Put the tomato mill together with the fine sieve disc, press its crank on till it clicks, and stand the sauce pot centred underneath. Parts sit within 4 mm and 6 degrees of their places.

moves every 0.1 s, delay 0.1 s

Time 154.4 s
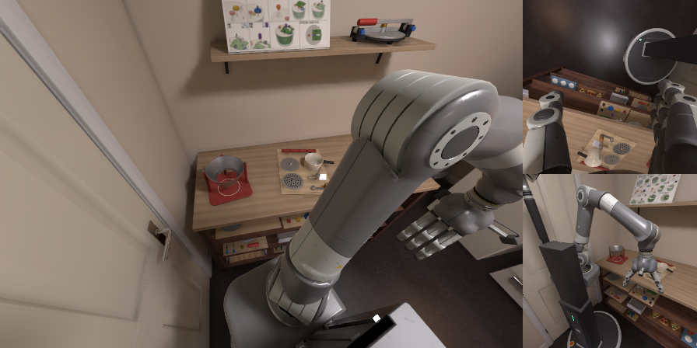C548 R636638309500600500411500455152t500408676i530590678m500590678r470590678e546531293

hold
B500500496
B500500485
B500500470
R501500499 B500500456
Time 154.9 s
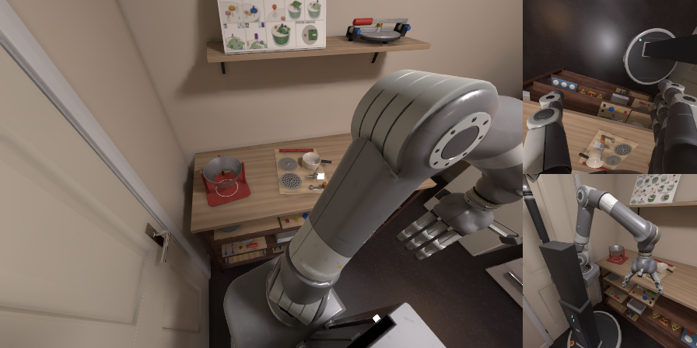C548 R636638309500600500411500455152t500408676i530590678m500590678r470590678e546531293

B500500445
R500500499 B500500436
B500500431
B500500428
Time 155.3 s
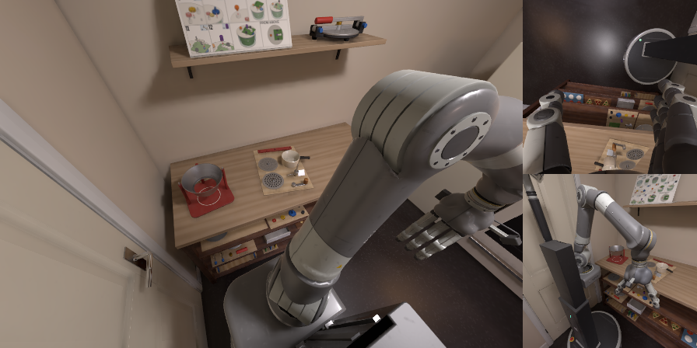C548 R636638309500600500411500455152t500408676i530590678m500590678r470590678e546531293

B500500429
B500500432
B500500439
B500500449
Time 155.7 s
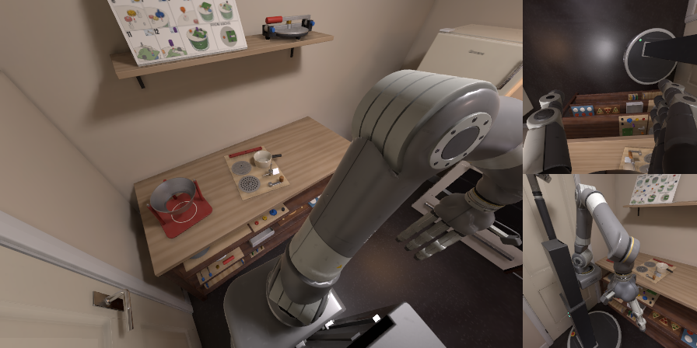C548 R636638309500600500411500455152t500408676i530590678m500590678r470590678e546531293

B500500461
B500500475
B500500488
R499500501 B506500489
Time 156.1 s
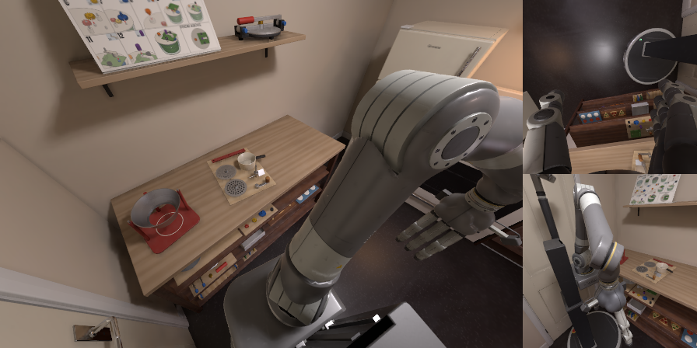C548 R636638309500600500411500455152t500408676i530590678m500590678r470590678e546531293

B517500476
B529499458
R500500502 B536498445
B540498440
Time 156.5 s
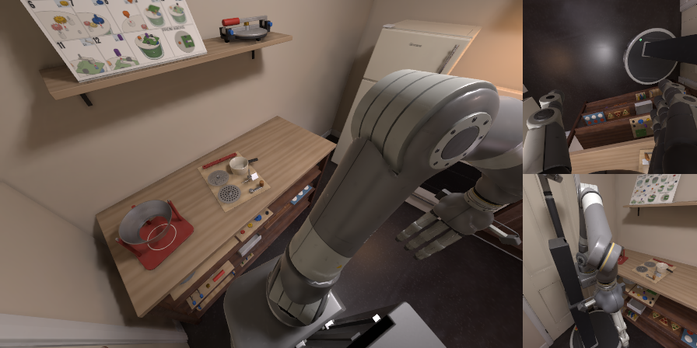C548 R636638309500600500411500455152t500408676i530590678m500590678r470590678e547531291

B538498444
B531499453
B521499468
B509500486
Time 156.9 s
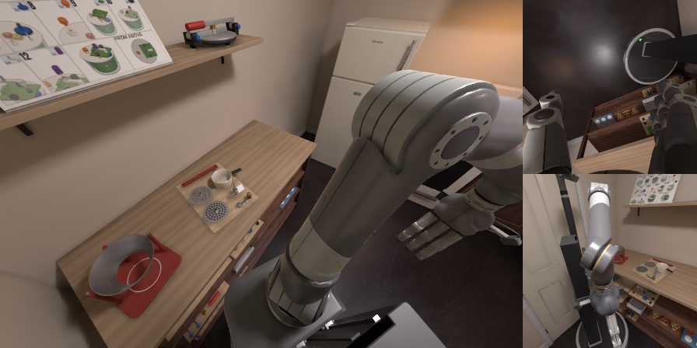C548 R636638309500600500411500455152t500408676i530590678m500590678r470590678e547531291

R500500499
hold
hold
hold
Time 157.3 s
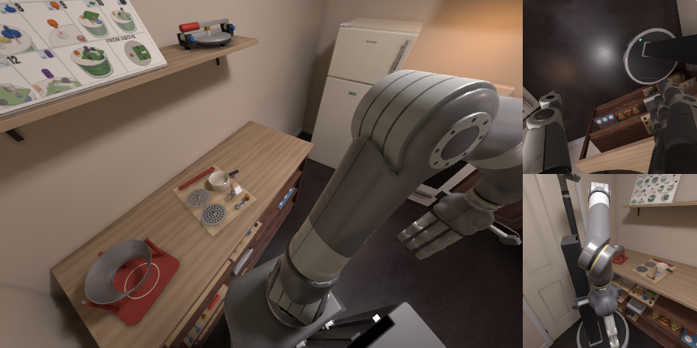C548 R636638309500600500411500455152t500408676i530590678m500590678r470590678e546531293

hold
R500499500
hold
hold
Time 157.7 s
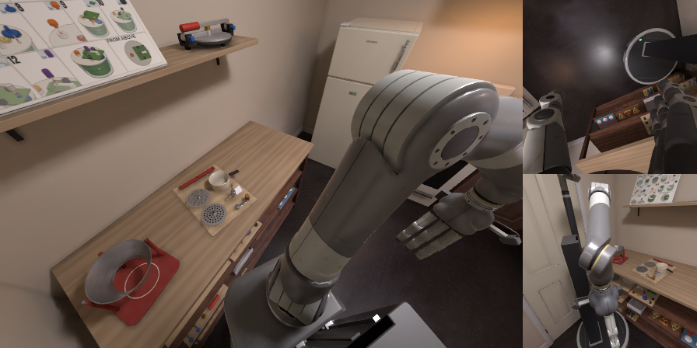C548 R636638309500600500411500455152t500408676i530590678m500590678r470590678e547531293

hold
R489500504500493500500t500504500i500496500m500496500r500496500
R475500509500484500500t500512500i500488500m500488500r500488500
R462501513500476500500
R454501516500471500500t500510499i500490499m500490499r500490499
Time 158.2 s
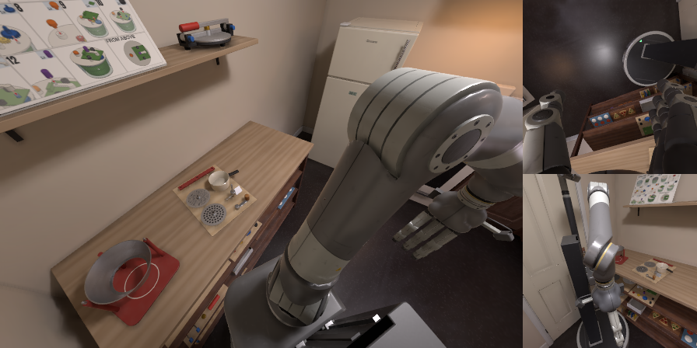C548 R631638311500600500416500445150t500412677i530585679m500585679r470585679e543529289

R449503519500468500500t500508499i500490499m500490499r500490499
R447504520500466500500t500507500i500489500m500489500r500489500
R445504520500465501500t500506500i500488500m500488500r500488500
R445505520501465501500t500507500i500488500m500488500r500488500
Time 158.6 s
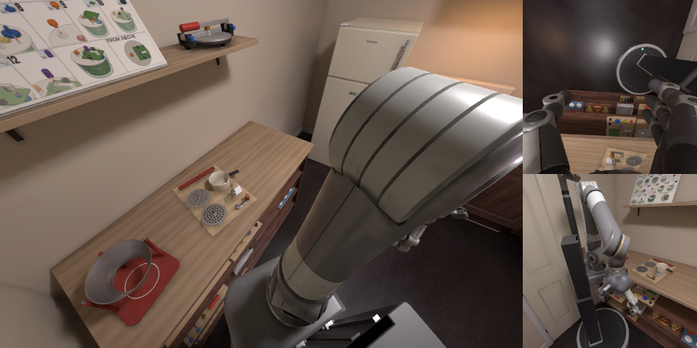C548 R609640319501600500452501412124t500424676i530571678m500571678r470571678e533526274

R446506520501465501500t500507500i500488500m500488500r500488500
R446507520500465501500t500508499i500488500m500488500r500488500
R446508520500465501500t500509499i500488500m500488500r500488500
R446508520501465501500t500509499i500488500m500488500r500488500
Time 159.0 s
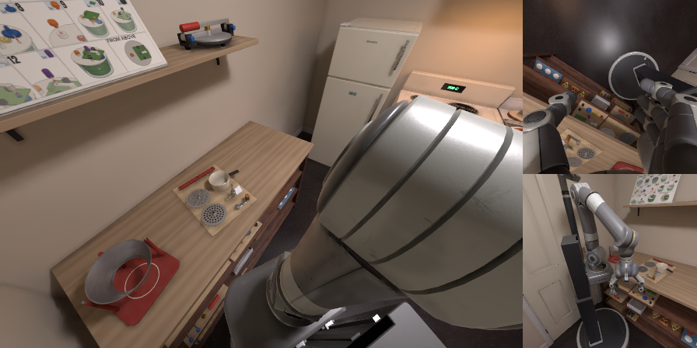C548 R585642328501600501504501400103t500431676i530557678m500557678r470557678e528526262

R446508520501465501500t500510500i500488500m500488500r500488500
R446509520500465501500t500511500i500488500m500488500r500488500
R446510521500465502500t500511500i500488500m500488500r500488500
R447510521501465502500t500511500i500488500m500488500r500488500
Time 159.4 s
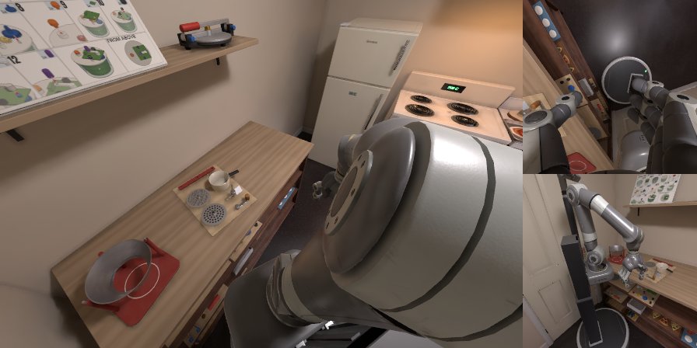C548 R561646336500600501556501417079t500441676i530543678m500543678r470543678e528526258

R446510520501465502500t500512500i500488500m500488500r500488500
R446510520500465501500t500512500i500489500m500489500r500489500
R446511521500465501500t500512500i500495500m500495500r500495500
R447512522501465502500t500512500i500495500m500495500r500495500
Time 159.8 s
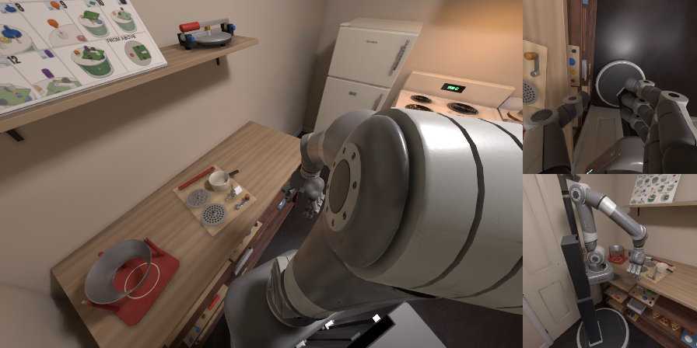C548 R537651345499600500591501458052t500454676i530530678m500530678r470530678e528526264

R447512521501466502500t500512500
R447512521500466502500t500512500i500498500m500498500r500498500
R446512521500465502500t500503499i500497499m500497499r500497499
R446513522500465502500t500513496i500492498m500492498r500492498
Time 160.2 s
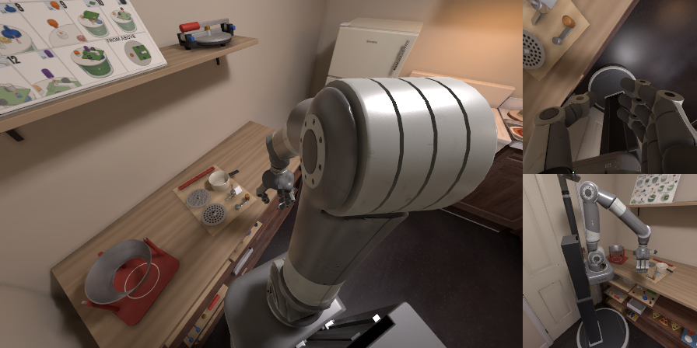C548 R513656353498600499599502510035t500467676i530525678m500525678r470525678e524526277

R446513521500465502500t500502500i500499500m500499500r500499500
R447514521500465502500t500512497i500496499m500496499r500496499
R447515522500465502500t500499502i500504501m500504501r500504501
R447515522500465501500
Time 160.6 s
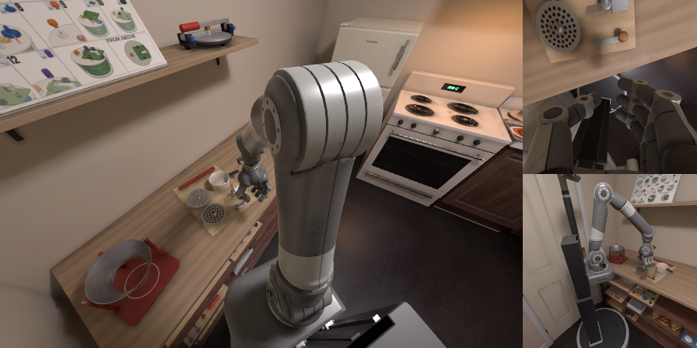C548 R490662362498600497579503561024t500474674i530521677m500521677r470521677e516529293

R447515522500465501500i500504501m500504501r500504501
R447516521500465502500t500498501
R447516521500465502500
R447517522501465501500
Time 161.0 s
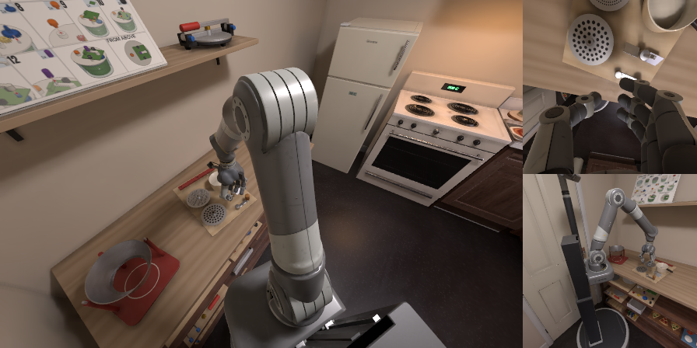C548 R466668370499600495536505593028t500473676i530524678m500524678r470524678e506535308

R447518522501466501500
R448518521500465501500
R448518521500465501500
R449519521500466501500
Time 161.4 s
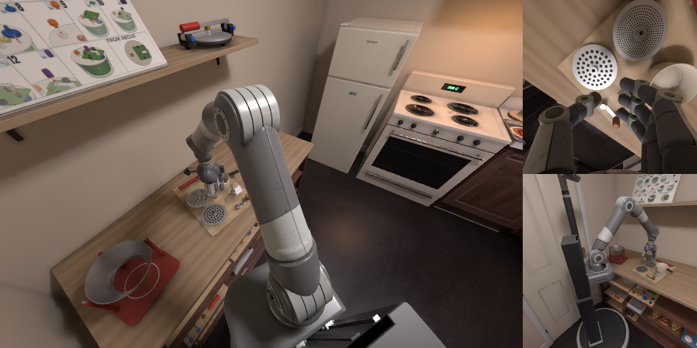C548 R443676379501600495483505598028t500473676i530525678m500525678r470525678e494547323

R452519519500468501500
R457518517500470501500
R466515514501476501500
R476511511501484500500
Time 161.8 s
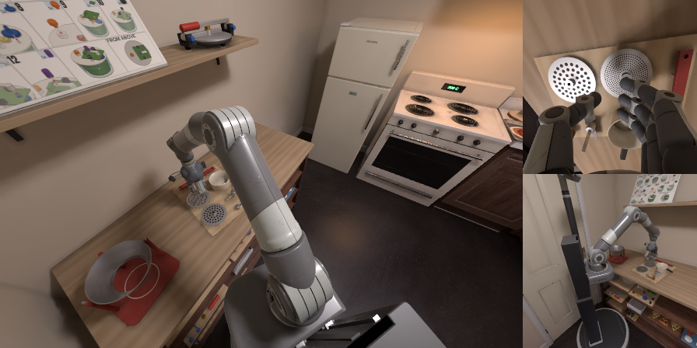C548 R422683386504600495438506578028t500473676i530525678m500525678r470525678e483563334

R488505506501492500500
hold
hold
R501500500
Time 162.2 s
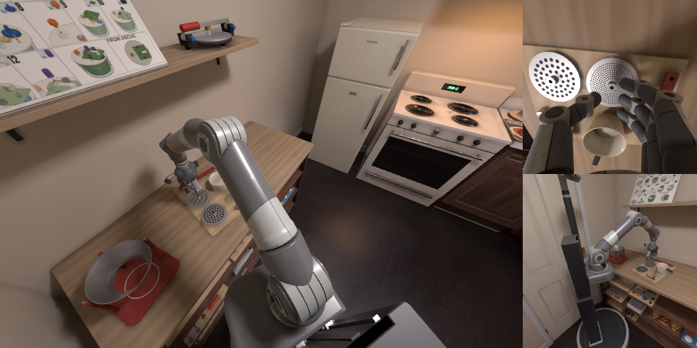C548 R415686389505600496426506567028t500473676i530525678m500525678r470525678e478569336

R500502500
R499507501500500501500
R499513503
R500518502
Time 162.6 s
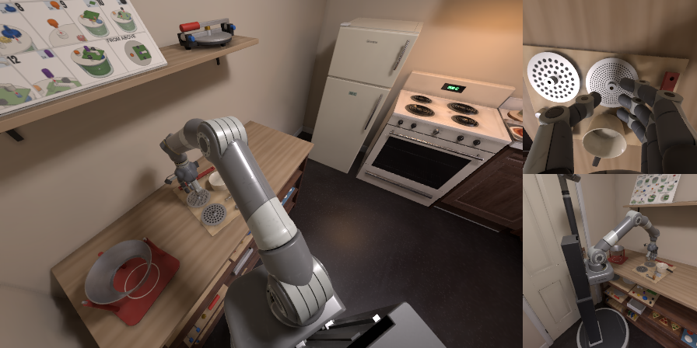C548 R415688389504600497426505567028t500473676i530525678m500525678r470525678e478569337

R500521501
R500519500
R500517500t500504500i500496500m500496500r500496500
R500513500t500505500i500495500m500495500r500495500
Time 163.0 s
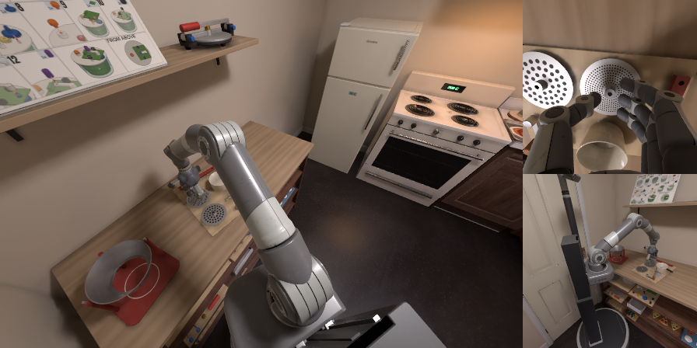C548 R415696390504600496426505567028t500473676i530525678m500525678r470525678e476574339

R500510499
Rt500505500i500495500m500495500r500495500
R500501500t500499500i500495500m500495500r500496500
Rt500499500m500499500r500495500
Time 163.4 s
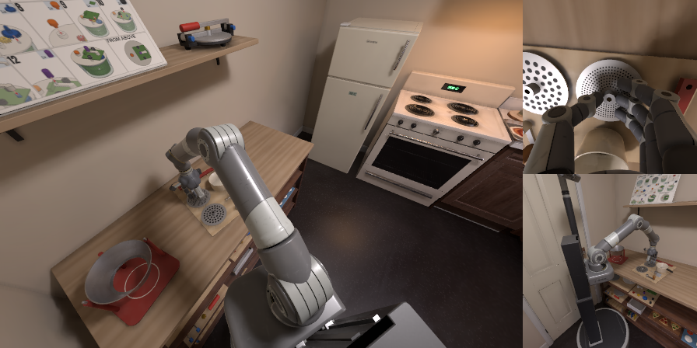C548 R414700390503600497426505567020t500477676i530520678m500520678r470520678e476576340

Ri500495500m500501500r500495500
Ri500495500r500495500
Ri500495500r500495500
Ri500495500r500501500
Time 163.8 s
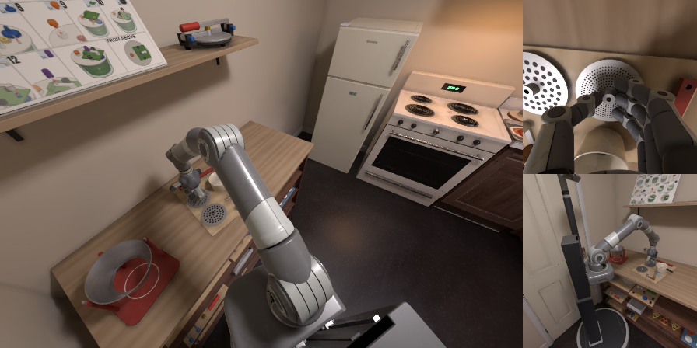C548 R414700390503600497426505567021t500475676i530514678m500519678r470515678e476576340

Ri500495500r500502500
Ri500495500
Rt500505498i500499499m500499499r500497499
Rt500509497i500499498m500496499r500494499
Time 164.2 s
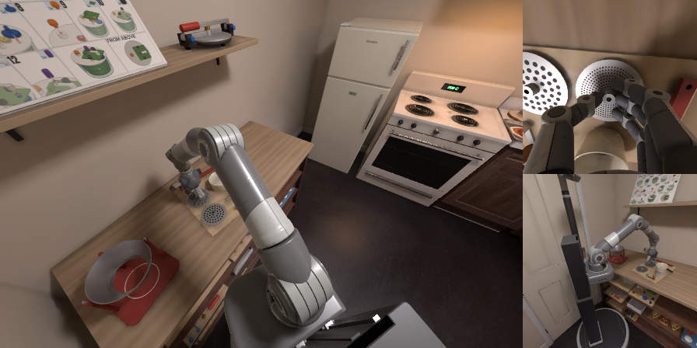C548 R414700390503600497426505567021t500475676i530509678m500520678r470515678e476576340

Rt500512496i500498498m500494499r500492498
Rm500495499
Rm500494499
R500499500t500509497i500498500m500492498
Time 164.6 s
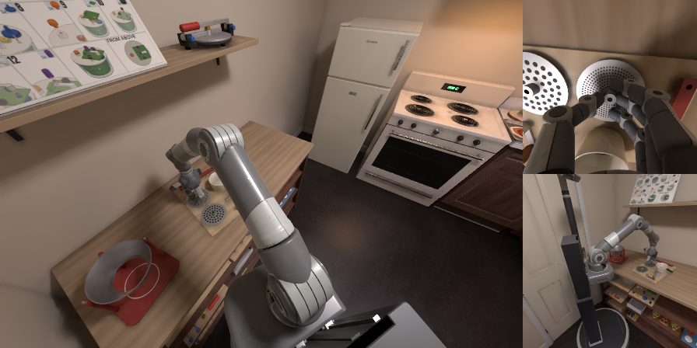C548 R414700390503600497426505567018t500479675i530507676m500520678r470508676e476576340

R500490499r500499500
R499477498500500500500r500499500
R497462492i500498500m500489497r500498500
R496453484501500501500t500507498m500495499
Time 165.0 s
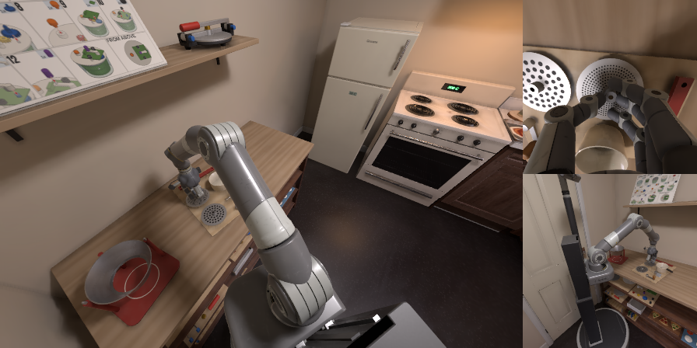C548 R414696389503600497426504567010t500484674i530505676m500517677r470507676e477573338

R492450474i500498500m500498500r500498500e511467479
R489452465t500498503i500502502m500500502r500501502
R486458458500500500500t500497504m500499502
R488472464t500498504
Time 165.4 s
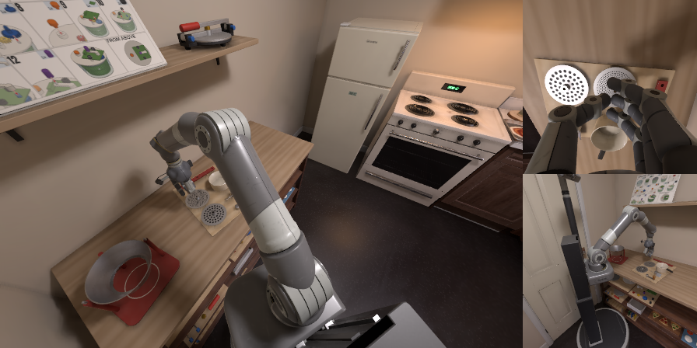C548 R411675379502600498426502568000t500489672i530504677m500512677r470505676e481559329

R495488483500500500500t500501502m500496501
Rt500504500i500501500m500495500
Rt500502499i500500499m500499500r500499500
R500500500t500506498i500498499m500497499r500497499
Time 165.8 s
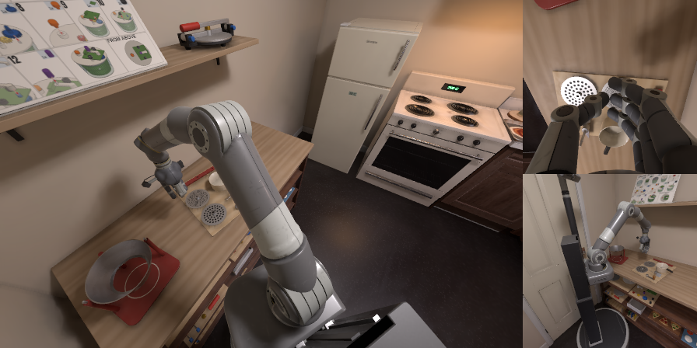C548 R408667369501600499426502567000t500487676i530506678m500510679r470507678e482553323

Rt500510495i500495498m500495497r500495498
R501501504t500509496i500496499m500496498r500496498
R504504513t500499498i500505500m500502499r500505500
R507509522499500499500t500487501i500517502m500511500r500517502
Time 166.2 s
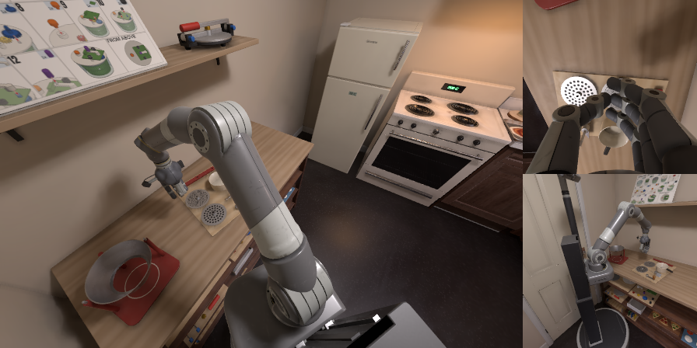C548 R408667370501600499426502567000t500491675i530503677m500510678r470503677e482554324

R508518529t500482502i500521502m500514500r500521502
R508527531499500499500t500484502i500517501r500517501
R508532528i500510500
R506531522500500499500m500503500
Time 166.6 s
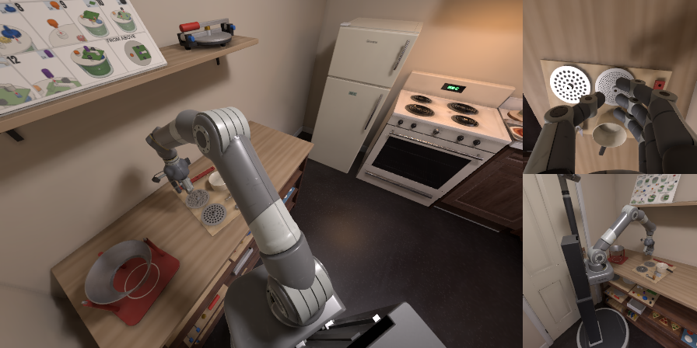C548 R411675381503600497426504567021t500477676i530521678m500522678r470521678e480561331

R504525513
R502518506500500500500
R501508502
hold
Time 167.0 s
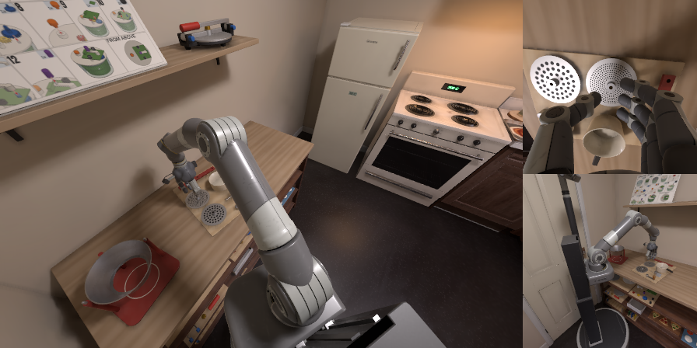C548 R413686388504600496426506567028t500473676i530525678m500525678r470525678e478569336

hold
R500500500
R500503500
R500510500
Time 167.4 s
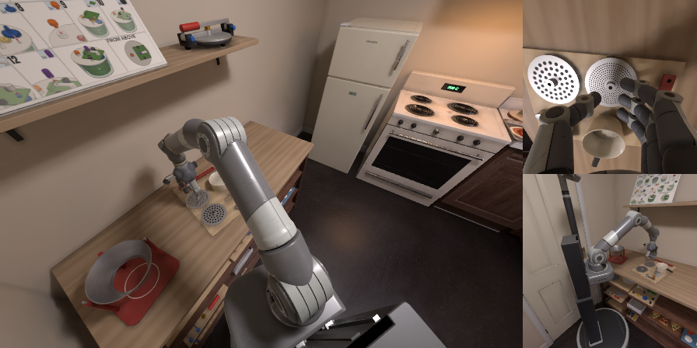C548 R413686389504600496426505567028t500473676i530525678m500525678r470525678e478569337

R501516500
R501520500
R500520500
R500518500
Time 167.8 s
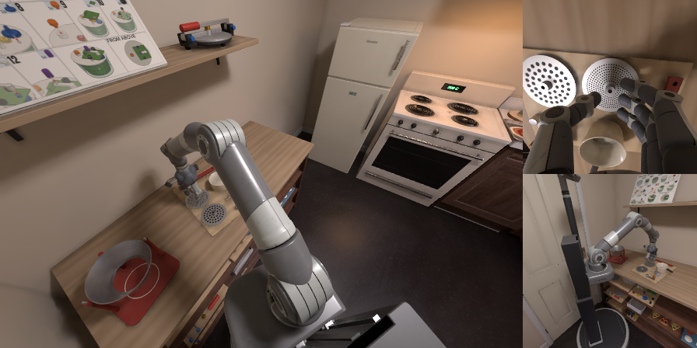C548 R413693389504600496426505567028t500473676i530525678m500525678r470525678e477572338

R500515501t500506500i500495500m500495500r500495500
R500512500
R500508500i500495500m500495500r500495500
Rt500501500i500495500m500495500r500495500
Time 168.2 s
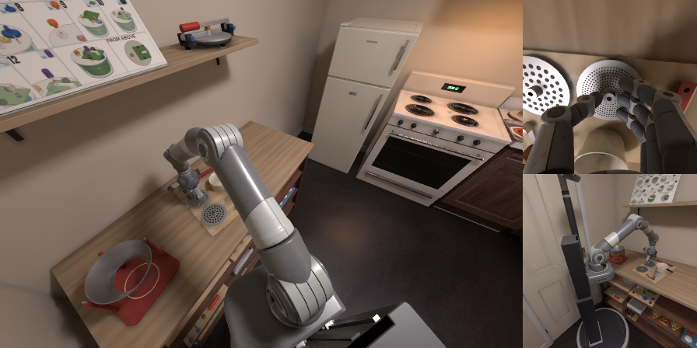C548 R413700388504600496426505567022t500476676i530522678m500522678r470522678e475576340

Ri500495500m500495500r500495500
Ri500495500m500495500r500495500
Ri500495500m500500499r500495500
Ri500495500m500501500r500495500
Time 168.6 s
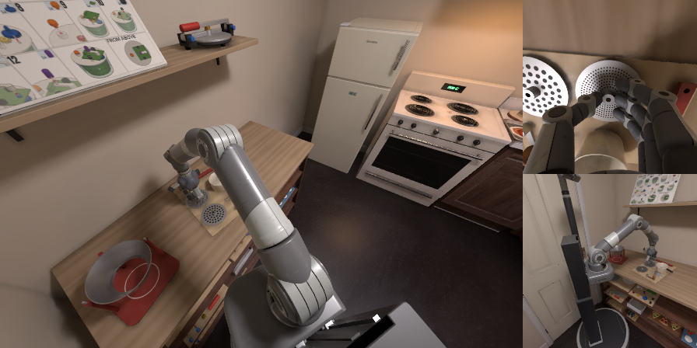C548 R413700389503600497426505567019t500476677i530517678m500518678r470516678e475576340

Ri500495500r500495500
Ri500495500r500495500
Ri500495500r500495500
Rt500503499i500499500r500500499
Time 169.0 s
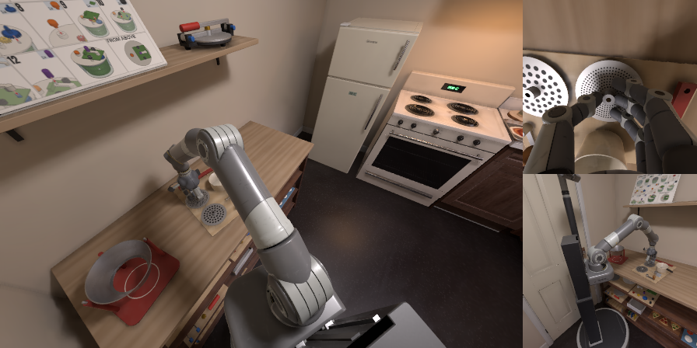C548 R413700389503600497426505567020t500476677i530511678m500519678r470511678e475576340

Rt500507498i500499499m500498500r500499499
Rt500511496i500498498m500496499r500498498
Rt500513495i500496498m500494498r500496498
hold
Rm500493498
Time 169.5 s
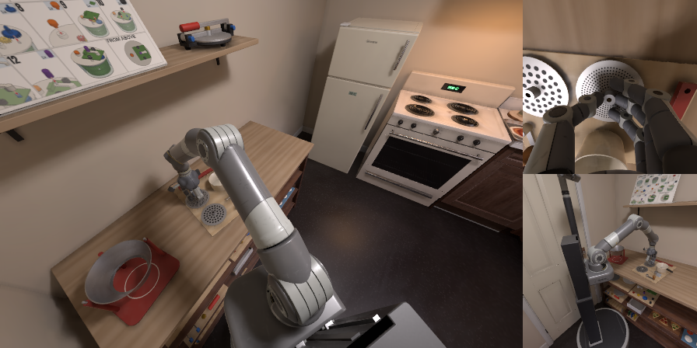C548 R413700389503600497426505567017t500478676i530508677m500519678r470508676e475576340

hold
Rt500510497m500492498r500499500
R501500499
R501496500
R500491500
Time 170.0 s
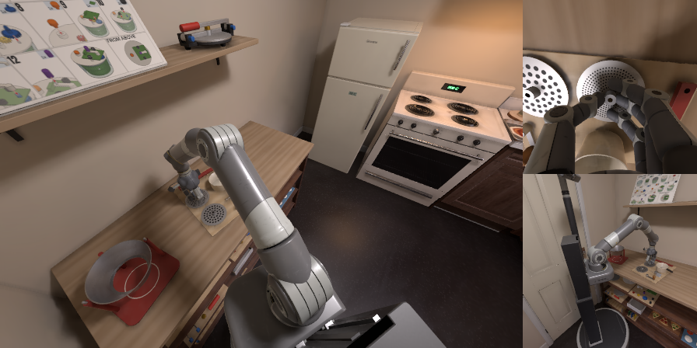C548 R413700389503600497426505567017t500480676i530506676m500520678r470505676e475576340

R500486500i500499500m500489497r500499500
R500484500
R500484500
R500486500
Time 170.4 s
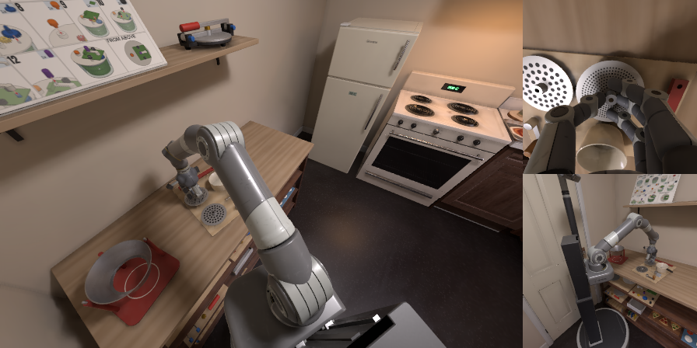C548 R413695389504600497426505567017t500481675i530505676m500521679r470504676e476574339

R500492500i500499500m500487496r500499500
hold
hold
hold
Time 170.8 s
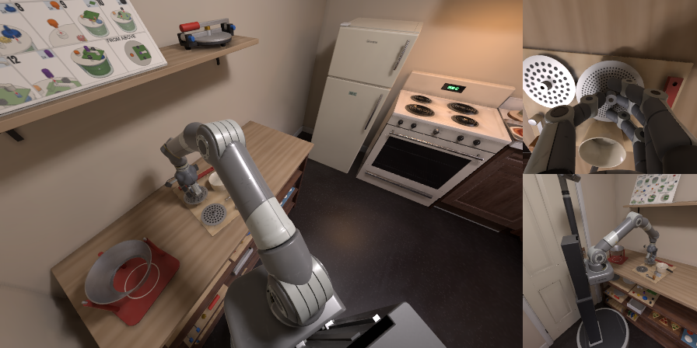C548 R413692389504600497426505567016t500481675i530504676m500521679r470504676e477572338

R500487498
R499473496
R496461486
R493456474501500500500
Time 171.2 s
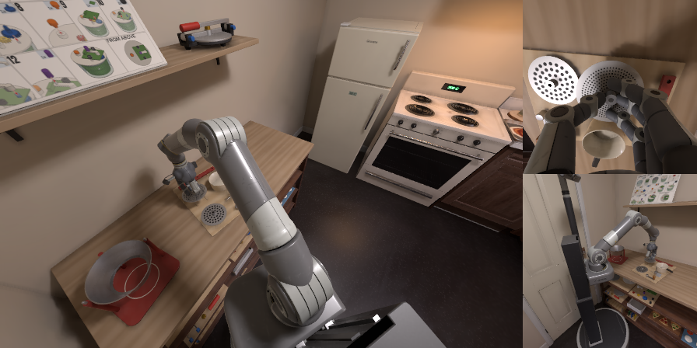C548 R413684387504600497426505568016t500481675i530504676m500521679r470503676e478569336

R488455462501500501500
R485459453501500501500
R483466447
R482472444500500500500e504477472
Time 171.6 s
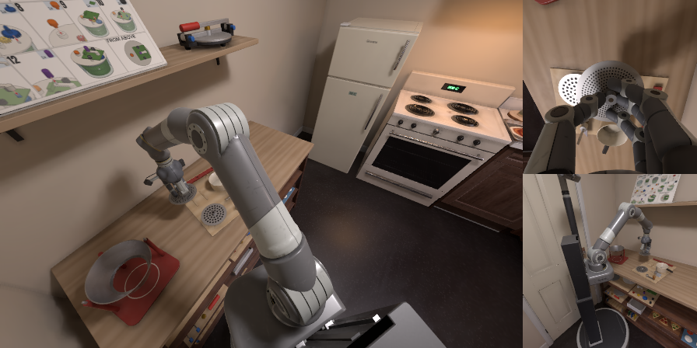C548 R407666370502600499426502568016t500481675i530504676m500521679r470503676e480555324

R482476442500500501500m500486495e504480473
R482479441501500501500e502483472
R482482440
R481485439500500501500
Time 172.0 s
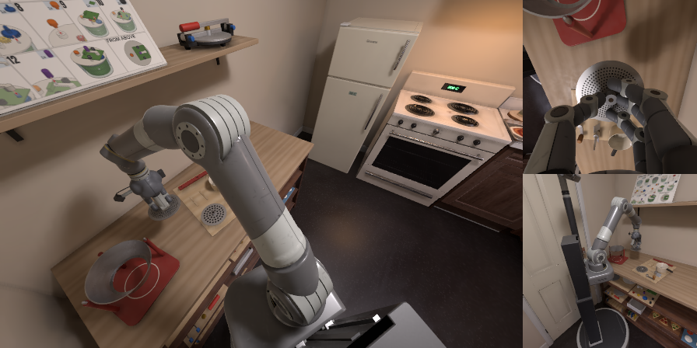C548 R400656344501600500426500568016t500481675i530504676m500521679r470503676e482546311

R481488439500500501500
R481489439
R481492438500500501500
R481496439501500501500
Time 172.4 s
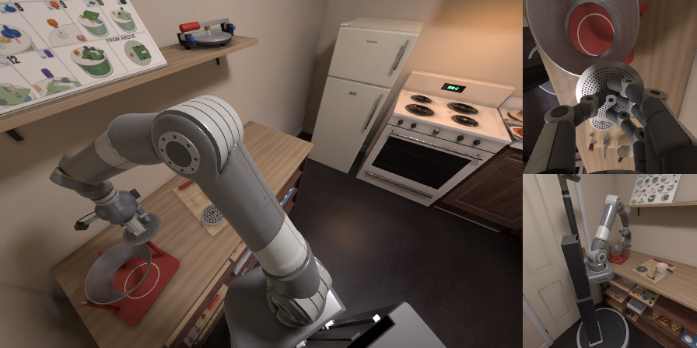C548 R391651317499600501426499568016t500481675i530504676m500521679r470503676e481541300

R482500442501499501500
R483504447
R488509461500500501500
R493512477
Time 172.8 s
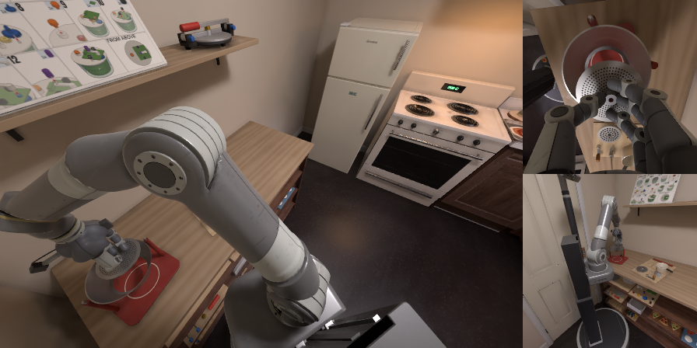C548 R384652292498600502426497567016t500481675i530504676m500521679r470503676e476541292

R497508490
hold
Rt500507498m500485494
hold
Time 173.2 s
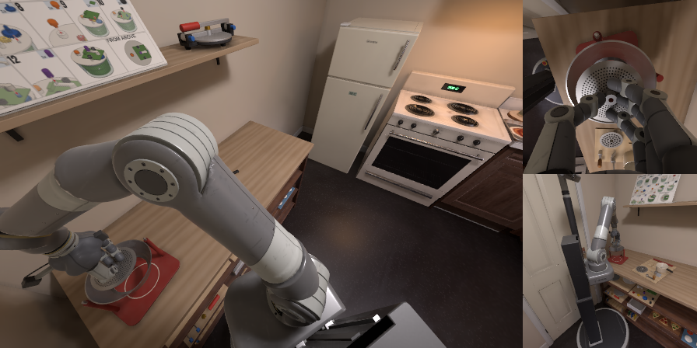C548 R383655288498600502426497567016t500481675i530504676m500521679r470503676e473543290

hold
hold
R499507503
R499516505499500500500
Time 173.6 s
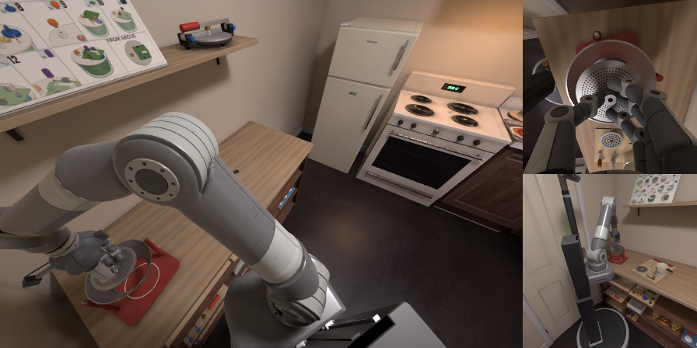C548 R382655288498600502426497567016t500480676i530504676m500520678r470503676e473543290

R499526504
R500531501
R501533499
R500530499
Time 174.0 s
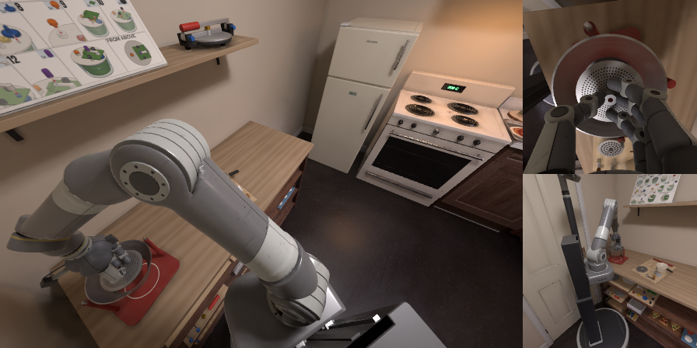C548 R382667289498600501426498567016t500480676i530504676m500520678r470503676e469546292

R500523500
R501515500
R501509500
R501507500t500506498m500489496
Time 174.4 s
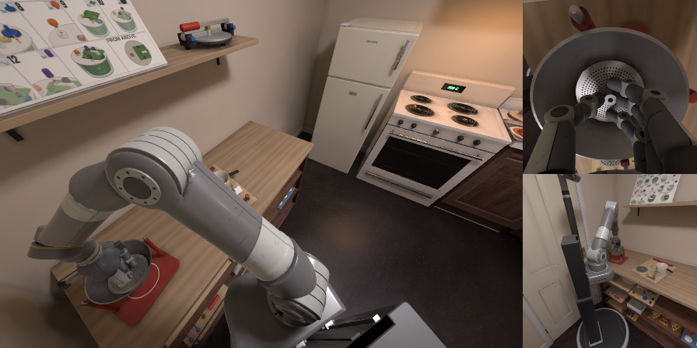C548 R382677289498600501426498567016t500480676i530504676m500520678r470503676e464550294

R500505500t500502499m500496499
R500502500t500499500i500501500m500501500r500501500
Rt500498500i500503500m500502500r500503500
Rt500496500i500504500m500503500r500504500
Rt500495500i500505500m500504499r500505500
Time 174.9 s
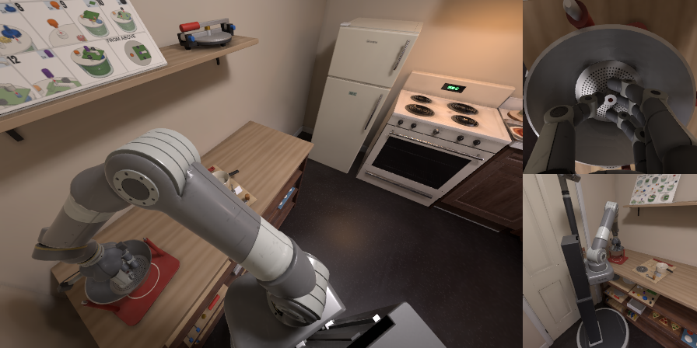C548 R382679289498600501426497567019t500479676i530505676m500522679r470504675e463551294

Rt500490500i500517502m500508500r500517502
Rt500489500i500517502m500505500r500517502
Rt500490500i500515502m500501500r500515502
R500498500t500496500i500504501m500495500r500505501
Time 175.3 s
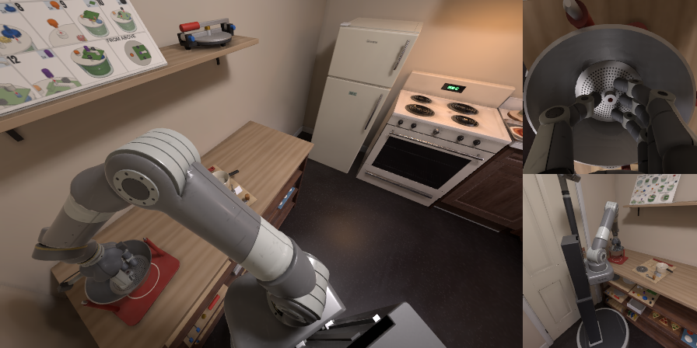C548 R382679289498600501426497567032t500472676i530518677m500528678r470517677e463551294

R500488500
R501475501t500505500i500499500
R504462504t500508500
R508454510501500501500
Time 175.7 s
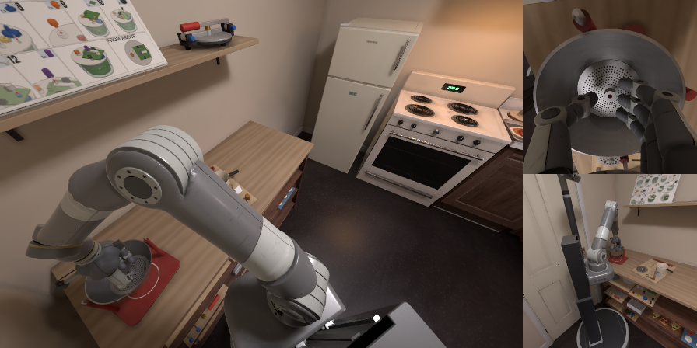C548 R382673289498600501426497567032t500468676i530522678m500523678r470523678e466549293

R516455521
R524461530501500500500
R531472539501500500500
R535482545501500500500
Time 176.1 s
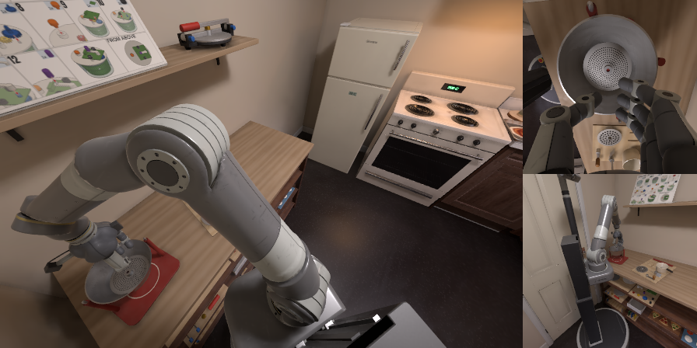C548 R388654298496600503426495567025t500475676i530522678m500523678r470522678e479540292

R537491548
R538497549501500500500
R538502548501500501500
R538505548
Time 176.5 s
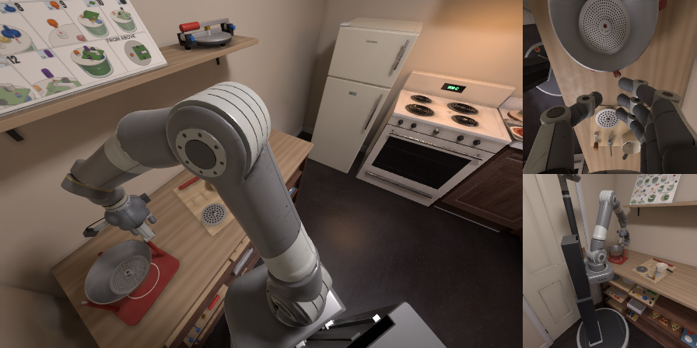C548 R404649318495600504426493567024t500475676i530522678m500523678r470522678e492534293

R537508548501500500500
R537510548501500500500
R537512547502500501500
R537513546
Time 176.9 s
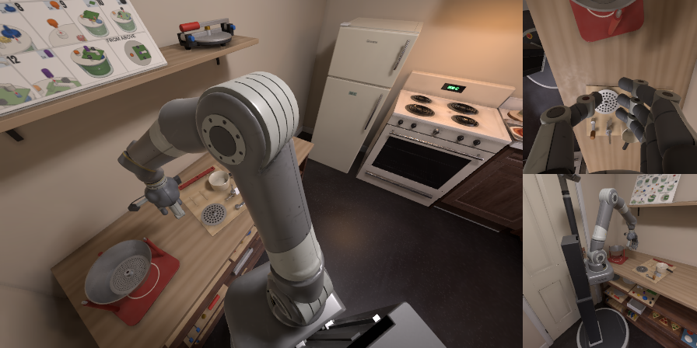C548 R421653340494600505426492567024t500475676i530522678m500523678r470522678e500532296

R537515547
R536516547501501501500
R536517547
R536518545502500501500e510508525
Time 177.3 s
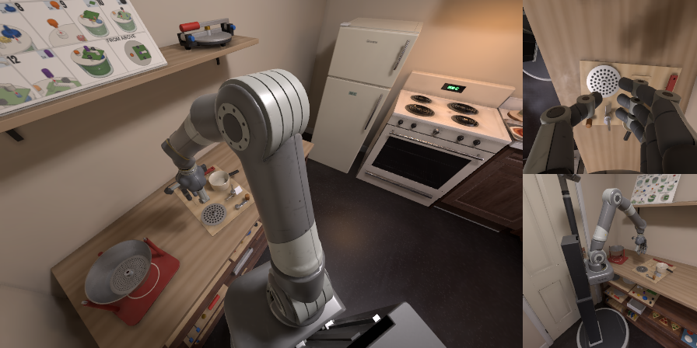C548 R437659361492599506427490567024t500475676i530522678m500523678r470522678e503534303

R536520545e510510527
R535520545501500501500
R532520542501500501500
R529519538502500501500
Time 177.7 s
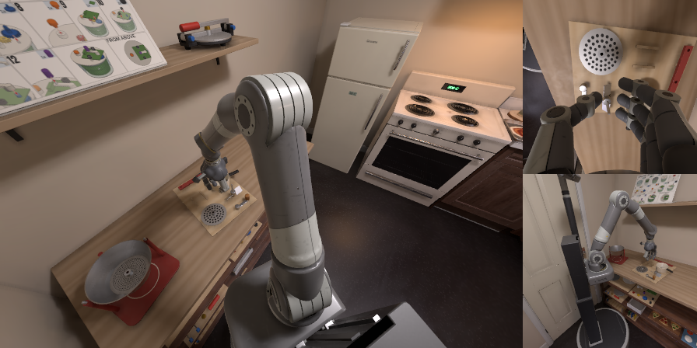C548 R452668381491599508427488567024t500475676i530522678m500523678r470522678e507538315

R523515529
R516510520
R508507510
R502506503
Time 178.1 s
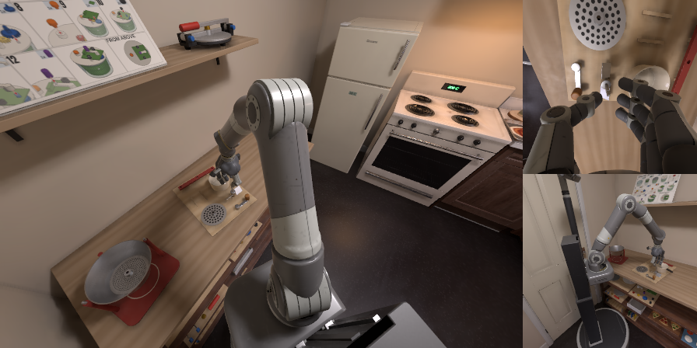C548 R462675394490599509427486567024t500475676i530522678m500523678r470522678e510543324

hold
hold
hold
hold
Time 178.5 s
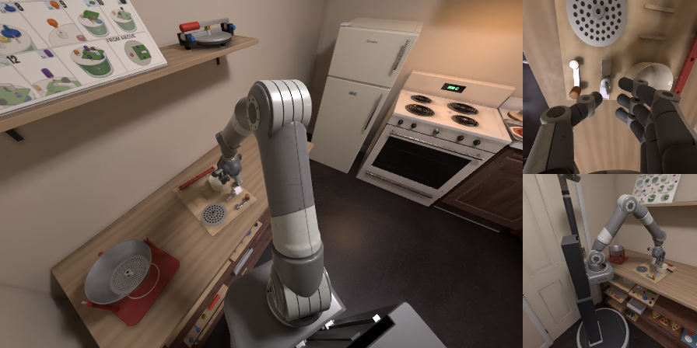C548 R463676395490599509427486567024t500475676i530522678m500523678r470522678e510544325

R499507501500502500500
R498515502500504500500
R499521502
R500523501
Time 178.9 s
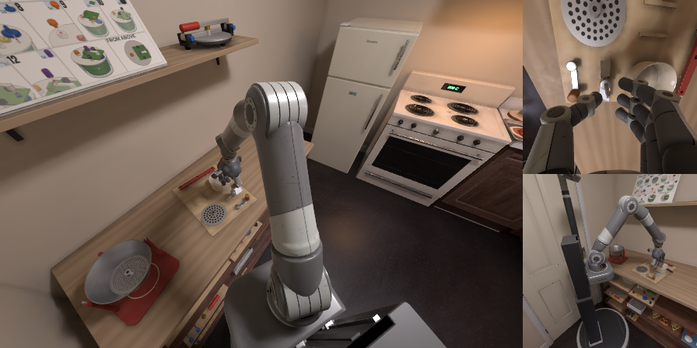C548 R462681396490599510429486569024t500475676i530522678m500523678r470522678e509545326

R500523500
R500520500t500504500i500496500m500495500r500496500
R500516500t500505500i500495500
R500511499t500505500i500495500m500495500r500496500
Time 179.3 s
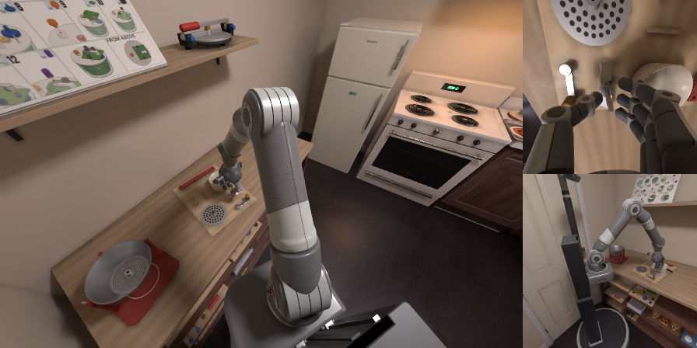C548 R462690396490599509429486569021t500476676i530521678m500521678r470521678e507550331

R500505499t500505500i500495500m500494500r500496500
Rt500505500i500495500m500495500r500496500
R501500500t500505500i500495500m500494500r500496500
Rt500505500i500495500m500494500r500495500
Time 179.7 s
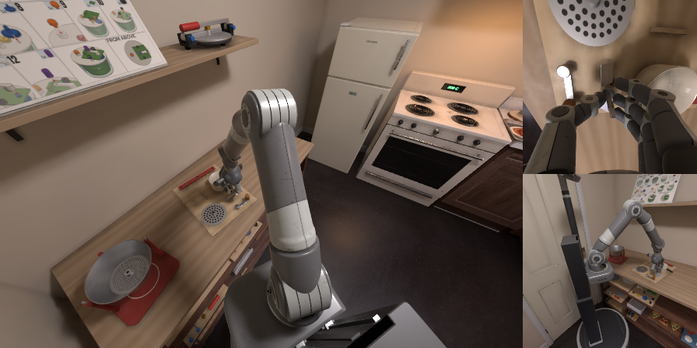C548 R462692396490599510429486569010t500482676i530515678m500515678r470516678e506551333

Rt500499500i500495500m500494500
Rt500499500i500495500m500499499r500495500
Ri500495500m500500499r500495500
Rr500495500
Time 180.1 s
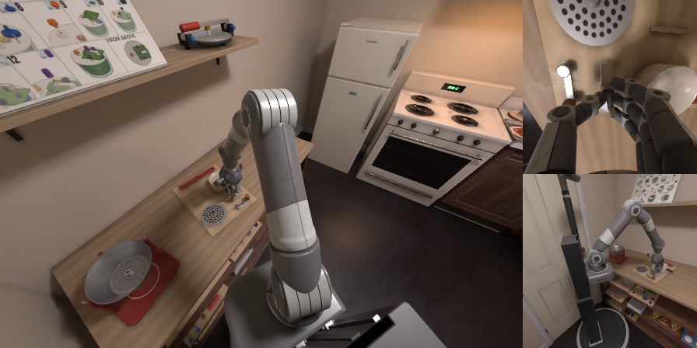C548 R462692396490599510429486569008t500482676i530510678m500513679r470511678e506551333

Rt500503499i500499500m500497499r500500499
Rt500507497i500498498m500494498r500499499
Rt500511495i500496497m500492497r500498498
Rt500512495m500492497r500496498
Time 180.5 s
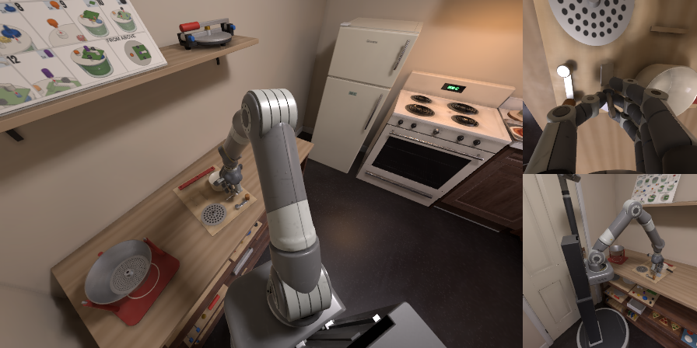C548 R462692396490599510429486569006t500483676i530506677m500513678r470509677e506551333

Rr500497499
Rt500509497m500491497
R500498500i500499500m500490496
R500490500m500489496
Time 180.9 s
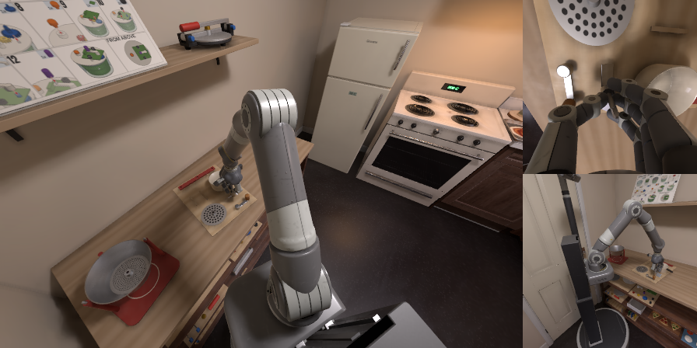C548 R462692396490599510429486569005t500486675i530504675m500514679r470506676e506551333

R499480499
R495471494501499500500
R490466486501498501500
R481464475500497501500
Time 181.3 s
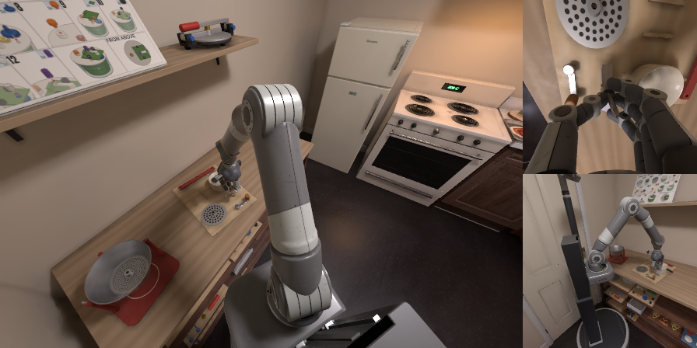C548 R461683394490599511429485568005t500486675i530503676m500514679r470506676e507547328

R474464466500496500500
R469467459500496500500
R467470457500496500500
R467473456500496500500
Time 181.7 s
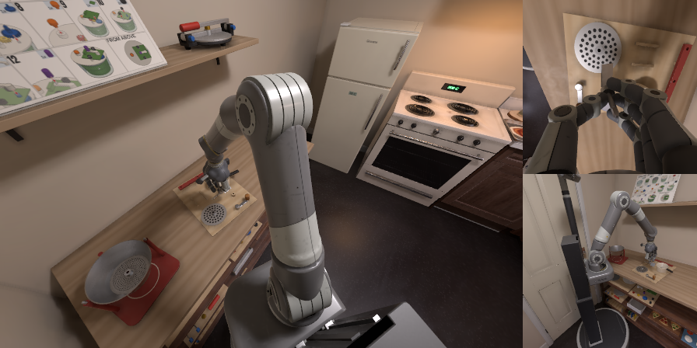C548 R449668378488599511425484564005t500486675i530503676m500514679r470506676e507538314

R466475455500496500500
R465477454499496500500
R465479454499496501500
R465481454500496501500
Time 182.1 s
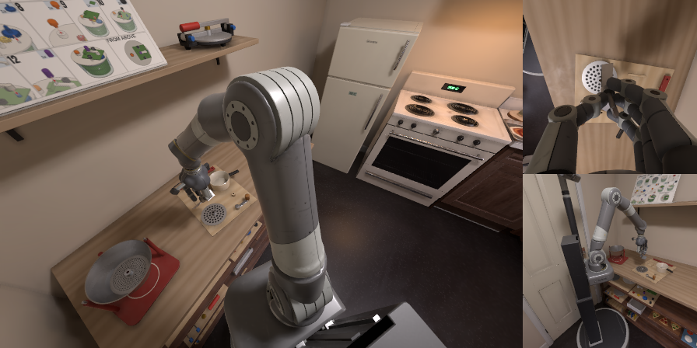C548 R434657358487599510421484559005t500486675i530503676m500514679r470506676e506532301

R465482453500496501500
R463483453500496501500m500488496r500499500
R464484453500496500500
R464485453500496500500
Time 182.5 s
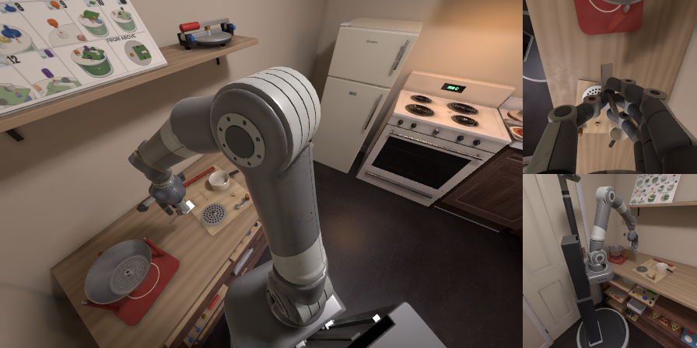C548 R419650337486598510418483555005t500486675i530503676m500514679r470505676e504530292

R464487452500496501500
R463488452500496501500
R463490452500496501500
R463493451500496501500
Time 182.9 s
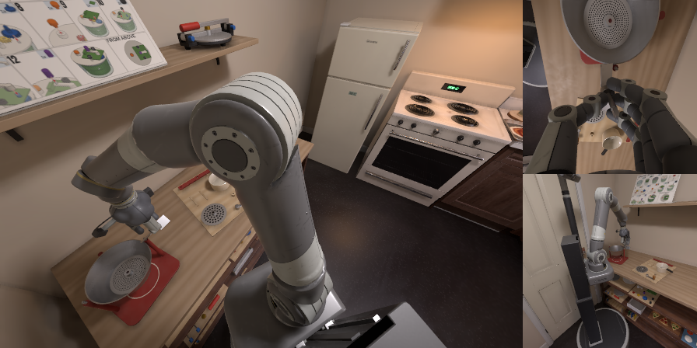C548 R403644316485598510415482549005t500486675i530503676m500514679r470505676e500531289

R464496452500496501500i500499500m500487495
R466501455500496501500
R470507461500496501500
R480512473
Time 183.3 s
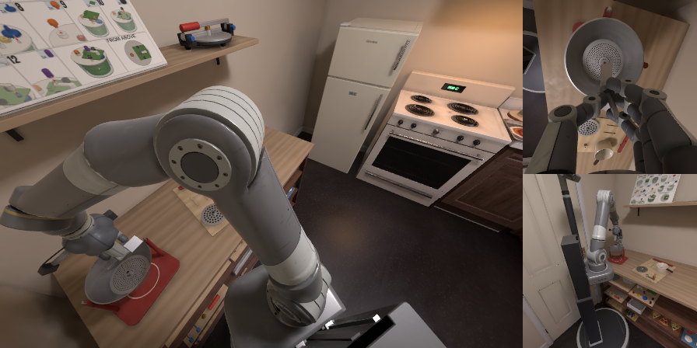C548 R387644295484598509412481544005t500485675i530502676m500514679r470505676e490534288

R489515485499498501500
R496512495
R500507499
hold
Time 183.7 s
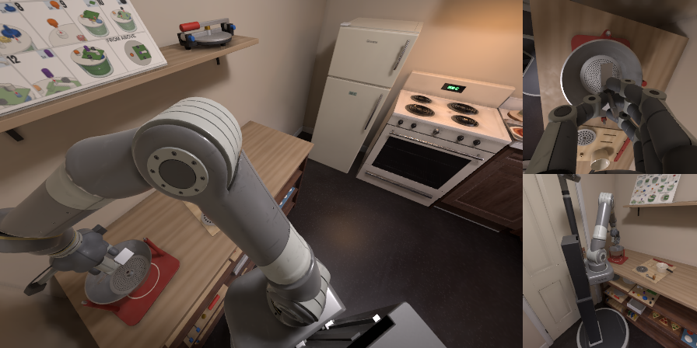C548 R383649289483598508411481542005t500485675i530502675m500514679r470505676e483537288

hold
R500499501
hold
hold
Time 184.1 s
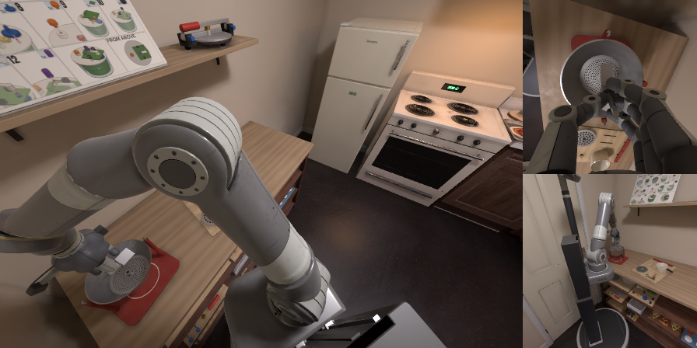C548 R383650289483598508411481542005t500485675i530502675m500514679r470505676e483537288

hold
R500508500501501500500
R499517501501501501500
R499525501
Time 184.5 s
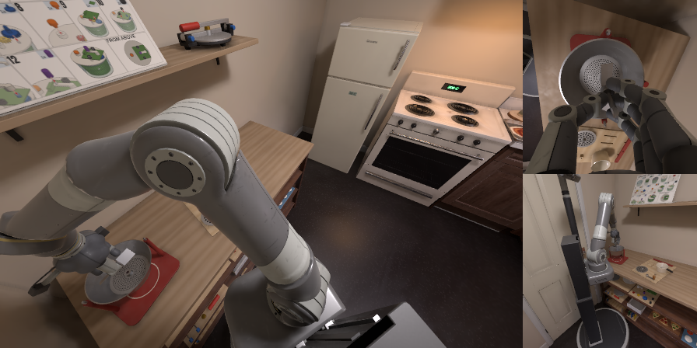C548 R383652289483598509412481543005t500485675i530502675m500514679r470505676e482537288

R500528500
R501524499t500508497m500486494
R501516500
R501510500
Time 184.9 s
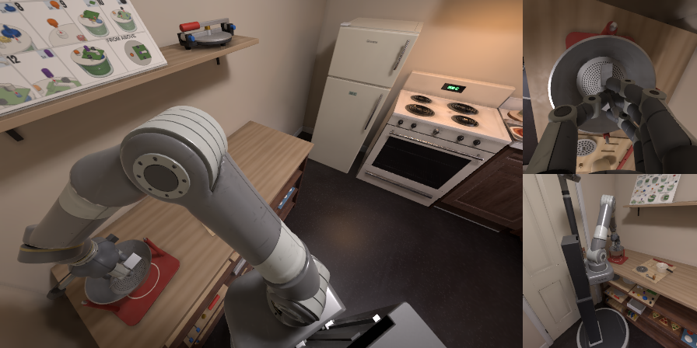C548 R382663289482598509412480543005t500485675i530502675m500513679r470505676e477540289

R501508500
R500508500
R500508500t500506498m500490496
R500505500t500502499m500496499
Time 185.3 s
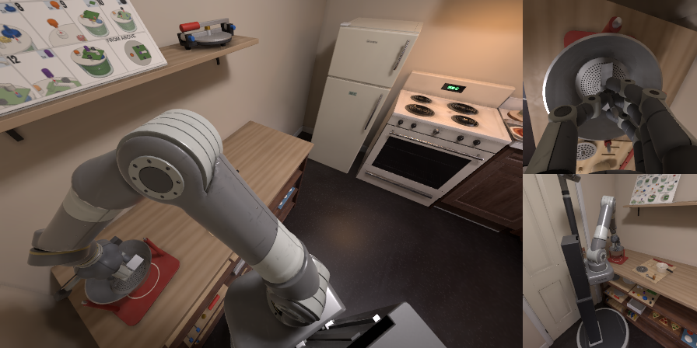C548 R382668289482598509412480543005t500485675i530502675m500513679r470505676e475542290

R500502500t500499500i500501500m500501500r500501500
Rt500498500i500503500m500502500r500503500
R501500500t500497500i500504500m500503500r500504500
Rt500496499i500505500m500504499r500505500
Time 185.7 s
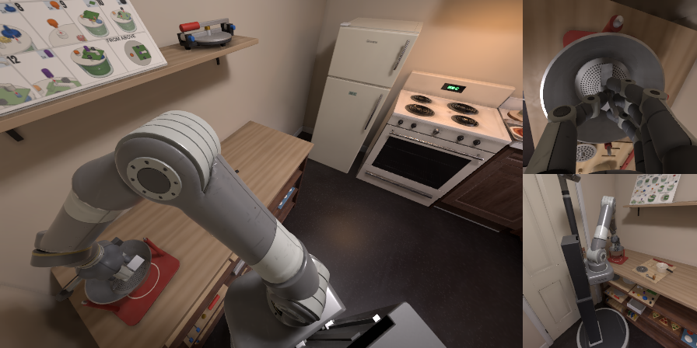C548 R382669289482598509412480543008t500484676i530503675m500515679r470506676e474542290

Rt500490500i500515502m500509499r500513501
Rt500493500i500515502m500507499r500513502
Ri500513502m500504500r500511502
Ri500507501m500501500r500506501
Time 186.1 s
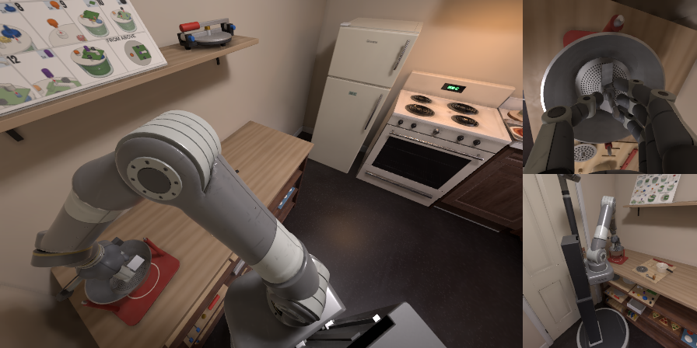C548 R382669289482598509412480543023t500476676i530517677m500523678r470518677e474542290

Ri500504501
R500498500
R500486500r500501500
R500474501t500496500i500505500m500504500r500505500e512493501
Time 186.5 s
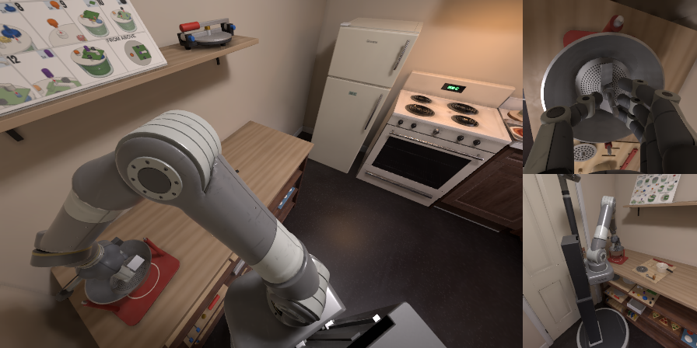C548 R383668289482598509412480543024t500475676i530522678m500523678r470522678e474542290

R501468502t500493500i500508500m500507500r500508500
R502470507500501499500i500507500
R503477521499502499500
R505486537499503499500
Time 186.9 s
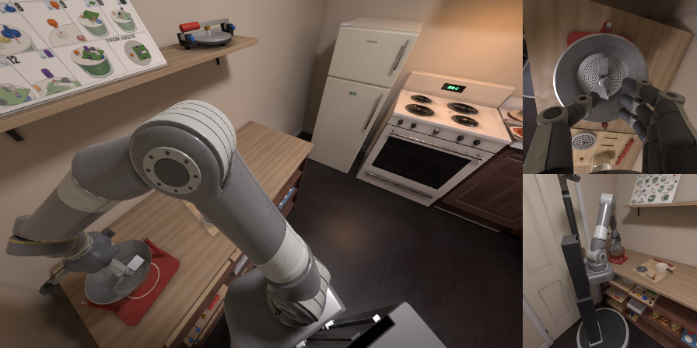C548 R383655292482598509412480544036t500470676i530529678m500529678r470529678e480538290

R508495552499503499500
R510501561499504499500
R511507564499504498500
R511510564500504498500
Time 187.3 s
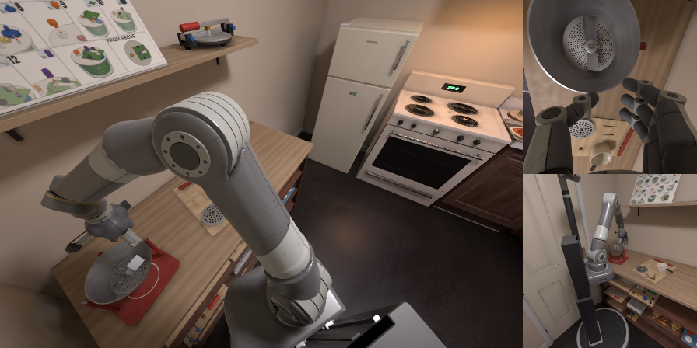C548 R386653315484598508414482549038t500469676i530530678m500530678r470530678e484538296

R510512564500504499500
R510513563500504499500
R511515563499504499500
R511516563499504499500
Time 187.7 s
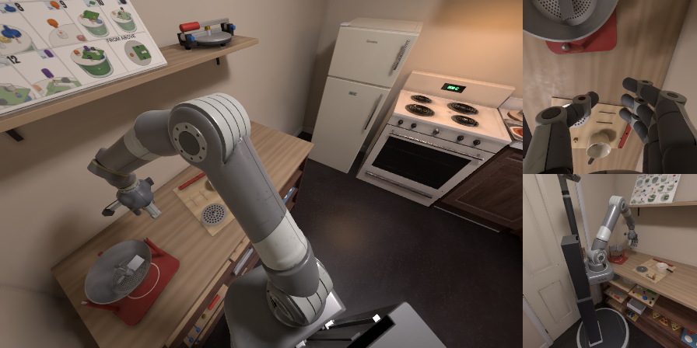C548 R391659343487599508417485554038t500468676i530530678m500530678r470530678e483543307

R510517563500504499500
R510518562500504499500
R510519561500504499500
R510520562500504499500
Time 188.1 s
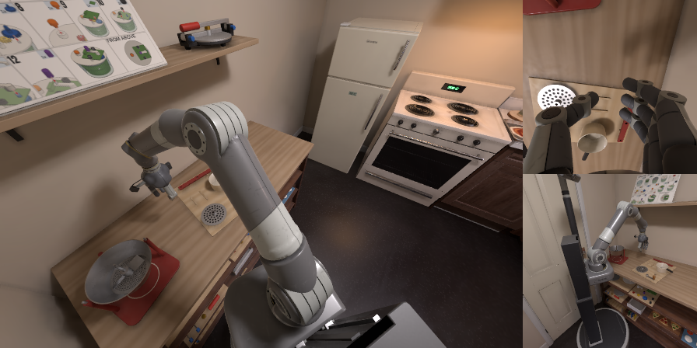C548 R395666371490599507420487559038t500468676i530530678m500530678r470530678e480553321

R510521562500504500500
R510522561500504500500
R511523560500504499500
R510524559500504499500
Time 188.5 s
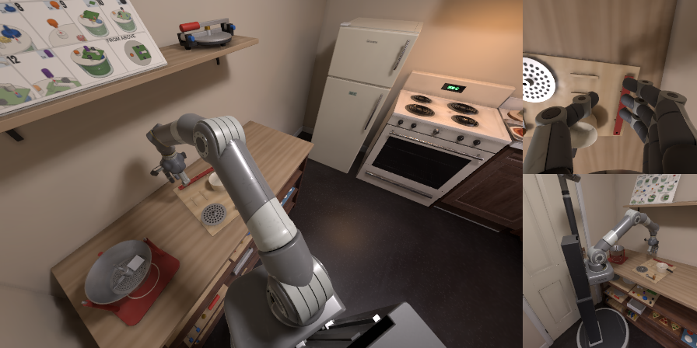C548 R399676398492599507424489564038t500468676i530530678m500530678r470530678e477567334

R508525554500504500500
R507525548500504500500
R506521538
R504516527501502500500
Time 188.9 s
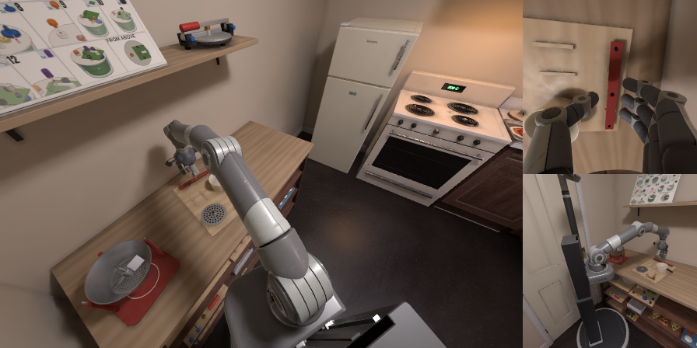C548 R403687421493600506427491568038t500468676i530530678m500530678r470530678e473590346

R502508514
R500502505
hold
hold
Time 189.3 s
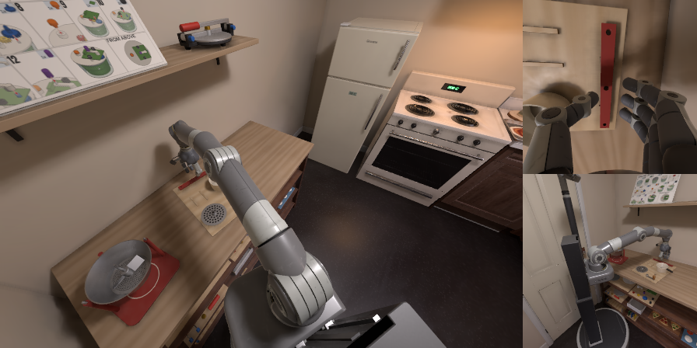C548 R404690426493600506428491569038t500468676i530530678m500530678r470530678e471601348

R498505496500500499500
R497511493
R497516494
R499518498
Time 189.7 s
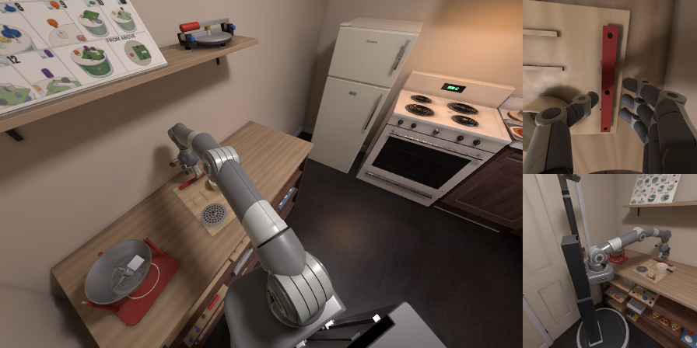C548 R403693425494600506428492569038t500468676i530530678m500530678r470530678e471601348

R500518500499500500500
R500516500t500504500i500495500m500495500r500496500
R500513500500500500500m500494500
R500509500t500505500i500495500r500496500
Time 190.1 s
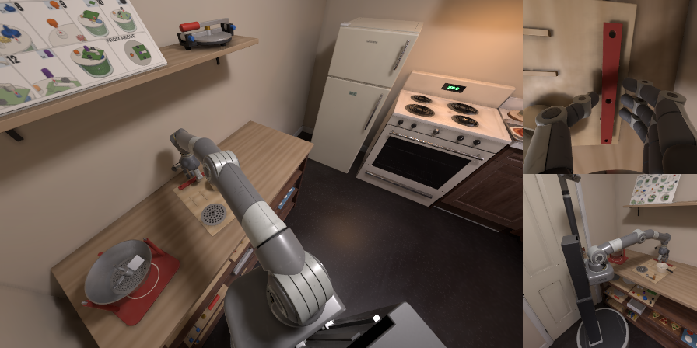C548 R403701424495600505428492569035t500470676i530528678m500528678r470528678e470606348

Rt500504500i500495500m500494500r500496500
R500501500t500504500i500495500m500494500r500496500
Rt500504500i500495500m500494500r500496500
Rt500504501i500495500m500494500r500496501
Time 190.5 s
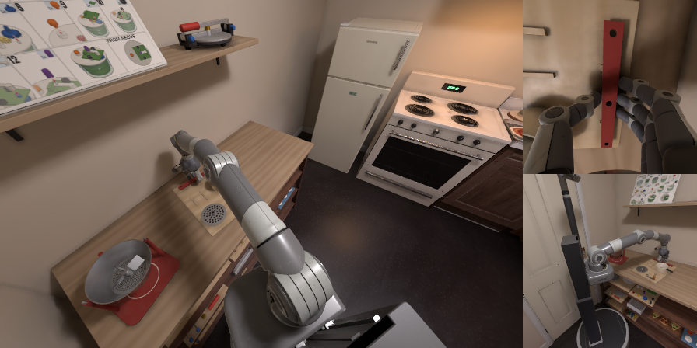C548 R403702424495600506428492569024t500474676i530522678m500521679r470524678e469607349

Rt500499500i500494499m500500499r500496500
Ri500500499m500500499r500495500
Rr500494500
Rt500507498i500497499m500495499r500498499
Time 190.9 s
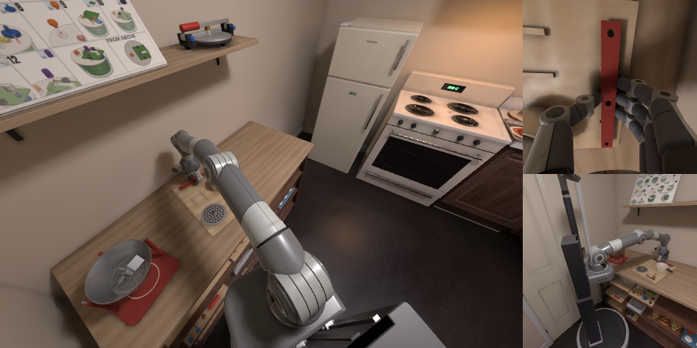C548 R403702424495600506428492569024t500473676i530520678m500521678r470520678e469607349

Rt500513496i500493498m500492498r500496498
Rt500517495i500491498m500490497r500494497
R500499500
R500489500
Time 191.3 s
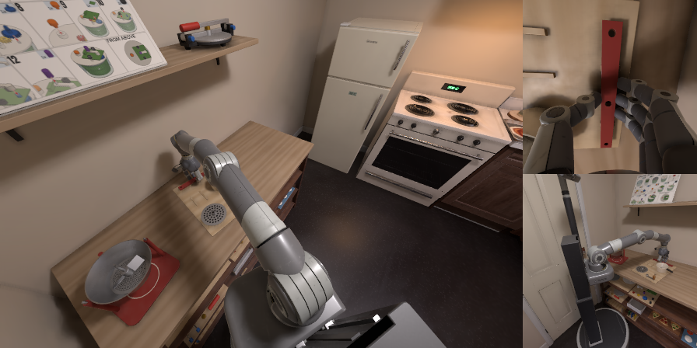C548 R403702424495600505428492569021t500475676i530519678m500519678r470519678e469607349

R499475498500499500500
R498460490500498500500e507466495
R497451480500497500500e510452490
R495449469500497500500e511446485
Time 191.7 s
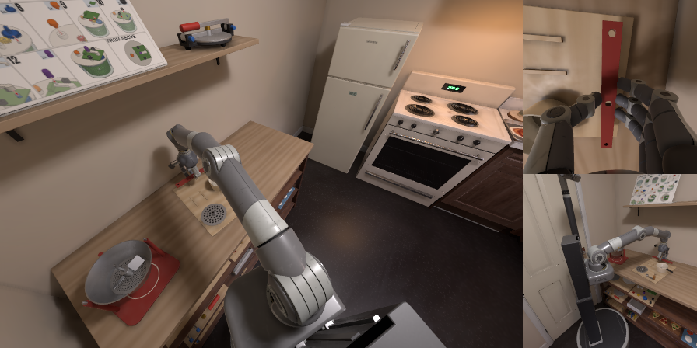C548 R402690421494600505427492568021t500475676i530519678m500519678r470519678e471600347

R494452458500497500500e508444479
R492457452500496500500e508447475
R492462447500496499500e508453473
R491468444499496499500
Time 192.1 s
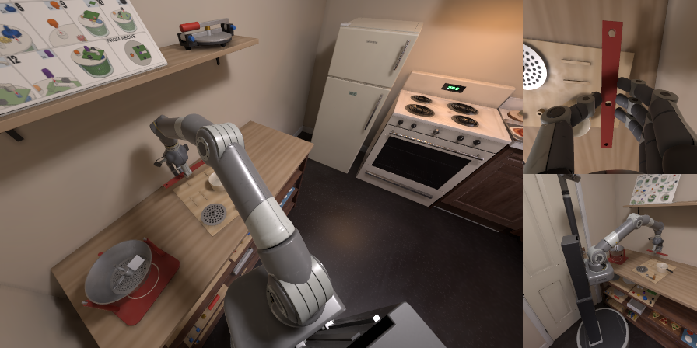C548 R399670403493600506423491563021t500475676i530519678m500519678r470519678e476575339

R490471443499496499500
R490474442499497499500
R489477440499497500500
R489480439499496500500
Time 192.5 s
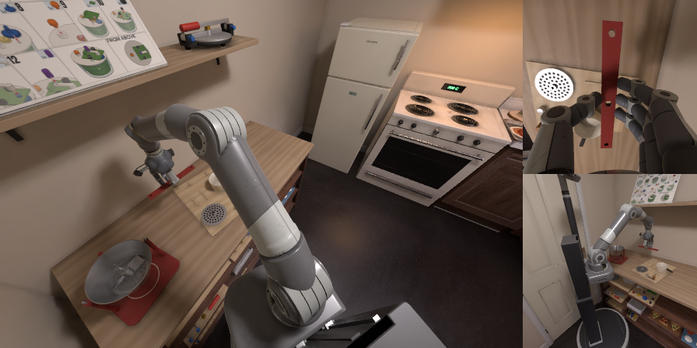C548 R395658377494600506420491559021t500475676i530519678m500519678r470519678e479558326

R490481438499496499500
R490483438499496499500
R489485438500496500500
R489488438500497500500i500491497
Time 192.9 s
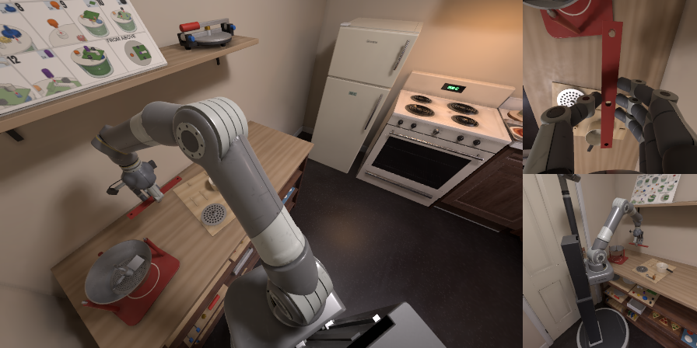C548 R391650350493600505416492554021t500475676i530519678m500519678r470519678e481547313

R490489438499497499500
R490492437499496499500
R489494437500496500500
R489497437500496500500
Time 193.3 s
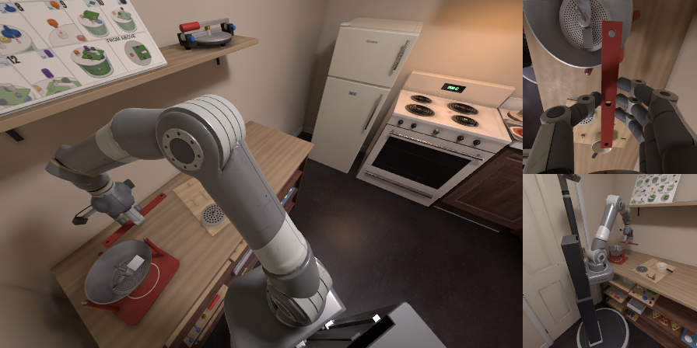C548 R387647322493600505414492550021t500475676i530519678m500519678r470519678e481542301

R489500438499497500500
R490506442499497500500
R492511449499497500500
R494515463500497500500
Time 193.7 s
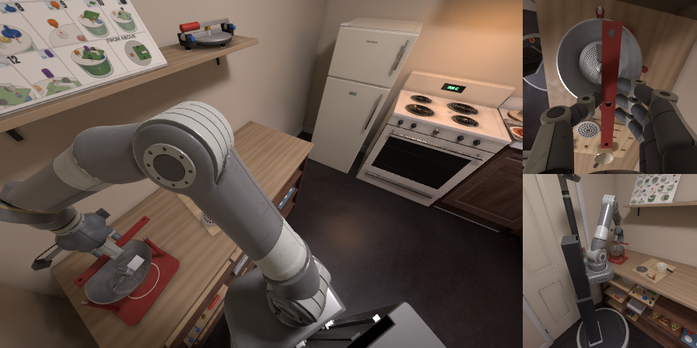C548 R382648296493600504411492545021t500475676i530519678m500519678r470519678e479540293

R497517480500498500500
R499514492
R500508498
hold
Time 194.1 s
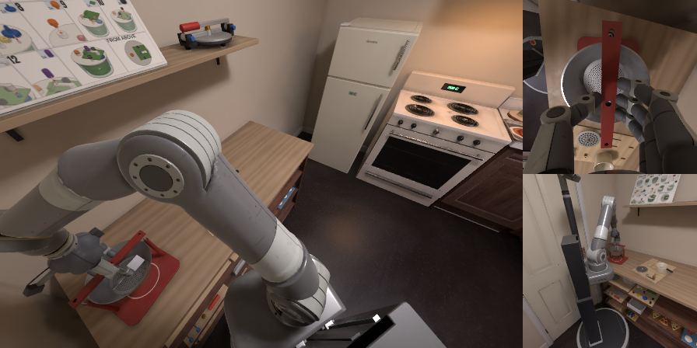C548 R381655287493600504410492543021t500475676i530519678m500519678r470519678e474542291

hold
hold
hold
R500501501499500500500
R499503502498500499500
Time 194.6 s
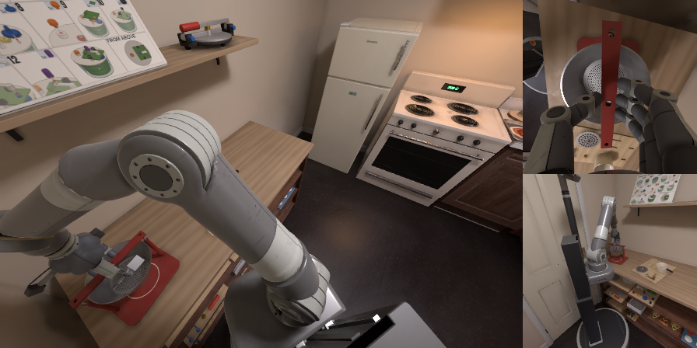C548 R381655288493600504410492543021t500475676i530519678m500519678r470519678e474542291

R499506502
R500508500
R501508499
R500507500
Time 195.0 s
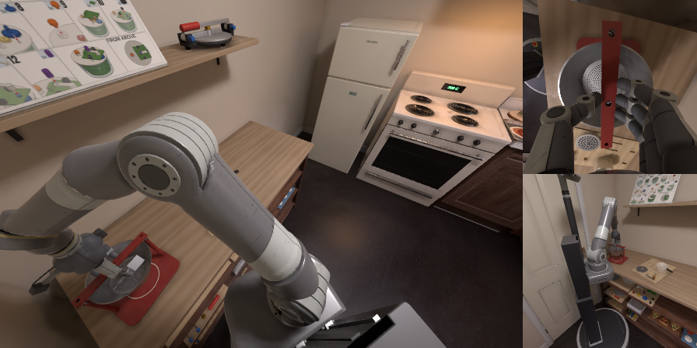C548 R381658288494600502410494544021t500475676i530519678m500519678r470519678e473544292

R500507500
R500507500
R500507500
R500507500
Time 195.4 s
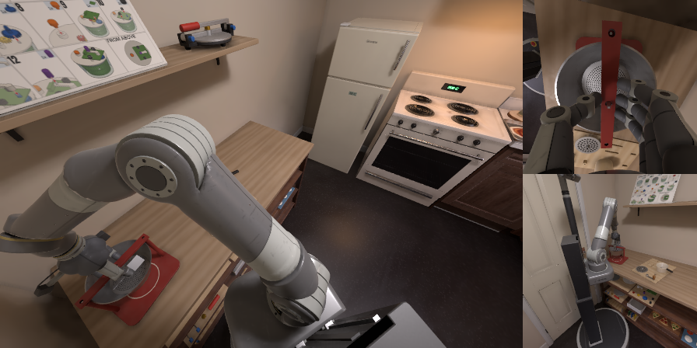C548 R381661288494600502410494544021t500475676i530519678m500519678r470519678e471545293

R500504501
R500501501e499502504
hold
hold
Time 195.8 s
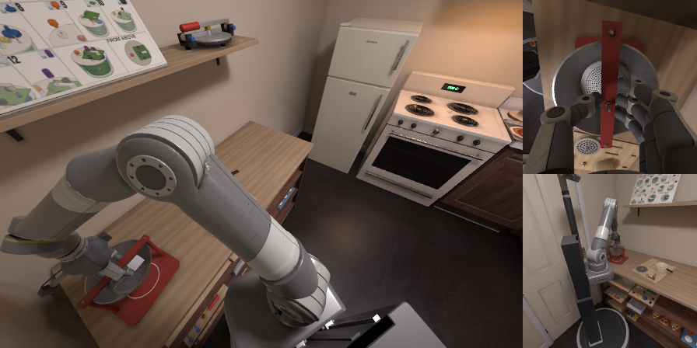C548 R381663288494600502410494544021t500475676i530519678m500519678r470519678e470546294

R500500500t500511497i500493498m500493498r500496499
Rt500504499i500498499m500498499r500499499
Rt500499500i500501500m500501500r500501500
Rt500498500i500502500m500502500r500502500
Rt500497500i500503500m500503500r500503500
Rt500496500i500504500m500504500r500505500
Rt500495499i500507500m500506500r500506500
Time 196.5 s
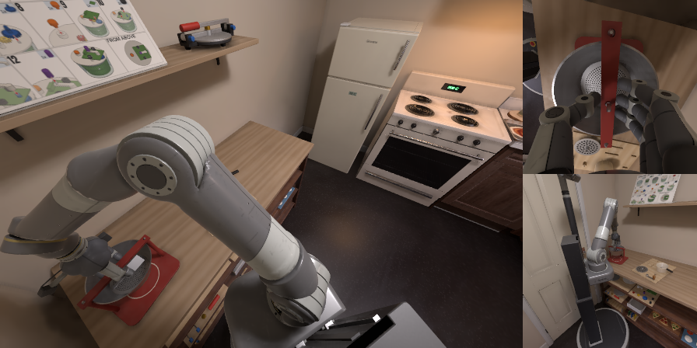C548 R381663288494600502410494544025t500472676i530521678m500521678r470521678e470546294

Rt500498500
Rt500500499m500504500
Rt500501500
R500498500t500504500i500496500m500497500r500497500
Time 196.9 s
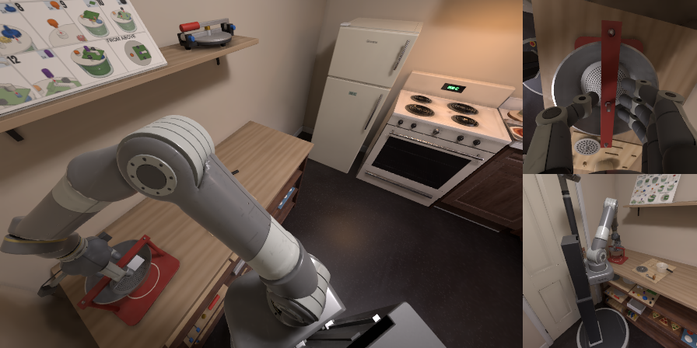C548 R381663288494600502410494544034t500469676i530527678m500527678r470527678e470546294

R500488500t500502500i500498500m500498500r500499500
R502478502500499500500t500506498i500496499m500495499r500496499
R508475507500495500500t500501500i500499500m500499500r500499500
R515478515500490499500t500506498i500496499m500497499r500497499
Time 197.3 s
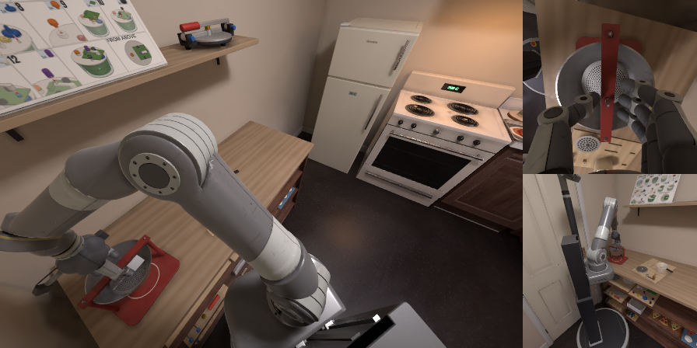C548 R381658288494600502410494543030t500472676i530525678m500525678r470525678e473544293

R526485527500486499500t500501501i500499500m500500501r500499500
R537491537500482499500t500503500i500498500m500498500r500498500
R543497542499480499500t500499501i500501500m500501500r500500501
R544502543499480499500
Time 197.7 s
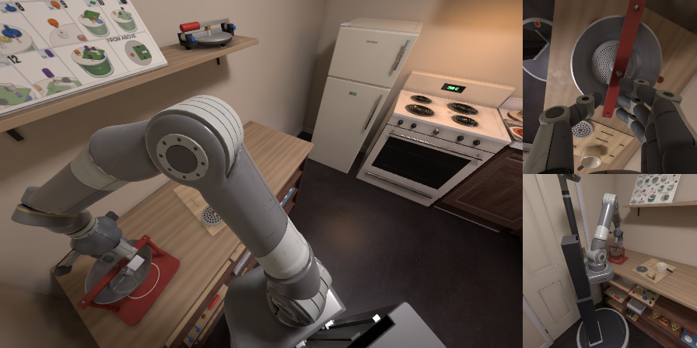C548 R392651299494600502403494523025t500475675i530523678m500523678r470523678e484538295

R544506544500479499500m500501500
R544509544500479498500
R544511543500479498500
R543513543501479499500
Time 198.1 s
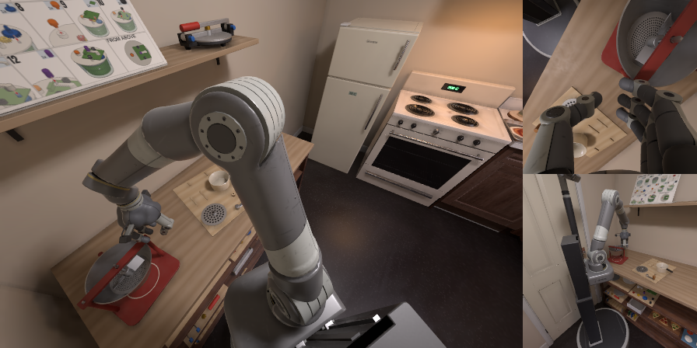C548 R411653319495600499400495492026t500475675i530524678m500524678r470524678e497534299

R543515543501479499500
R543516543500479498500
R543518543500479498500
R542521542501479499500
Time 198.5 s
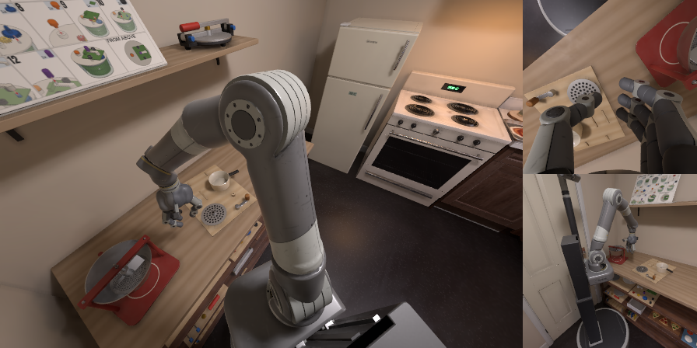C548 R430660338497600498408496461026t500475676i530524678m500524678r470524678e505534304

R542522540501479499500
R541524540501479499500
R540527540501480499500
R538529538502480499500e516515530
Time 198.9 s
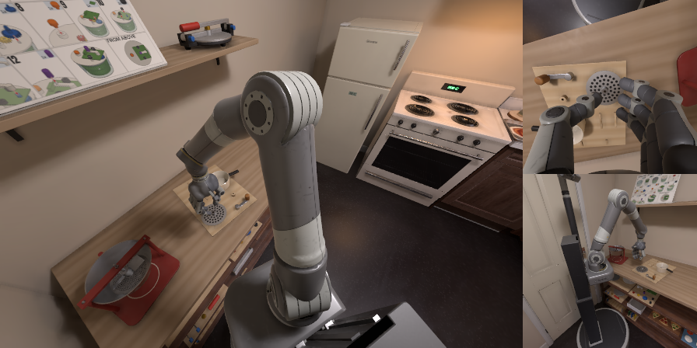C548 R448670356498600498425498434026t500475676i530524678m500524678r470524678e511537314

R535530535502480500500e516516530
R531530530501482500500
R522526522501487499500
R514520514501491499500
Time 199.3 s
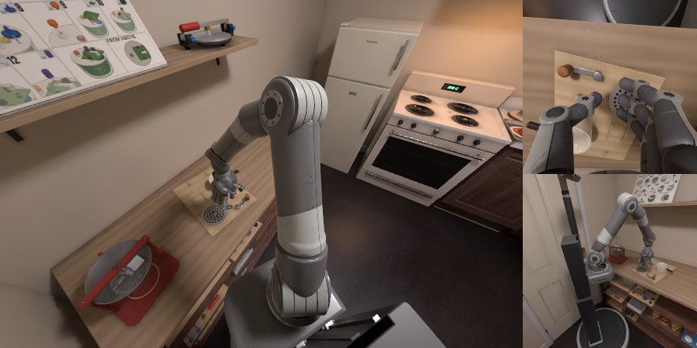C548 R463683372499600499448499415026t500474676i530524678m500524678r470524678e517544327

R507512507501495500500
R502507502
hold
R499501499
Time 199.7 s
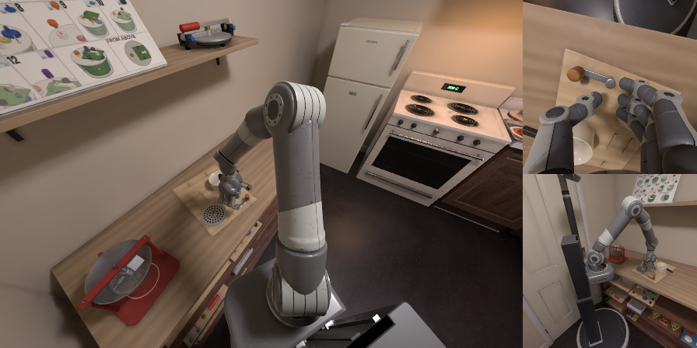C548 R468690376500600499456499410026t500474676i530524678m500524678r470524678e518548332

hold
hold
R500506499
R501513499501499500500
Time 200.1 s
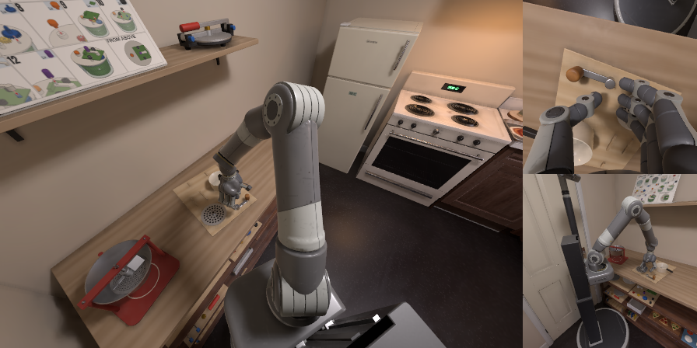C548 R467690376500600500456500410026t500474676i530524678m500524678r470524678e518548332

R501518499
R500518500t500503500i500497500m500496500r500495499
R500516500t500504500i500496500m500495500
R500514500m500495500r500494500
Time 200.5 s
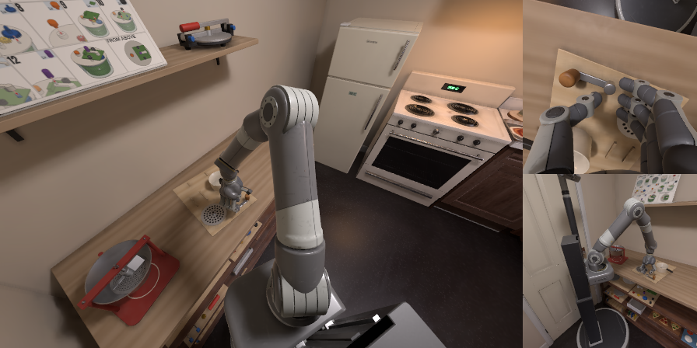C548 R468697375500600500456500410025t500475676i530523678m500523678r470523678e516551335

R500511500500500500500t500504500i500496500m500495500r500496500
R500508500t500504500i500496500m500495500r500496500
R500504500t500504500i500496500m500499500r500495500
Rt500499500i500496500
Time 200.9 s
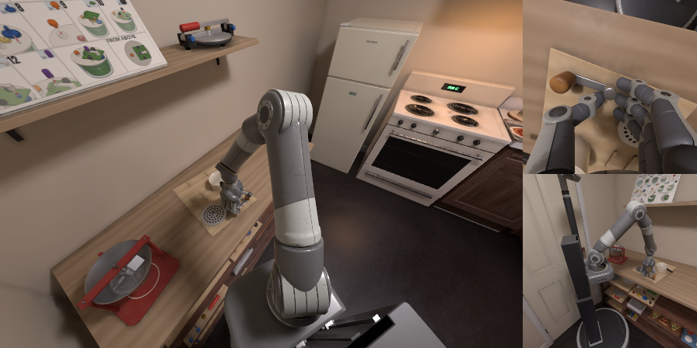C548 R468702375500600500456500410016t500479676i530519678m500518678r470517678e515554338

Ri500496500r500496500
Ri500496500r500495500
Ri500496500r500495500
Ri500496500r500495500
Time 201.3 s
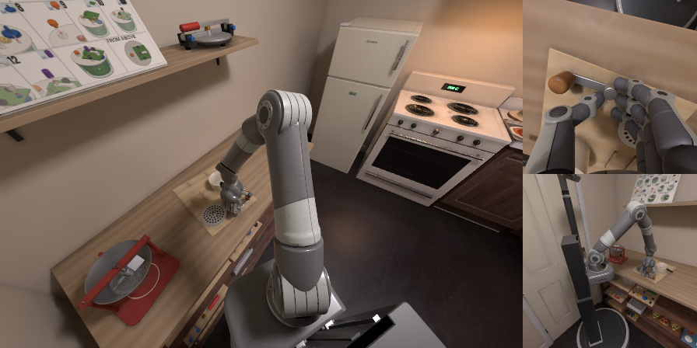C548 R468702375500600500456500410016t500479676i530514678m500518678r470512678e514554338

Ri500496500r500496500
Ri500496500
Ri500495500
Rt500508498i500497499m500496499r500496499
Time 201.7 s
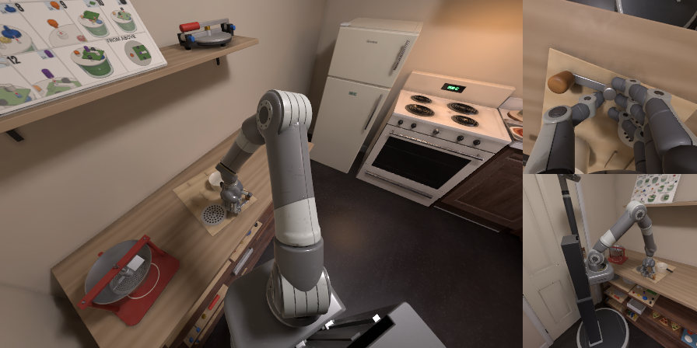C548 R468702375500600500456500410017t500478676i530510678m500518678r470507678e514554338

Rt500514495i500495497m500492497r500494497
Rt500511496i500497498m500494498r500495498
Rt500511496i500494497m500493498r500496498
Rt500512496i500492497m500491497r500496499
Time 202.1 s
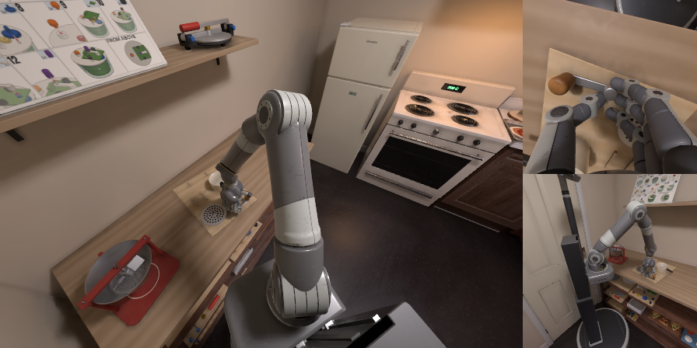C548 R468702375500600500456500410012t500482675i530509678m500517678r470502676e514554338

R500498500t500514494i500491496m500489496r500496498
R500488500
R499476498500499500500i500490496r500498499
R494463493500498500500
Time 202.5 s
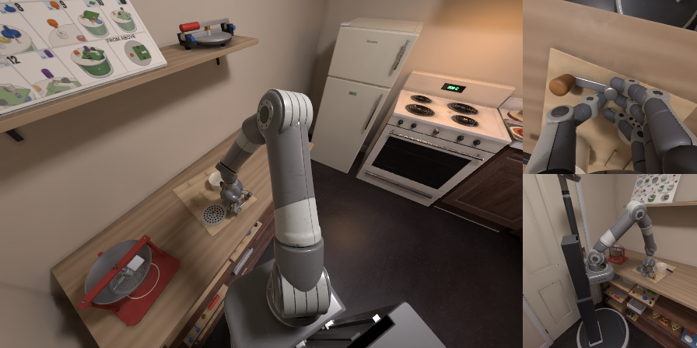C548 R468700375500600500456500410011t500483675i530509677m500517678r470498674e515553337

R487454487500498499500t500514494m500488496r500499500
R478451480500497499500t500517492i500489495m500487495r500498499
R470454473499497499500t500519492i500488495m500485495r500497499
R465460467499497499500t500520491i500487495r500496499
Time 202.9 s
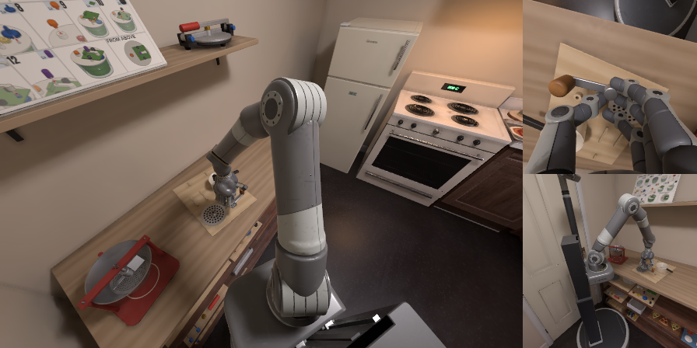C548 R462682370500600501460501408010t500483674i530508677m500517678r470497674e517543325

R462465464499497500500r500497499
R459470462499497500500i500486494m500484494
R458474461500497499500
R457478460500497499500
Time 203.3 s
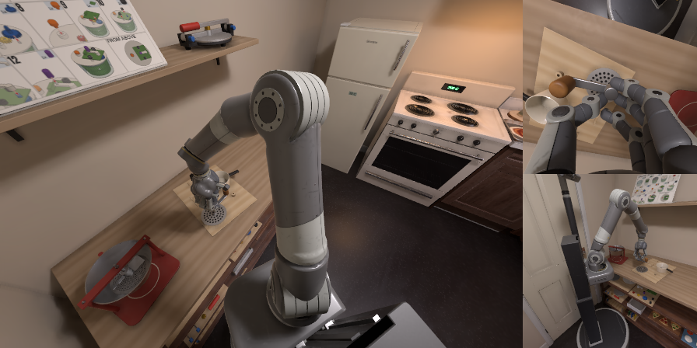C548 R446666355500600500464500407010t500484674i530509678m500517678r470494673e513537314

R456480459499497500500
R456483459499497500500
R456485459499497500500
R455487458500497500500
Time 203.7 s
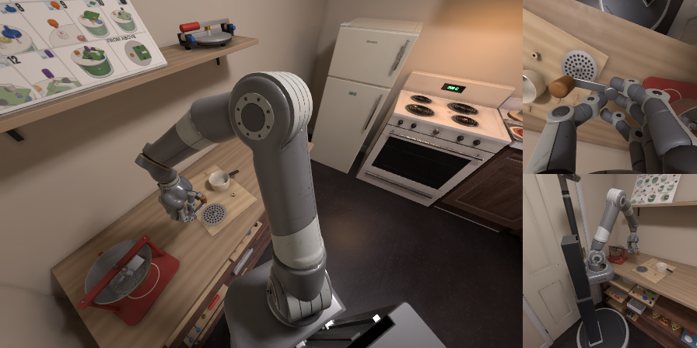C548 R427657336501600500468500405009t500484674i530509678m500517678r470494673e505536309

R455488458500497500500
R455490457500497500500
R455492458499497500500
R455494458500497500500
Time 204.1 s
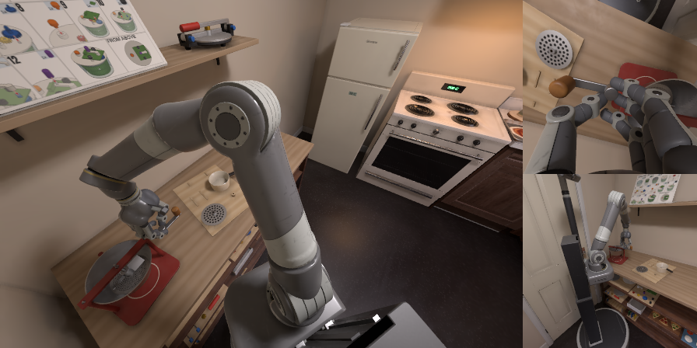C548 R407652317502600500472500404009t500484674i530509678m500517678r470494673e494539308

R455496458500497500500
R458498460500497500500
R463500465500497500500i500485493m500483493
R472503474
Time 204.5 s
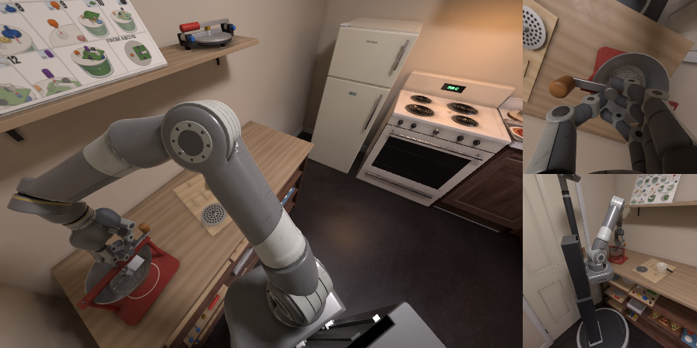C548 R388650299503600500477501403009t500484674i530509678m500517678r470494673e478546306

R482505483500499501500
R492506492
R498505498
hold
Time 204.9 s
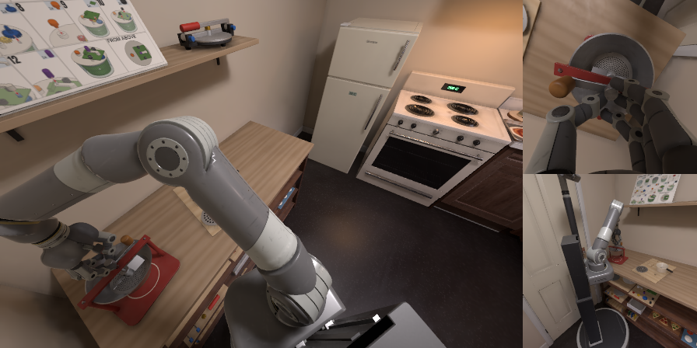C548 R379652290503600500479500402009t500484674i530509678m500517678r470494673e469550304

R501500501
hold
hold
hold
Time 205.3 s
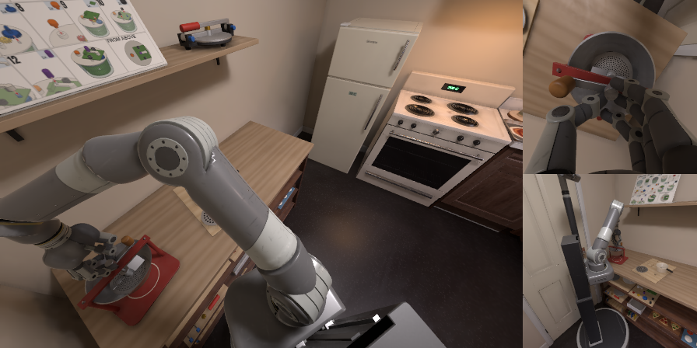C548 R379653290502600500479500402009t500484674i530509678m500517678r470494673e469551304

hold
R500500500499502499500
R500501501498504499500
R500503501
R500506500
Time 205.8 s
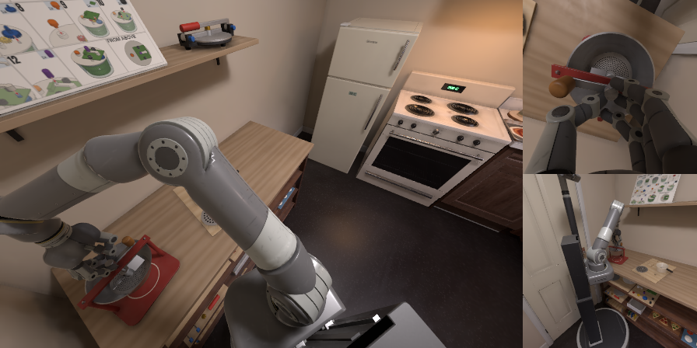C548 R379653291503600498475499403009t500484674i530509678m500517678r470494673e469551305

R501507499
R500506500
R500504500
hold
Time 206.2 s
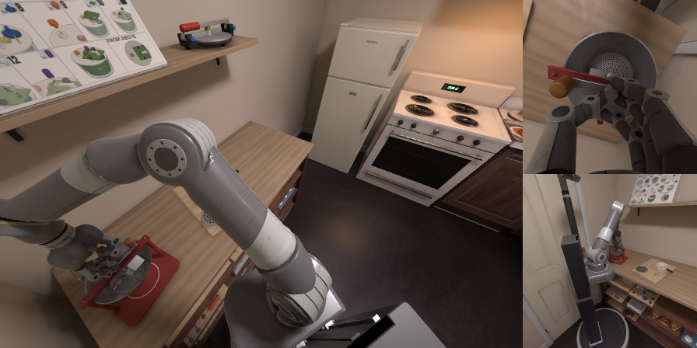C548 R379656291503600498475499403009t500484674i530509678m500517678r470494673e468552306

R501499500
hold
hold
R500500500
R500503500
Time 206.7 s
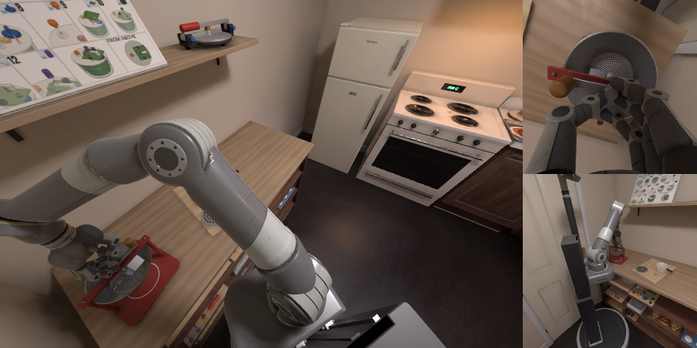C548 R379656291503600498475499403009t500484674i530509678m500517678r470494673e468552306

R500507500
R500510500
R501511500
R501515500e496507506
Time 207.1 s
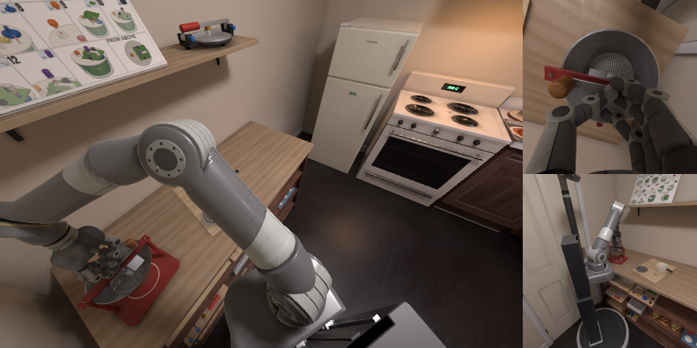C548 R379658291503600498475499403009t500484674i530508677m500516678r470494673e467553306

R501520500t500520491i500488495m500486496
R501521500
hold
R501515500
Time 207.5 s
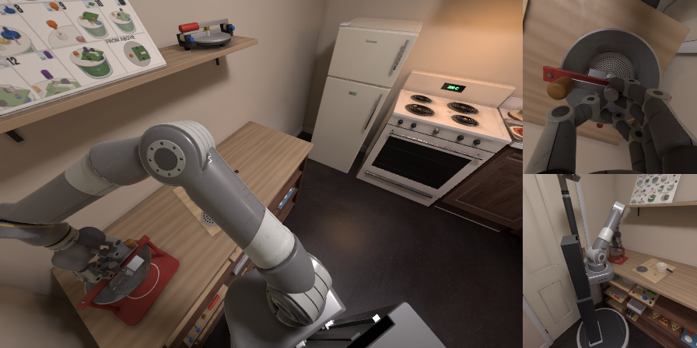C548 R378659291503600498475498403008t500485674i530508676m500516677r470494673e466554307

R501508500
R501500500
R501494499
R500491499
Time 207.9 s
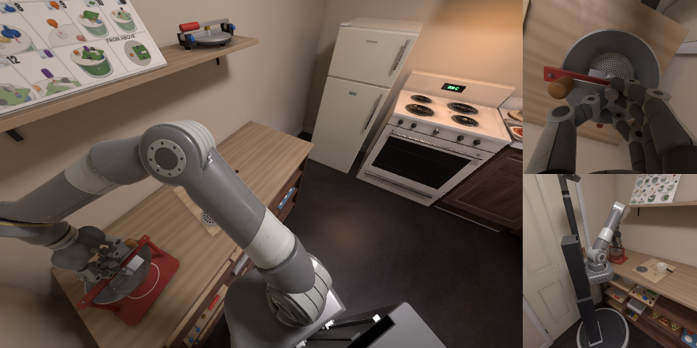C548 R379658291504600497475498403008t500485674i530509677m500517678r470494673e467553307

R500492500i500485494m500484494
hold
hold
hold
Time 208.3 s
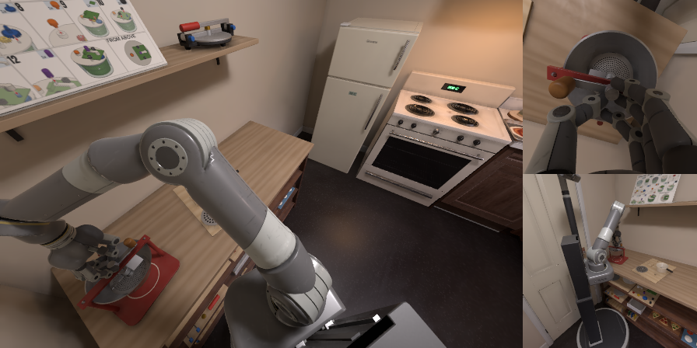C548 R379656291503600498475499403008t500485674i530509678m500517679r470494673e468552306

R501504500500499500500
R501509500500497500500t500514494i500489496m500488496
R500507500t500505498i500496499m500496499
Rt500499500i500501500m500501500r500501500
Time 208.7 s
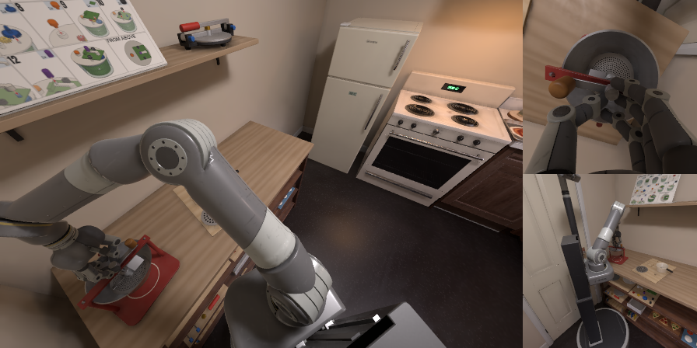C548 R379658291503600498477498403008t500485674i530509678m500517679r470494673e468553307

Rt500498500i500502500m500502500r500503500
Rt500497500i500504500m500504500r500504501
Rt500496499i500505500m500504499r500505500
Rt500489500i500515500m500509499r500521503
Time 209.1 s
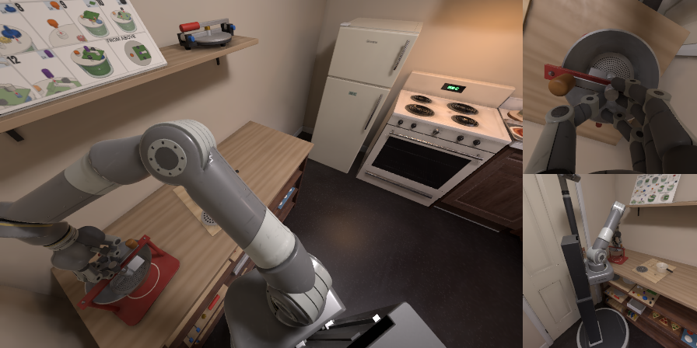C548 R379658291503600498478499402014t500482675i530511678m500520679r470496673e467553307

Rt500487501i500516500m500507500r500522504
Rt500488501i500512500m500502500r500522504
Rt500496501i500504500r500513503
R501498500t500502501i500499501
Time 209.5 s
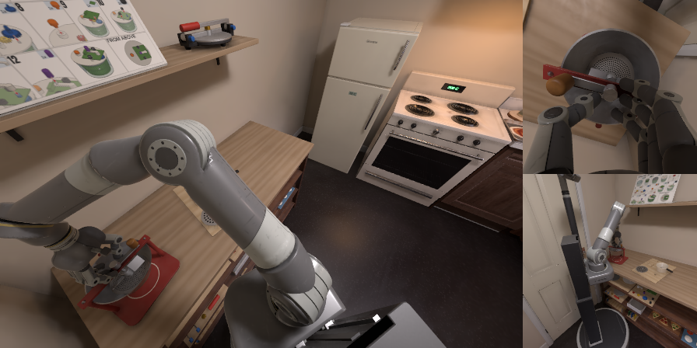C548 R379659291503600498478499402032t500471675i530526678m500527678r470516676e467553307

R500487500r500504501
R500475501t500501500i500499500r500503500
R503469507t500501500m500501500r500503500
R506469516500501500500
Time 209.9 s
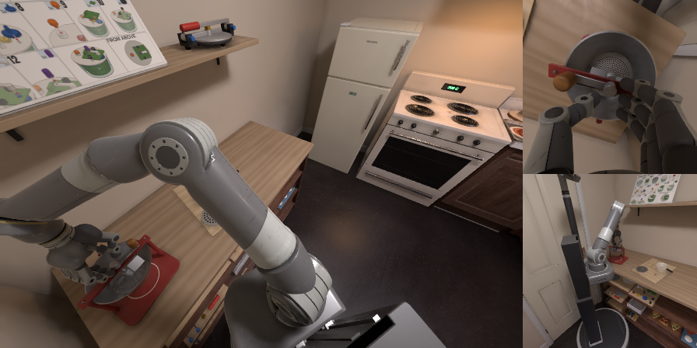C548 R379653291503600498478499402029t500472676i530525679m500525678r470523678e469552306

R510475533i500501500
R514483547499501499500
R517491557499502499500
R518498561
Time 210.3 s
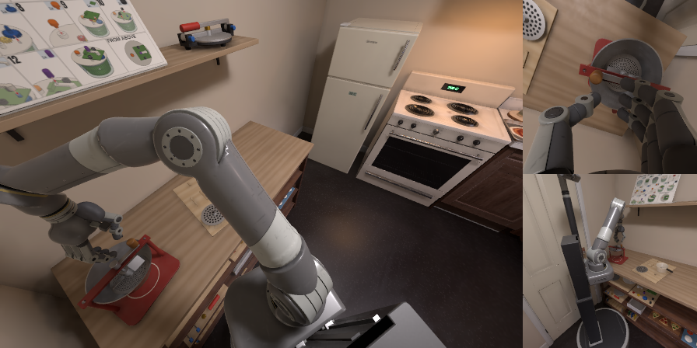C548 R383642304503600497477498403030t500473676i530525678m500526678r470525678e476547308

R519503561500501499500
R519507560500502499500
R519510561
R518511561499501500500
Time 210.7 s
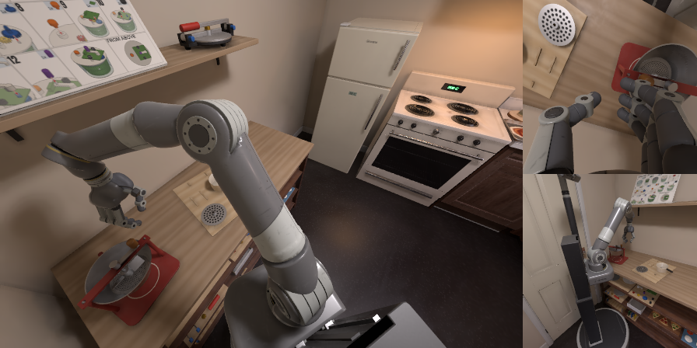C548 R391643331504600496474498403030t500473676i530525678m500526678r470525678e482548316

R518513559499502500500
R518515559
R518517559500501500500
R518518559500502500500
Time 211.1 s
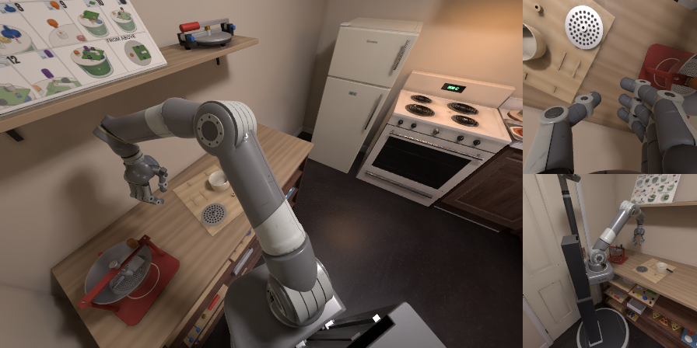C548 R399649357504600495472496404030t500473676i530525678m500526678r470525678e485554326

R518520558
R518521557500501500500e501527526
R517523556500501500500e500531526
R517525556500502500500e497534524
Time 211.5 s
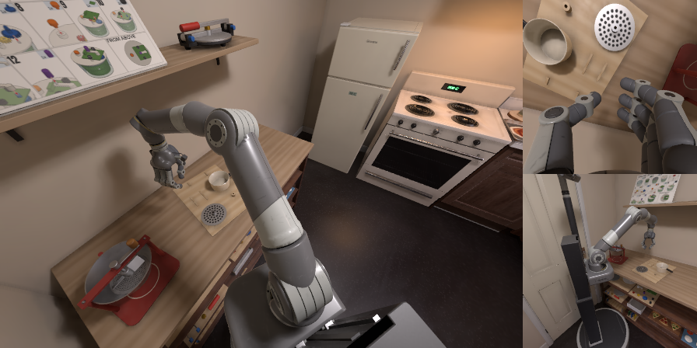C548 R406657383504600494470495405030t500473676i530525678m500526678r470525678e485565337

R517528555e494537523
R516530553501501500500e492540521
R514531548501501500500e491544519
R513531542501501500500
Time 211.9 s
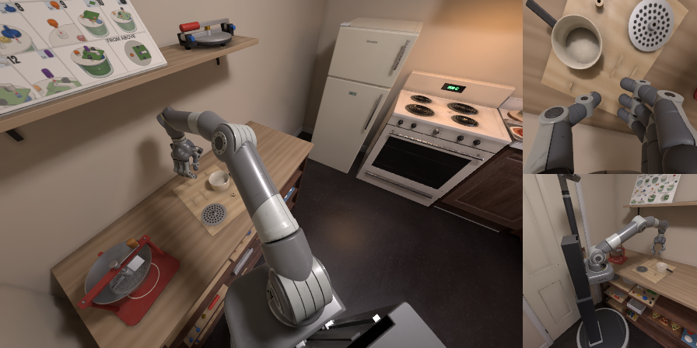C548 R414669407504600493468494405030t500473676i530525678m500526678r470525678e483582348

R509526532500501500500
R506519522
R502510510
hold
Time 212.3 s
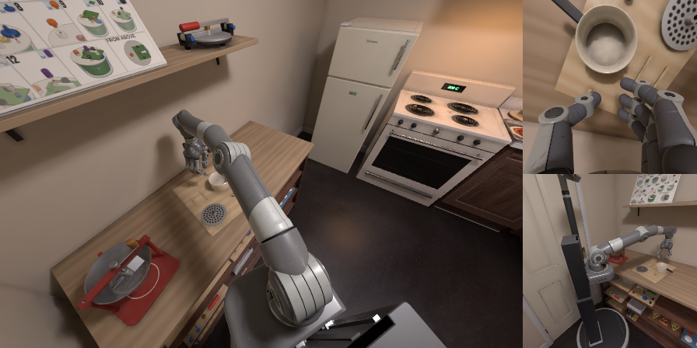C548 R418681422505600492467494406030t500473676i530525678m500526678r470525678e478601352

R500499500
hold
hold
hold
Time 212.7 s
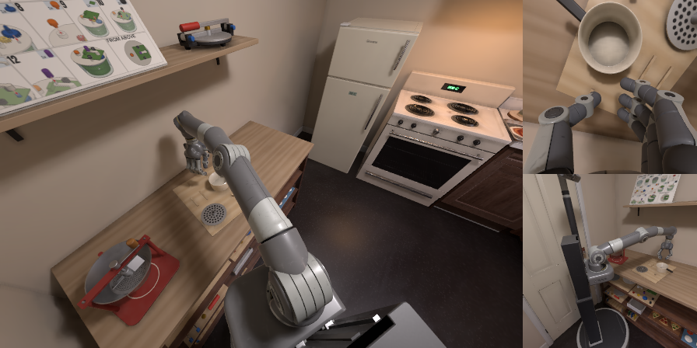C548 R418682423505600492467494406030t500473676i530525678m500526678r470525678e478601353

R500499500
R499499501
hold
R500500500
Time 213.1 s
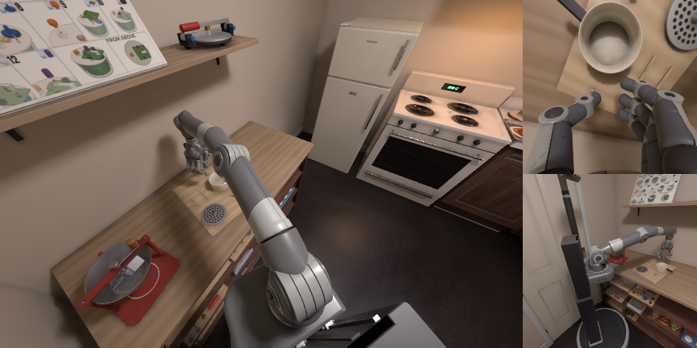C548 R418681423505600493467494406030t500473676i530525678m500526678r470525678e477602352

hold
hold
R501500499500504500500
R502500498500508500500
R502499497500509500500
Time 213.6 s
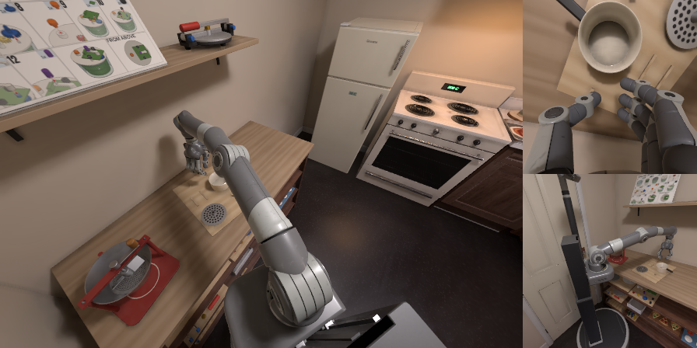C548 R418681423504600492465494407030t500473676i530525678m500526678r470525678e478601352

R502499498500509500500
R502500498500509500500
R502500497500509500500
R502500497500510500500
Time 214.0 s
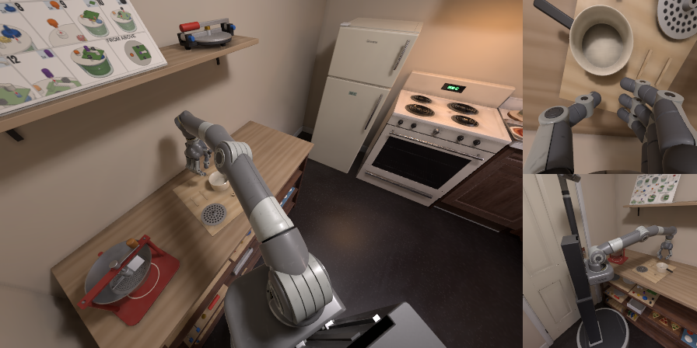C548 R419681422504600492452495412030t500473676i530525678m500526678r470525678e480598353

R503500497500511500500
R503500497500512500500
R502499497500512500500
R502499497500512500500
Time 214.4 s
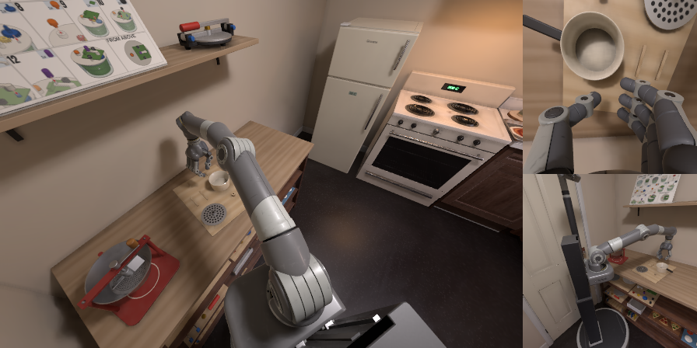C548 R420682420502600491438495422030t500473676i530525678m500526678r470525678e482595353

R503500497500512500500
R503500497500512500500
R503499497500512500500
R503500496500512500500
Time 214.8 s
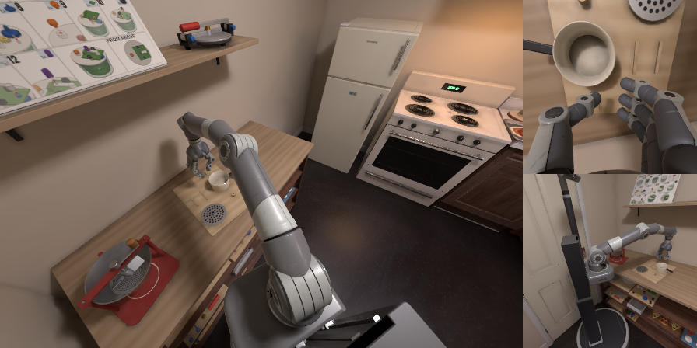C548 R421681419501600491425495434030t500473676i530525678m500526678r470525678e484591353

R502501496500512500500
R502500497500512500500
R503499497500512500500
R503500497500512500500
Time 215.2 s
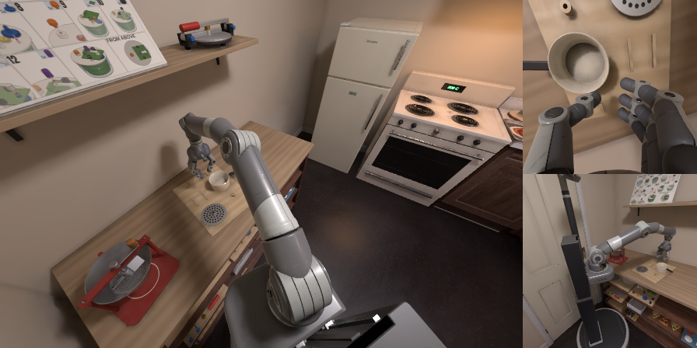C548 R422681418499600492414495450030t500473676i530525678m500526678r470525678e487588352

R503500497500512500500
R502499496500512500500
R503499497500512500500
R503500497500512500500
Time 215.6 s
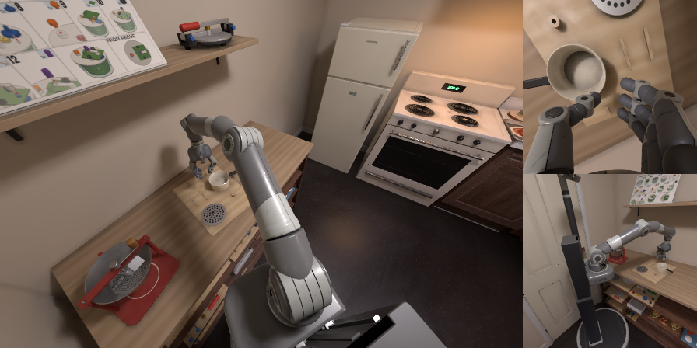C548 R423681416498600492406495467030t500473676i530525678m500526678r470525678e488584352

R503500497500512500500e507494500
R502500496500512500500
R503500497500512500500
R503500497500512500500
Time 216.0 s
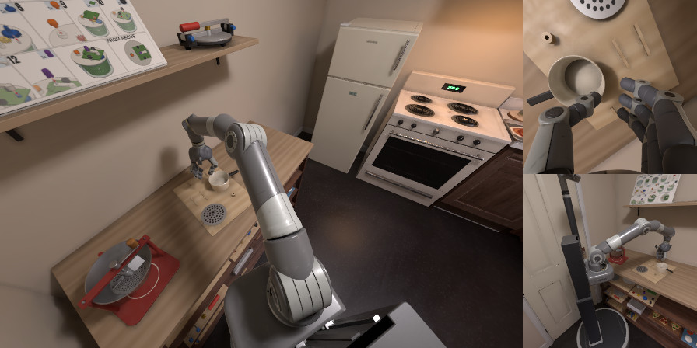C548 R424682415496600493401495485030t500473676i530525678m500526678r470525678e491582351

R502500497500511501500
R502499496500512501500
R503500496500512500500
R503500497500512500500
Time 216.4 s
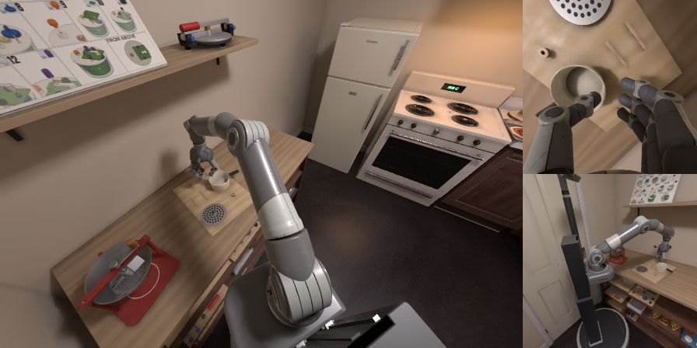C548 R425682414494600494400494503030t500473676i530525678m500526678r470525678e493578350

R502500497500512500500
R503500496499512500500
R502499496500512500500
R502499497500512500500
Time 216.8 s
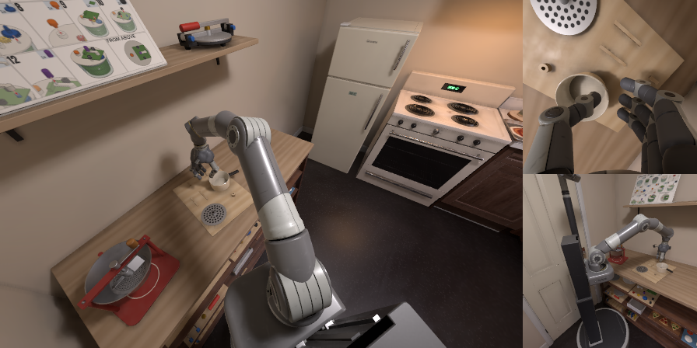C548 R426682412493600494403495522030t500473676i530525678m500526678r470525678e493575349

R502500497500512500500
R503501497500512500500
R503500497500512500500
R503499496500512500500
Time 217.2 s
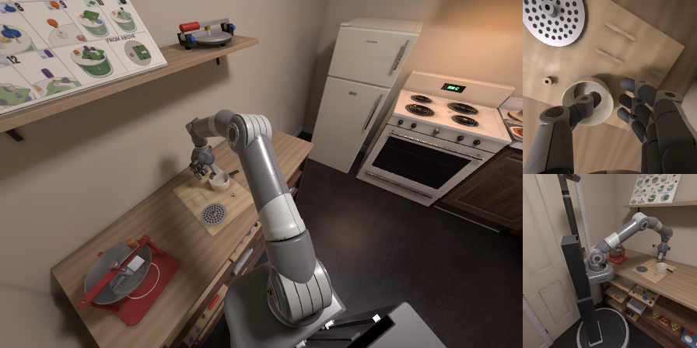C548 R427682411492600496408495540030t500473676i530525678m500526678r470525678e494572347

R502500496500512500500
R502500496500512500500
R503500497500512500500
R503500497500512500500
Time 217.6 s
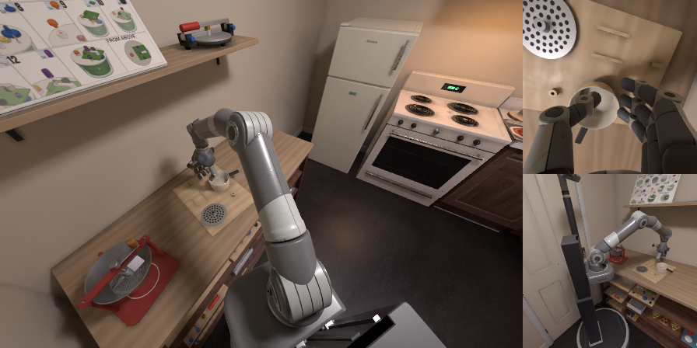C548 R428682409492600497418494556030t500473676i530525678m500526678r470525678e494569345

R502500497500512500500
R502499497500512500500
R503500496500512500500
R503500497500512500500
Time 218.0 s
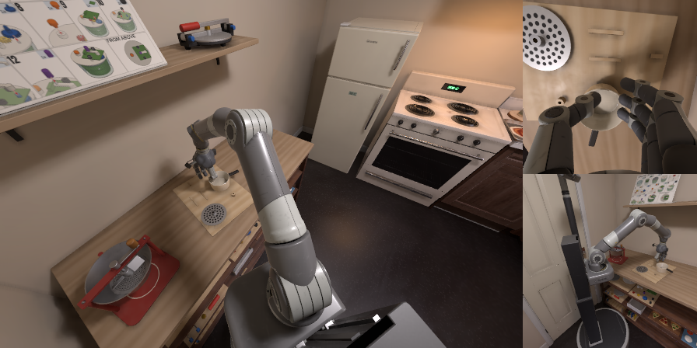C548 R430682408491600499430495571030t500473676i530525678m500526678r470525678e494567343

R503500497500512500500
R502499497500512500500
R502500496500512500500
R503501496500512500500
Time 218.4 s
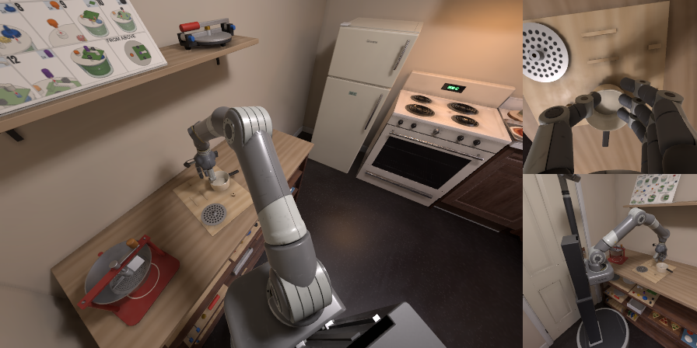C548 R431681407491600501444494583030t500473676i530525678m500526678r470525678e493564341

R503500497500512500500
R502499497500512500500
R502500497500512500500
R502500496499512500500
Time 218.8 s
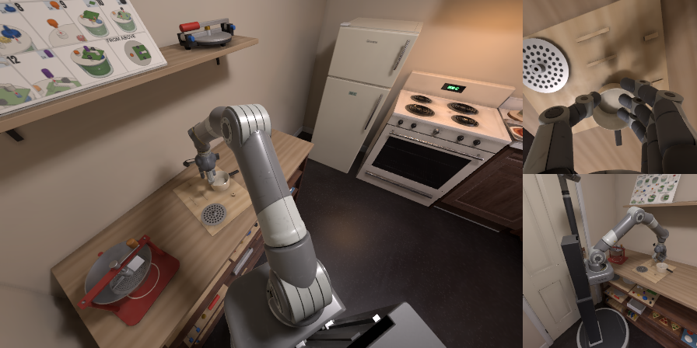C548 R432682405491600502461494592030t500473676i530525678m500526678r470525678e493562339

R503500496500512500500
R503500497500512500500
R502500496500512500500
R502500496500512499500e499497497
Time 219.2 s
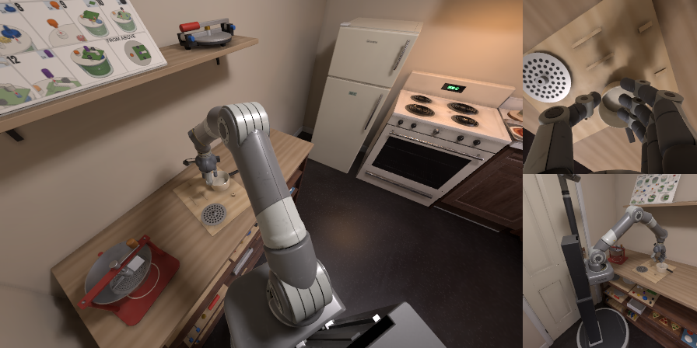C548 R433682404492600504478495597030t500473676i530525678m500526678r470525678e492560337

R502500497500512500500e499497497
R503500498500512500500
R503500497500512500500
R502500496500512500500
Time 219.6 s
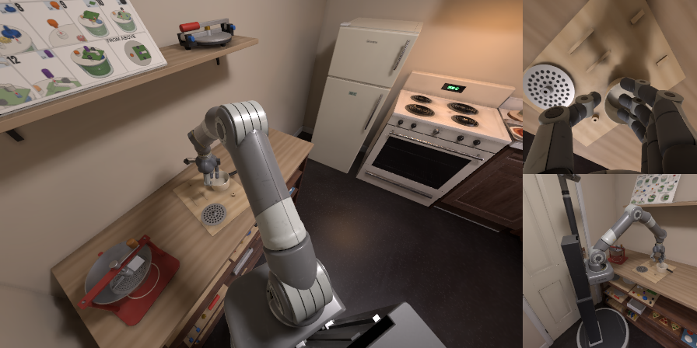C548 R434682402493600505497495600030t500473676i530525678m500526678r470525678e491559335

R502500496500512500500
R503500497500511500500
R502500497500512500500
R502500496500512500500
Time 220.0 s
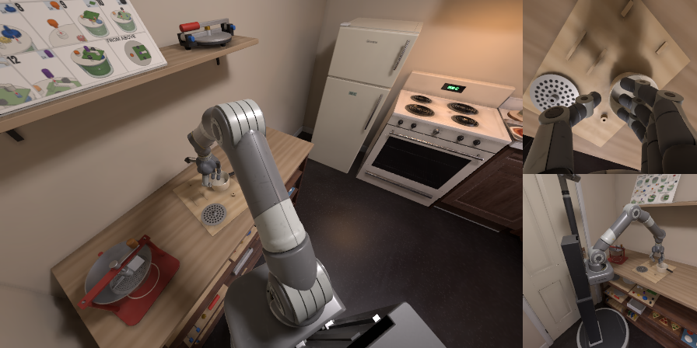C548 R435682401494600506515495599030t500473676i530525678m500526678r470525678e489557332

R503500497500512499500
R502500497500512500500
R502500497500512500500
R502500496500512500500
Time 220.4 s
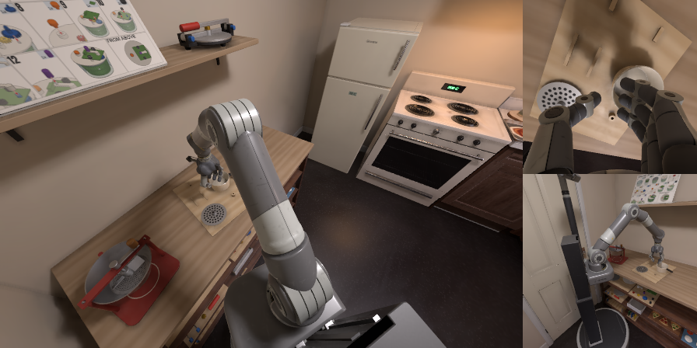C548 R436682399495600507534495594030t500473676i530525678m500526678r470525678e487556330

R502500497500511500500
R502500498500507500500
hold
hold
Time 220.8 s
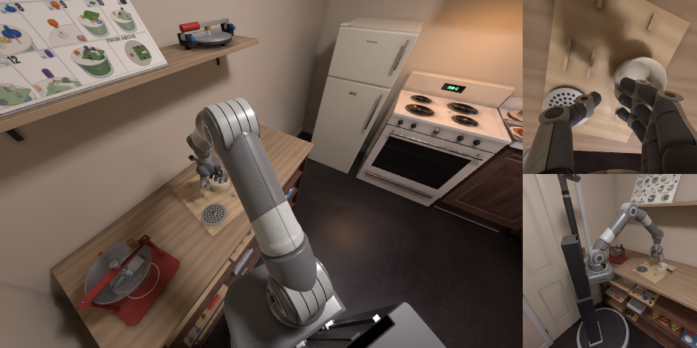C548 R437682398496600508548495588030t500473676i530525678m500526678r470525678e486555328

hold
R501500499500505500500
R502500497500510500500
R502500496500512500500
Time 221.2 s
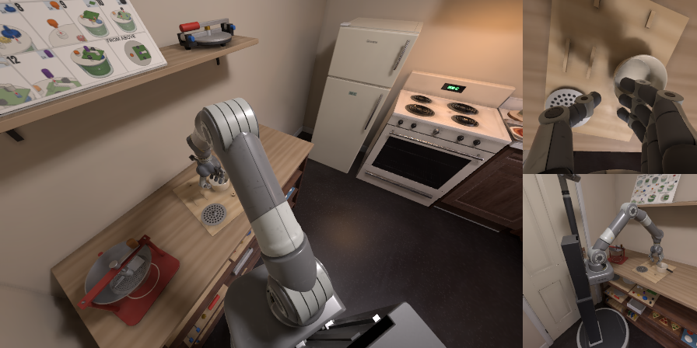C548 R437682398496600508552495585030t500473676i530525678m500526678r470525678e486555327

R502500497500512500500
R502500497500512500500
R502501497500512500500
R503501497500512499500
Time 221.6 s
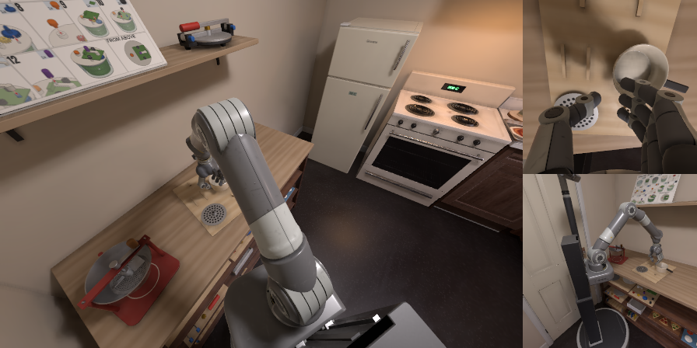C548 R438682396498600509567495574030t500473676i530525678m500526678r470525678e484554325

R502500497500512499500
R502500497500512500500
R502500496500512500500
R503501497500512500500
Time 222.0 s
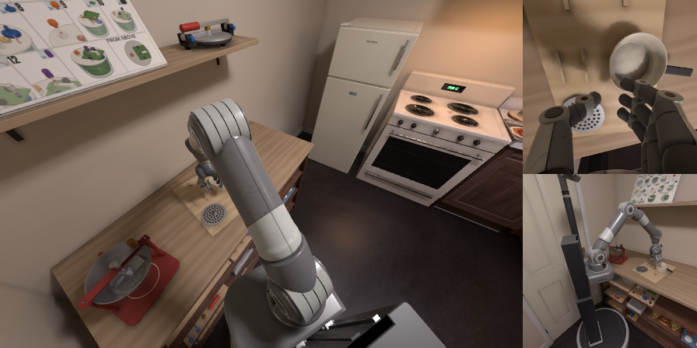C548 R439682395500600509580495560030t500473676i530525678m500526678r470525678e482553323

R502501497500512500500
R502501497500512500500
R503500497500512500500
R503500496500512500500
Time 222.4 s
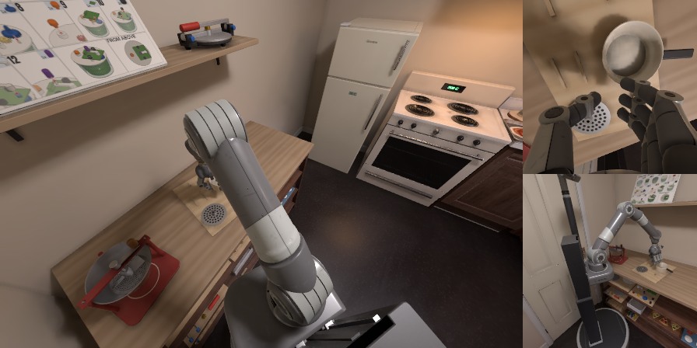C548 R440683394501600509590495544030t500473676i530525678m500526678r470525678e480553321

R502501497500512500500
R502501497500512500500
R502501497500512499500e498500498
R502501497500512500500
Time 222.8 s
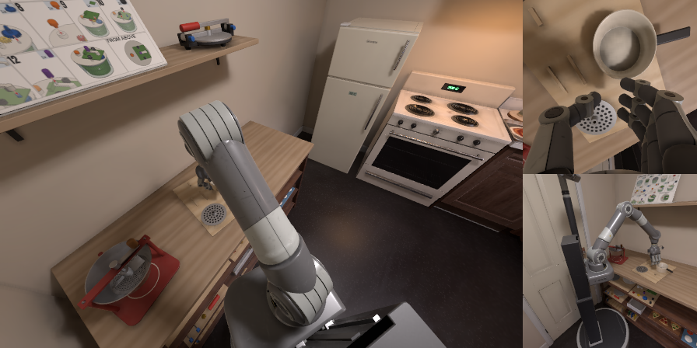C548 R441683392503600508596495527030t500473676i530525678m500526678r470525678e478553319

R502501497500512500500
R502501497500512500500
R502503498500510500500
R501508499500506500500
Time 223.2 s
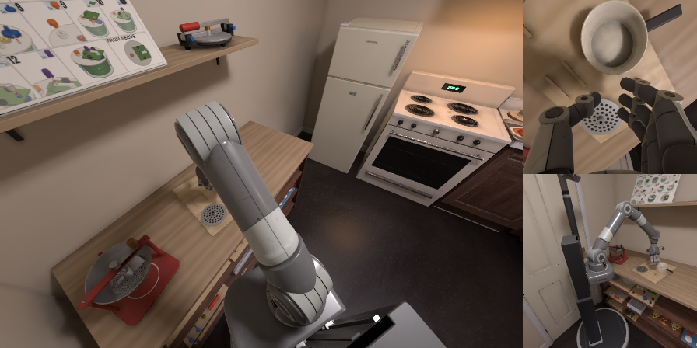C548 R442684391504600508600495509030t500473676i530525678m500526678r470525678e477553318

R500514500500503500500
R500518500
R500518500t500504500i500496500m500495500r500496500
R501515500t500505500i500495500r500495500
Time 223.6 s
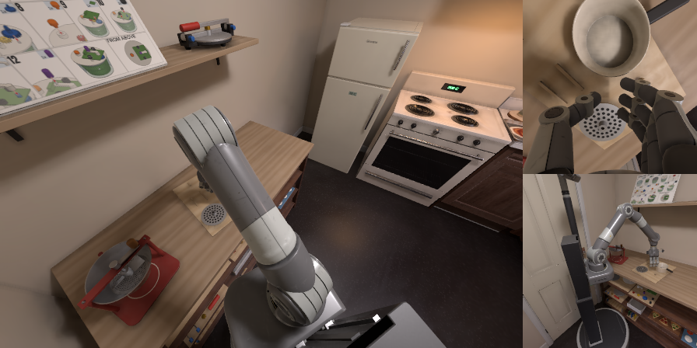C548 R442690391505600507600495504030t500473676i530525678m500526678r470525678e475556320

R500511500i500495500m500495500
Rt500505500i500495500m500494500r500495500
Rt500505500i500495500m500495500r500495500
Rt500505500i500495500m500494500r500495500
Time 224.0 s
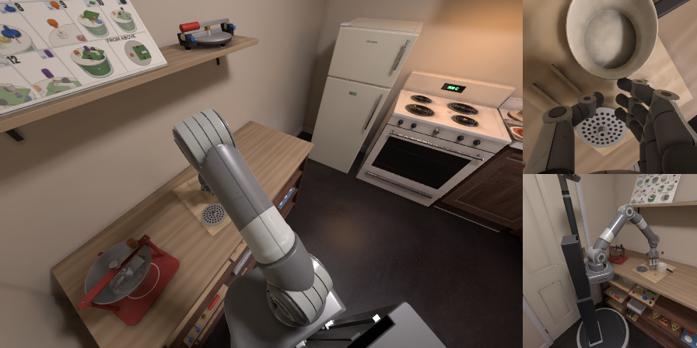C548 R442694391505600507600495504018t500478676i530520678m500519678r470520678e473558322

R501500500t500505500i500495500m500494500r500495500
Rt500505500i500495500m500494500r500495500
R500500500t500505500i500495500m500494500r500495500
Rt500505500i500495500m500494500r500495500
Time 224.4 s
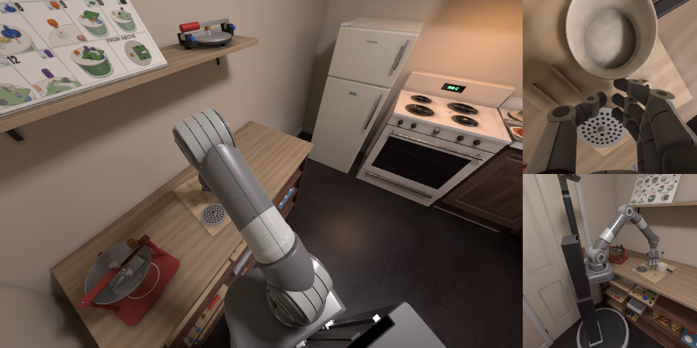C548 R442694391505600507600495505006t500484676i530514678m500513678r470514678e473558322

Rt500505500i500495500m500495500r500495500
Rt500505500i500495500r500495500
Rt500501500i500499500r500499500
Rt500506498i500496499m500495498r500497499
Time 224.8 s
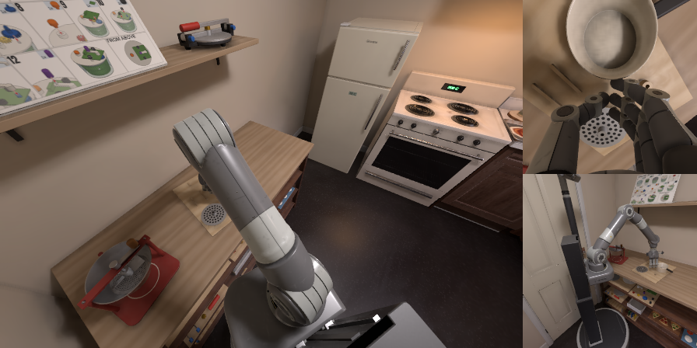C548 R442694391505600507600495505000t500488676i530509678m500509679r470509678e473558322

Rt500503498i500498499m500496498r500499499
Rt500503499
Rt500497499i500505500m500502499r500504500
Rt500488500i500514501m500512500r500514501
Rt500483501i500520501m500517500r500519501
Rt500484500m500517500r500517500
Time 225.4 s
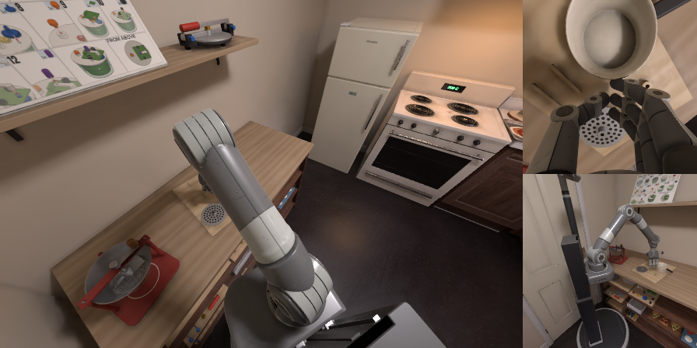C548 R442694391505600507600495505001t500486675i530511678m500511678r470511678e473558322

Rt500489500i500510500r500510500
hold
hold
R500499500t500499500
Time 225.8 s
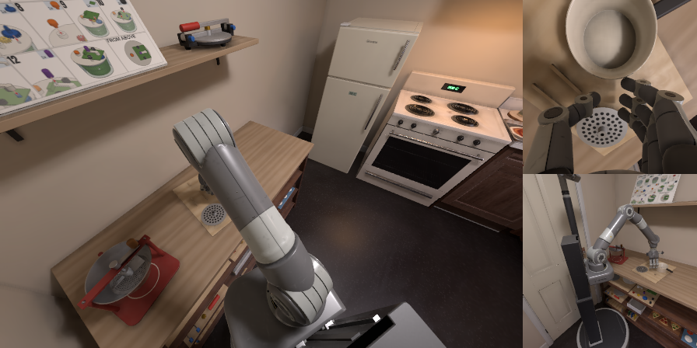C548 R442694391505600507600495505033t500471676i530527678m500527678r470527678e473558322

R500492500
R500485500
R501480500
R500478500
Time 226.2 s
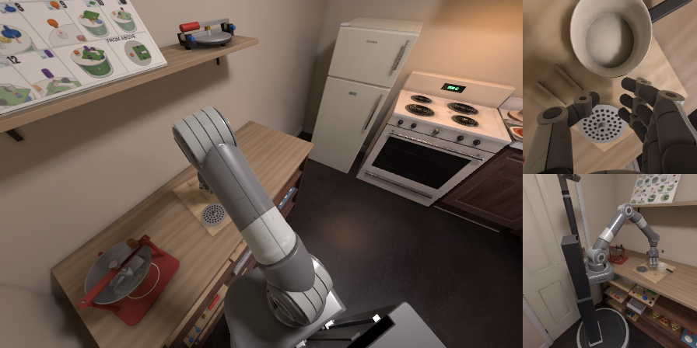C548 R442690391505600507600495505034t500470676i530527678m500528678r470527678e474556320

R500480500
R500484500
R500491500
hold
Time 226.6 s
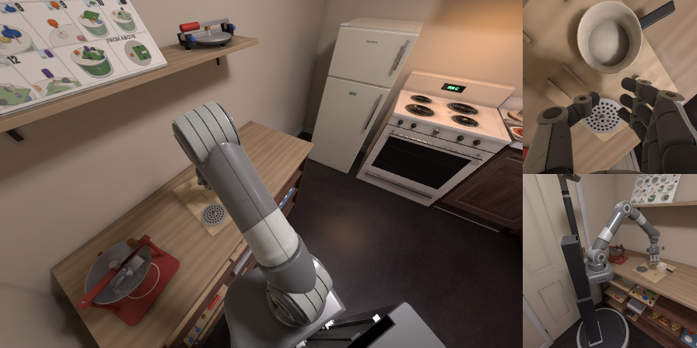C548 R442682391504600508600495505034t500470676i530527678m500528678r470527678e477553317

hold
hold
hold
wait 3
R500500500500496500500t500502500i500498500m500499500r500499500
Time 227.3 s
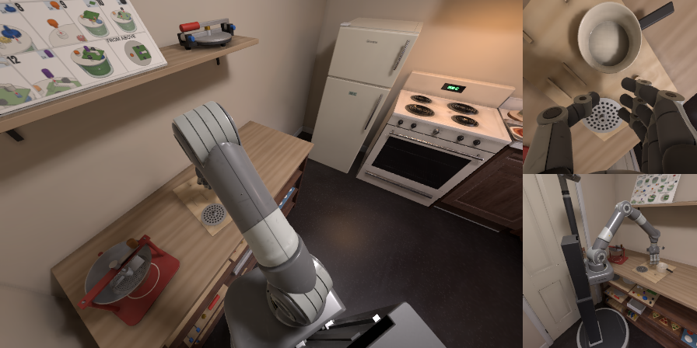C548 R442682391505600507600495505034t500470676i530527678m500528678r470527678e477552317

R499500501500493500500t500509498i500494499m500495499r500496499
R499500502500492500500t500504499i500497499m500498499r500498499
R499500503500491500500t500511496i500494498m500494498r500494498
R498500503500491500500t500497501i500502500m500501501r500501501
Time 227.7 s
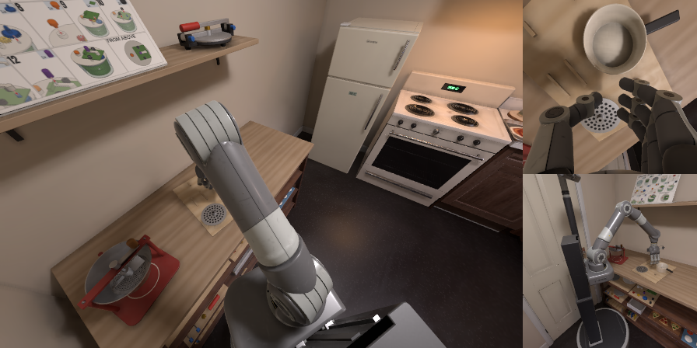C548 R442682391504600508599495515026t500475675i530524678m500525677r470525677e477552318

R498500503500491500500m500501501
R498500502500490500500
R498500502500489500500
R498500503500488500500
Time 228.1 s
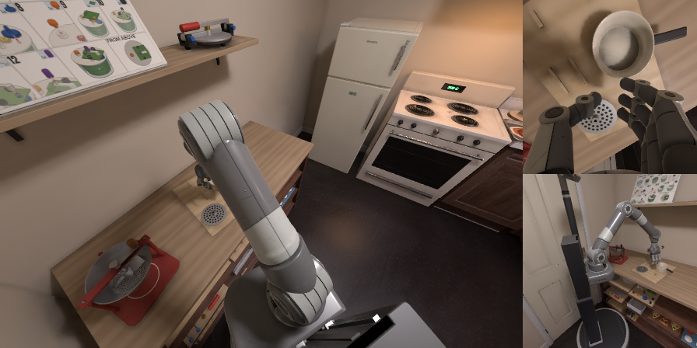C548 R441682392503600508595495530028t500473675i530525678m500525678r470525678e478553319

R499500504500488500500
R498500503500488500500
R498500503500488500500
R498500503500488500500
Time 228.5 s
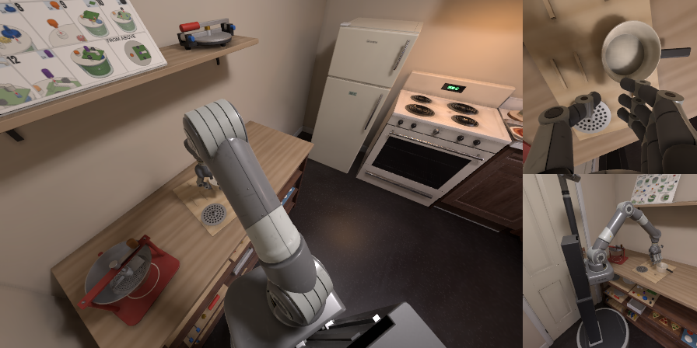C548 R440682394502600509588495547029t500472676i530525678m500525678r470525678e480553321

R498500503500488500500
R498500503500488500500
R498500503500488501500
R498500503500488501500
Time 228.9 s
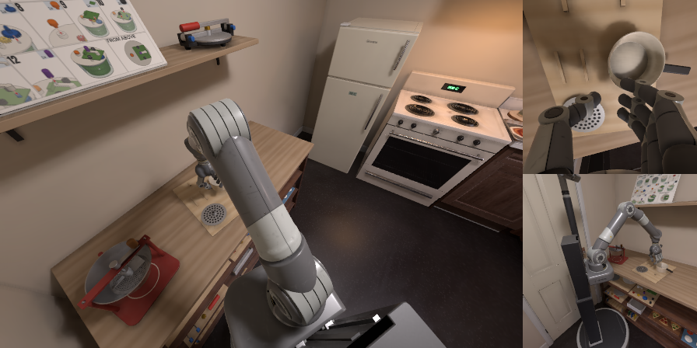C548 R439682395500600509578495562029t500472676i530525678m500525678r470525678e482553323

R498500503500488500500
R497500503500487500500
R498500503500488500500
R498500503500488500500
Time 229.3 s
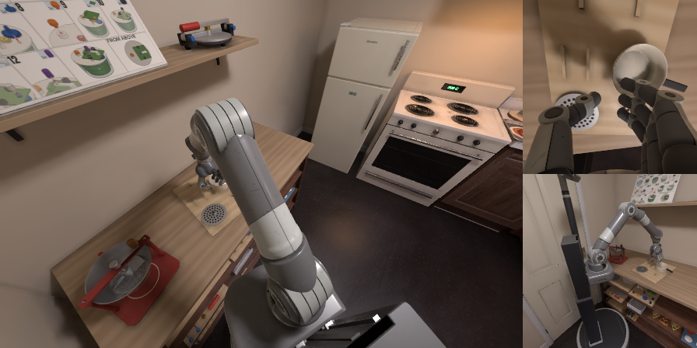C548 R438682397498600509565495576029t500472676i530525678m500525678r470525678e484554325

R498500503500488500500
R498500503500488500500
R498499504500488500500
R498499504500488500500
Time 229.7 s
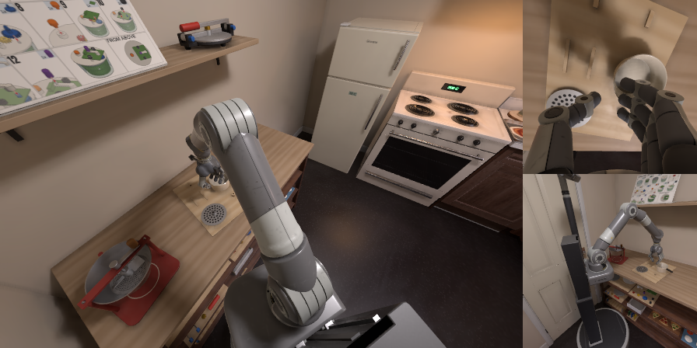C548 R437682398497600508549494587029t500472676i530525678m500525678r470525678e485554327

R498500503500488500500
R498501503500488500500
R497500503500488500500
R498500503500488500500
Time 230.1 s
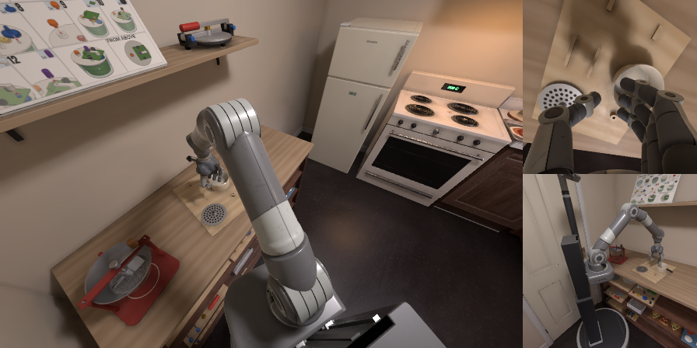C548 R436682400495600507532494594029t500472676i530525678m500525678r470525678e487556329

R498500503499488500500
R498500503499488500500
R498500504500488501500
R498500503500488501500
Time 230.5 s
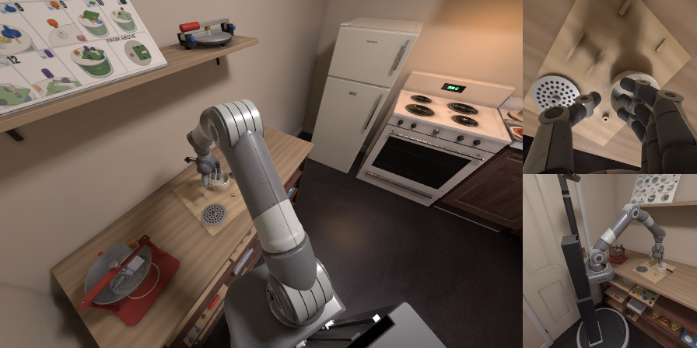C548 R435682401494600506514495599029t500472676i530525678m500525678r470525678e488557332

R498500503500488500500
R497500503500488500500e506504507
R497500503500488500500
R499500504500488500500
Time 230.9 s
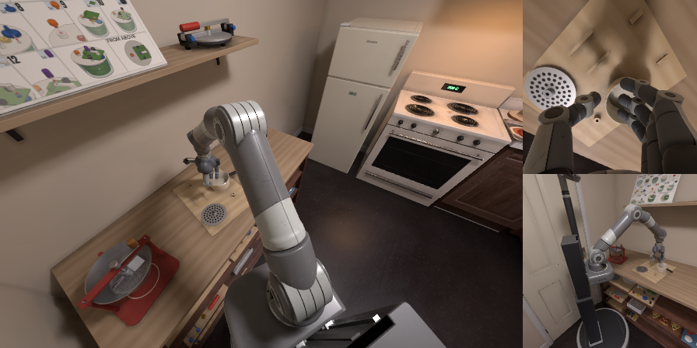C548 R434682402493600505495495600029t500472676i530525678m500525678r470525678e490558334

R498500503500488500500
R498500503500488500500
R498500503500488500500
R498500503500488500500
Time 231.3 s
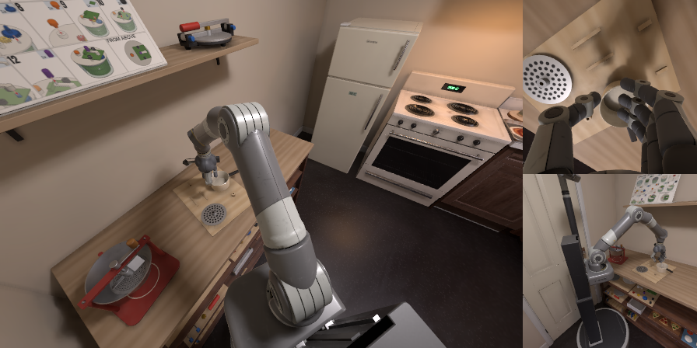C548 R433682404492600503477495597029t500472676i530525678m500525678r470525678e492560337

R497500504500488500500
R497500504500488500500
R498500503500488500500
R498500503500487500500
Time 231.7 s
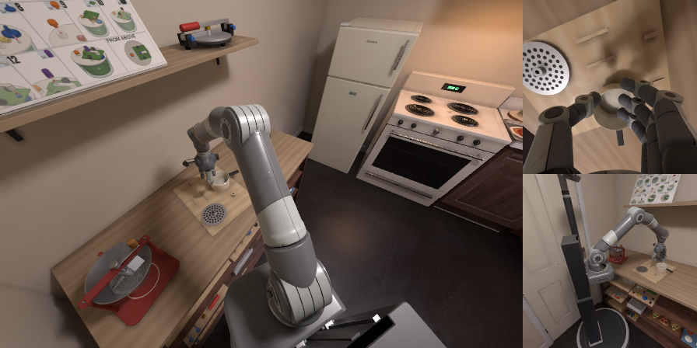C548 R431682405492600502459495591029t500472676i530525678m500525678r470525678e493562339

R498500503500488500500
R497500503500488501500
R498500503500488501500
R499500503500488500500
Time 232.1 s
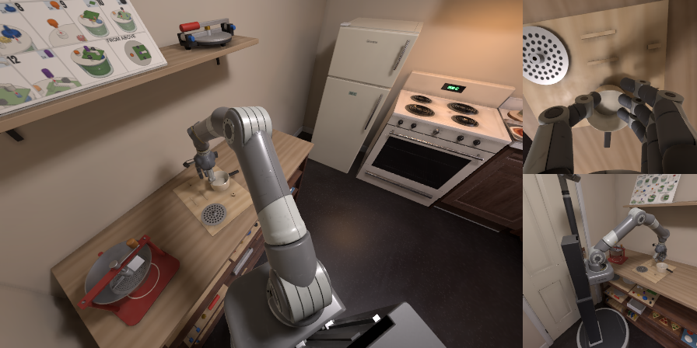C548 R430682407491600500442495582029t500472676i530525678m500525678r470525678e494564341

R497500503500488500500
R497500504500488500500
R498500504500488500500
R498500503500488500500
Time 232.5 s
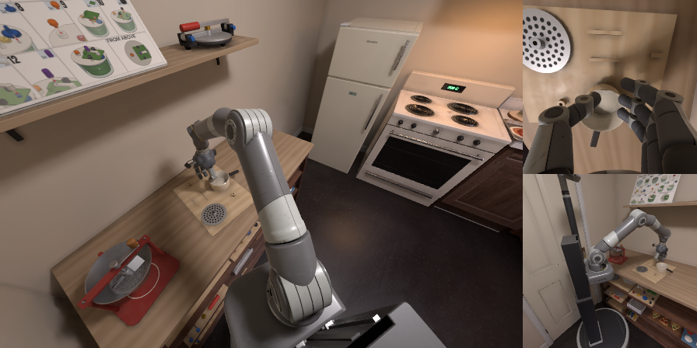C548 R429682408491600498428495569029t500472676i530525678m500525678r470525678e494567344

R498500503500488500500
R498500503500488500500
R498500504500488500500
R497500503500488500500
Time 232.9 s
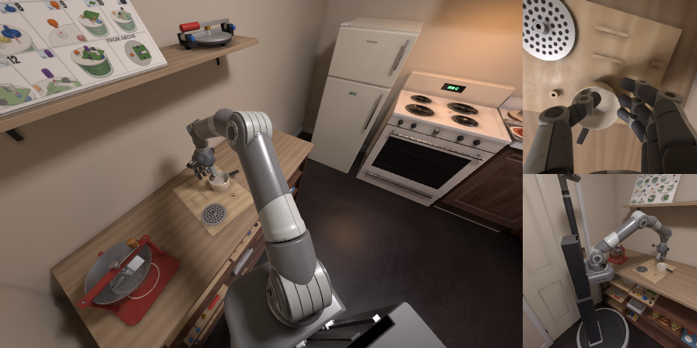C548 R428682409492600497416495555029t500472676i530525678m500525678r470525678e494570346

R497500503500488500500
R498500503500488500500
R498500504500488500500
R497500503500488500500
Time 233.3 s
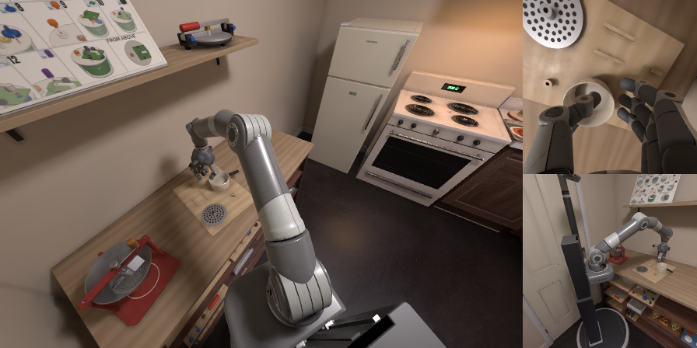C548 R427682411493600495408495538029t500472676i530525678m500525678r470525678e494573347

R497500503500488500500
R497501502500488500500
R498501503500488500500
R498500503500488500500
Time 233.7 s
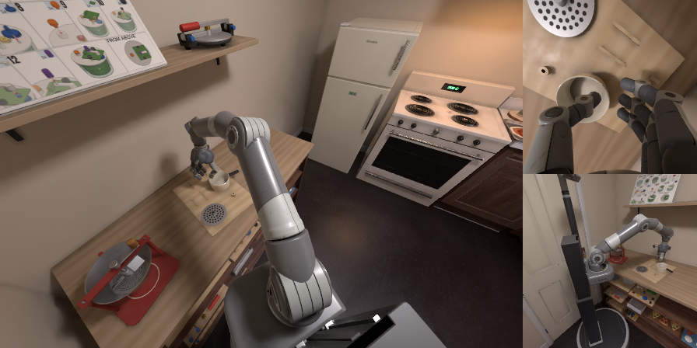C548 R426682412494600494402495520029t500472676i530525678m500525678r470525678e493576349

R497499504500487500500
R497500503500488500500
R497501503500488500500
R498500503500488500500
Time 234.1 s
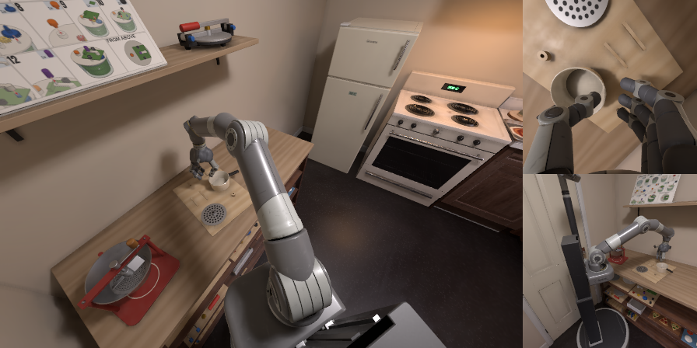C548 R425682413495600493400495502029t500472676i530525678m500525678r470525678e492579350

R498500503500488500500
R498500503500488500500
R498500504501489500500
R499500502500493500500
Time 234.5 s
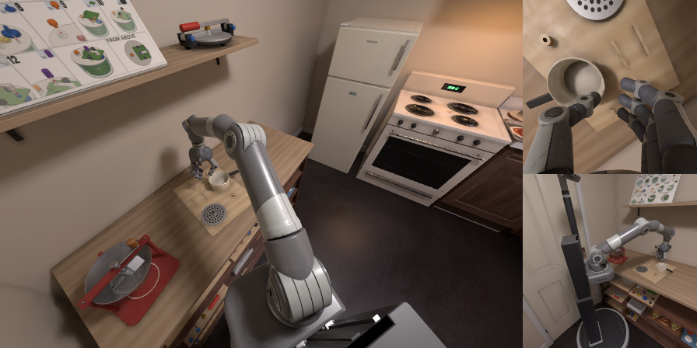C548 R424682415496600492402495483029t500472676i530525678m500525678r470525678e490582351

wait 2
R500500500
hold
R499500502500495500500
R498500503500490500500
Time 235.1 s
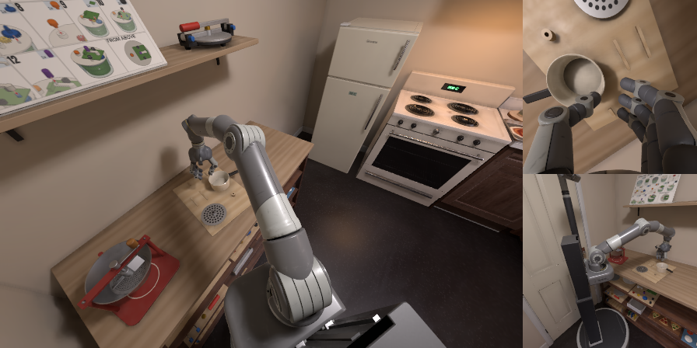C548 R424682415497600492402495479029t500472676i530525678m500525678r470525678e490583352

R497500503500488500500
R497500502500488500500
R497500503500488500500
R497501503500487500500
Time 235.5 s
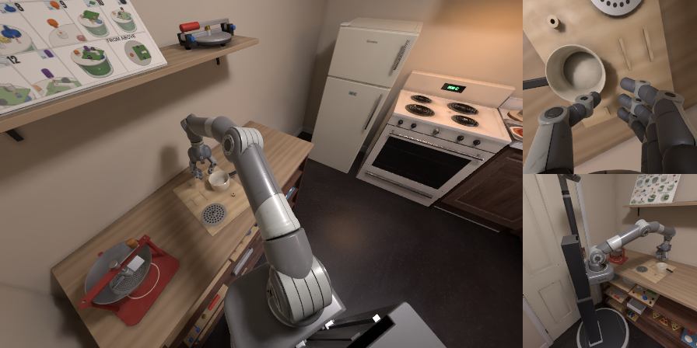C548 R423682416498600491407495463029t500472676i530525678m500525678r470525678e488586352

R497501503500488500500
R498500503500488500500
R498500503500488500500
R497500503501488500500
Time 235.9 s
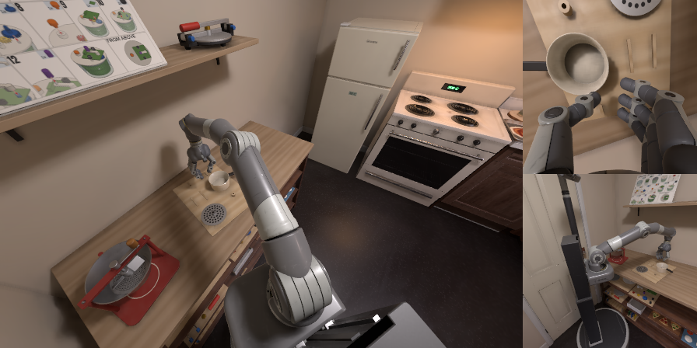C548 R422683418500600491416495446029t500472676i530525678m500525678r470525678e486590353

R497501503500488500500
R498500503500488500500
R498501504500488500500
R498500503500488500500
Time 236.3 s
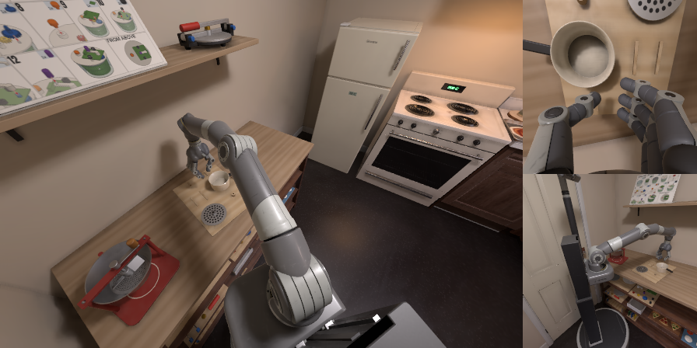C548 R420683419501600491428495431029t500472676i530525678m500525678r470525678e483593353

R498501503500488500500
R497501503500488500500
R497501503500488500500
R498501503500488500500
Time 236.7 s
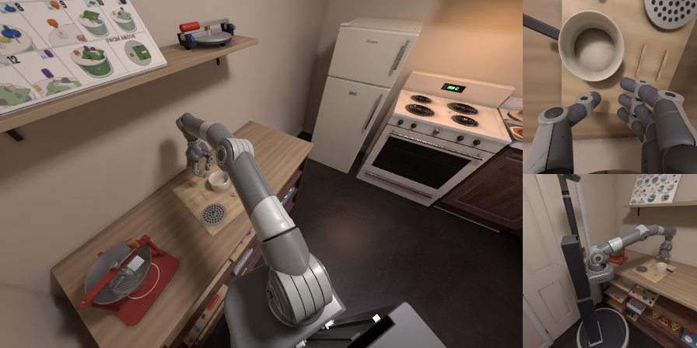C548 R419683421503600491442495419029t500472676i530525678m500525678r470525678e481597353

R498501503500488500500
R498501503500488500500
R498502502501488500500
R498503502501490500500
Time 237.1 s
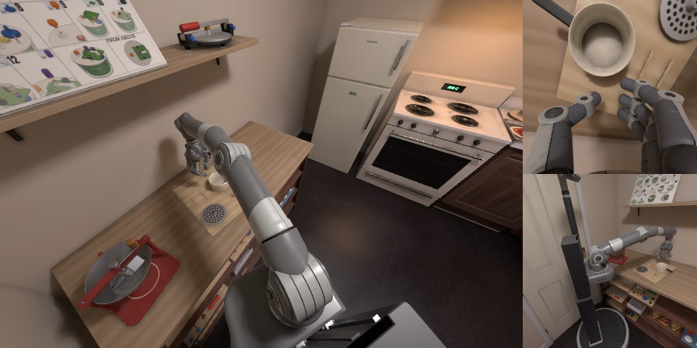C548 R418684422504600492458495409029t500472676i530525678m500525678r470525678e478600353

R499506502500494500500
R500513501500497500500
R500518500
R500519500t500504500i500497500m500496500r500495500
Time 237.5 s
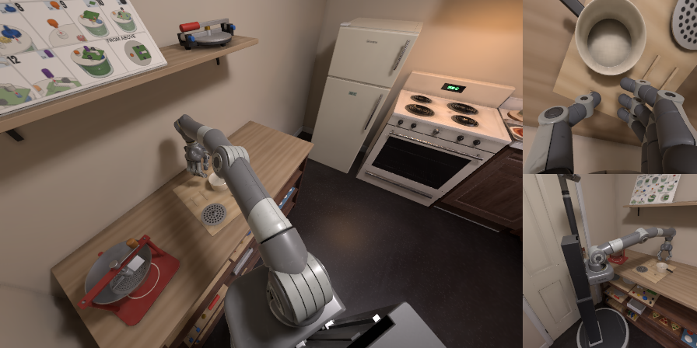C548 R418687422505600493468495405029t500472676i530525678m500525678r470525678e477603353

R500515500i500496500m500495500
R500511500t500505500r500495500
Rt500505500i500496500m500495500r500495500
R500502500t500504500i500496500m500495500r500495500
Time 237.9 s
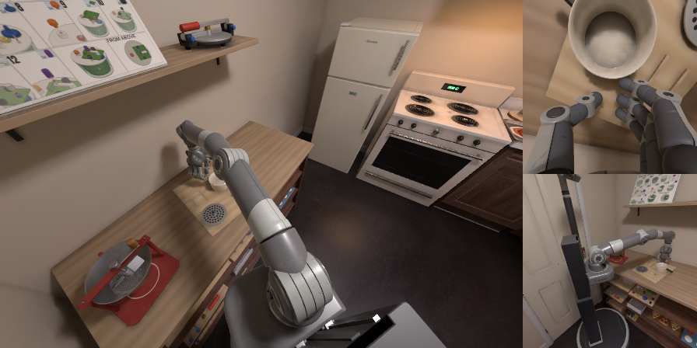C548 R418694422505600493468495405022t500476676i530522678m500521678r470521678e477606353

Rt500504500i500496500m500495500r500495500
R500500500t500504500i500496500m500495500r500494500
Rt500504500i500496500m500495500r500495500
Rt500504500i500496500m500495500r500494500
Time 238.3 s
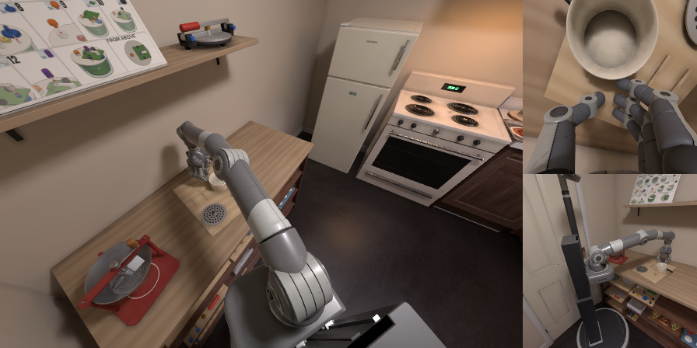C548 R418694422505600493468495405012t500480676i530518678m500516678r470516678e477607353

Rt500504500i500496500m500495500r500494500
Rt500504500i500496500m500495500r500494500
Rt500504500i500496500m500495500
Rt500504500i500496500
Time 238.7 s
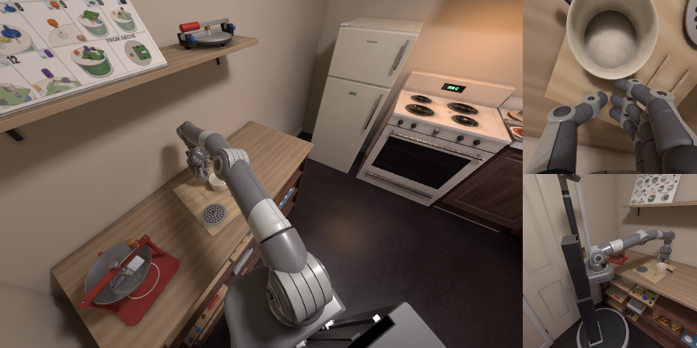C548 R418694423505600493468495405002t500484676i530514678m500510678r470509678e477606353

Rt500504500i500496500
Rt500505500i500495500
Rt500504500
Rt500498500i500502500m500503500r500505500
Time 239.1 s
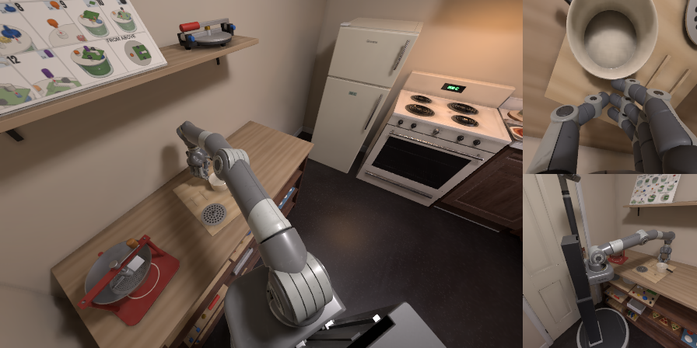C548 R418694423505600493468495405000t500488676i530510678m500508679r470507678e477606353

Rt500489500i500512500m500512499r500514500
Rt500483500i500518500m500517499r500519500
Rt500484500m500516500r500517500
Ri500511500
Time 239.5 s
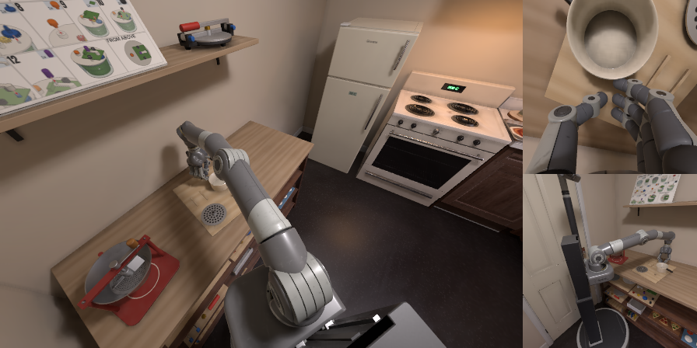C548 R418694423505600493468495405012t500481676i530517678m500517678r470517678e477606353

Rm500505500
hold
Ri500501500
hold
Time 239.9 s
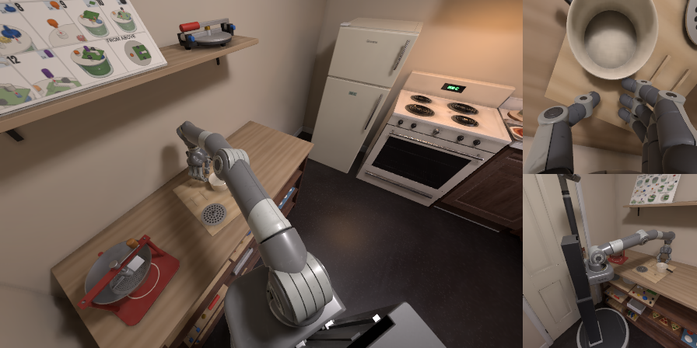C548 R418694423505600493468495405034t500471676i530528678m500528678r470528678e477606353

R500499500
R500492500
R500484500
R501479499
R501478499
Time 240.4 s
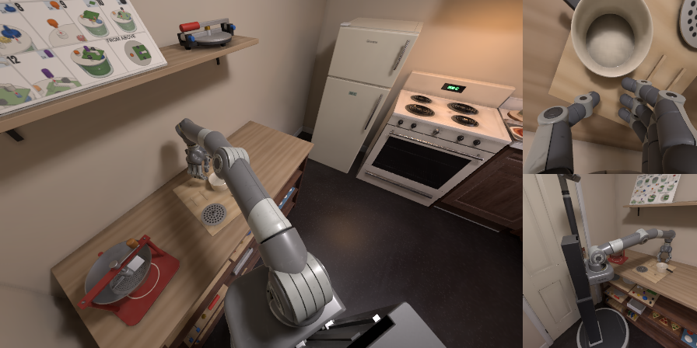C548 R418690423505600493468495405034t500471676i530528678m500528678r470528678e477605353

R500480500
R500485500
R500491500
R500497500
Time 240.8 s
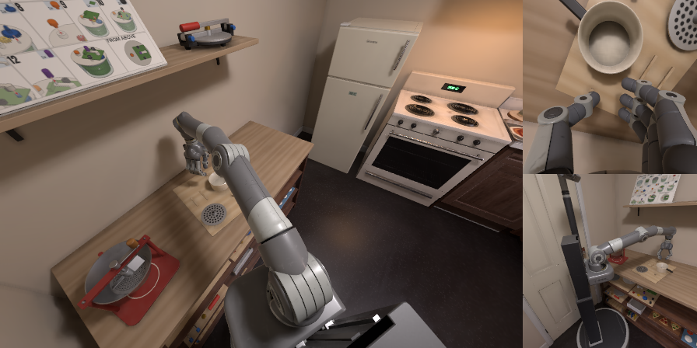C548 R418682423505600493468495405034t500471676i530528678m500528678r470528678e477600352

hold
hold
R503500500500503500500t500501500r500499500
R506500500500507500500t500505498i500498499m500498499r500498499e509496504
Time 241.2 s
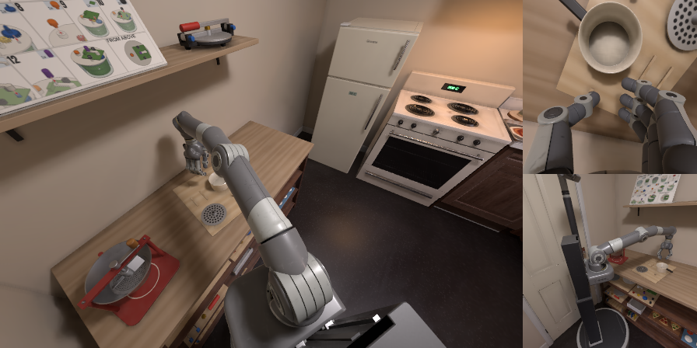C548 R418682422505600493468495405034t500471676i530528678m500528678r470528678e477600352

R507499501500509500500t500502500i500498500m500498500r500498500
R507500501500510500500t500505498m500497499r500497499
R506500500500511500500t500508498i500496499m500496499r500496499
R507499500500512501500t500499500i500499500m500500501r500500501
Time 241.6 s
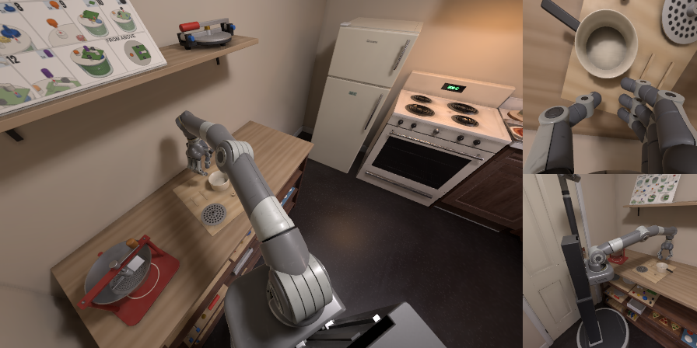C548 R421682423504600493454495411028t500474675i530526678m500525678r470525678e481598353

R509499500500512501500t500497501m500501501r500501501
R509500500500512500500i500501501
R508500500500512500500
R508500500500512500500
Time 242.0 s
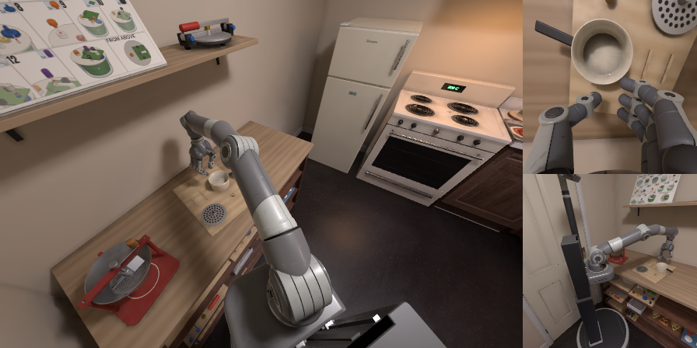C548 R424682423502600492439495421029t500473676i530525678m500525678r470525678e485594354

R509500500499513500500
R509499501500512500500
R508500501500512500500
R508500500500512500500
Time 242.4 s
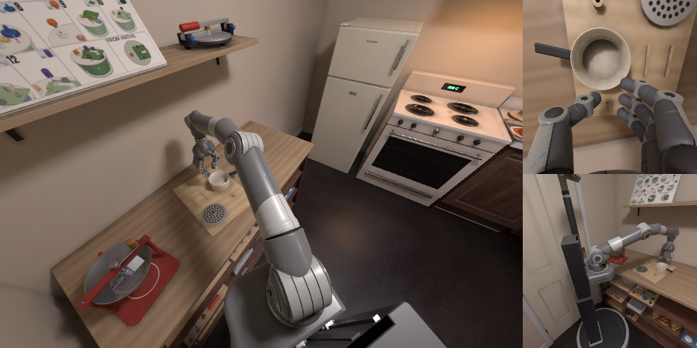C548 R428681423501600492425495434029t500473676i530525678m500526678r470525678e488591354

R509500500500512500500
R508499500500512500500
R508499500500512500500
R509501500500512500500
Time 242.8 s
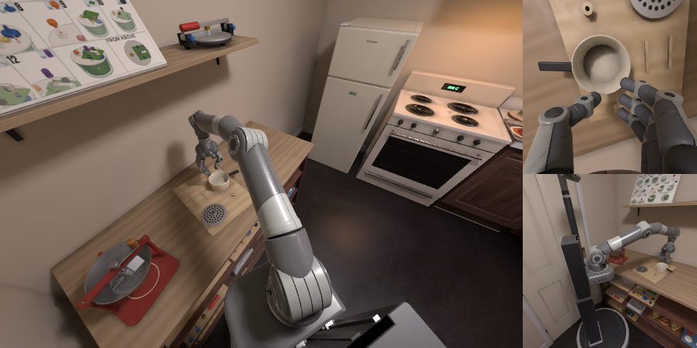C548 R431681423499600492414495449029t500473676i530525678m500526678r470525678e492588355

R509500501500512500500
R508499501500512500500
R508500500500512500500
R508501500499512500500
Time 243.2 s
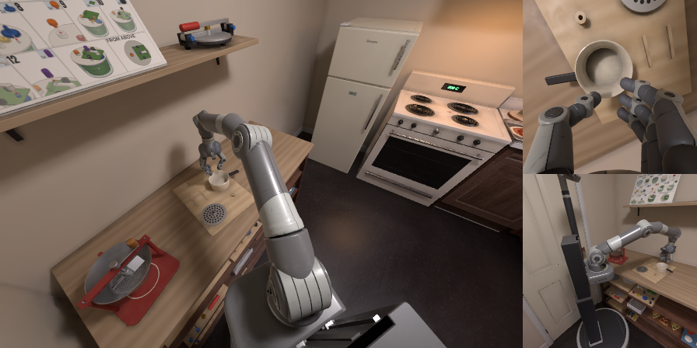C548 R435682423498600492406495466029t500473676i530525678m500526678r470525678e495585354

R508500500500513500500
R508500500500512500500
R508499500500512500500
R509500501500512500500
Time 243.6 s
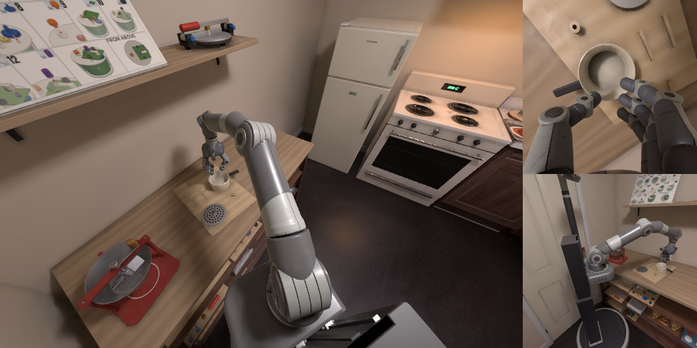C548 R439682424496600492401495485029t500473676i530525678m500526678r470525678e498582354

R509500500500512500500
R508500500500512500500
R508500500500512500500
R508500500500512500500
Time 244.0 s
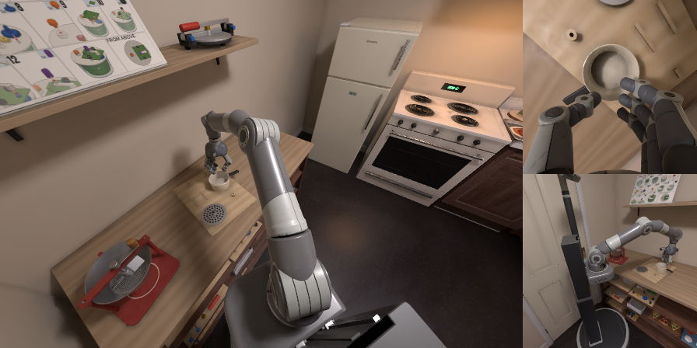C548 R442682424495600493400495504029t500473676i530525678m500526678r470525678e500579354

R508500500500512500500e509495500
R508500500500512500500
R509500501500512500500
R508500500500512500500
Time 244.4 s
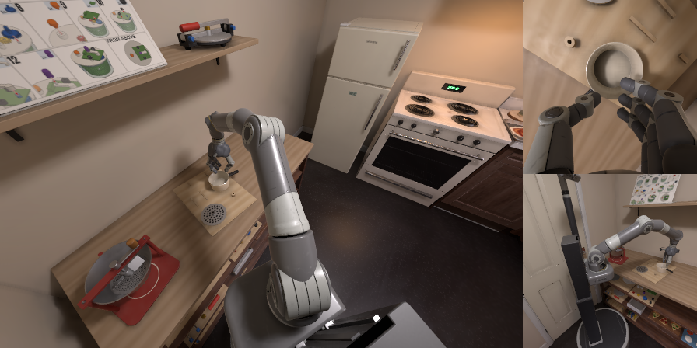C548 R446682424494600494403495522029t500473676i530525678m500526678r470525678e503577353

R508500500500513500500
R509500500500512500500
R508500500500512500500
R508500500500512500500
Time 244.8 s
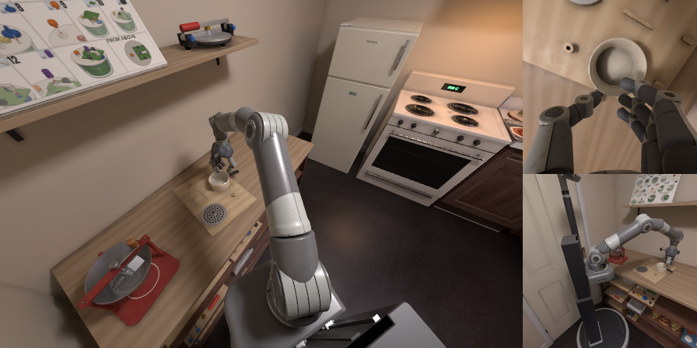C548 R449682424493600496409495540029t500473676i530525678m500526678r470525678e505574352

R508500500500512500500
R508500501500512500500
R508501500500512500500
R508501500500512500500
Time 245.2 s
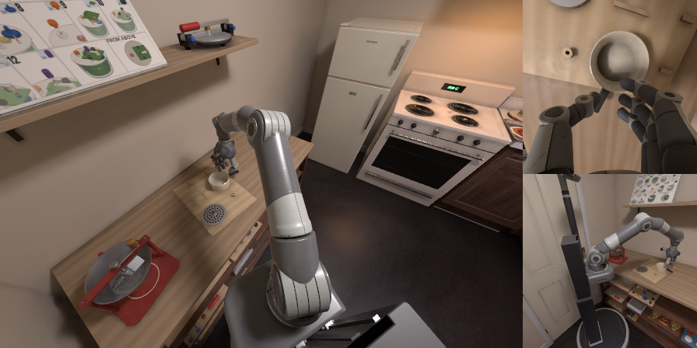C548 R453682424492600497418495557029t500473676i530525678m500526678r470525678e507572351

R508500500500512500500
R508500500500512500500
R508500500500512500500
R508501500500512500500
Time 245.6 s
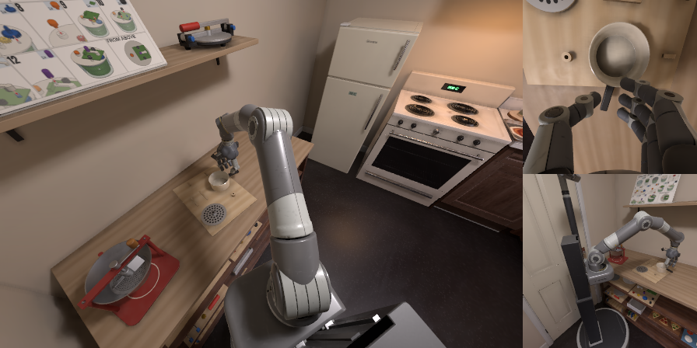C548 R456683424491600499430495571029t500473676i530525678m500526678r470525678e508570350

R508501500500512500500
R509501500500513500500
R509501500500513500500
R507501500500512500500
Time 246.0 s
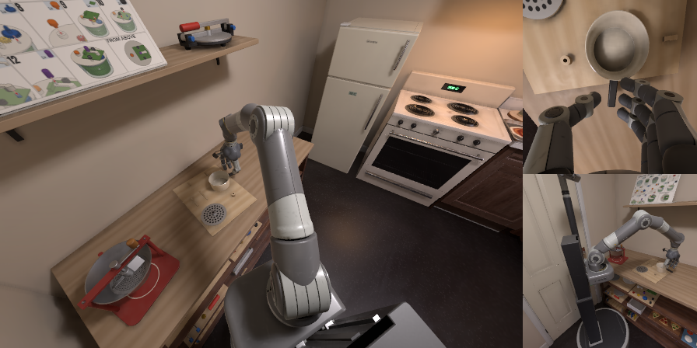C548 R460683425491600500445495583029t500473676i530525678m500526678r470525678e508567348

R507502500500511500500
R506504500500510500500
R503508500500506500500
R501513500500502500500
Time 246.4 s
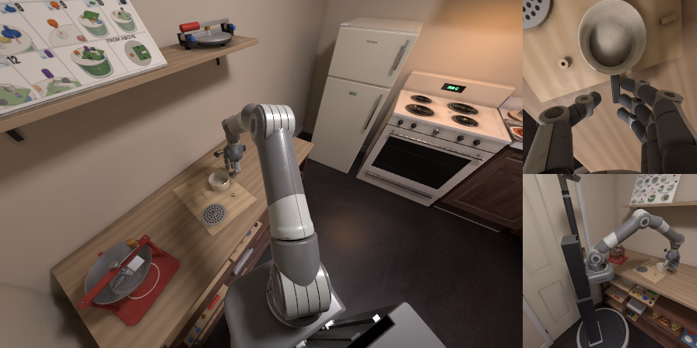C548 R463685425491600502459495591029t500473676i530525678m500526678r470525678e509566348

R500518500
R500519500t500504500i500495500m500495500r500495500
R500515500t500505500r500494500
R500512499i500495500m500495500
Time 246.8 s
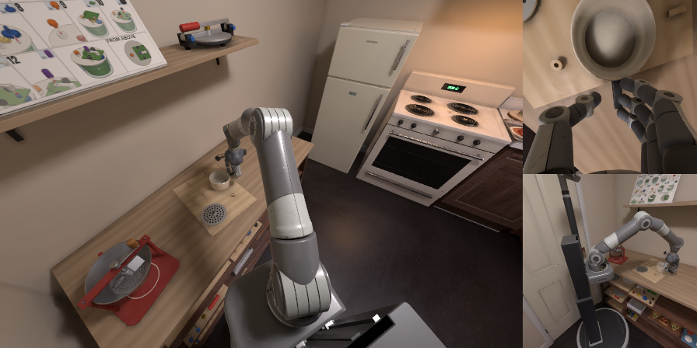C548 R463691425491600502460495591027t500474676i530524678m500524678r470524678e508569350

R499511497t500505500i500495500m500495500r500494500
Rt500505500i500495500m500501500r500494500
Ri500501500m500502500r500494499
Rt500505500r500494499
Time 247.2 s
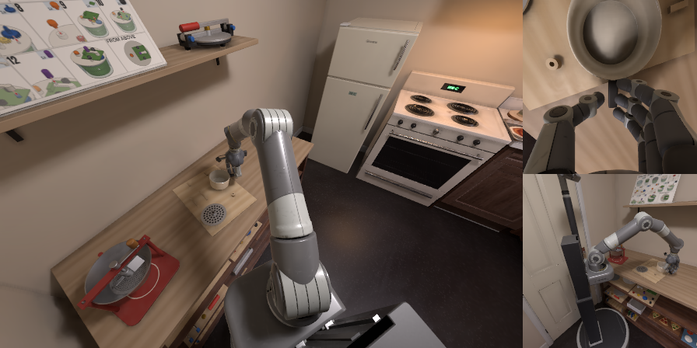C548 R463693426491600503460494592017t500479676i530519677m500520678r470516678e508570350

Rt500504500i500503501r500495500
Rt500504500
Rt500504500i500503501r500497500
Rt500504500i500502501r500496500
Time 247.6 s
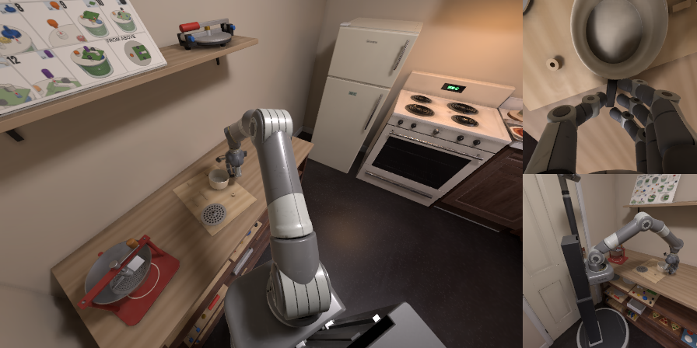C548 R463694425491600502460494592015t500484676i530521677m500522678r470511678e508570350

Rt500504500
Rt500503499i500499500m500498500r500499500
Rt500503498i500497499
Rt500504498i500495499m500496499r500500499
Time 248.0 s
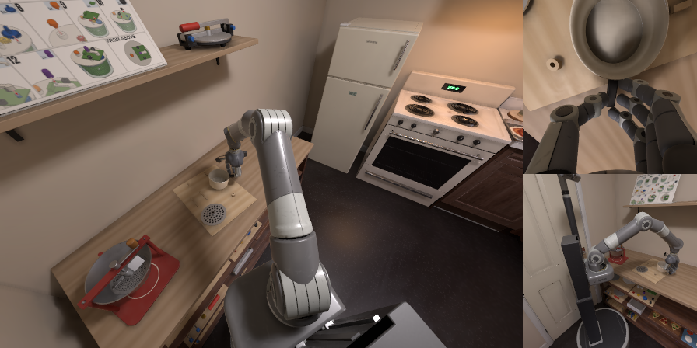C548 R463694425491600502460494591011t500487676i530522678m500521678r470508678e508571351

Rt500502499i500497500m500498500r500499500
Rt500500501i500500501m500501500
Rt500497501i500503500m500503500r500501500
Rt500496501i500504500m500504500r500503500
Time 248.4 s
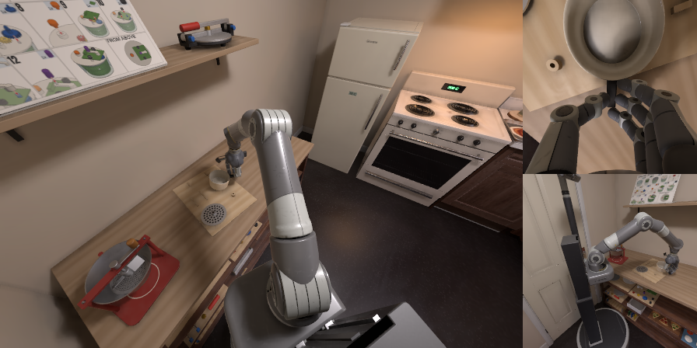C548 R463694425491600502460495591008t500488675i530520678m500520678r470508677e508571351

Rt500495501i500505500m500505500r500505500
Rt500494500i500506500m500506500r500506500
Rt500484500i500512500m500512500r500517500
Rt500484500r500521500
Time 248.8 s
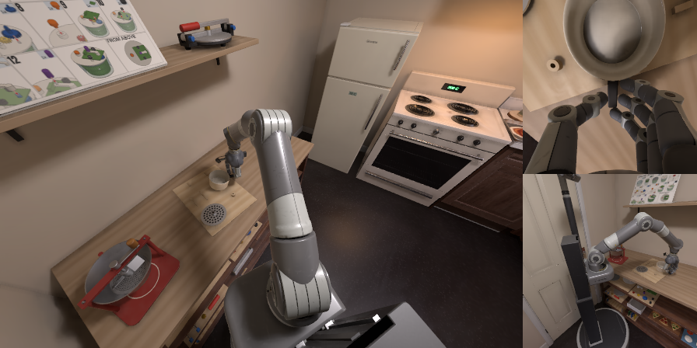C548 R463694425491600502460495591019t500483676i530526678m500526678r470512677e508571351

Ri500506500m500505500r500524500
Ri500499500m500499500r500519500
R500499500i500496500m500496500r500513500
R500493500m500496500r500502501
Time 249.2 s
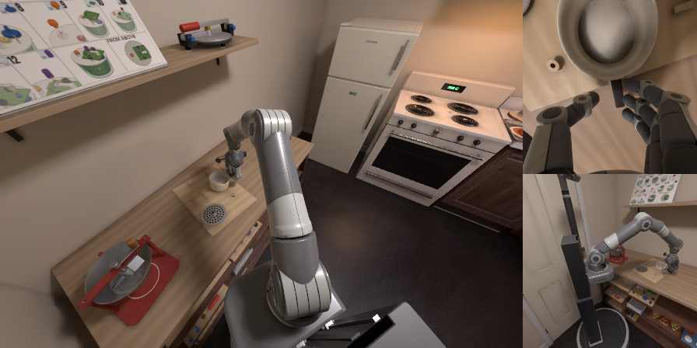C548 R463694425491600502460495591040t500469676i530533678m500532678r470537677e508571351

R500488500r500493501
R500485500r500490501
R500487500
R500493500
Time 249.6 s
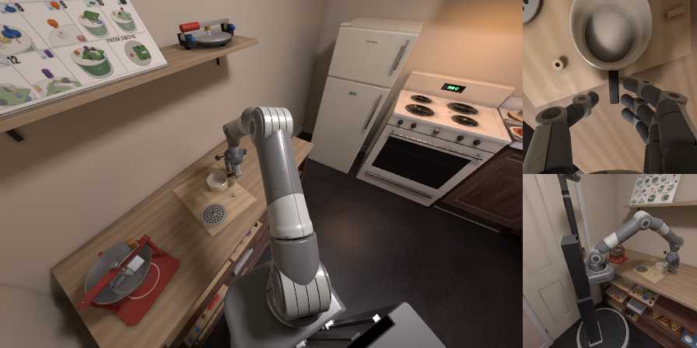C548 R463689425491600502460495591037t500468676i530530677m500529678r470532678e508569349

R500498500
hold
hold
R496500501500498500500t500502500r500499500
R492501502500495500500t500509497i500496499m500496499r500495499
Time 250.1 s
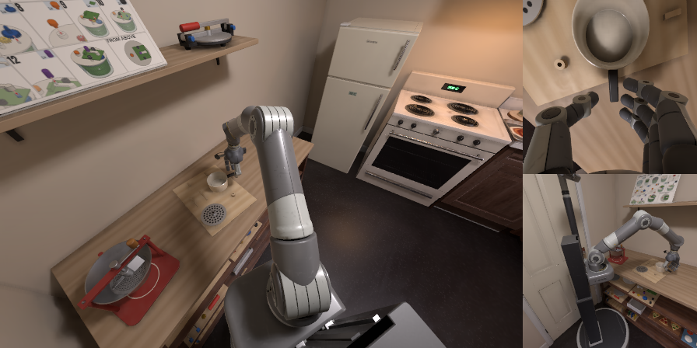C548 R463688425491600502459495591037t500468676i530530677m500529678r470530678e508568349

R491503503500493500500t500502499i500500501m500499500r500499500
R493506502500493500500t500510497i500495499m500495499r500495499
R496508501500495500500t500497502i500499501m500500501r500500501
R499510500t500502500i500498500m500499500r500498500
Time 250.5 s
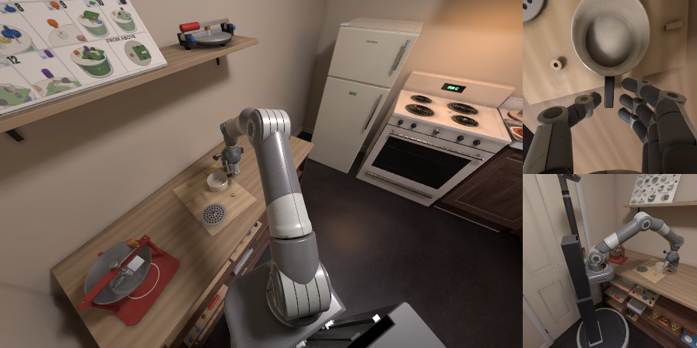C548 R459690426491600501451495587028t500475674i530528677m500526677r470527677e507571350

R500510500t500499502i500499501m500499501r500498501
R500510500t500503501i500496500m500496500r500495500
R500506500i500496500
Rt500504500i500495500m500495500r500495500
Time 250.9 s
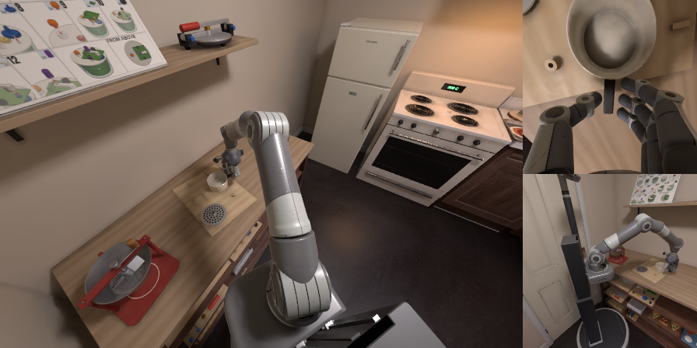C548 R459694426491600501450495586026t500475676i530525678m500524678r470524678e506573352

Rt500505500i500496500m500496500r500495500
Ri500496500m500496500r500495500
Rt500504500i500495500m500496500r500495500
Rt500499500m500496500r500495500
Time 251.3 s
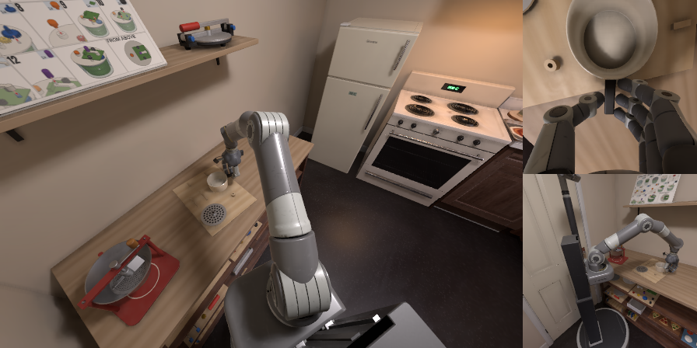C548 R459694426491600501450495586017t500479676i530520678m500520678r470519678e506573352

Ri500496500m500496500r500500499
Ri500495500m500495500r500500499
Ri500495500m500495500
Rt500505498i500498499m500498499r500498499
Rt500515495i500495498m500495498r500493498
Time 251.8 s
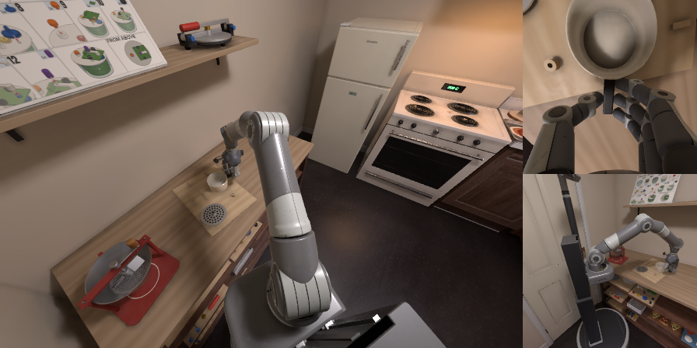C548 R459694426491600501450495586015t500477676i530516678m500516678r470517678e506573352

Rt500523491i500491496m500491496r500488497
Rt500524489i500489495m500489495r500489496
Rt500523490i500488495m500488495r500488496
R500498500
R500489497500501500500
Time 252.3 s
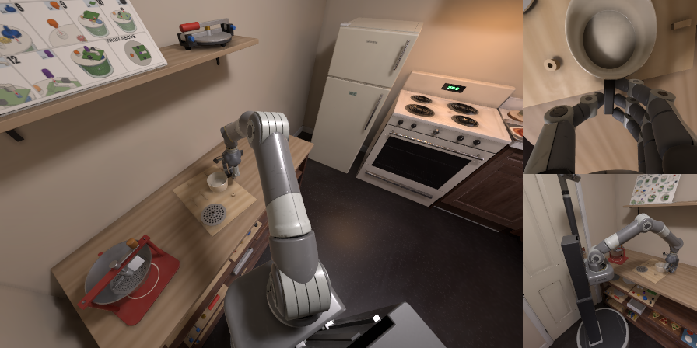C548 R459694426491600501450495586012t500480675i530515678m500515678r470515677e506573352

R500480492500502500500
R498476479500505500500
R496477466499507500500
R495482457499508501500
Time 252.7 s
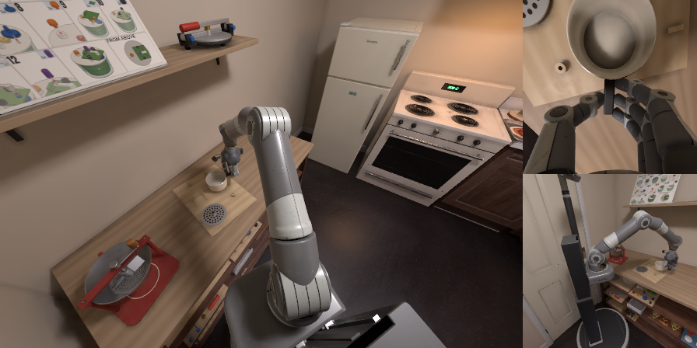C548 R459688421492600502454495588012t500480675i530516678m500515678r470515677e506566347

R494487453499509501500e504469473
R495491452499509501500
R495494452499508501500
R494496451499508500500
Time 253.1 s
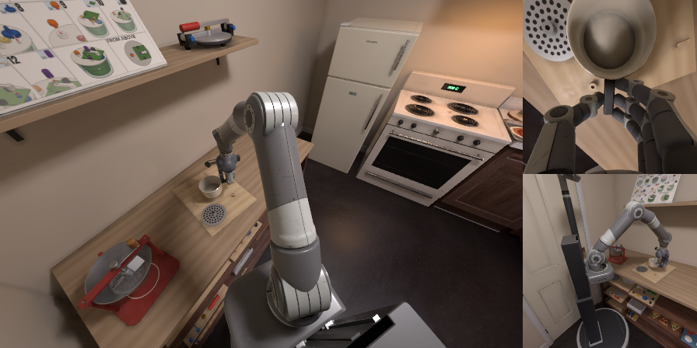C548 R457682401491600503466494594012t500480675i530516678m500515678r470515677e507552335

R494497451499508500500
R495498452499508501500
R496498452499509501500
R496499451499508501500
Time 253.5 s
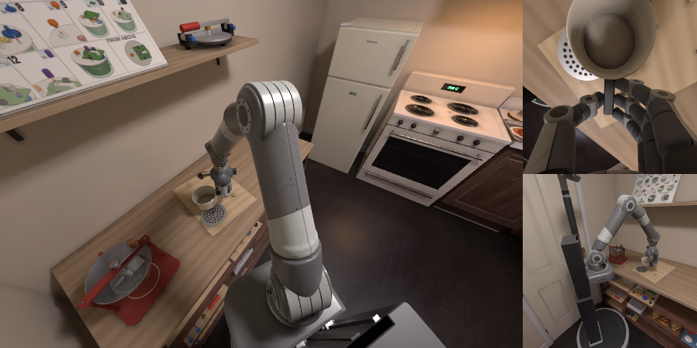C548 R455681380491600504478494597012t500480675i530516678m500515678r470515677e506543322

R495500451499508501500
R495501451499508501500
R495501451499508501500
R495501451499508501500
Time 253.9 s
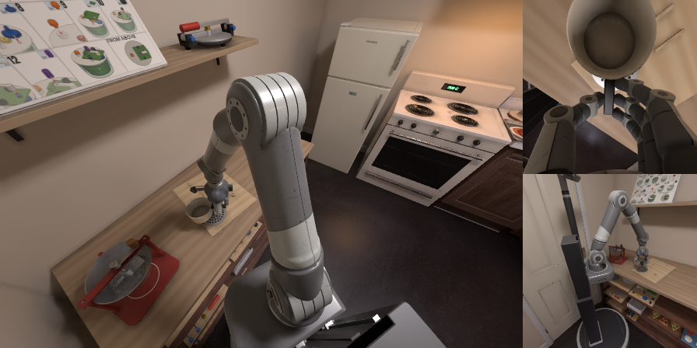C548 R453681358491600505491495599012t500480675i530515678m500515678r470515677e504536310

R495502452499508501500
R495503452500508501500
R494503452500508501500
R494503452499508501500
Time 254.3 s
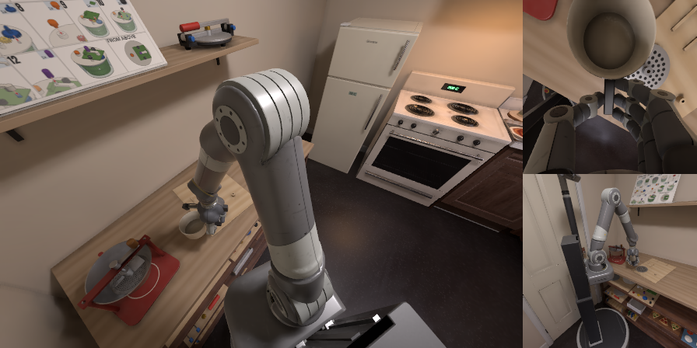C548 R451682337491599506503494600012t500480675i530516678m500515678r470515677e502532298

R494503452499509501500
R493504452499509501500
R492504452500508501500
R491504452500508501500
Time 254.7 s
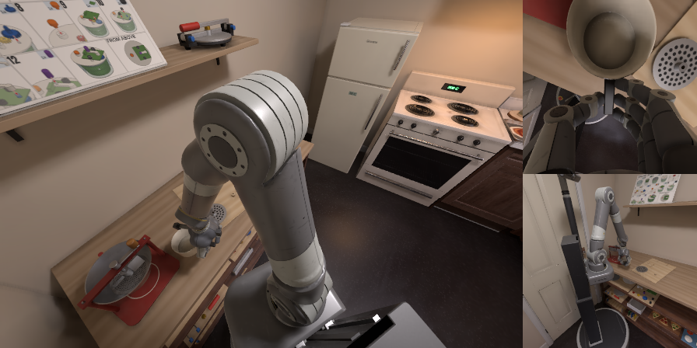C548 R448684315492599506516495599012t500480675i530516678m500515678r470515677e500531289

R490505452500508501500
R488505453500508501500
R486505454499509501500
R483505455499509501500
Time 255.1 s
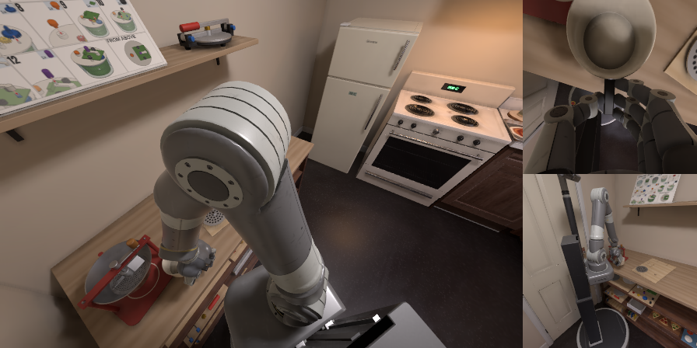C548 R444686294492599508528494596012t500480675i530516678m500515678r470515677e495531279

R481506457500508501500
R475505460500508502500
R471505466500508502500
R471503478500506501500
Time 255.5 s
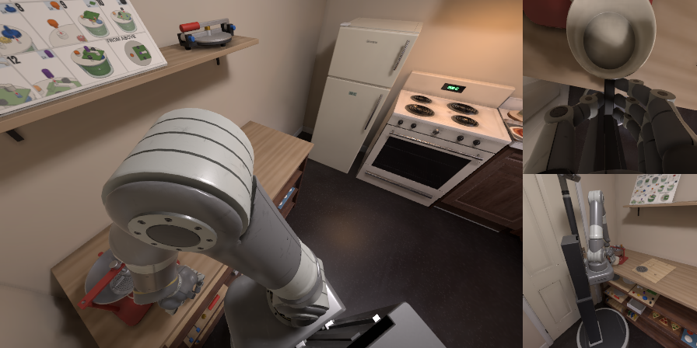C548 R435689275493599509541495591012t500480675i530516678m500515678r470515677e487533271

R475502490500505501500t500522491r500487495e484508498
R481503499
R487505504
R493507504
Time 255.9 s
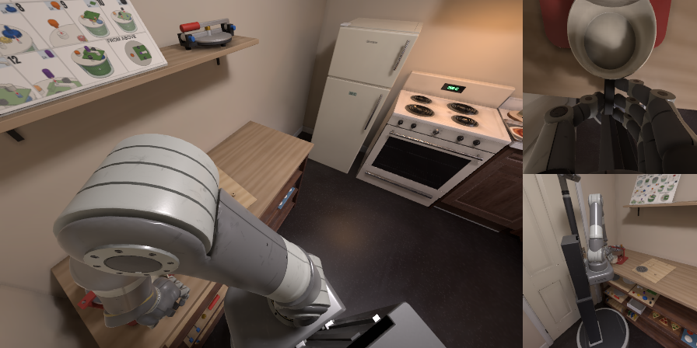C548 R424691269493599510547495588012t500480675i530516678m500515678r470515677e479537268

R497507502
hold
R500500500
hold
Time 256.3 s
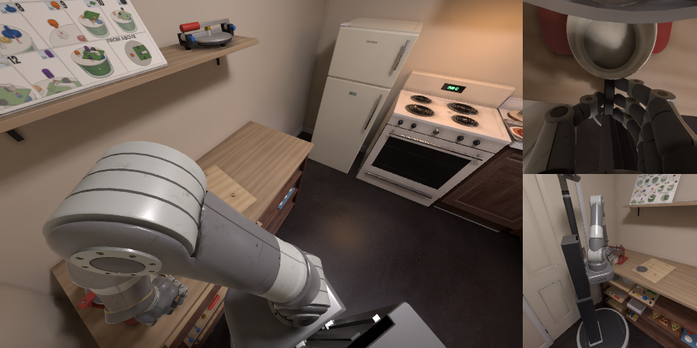C548 R422694270493599509547495588012t500480675i530516678m500515678r470515677e475539269

hold
Rt500520492i500489496m500489496r500489496
Rt500515494i500491496m500492497r500492497e501500493
Rt500511496i500493497m500494498r500493498e501500487
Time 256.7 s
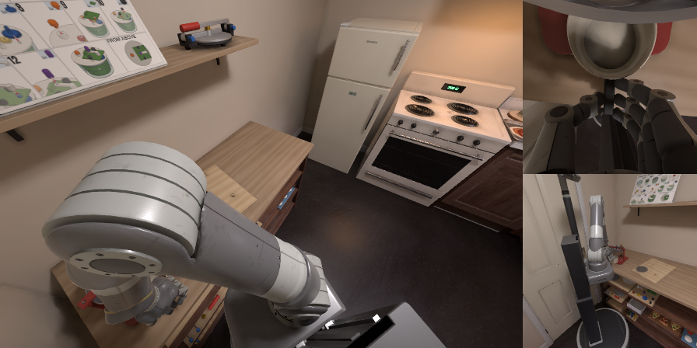C548 R422694270493599510547495588012t500480676i530516678m500515678r470515677e475539268

Rt500509497i500494498m500495499r500495499e501501485
Rt500508498i500495498m500496499e501501485
Rt500507498r500496499e501501485
Rt500506498i500496498e501502485
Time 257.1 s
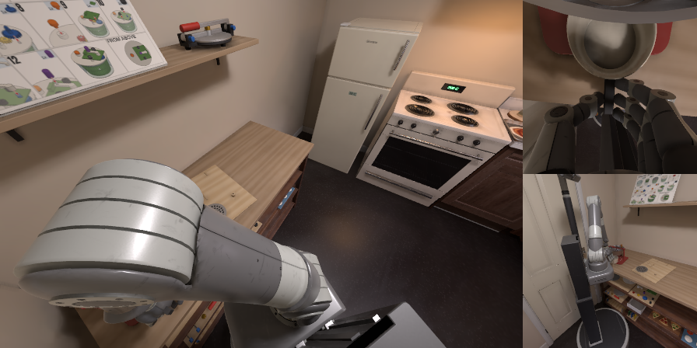C548 R422694270492599509547495588014t500479676i530516678m500516678r470515678e476539263

Rt500506498m500497499e501502485
Rt500505498r500497499e501502484
Ri500497499e501503484
Re501503485
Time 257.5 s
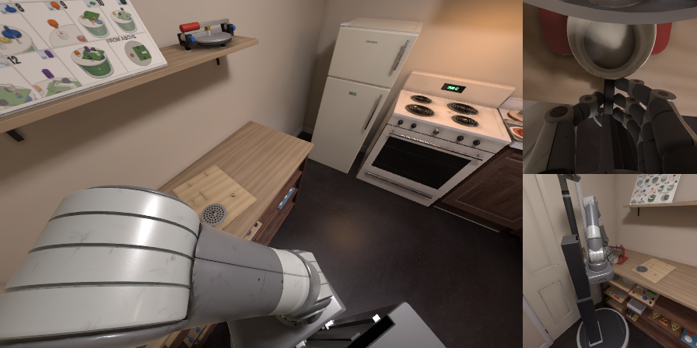C548 R422694270492599509547495588014t500478676i530516678m500516678r470515678e476540257

Re501503485
Rt500505499e501504484
Re501504484
Re501504484
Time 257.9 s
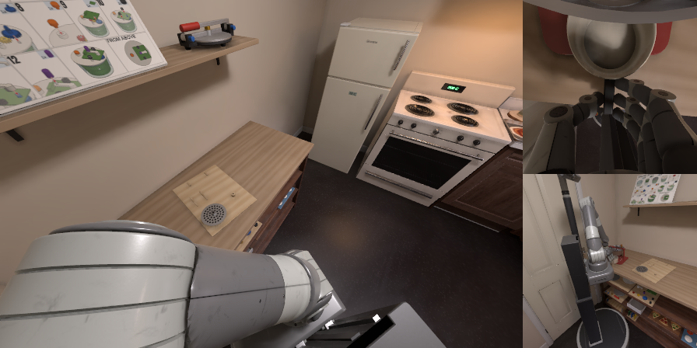C548 R422694270492599510547495588014t500478676i530516678m500516678r470515678e477541250

Re500505483
Re500506482
Re501506482
R499500501502500503500
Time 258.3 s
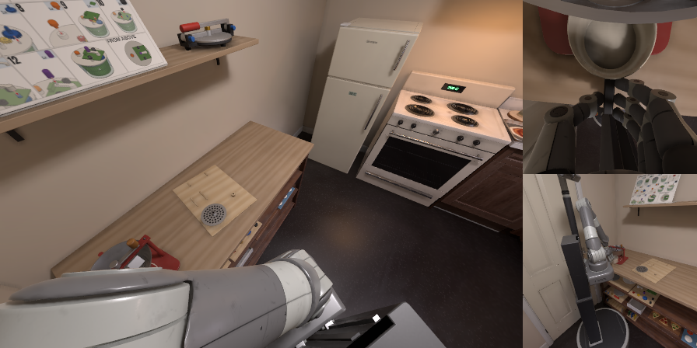C548 R422694270492599510547495588014t500478676i530516678m500516678r470515678e477543243

R496500502504500507500
R493500504505499510500
R491500505507499512500
R491500506508499514500
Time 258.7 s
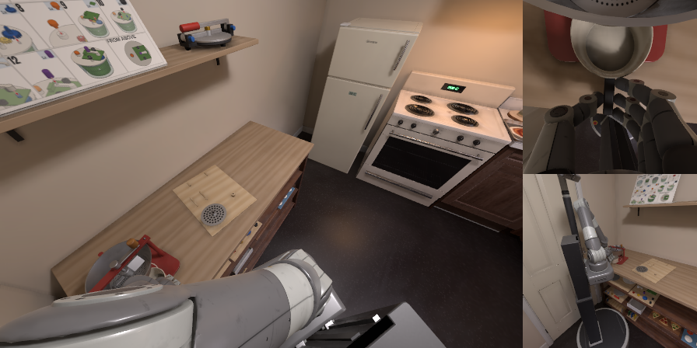C548 R419694271481597515547495588014t500478677i530516678m500516678r470515677e479543239

R492501505508499514500
R492501505507500513500
R493501504506500510500
R495501502504499507500
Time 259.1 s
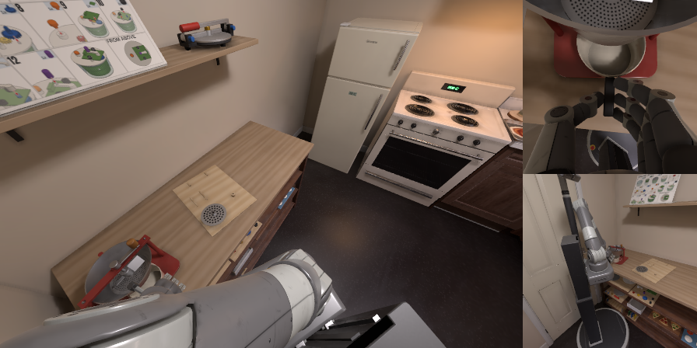C548 R415694274463589525548495588014t500479676i530514677m500516678r470514677e480543238

R498500501
Rr500500501
Rm500495498r500499500
hold
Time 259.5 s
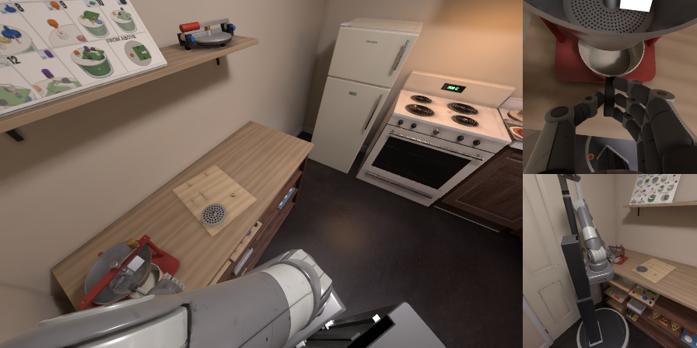C548 R414694274459587527547495588014t500479676i530514677m500517679r470514677e479543238

R496500501t500508497i500497500m500493498r500497499
R490500503t500513495i500495499m500490497r500494498
R486500504500499500500t500514494i500495498
R484500505500498500500i500495498m500489496
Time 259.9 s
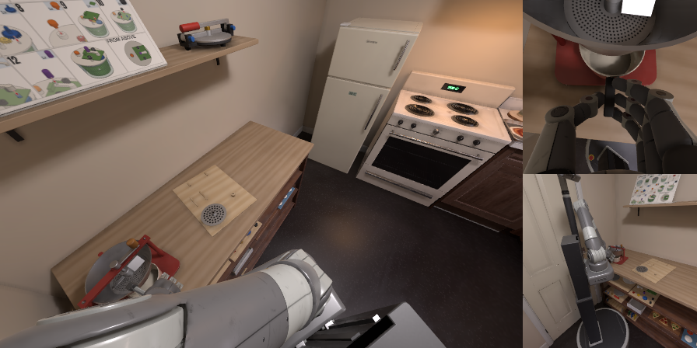C548 R412694275459587527547495588013t500480676i530512677m500517678r470512677e478544238

R486500506t500514495
R488500506
R491500505499499500500
R493500504
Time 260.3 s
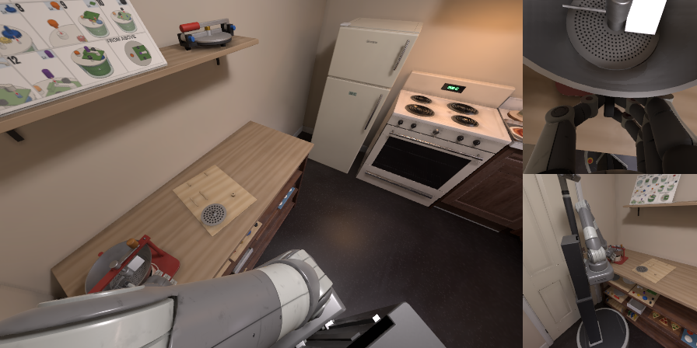C548 R406694277458587526545495589012t500481676i530512677m500516678r470512677e474545240

R495500503
hold
hold
hold
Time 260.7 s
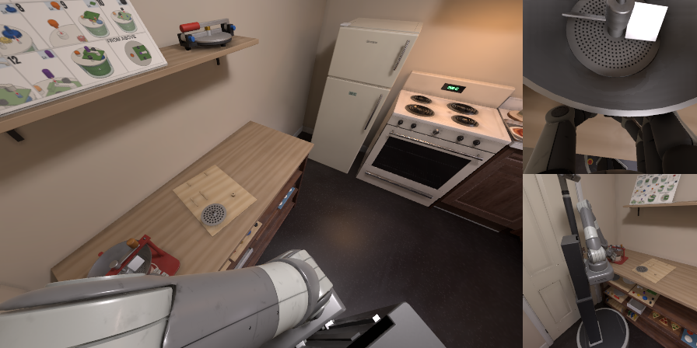C548 R404694278458587525545495589012t500481676i530512677m500516678r470512677e473545242

R500500500500500499500t500509497i500497499m500492497r500497499
Rt500503499i500499500m500498499r500499500
Rt500499500i500501500m500501500r500501500
Rt500498500i500503500m500502500r500502500
Rt500497500i500504500m500503500r500503500
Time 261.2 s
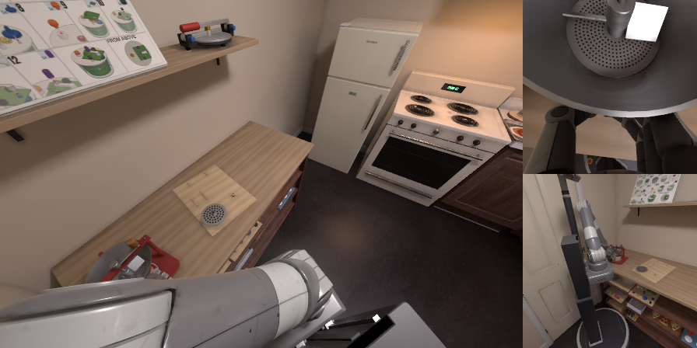C548 R404694278459587526545495589015t500479676i530512677m500518679r470513678e473545241

Rt500495500i500507501m500504500r500505500
Rt500492500i500511501m500507500r500512500
Rt500495500r500510500
Ri500507501
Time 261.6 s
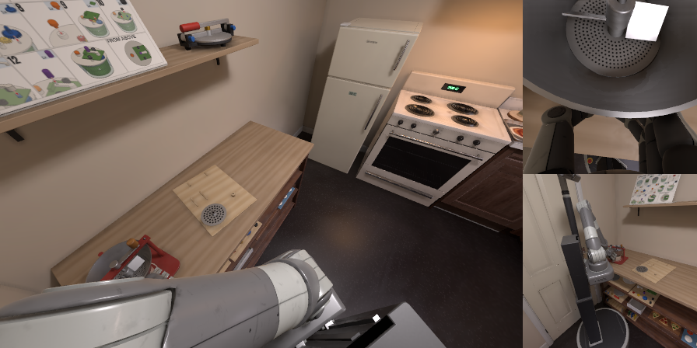C548 R404694278459587526545495589026t500474676i530520677m500523679r470520678e473545241

hold
hold
Ri500501500
Re499499507
hold
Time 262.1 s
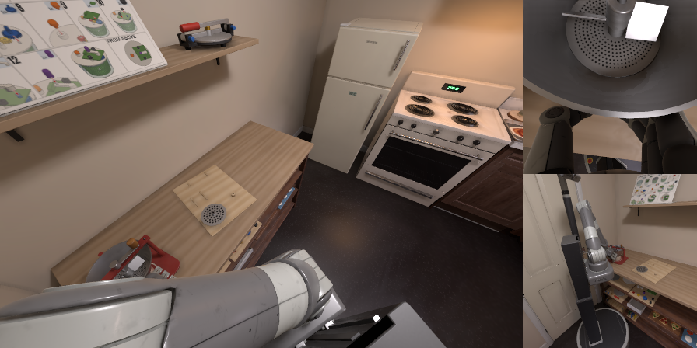C548 R404694278459587526545495589030t500473676i530525678m500526679r470525678e473545241

Re499498508
hold
Re499498510
hold
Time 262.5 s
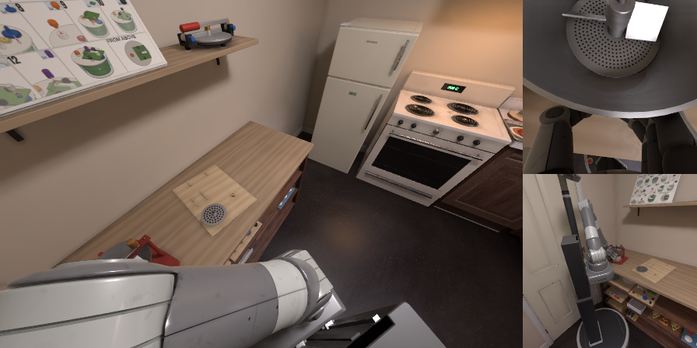C548 R404694278459587526545495589030t500473676i530525678m500526679r470525678e473545245

Re499498512
hold
R500500500e498498513
Re498498516
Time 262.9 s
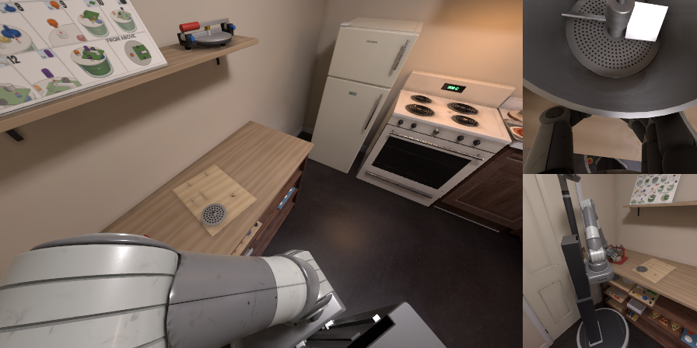C548 R404694278459587526545495589030t500473676i530525678m500526679r470525678e472544249

Re498498516
Re498498515
Re498498515
Re498499516
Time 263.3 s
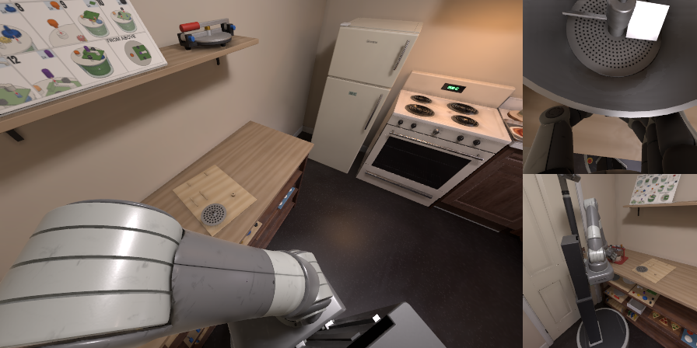C548 R404694278459587526545495589030t500473676i530525678m500526679r470525678e471543255

Re499499517
Re499499517
R501499500e500499515
R506492497e509494507
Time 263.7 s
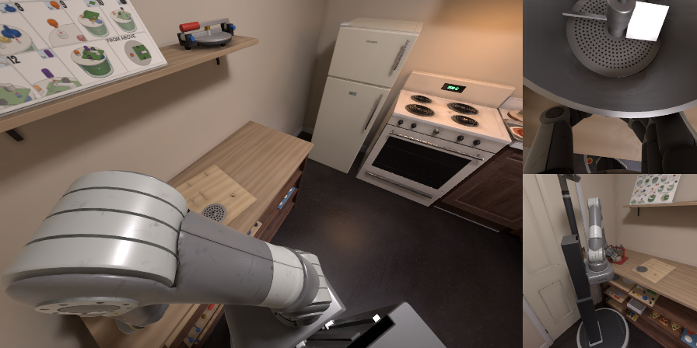C548 R404694278459587526545495589030t500473676i530525678m500526679r470525678e471542262

R512485494
R519482491499500498500
R522483490497500495500
R526485488496501493500e527485511
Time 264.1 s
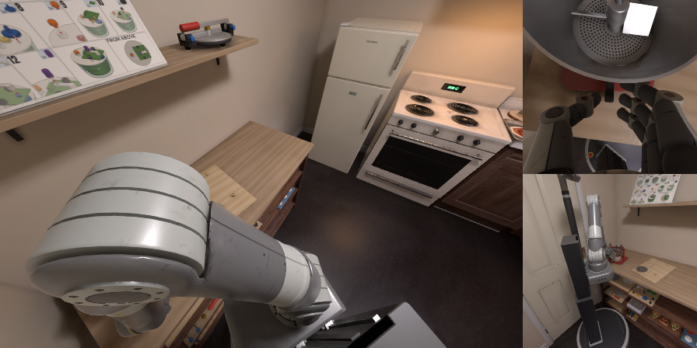C548 R411688275461589525545495589030t500473676i530525678m500526679r470525678e478538264

R531486485496501492500e527487519
R531488485497500492500e525489514
R527492486497500493500
R518497491
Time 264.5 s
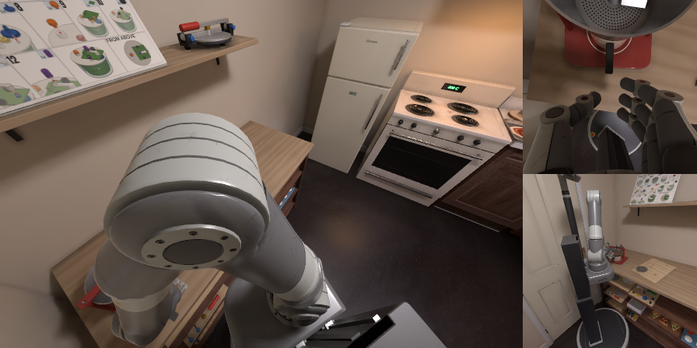C548 R423682269470593520545495589030t500473676i530525678m500526679r470525678e490532268

R507500497499500498500
hold
hold
hold
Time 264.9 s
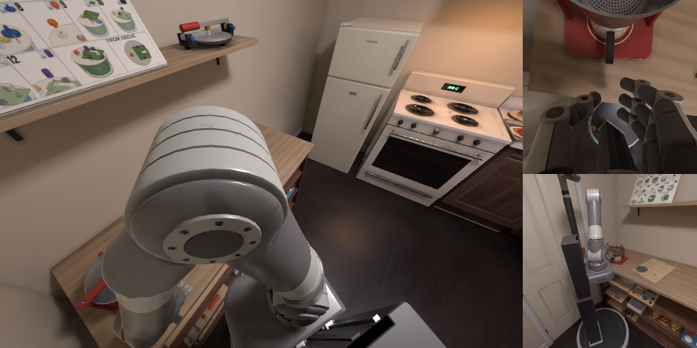C548 R427681267473594519545495589030t500473676i530525678m500526679r470525678e493531269

hold
hold
hold
hold
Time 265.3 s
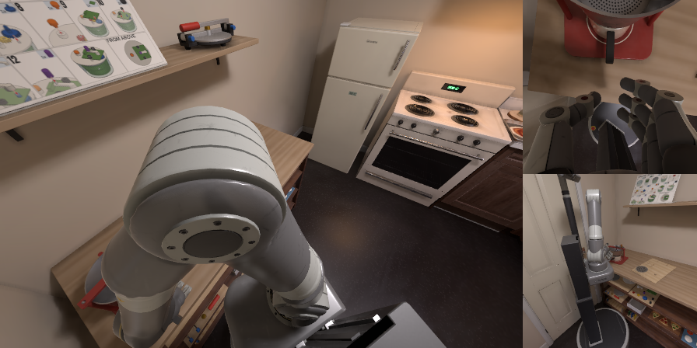C548 R427681267473594519545495589030t500473676i530525678m500526679r470525678e493531269

hold
hold
hold
hold
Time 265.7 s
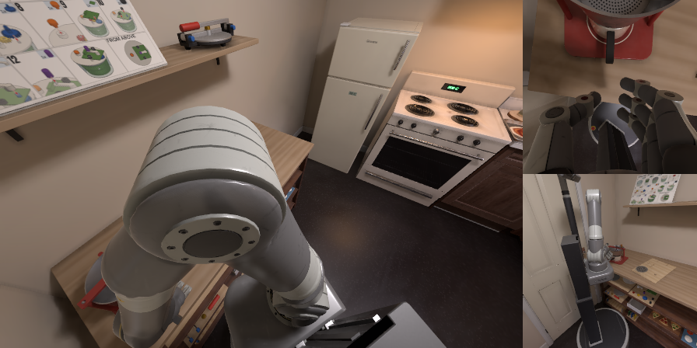C548 R427681267473594519545495589030t500473676i530525678m500526679r470525678e493531269

done
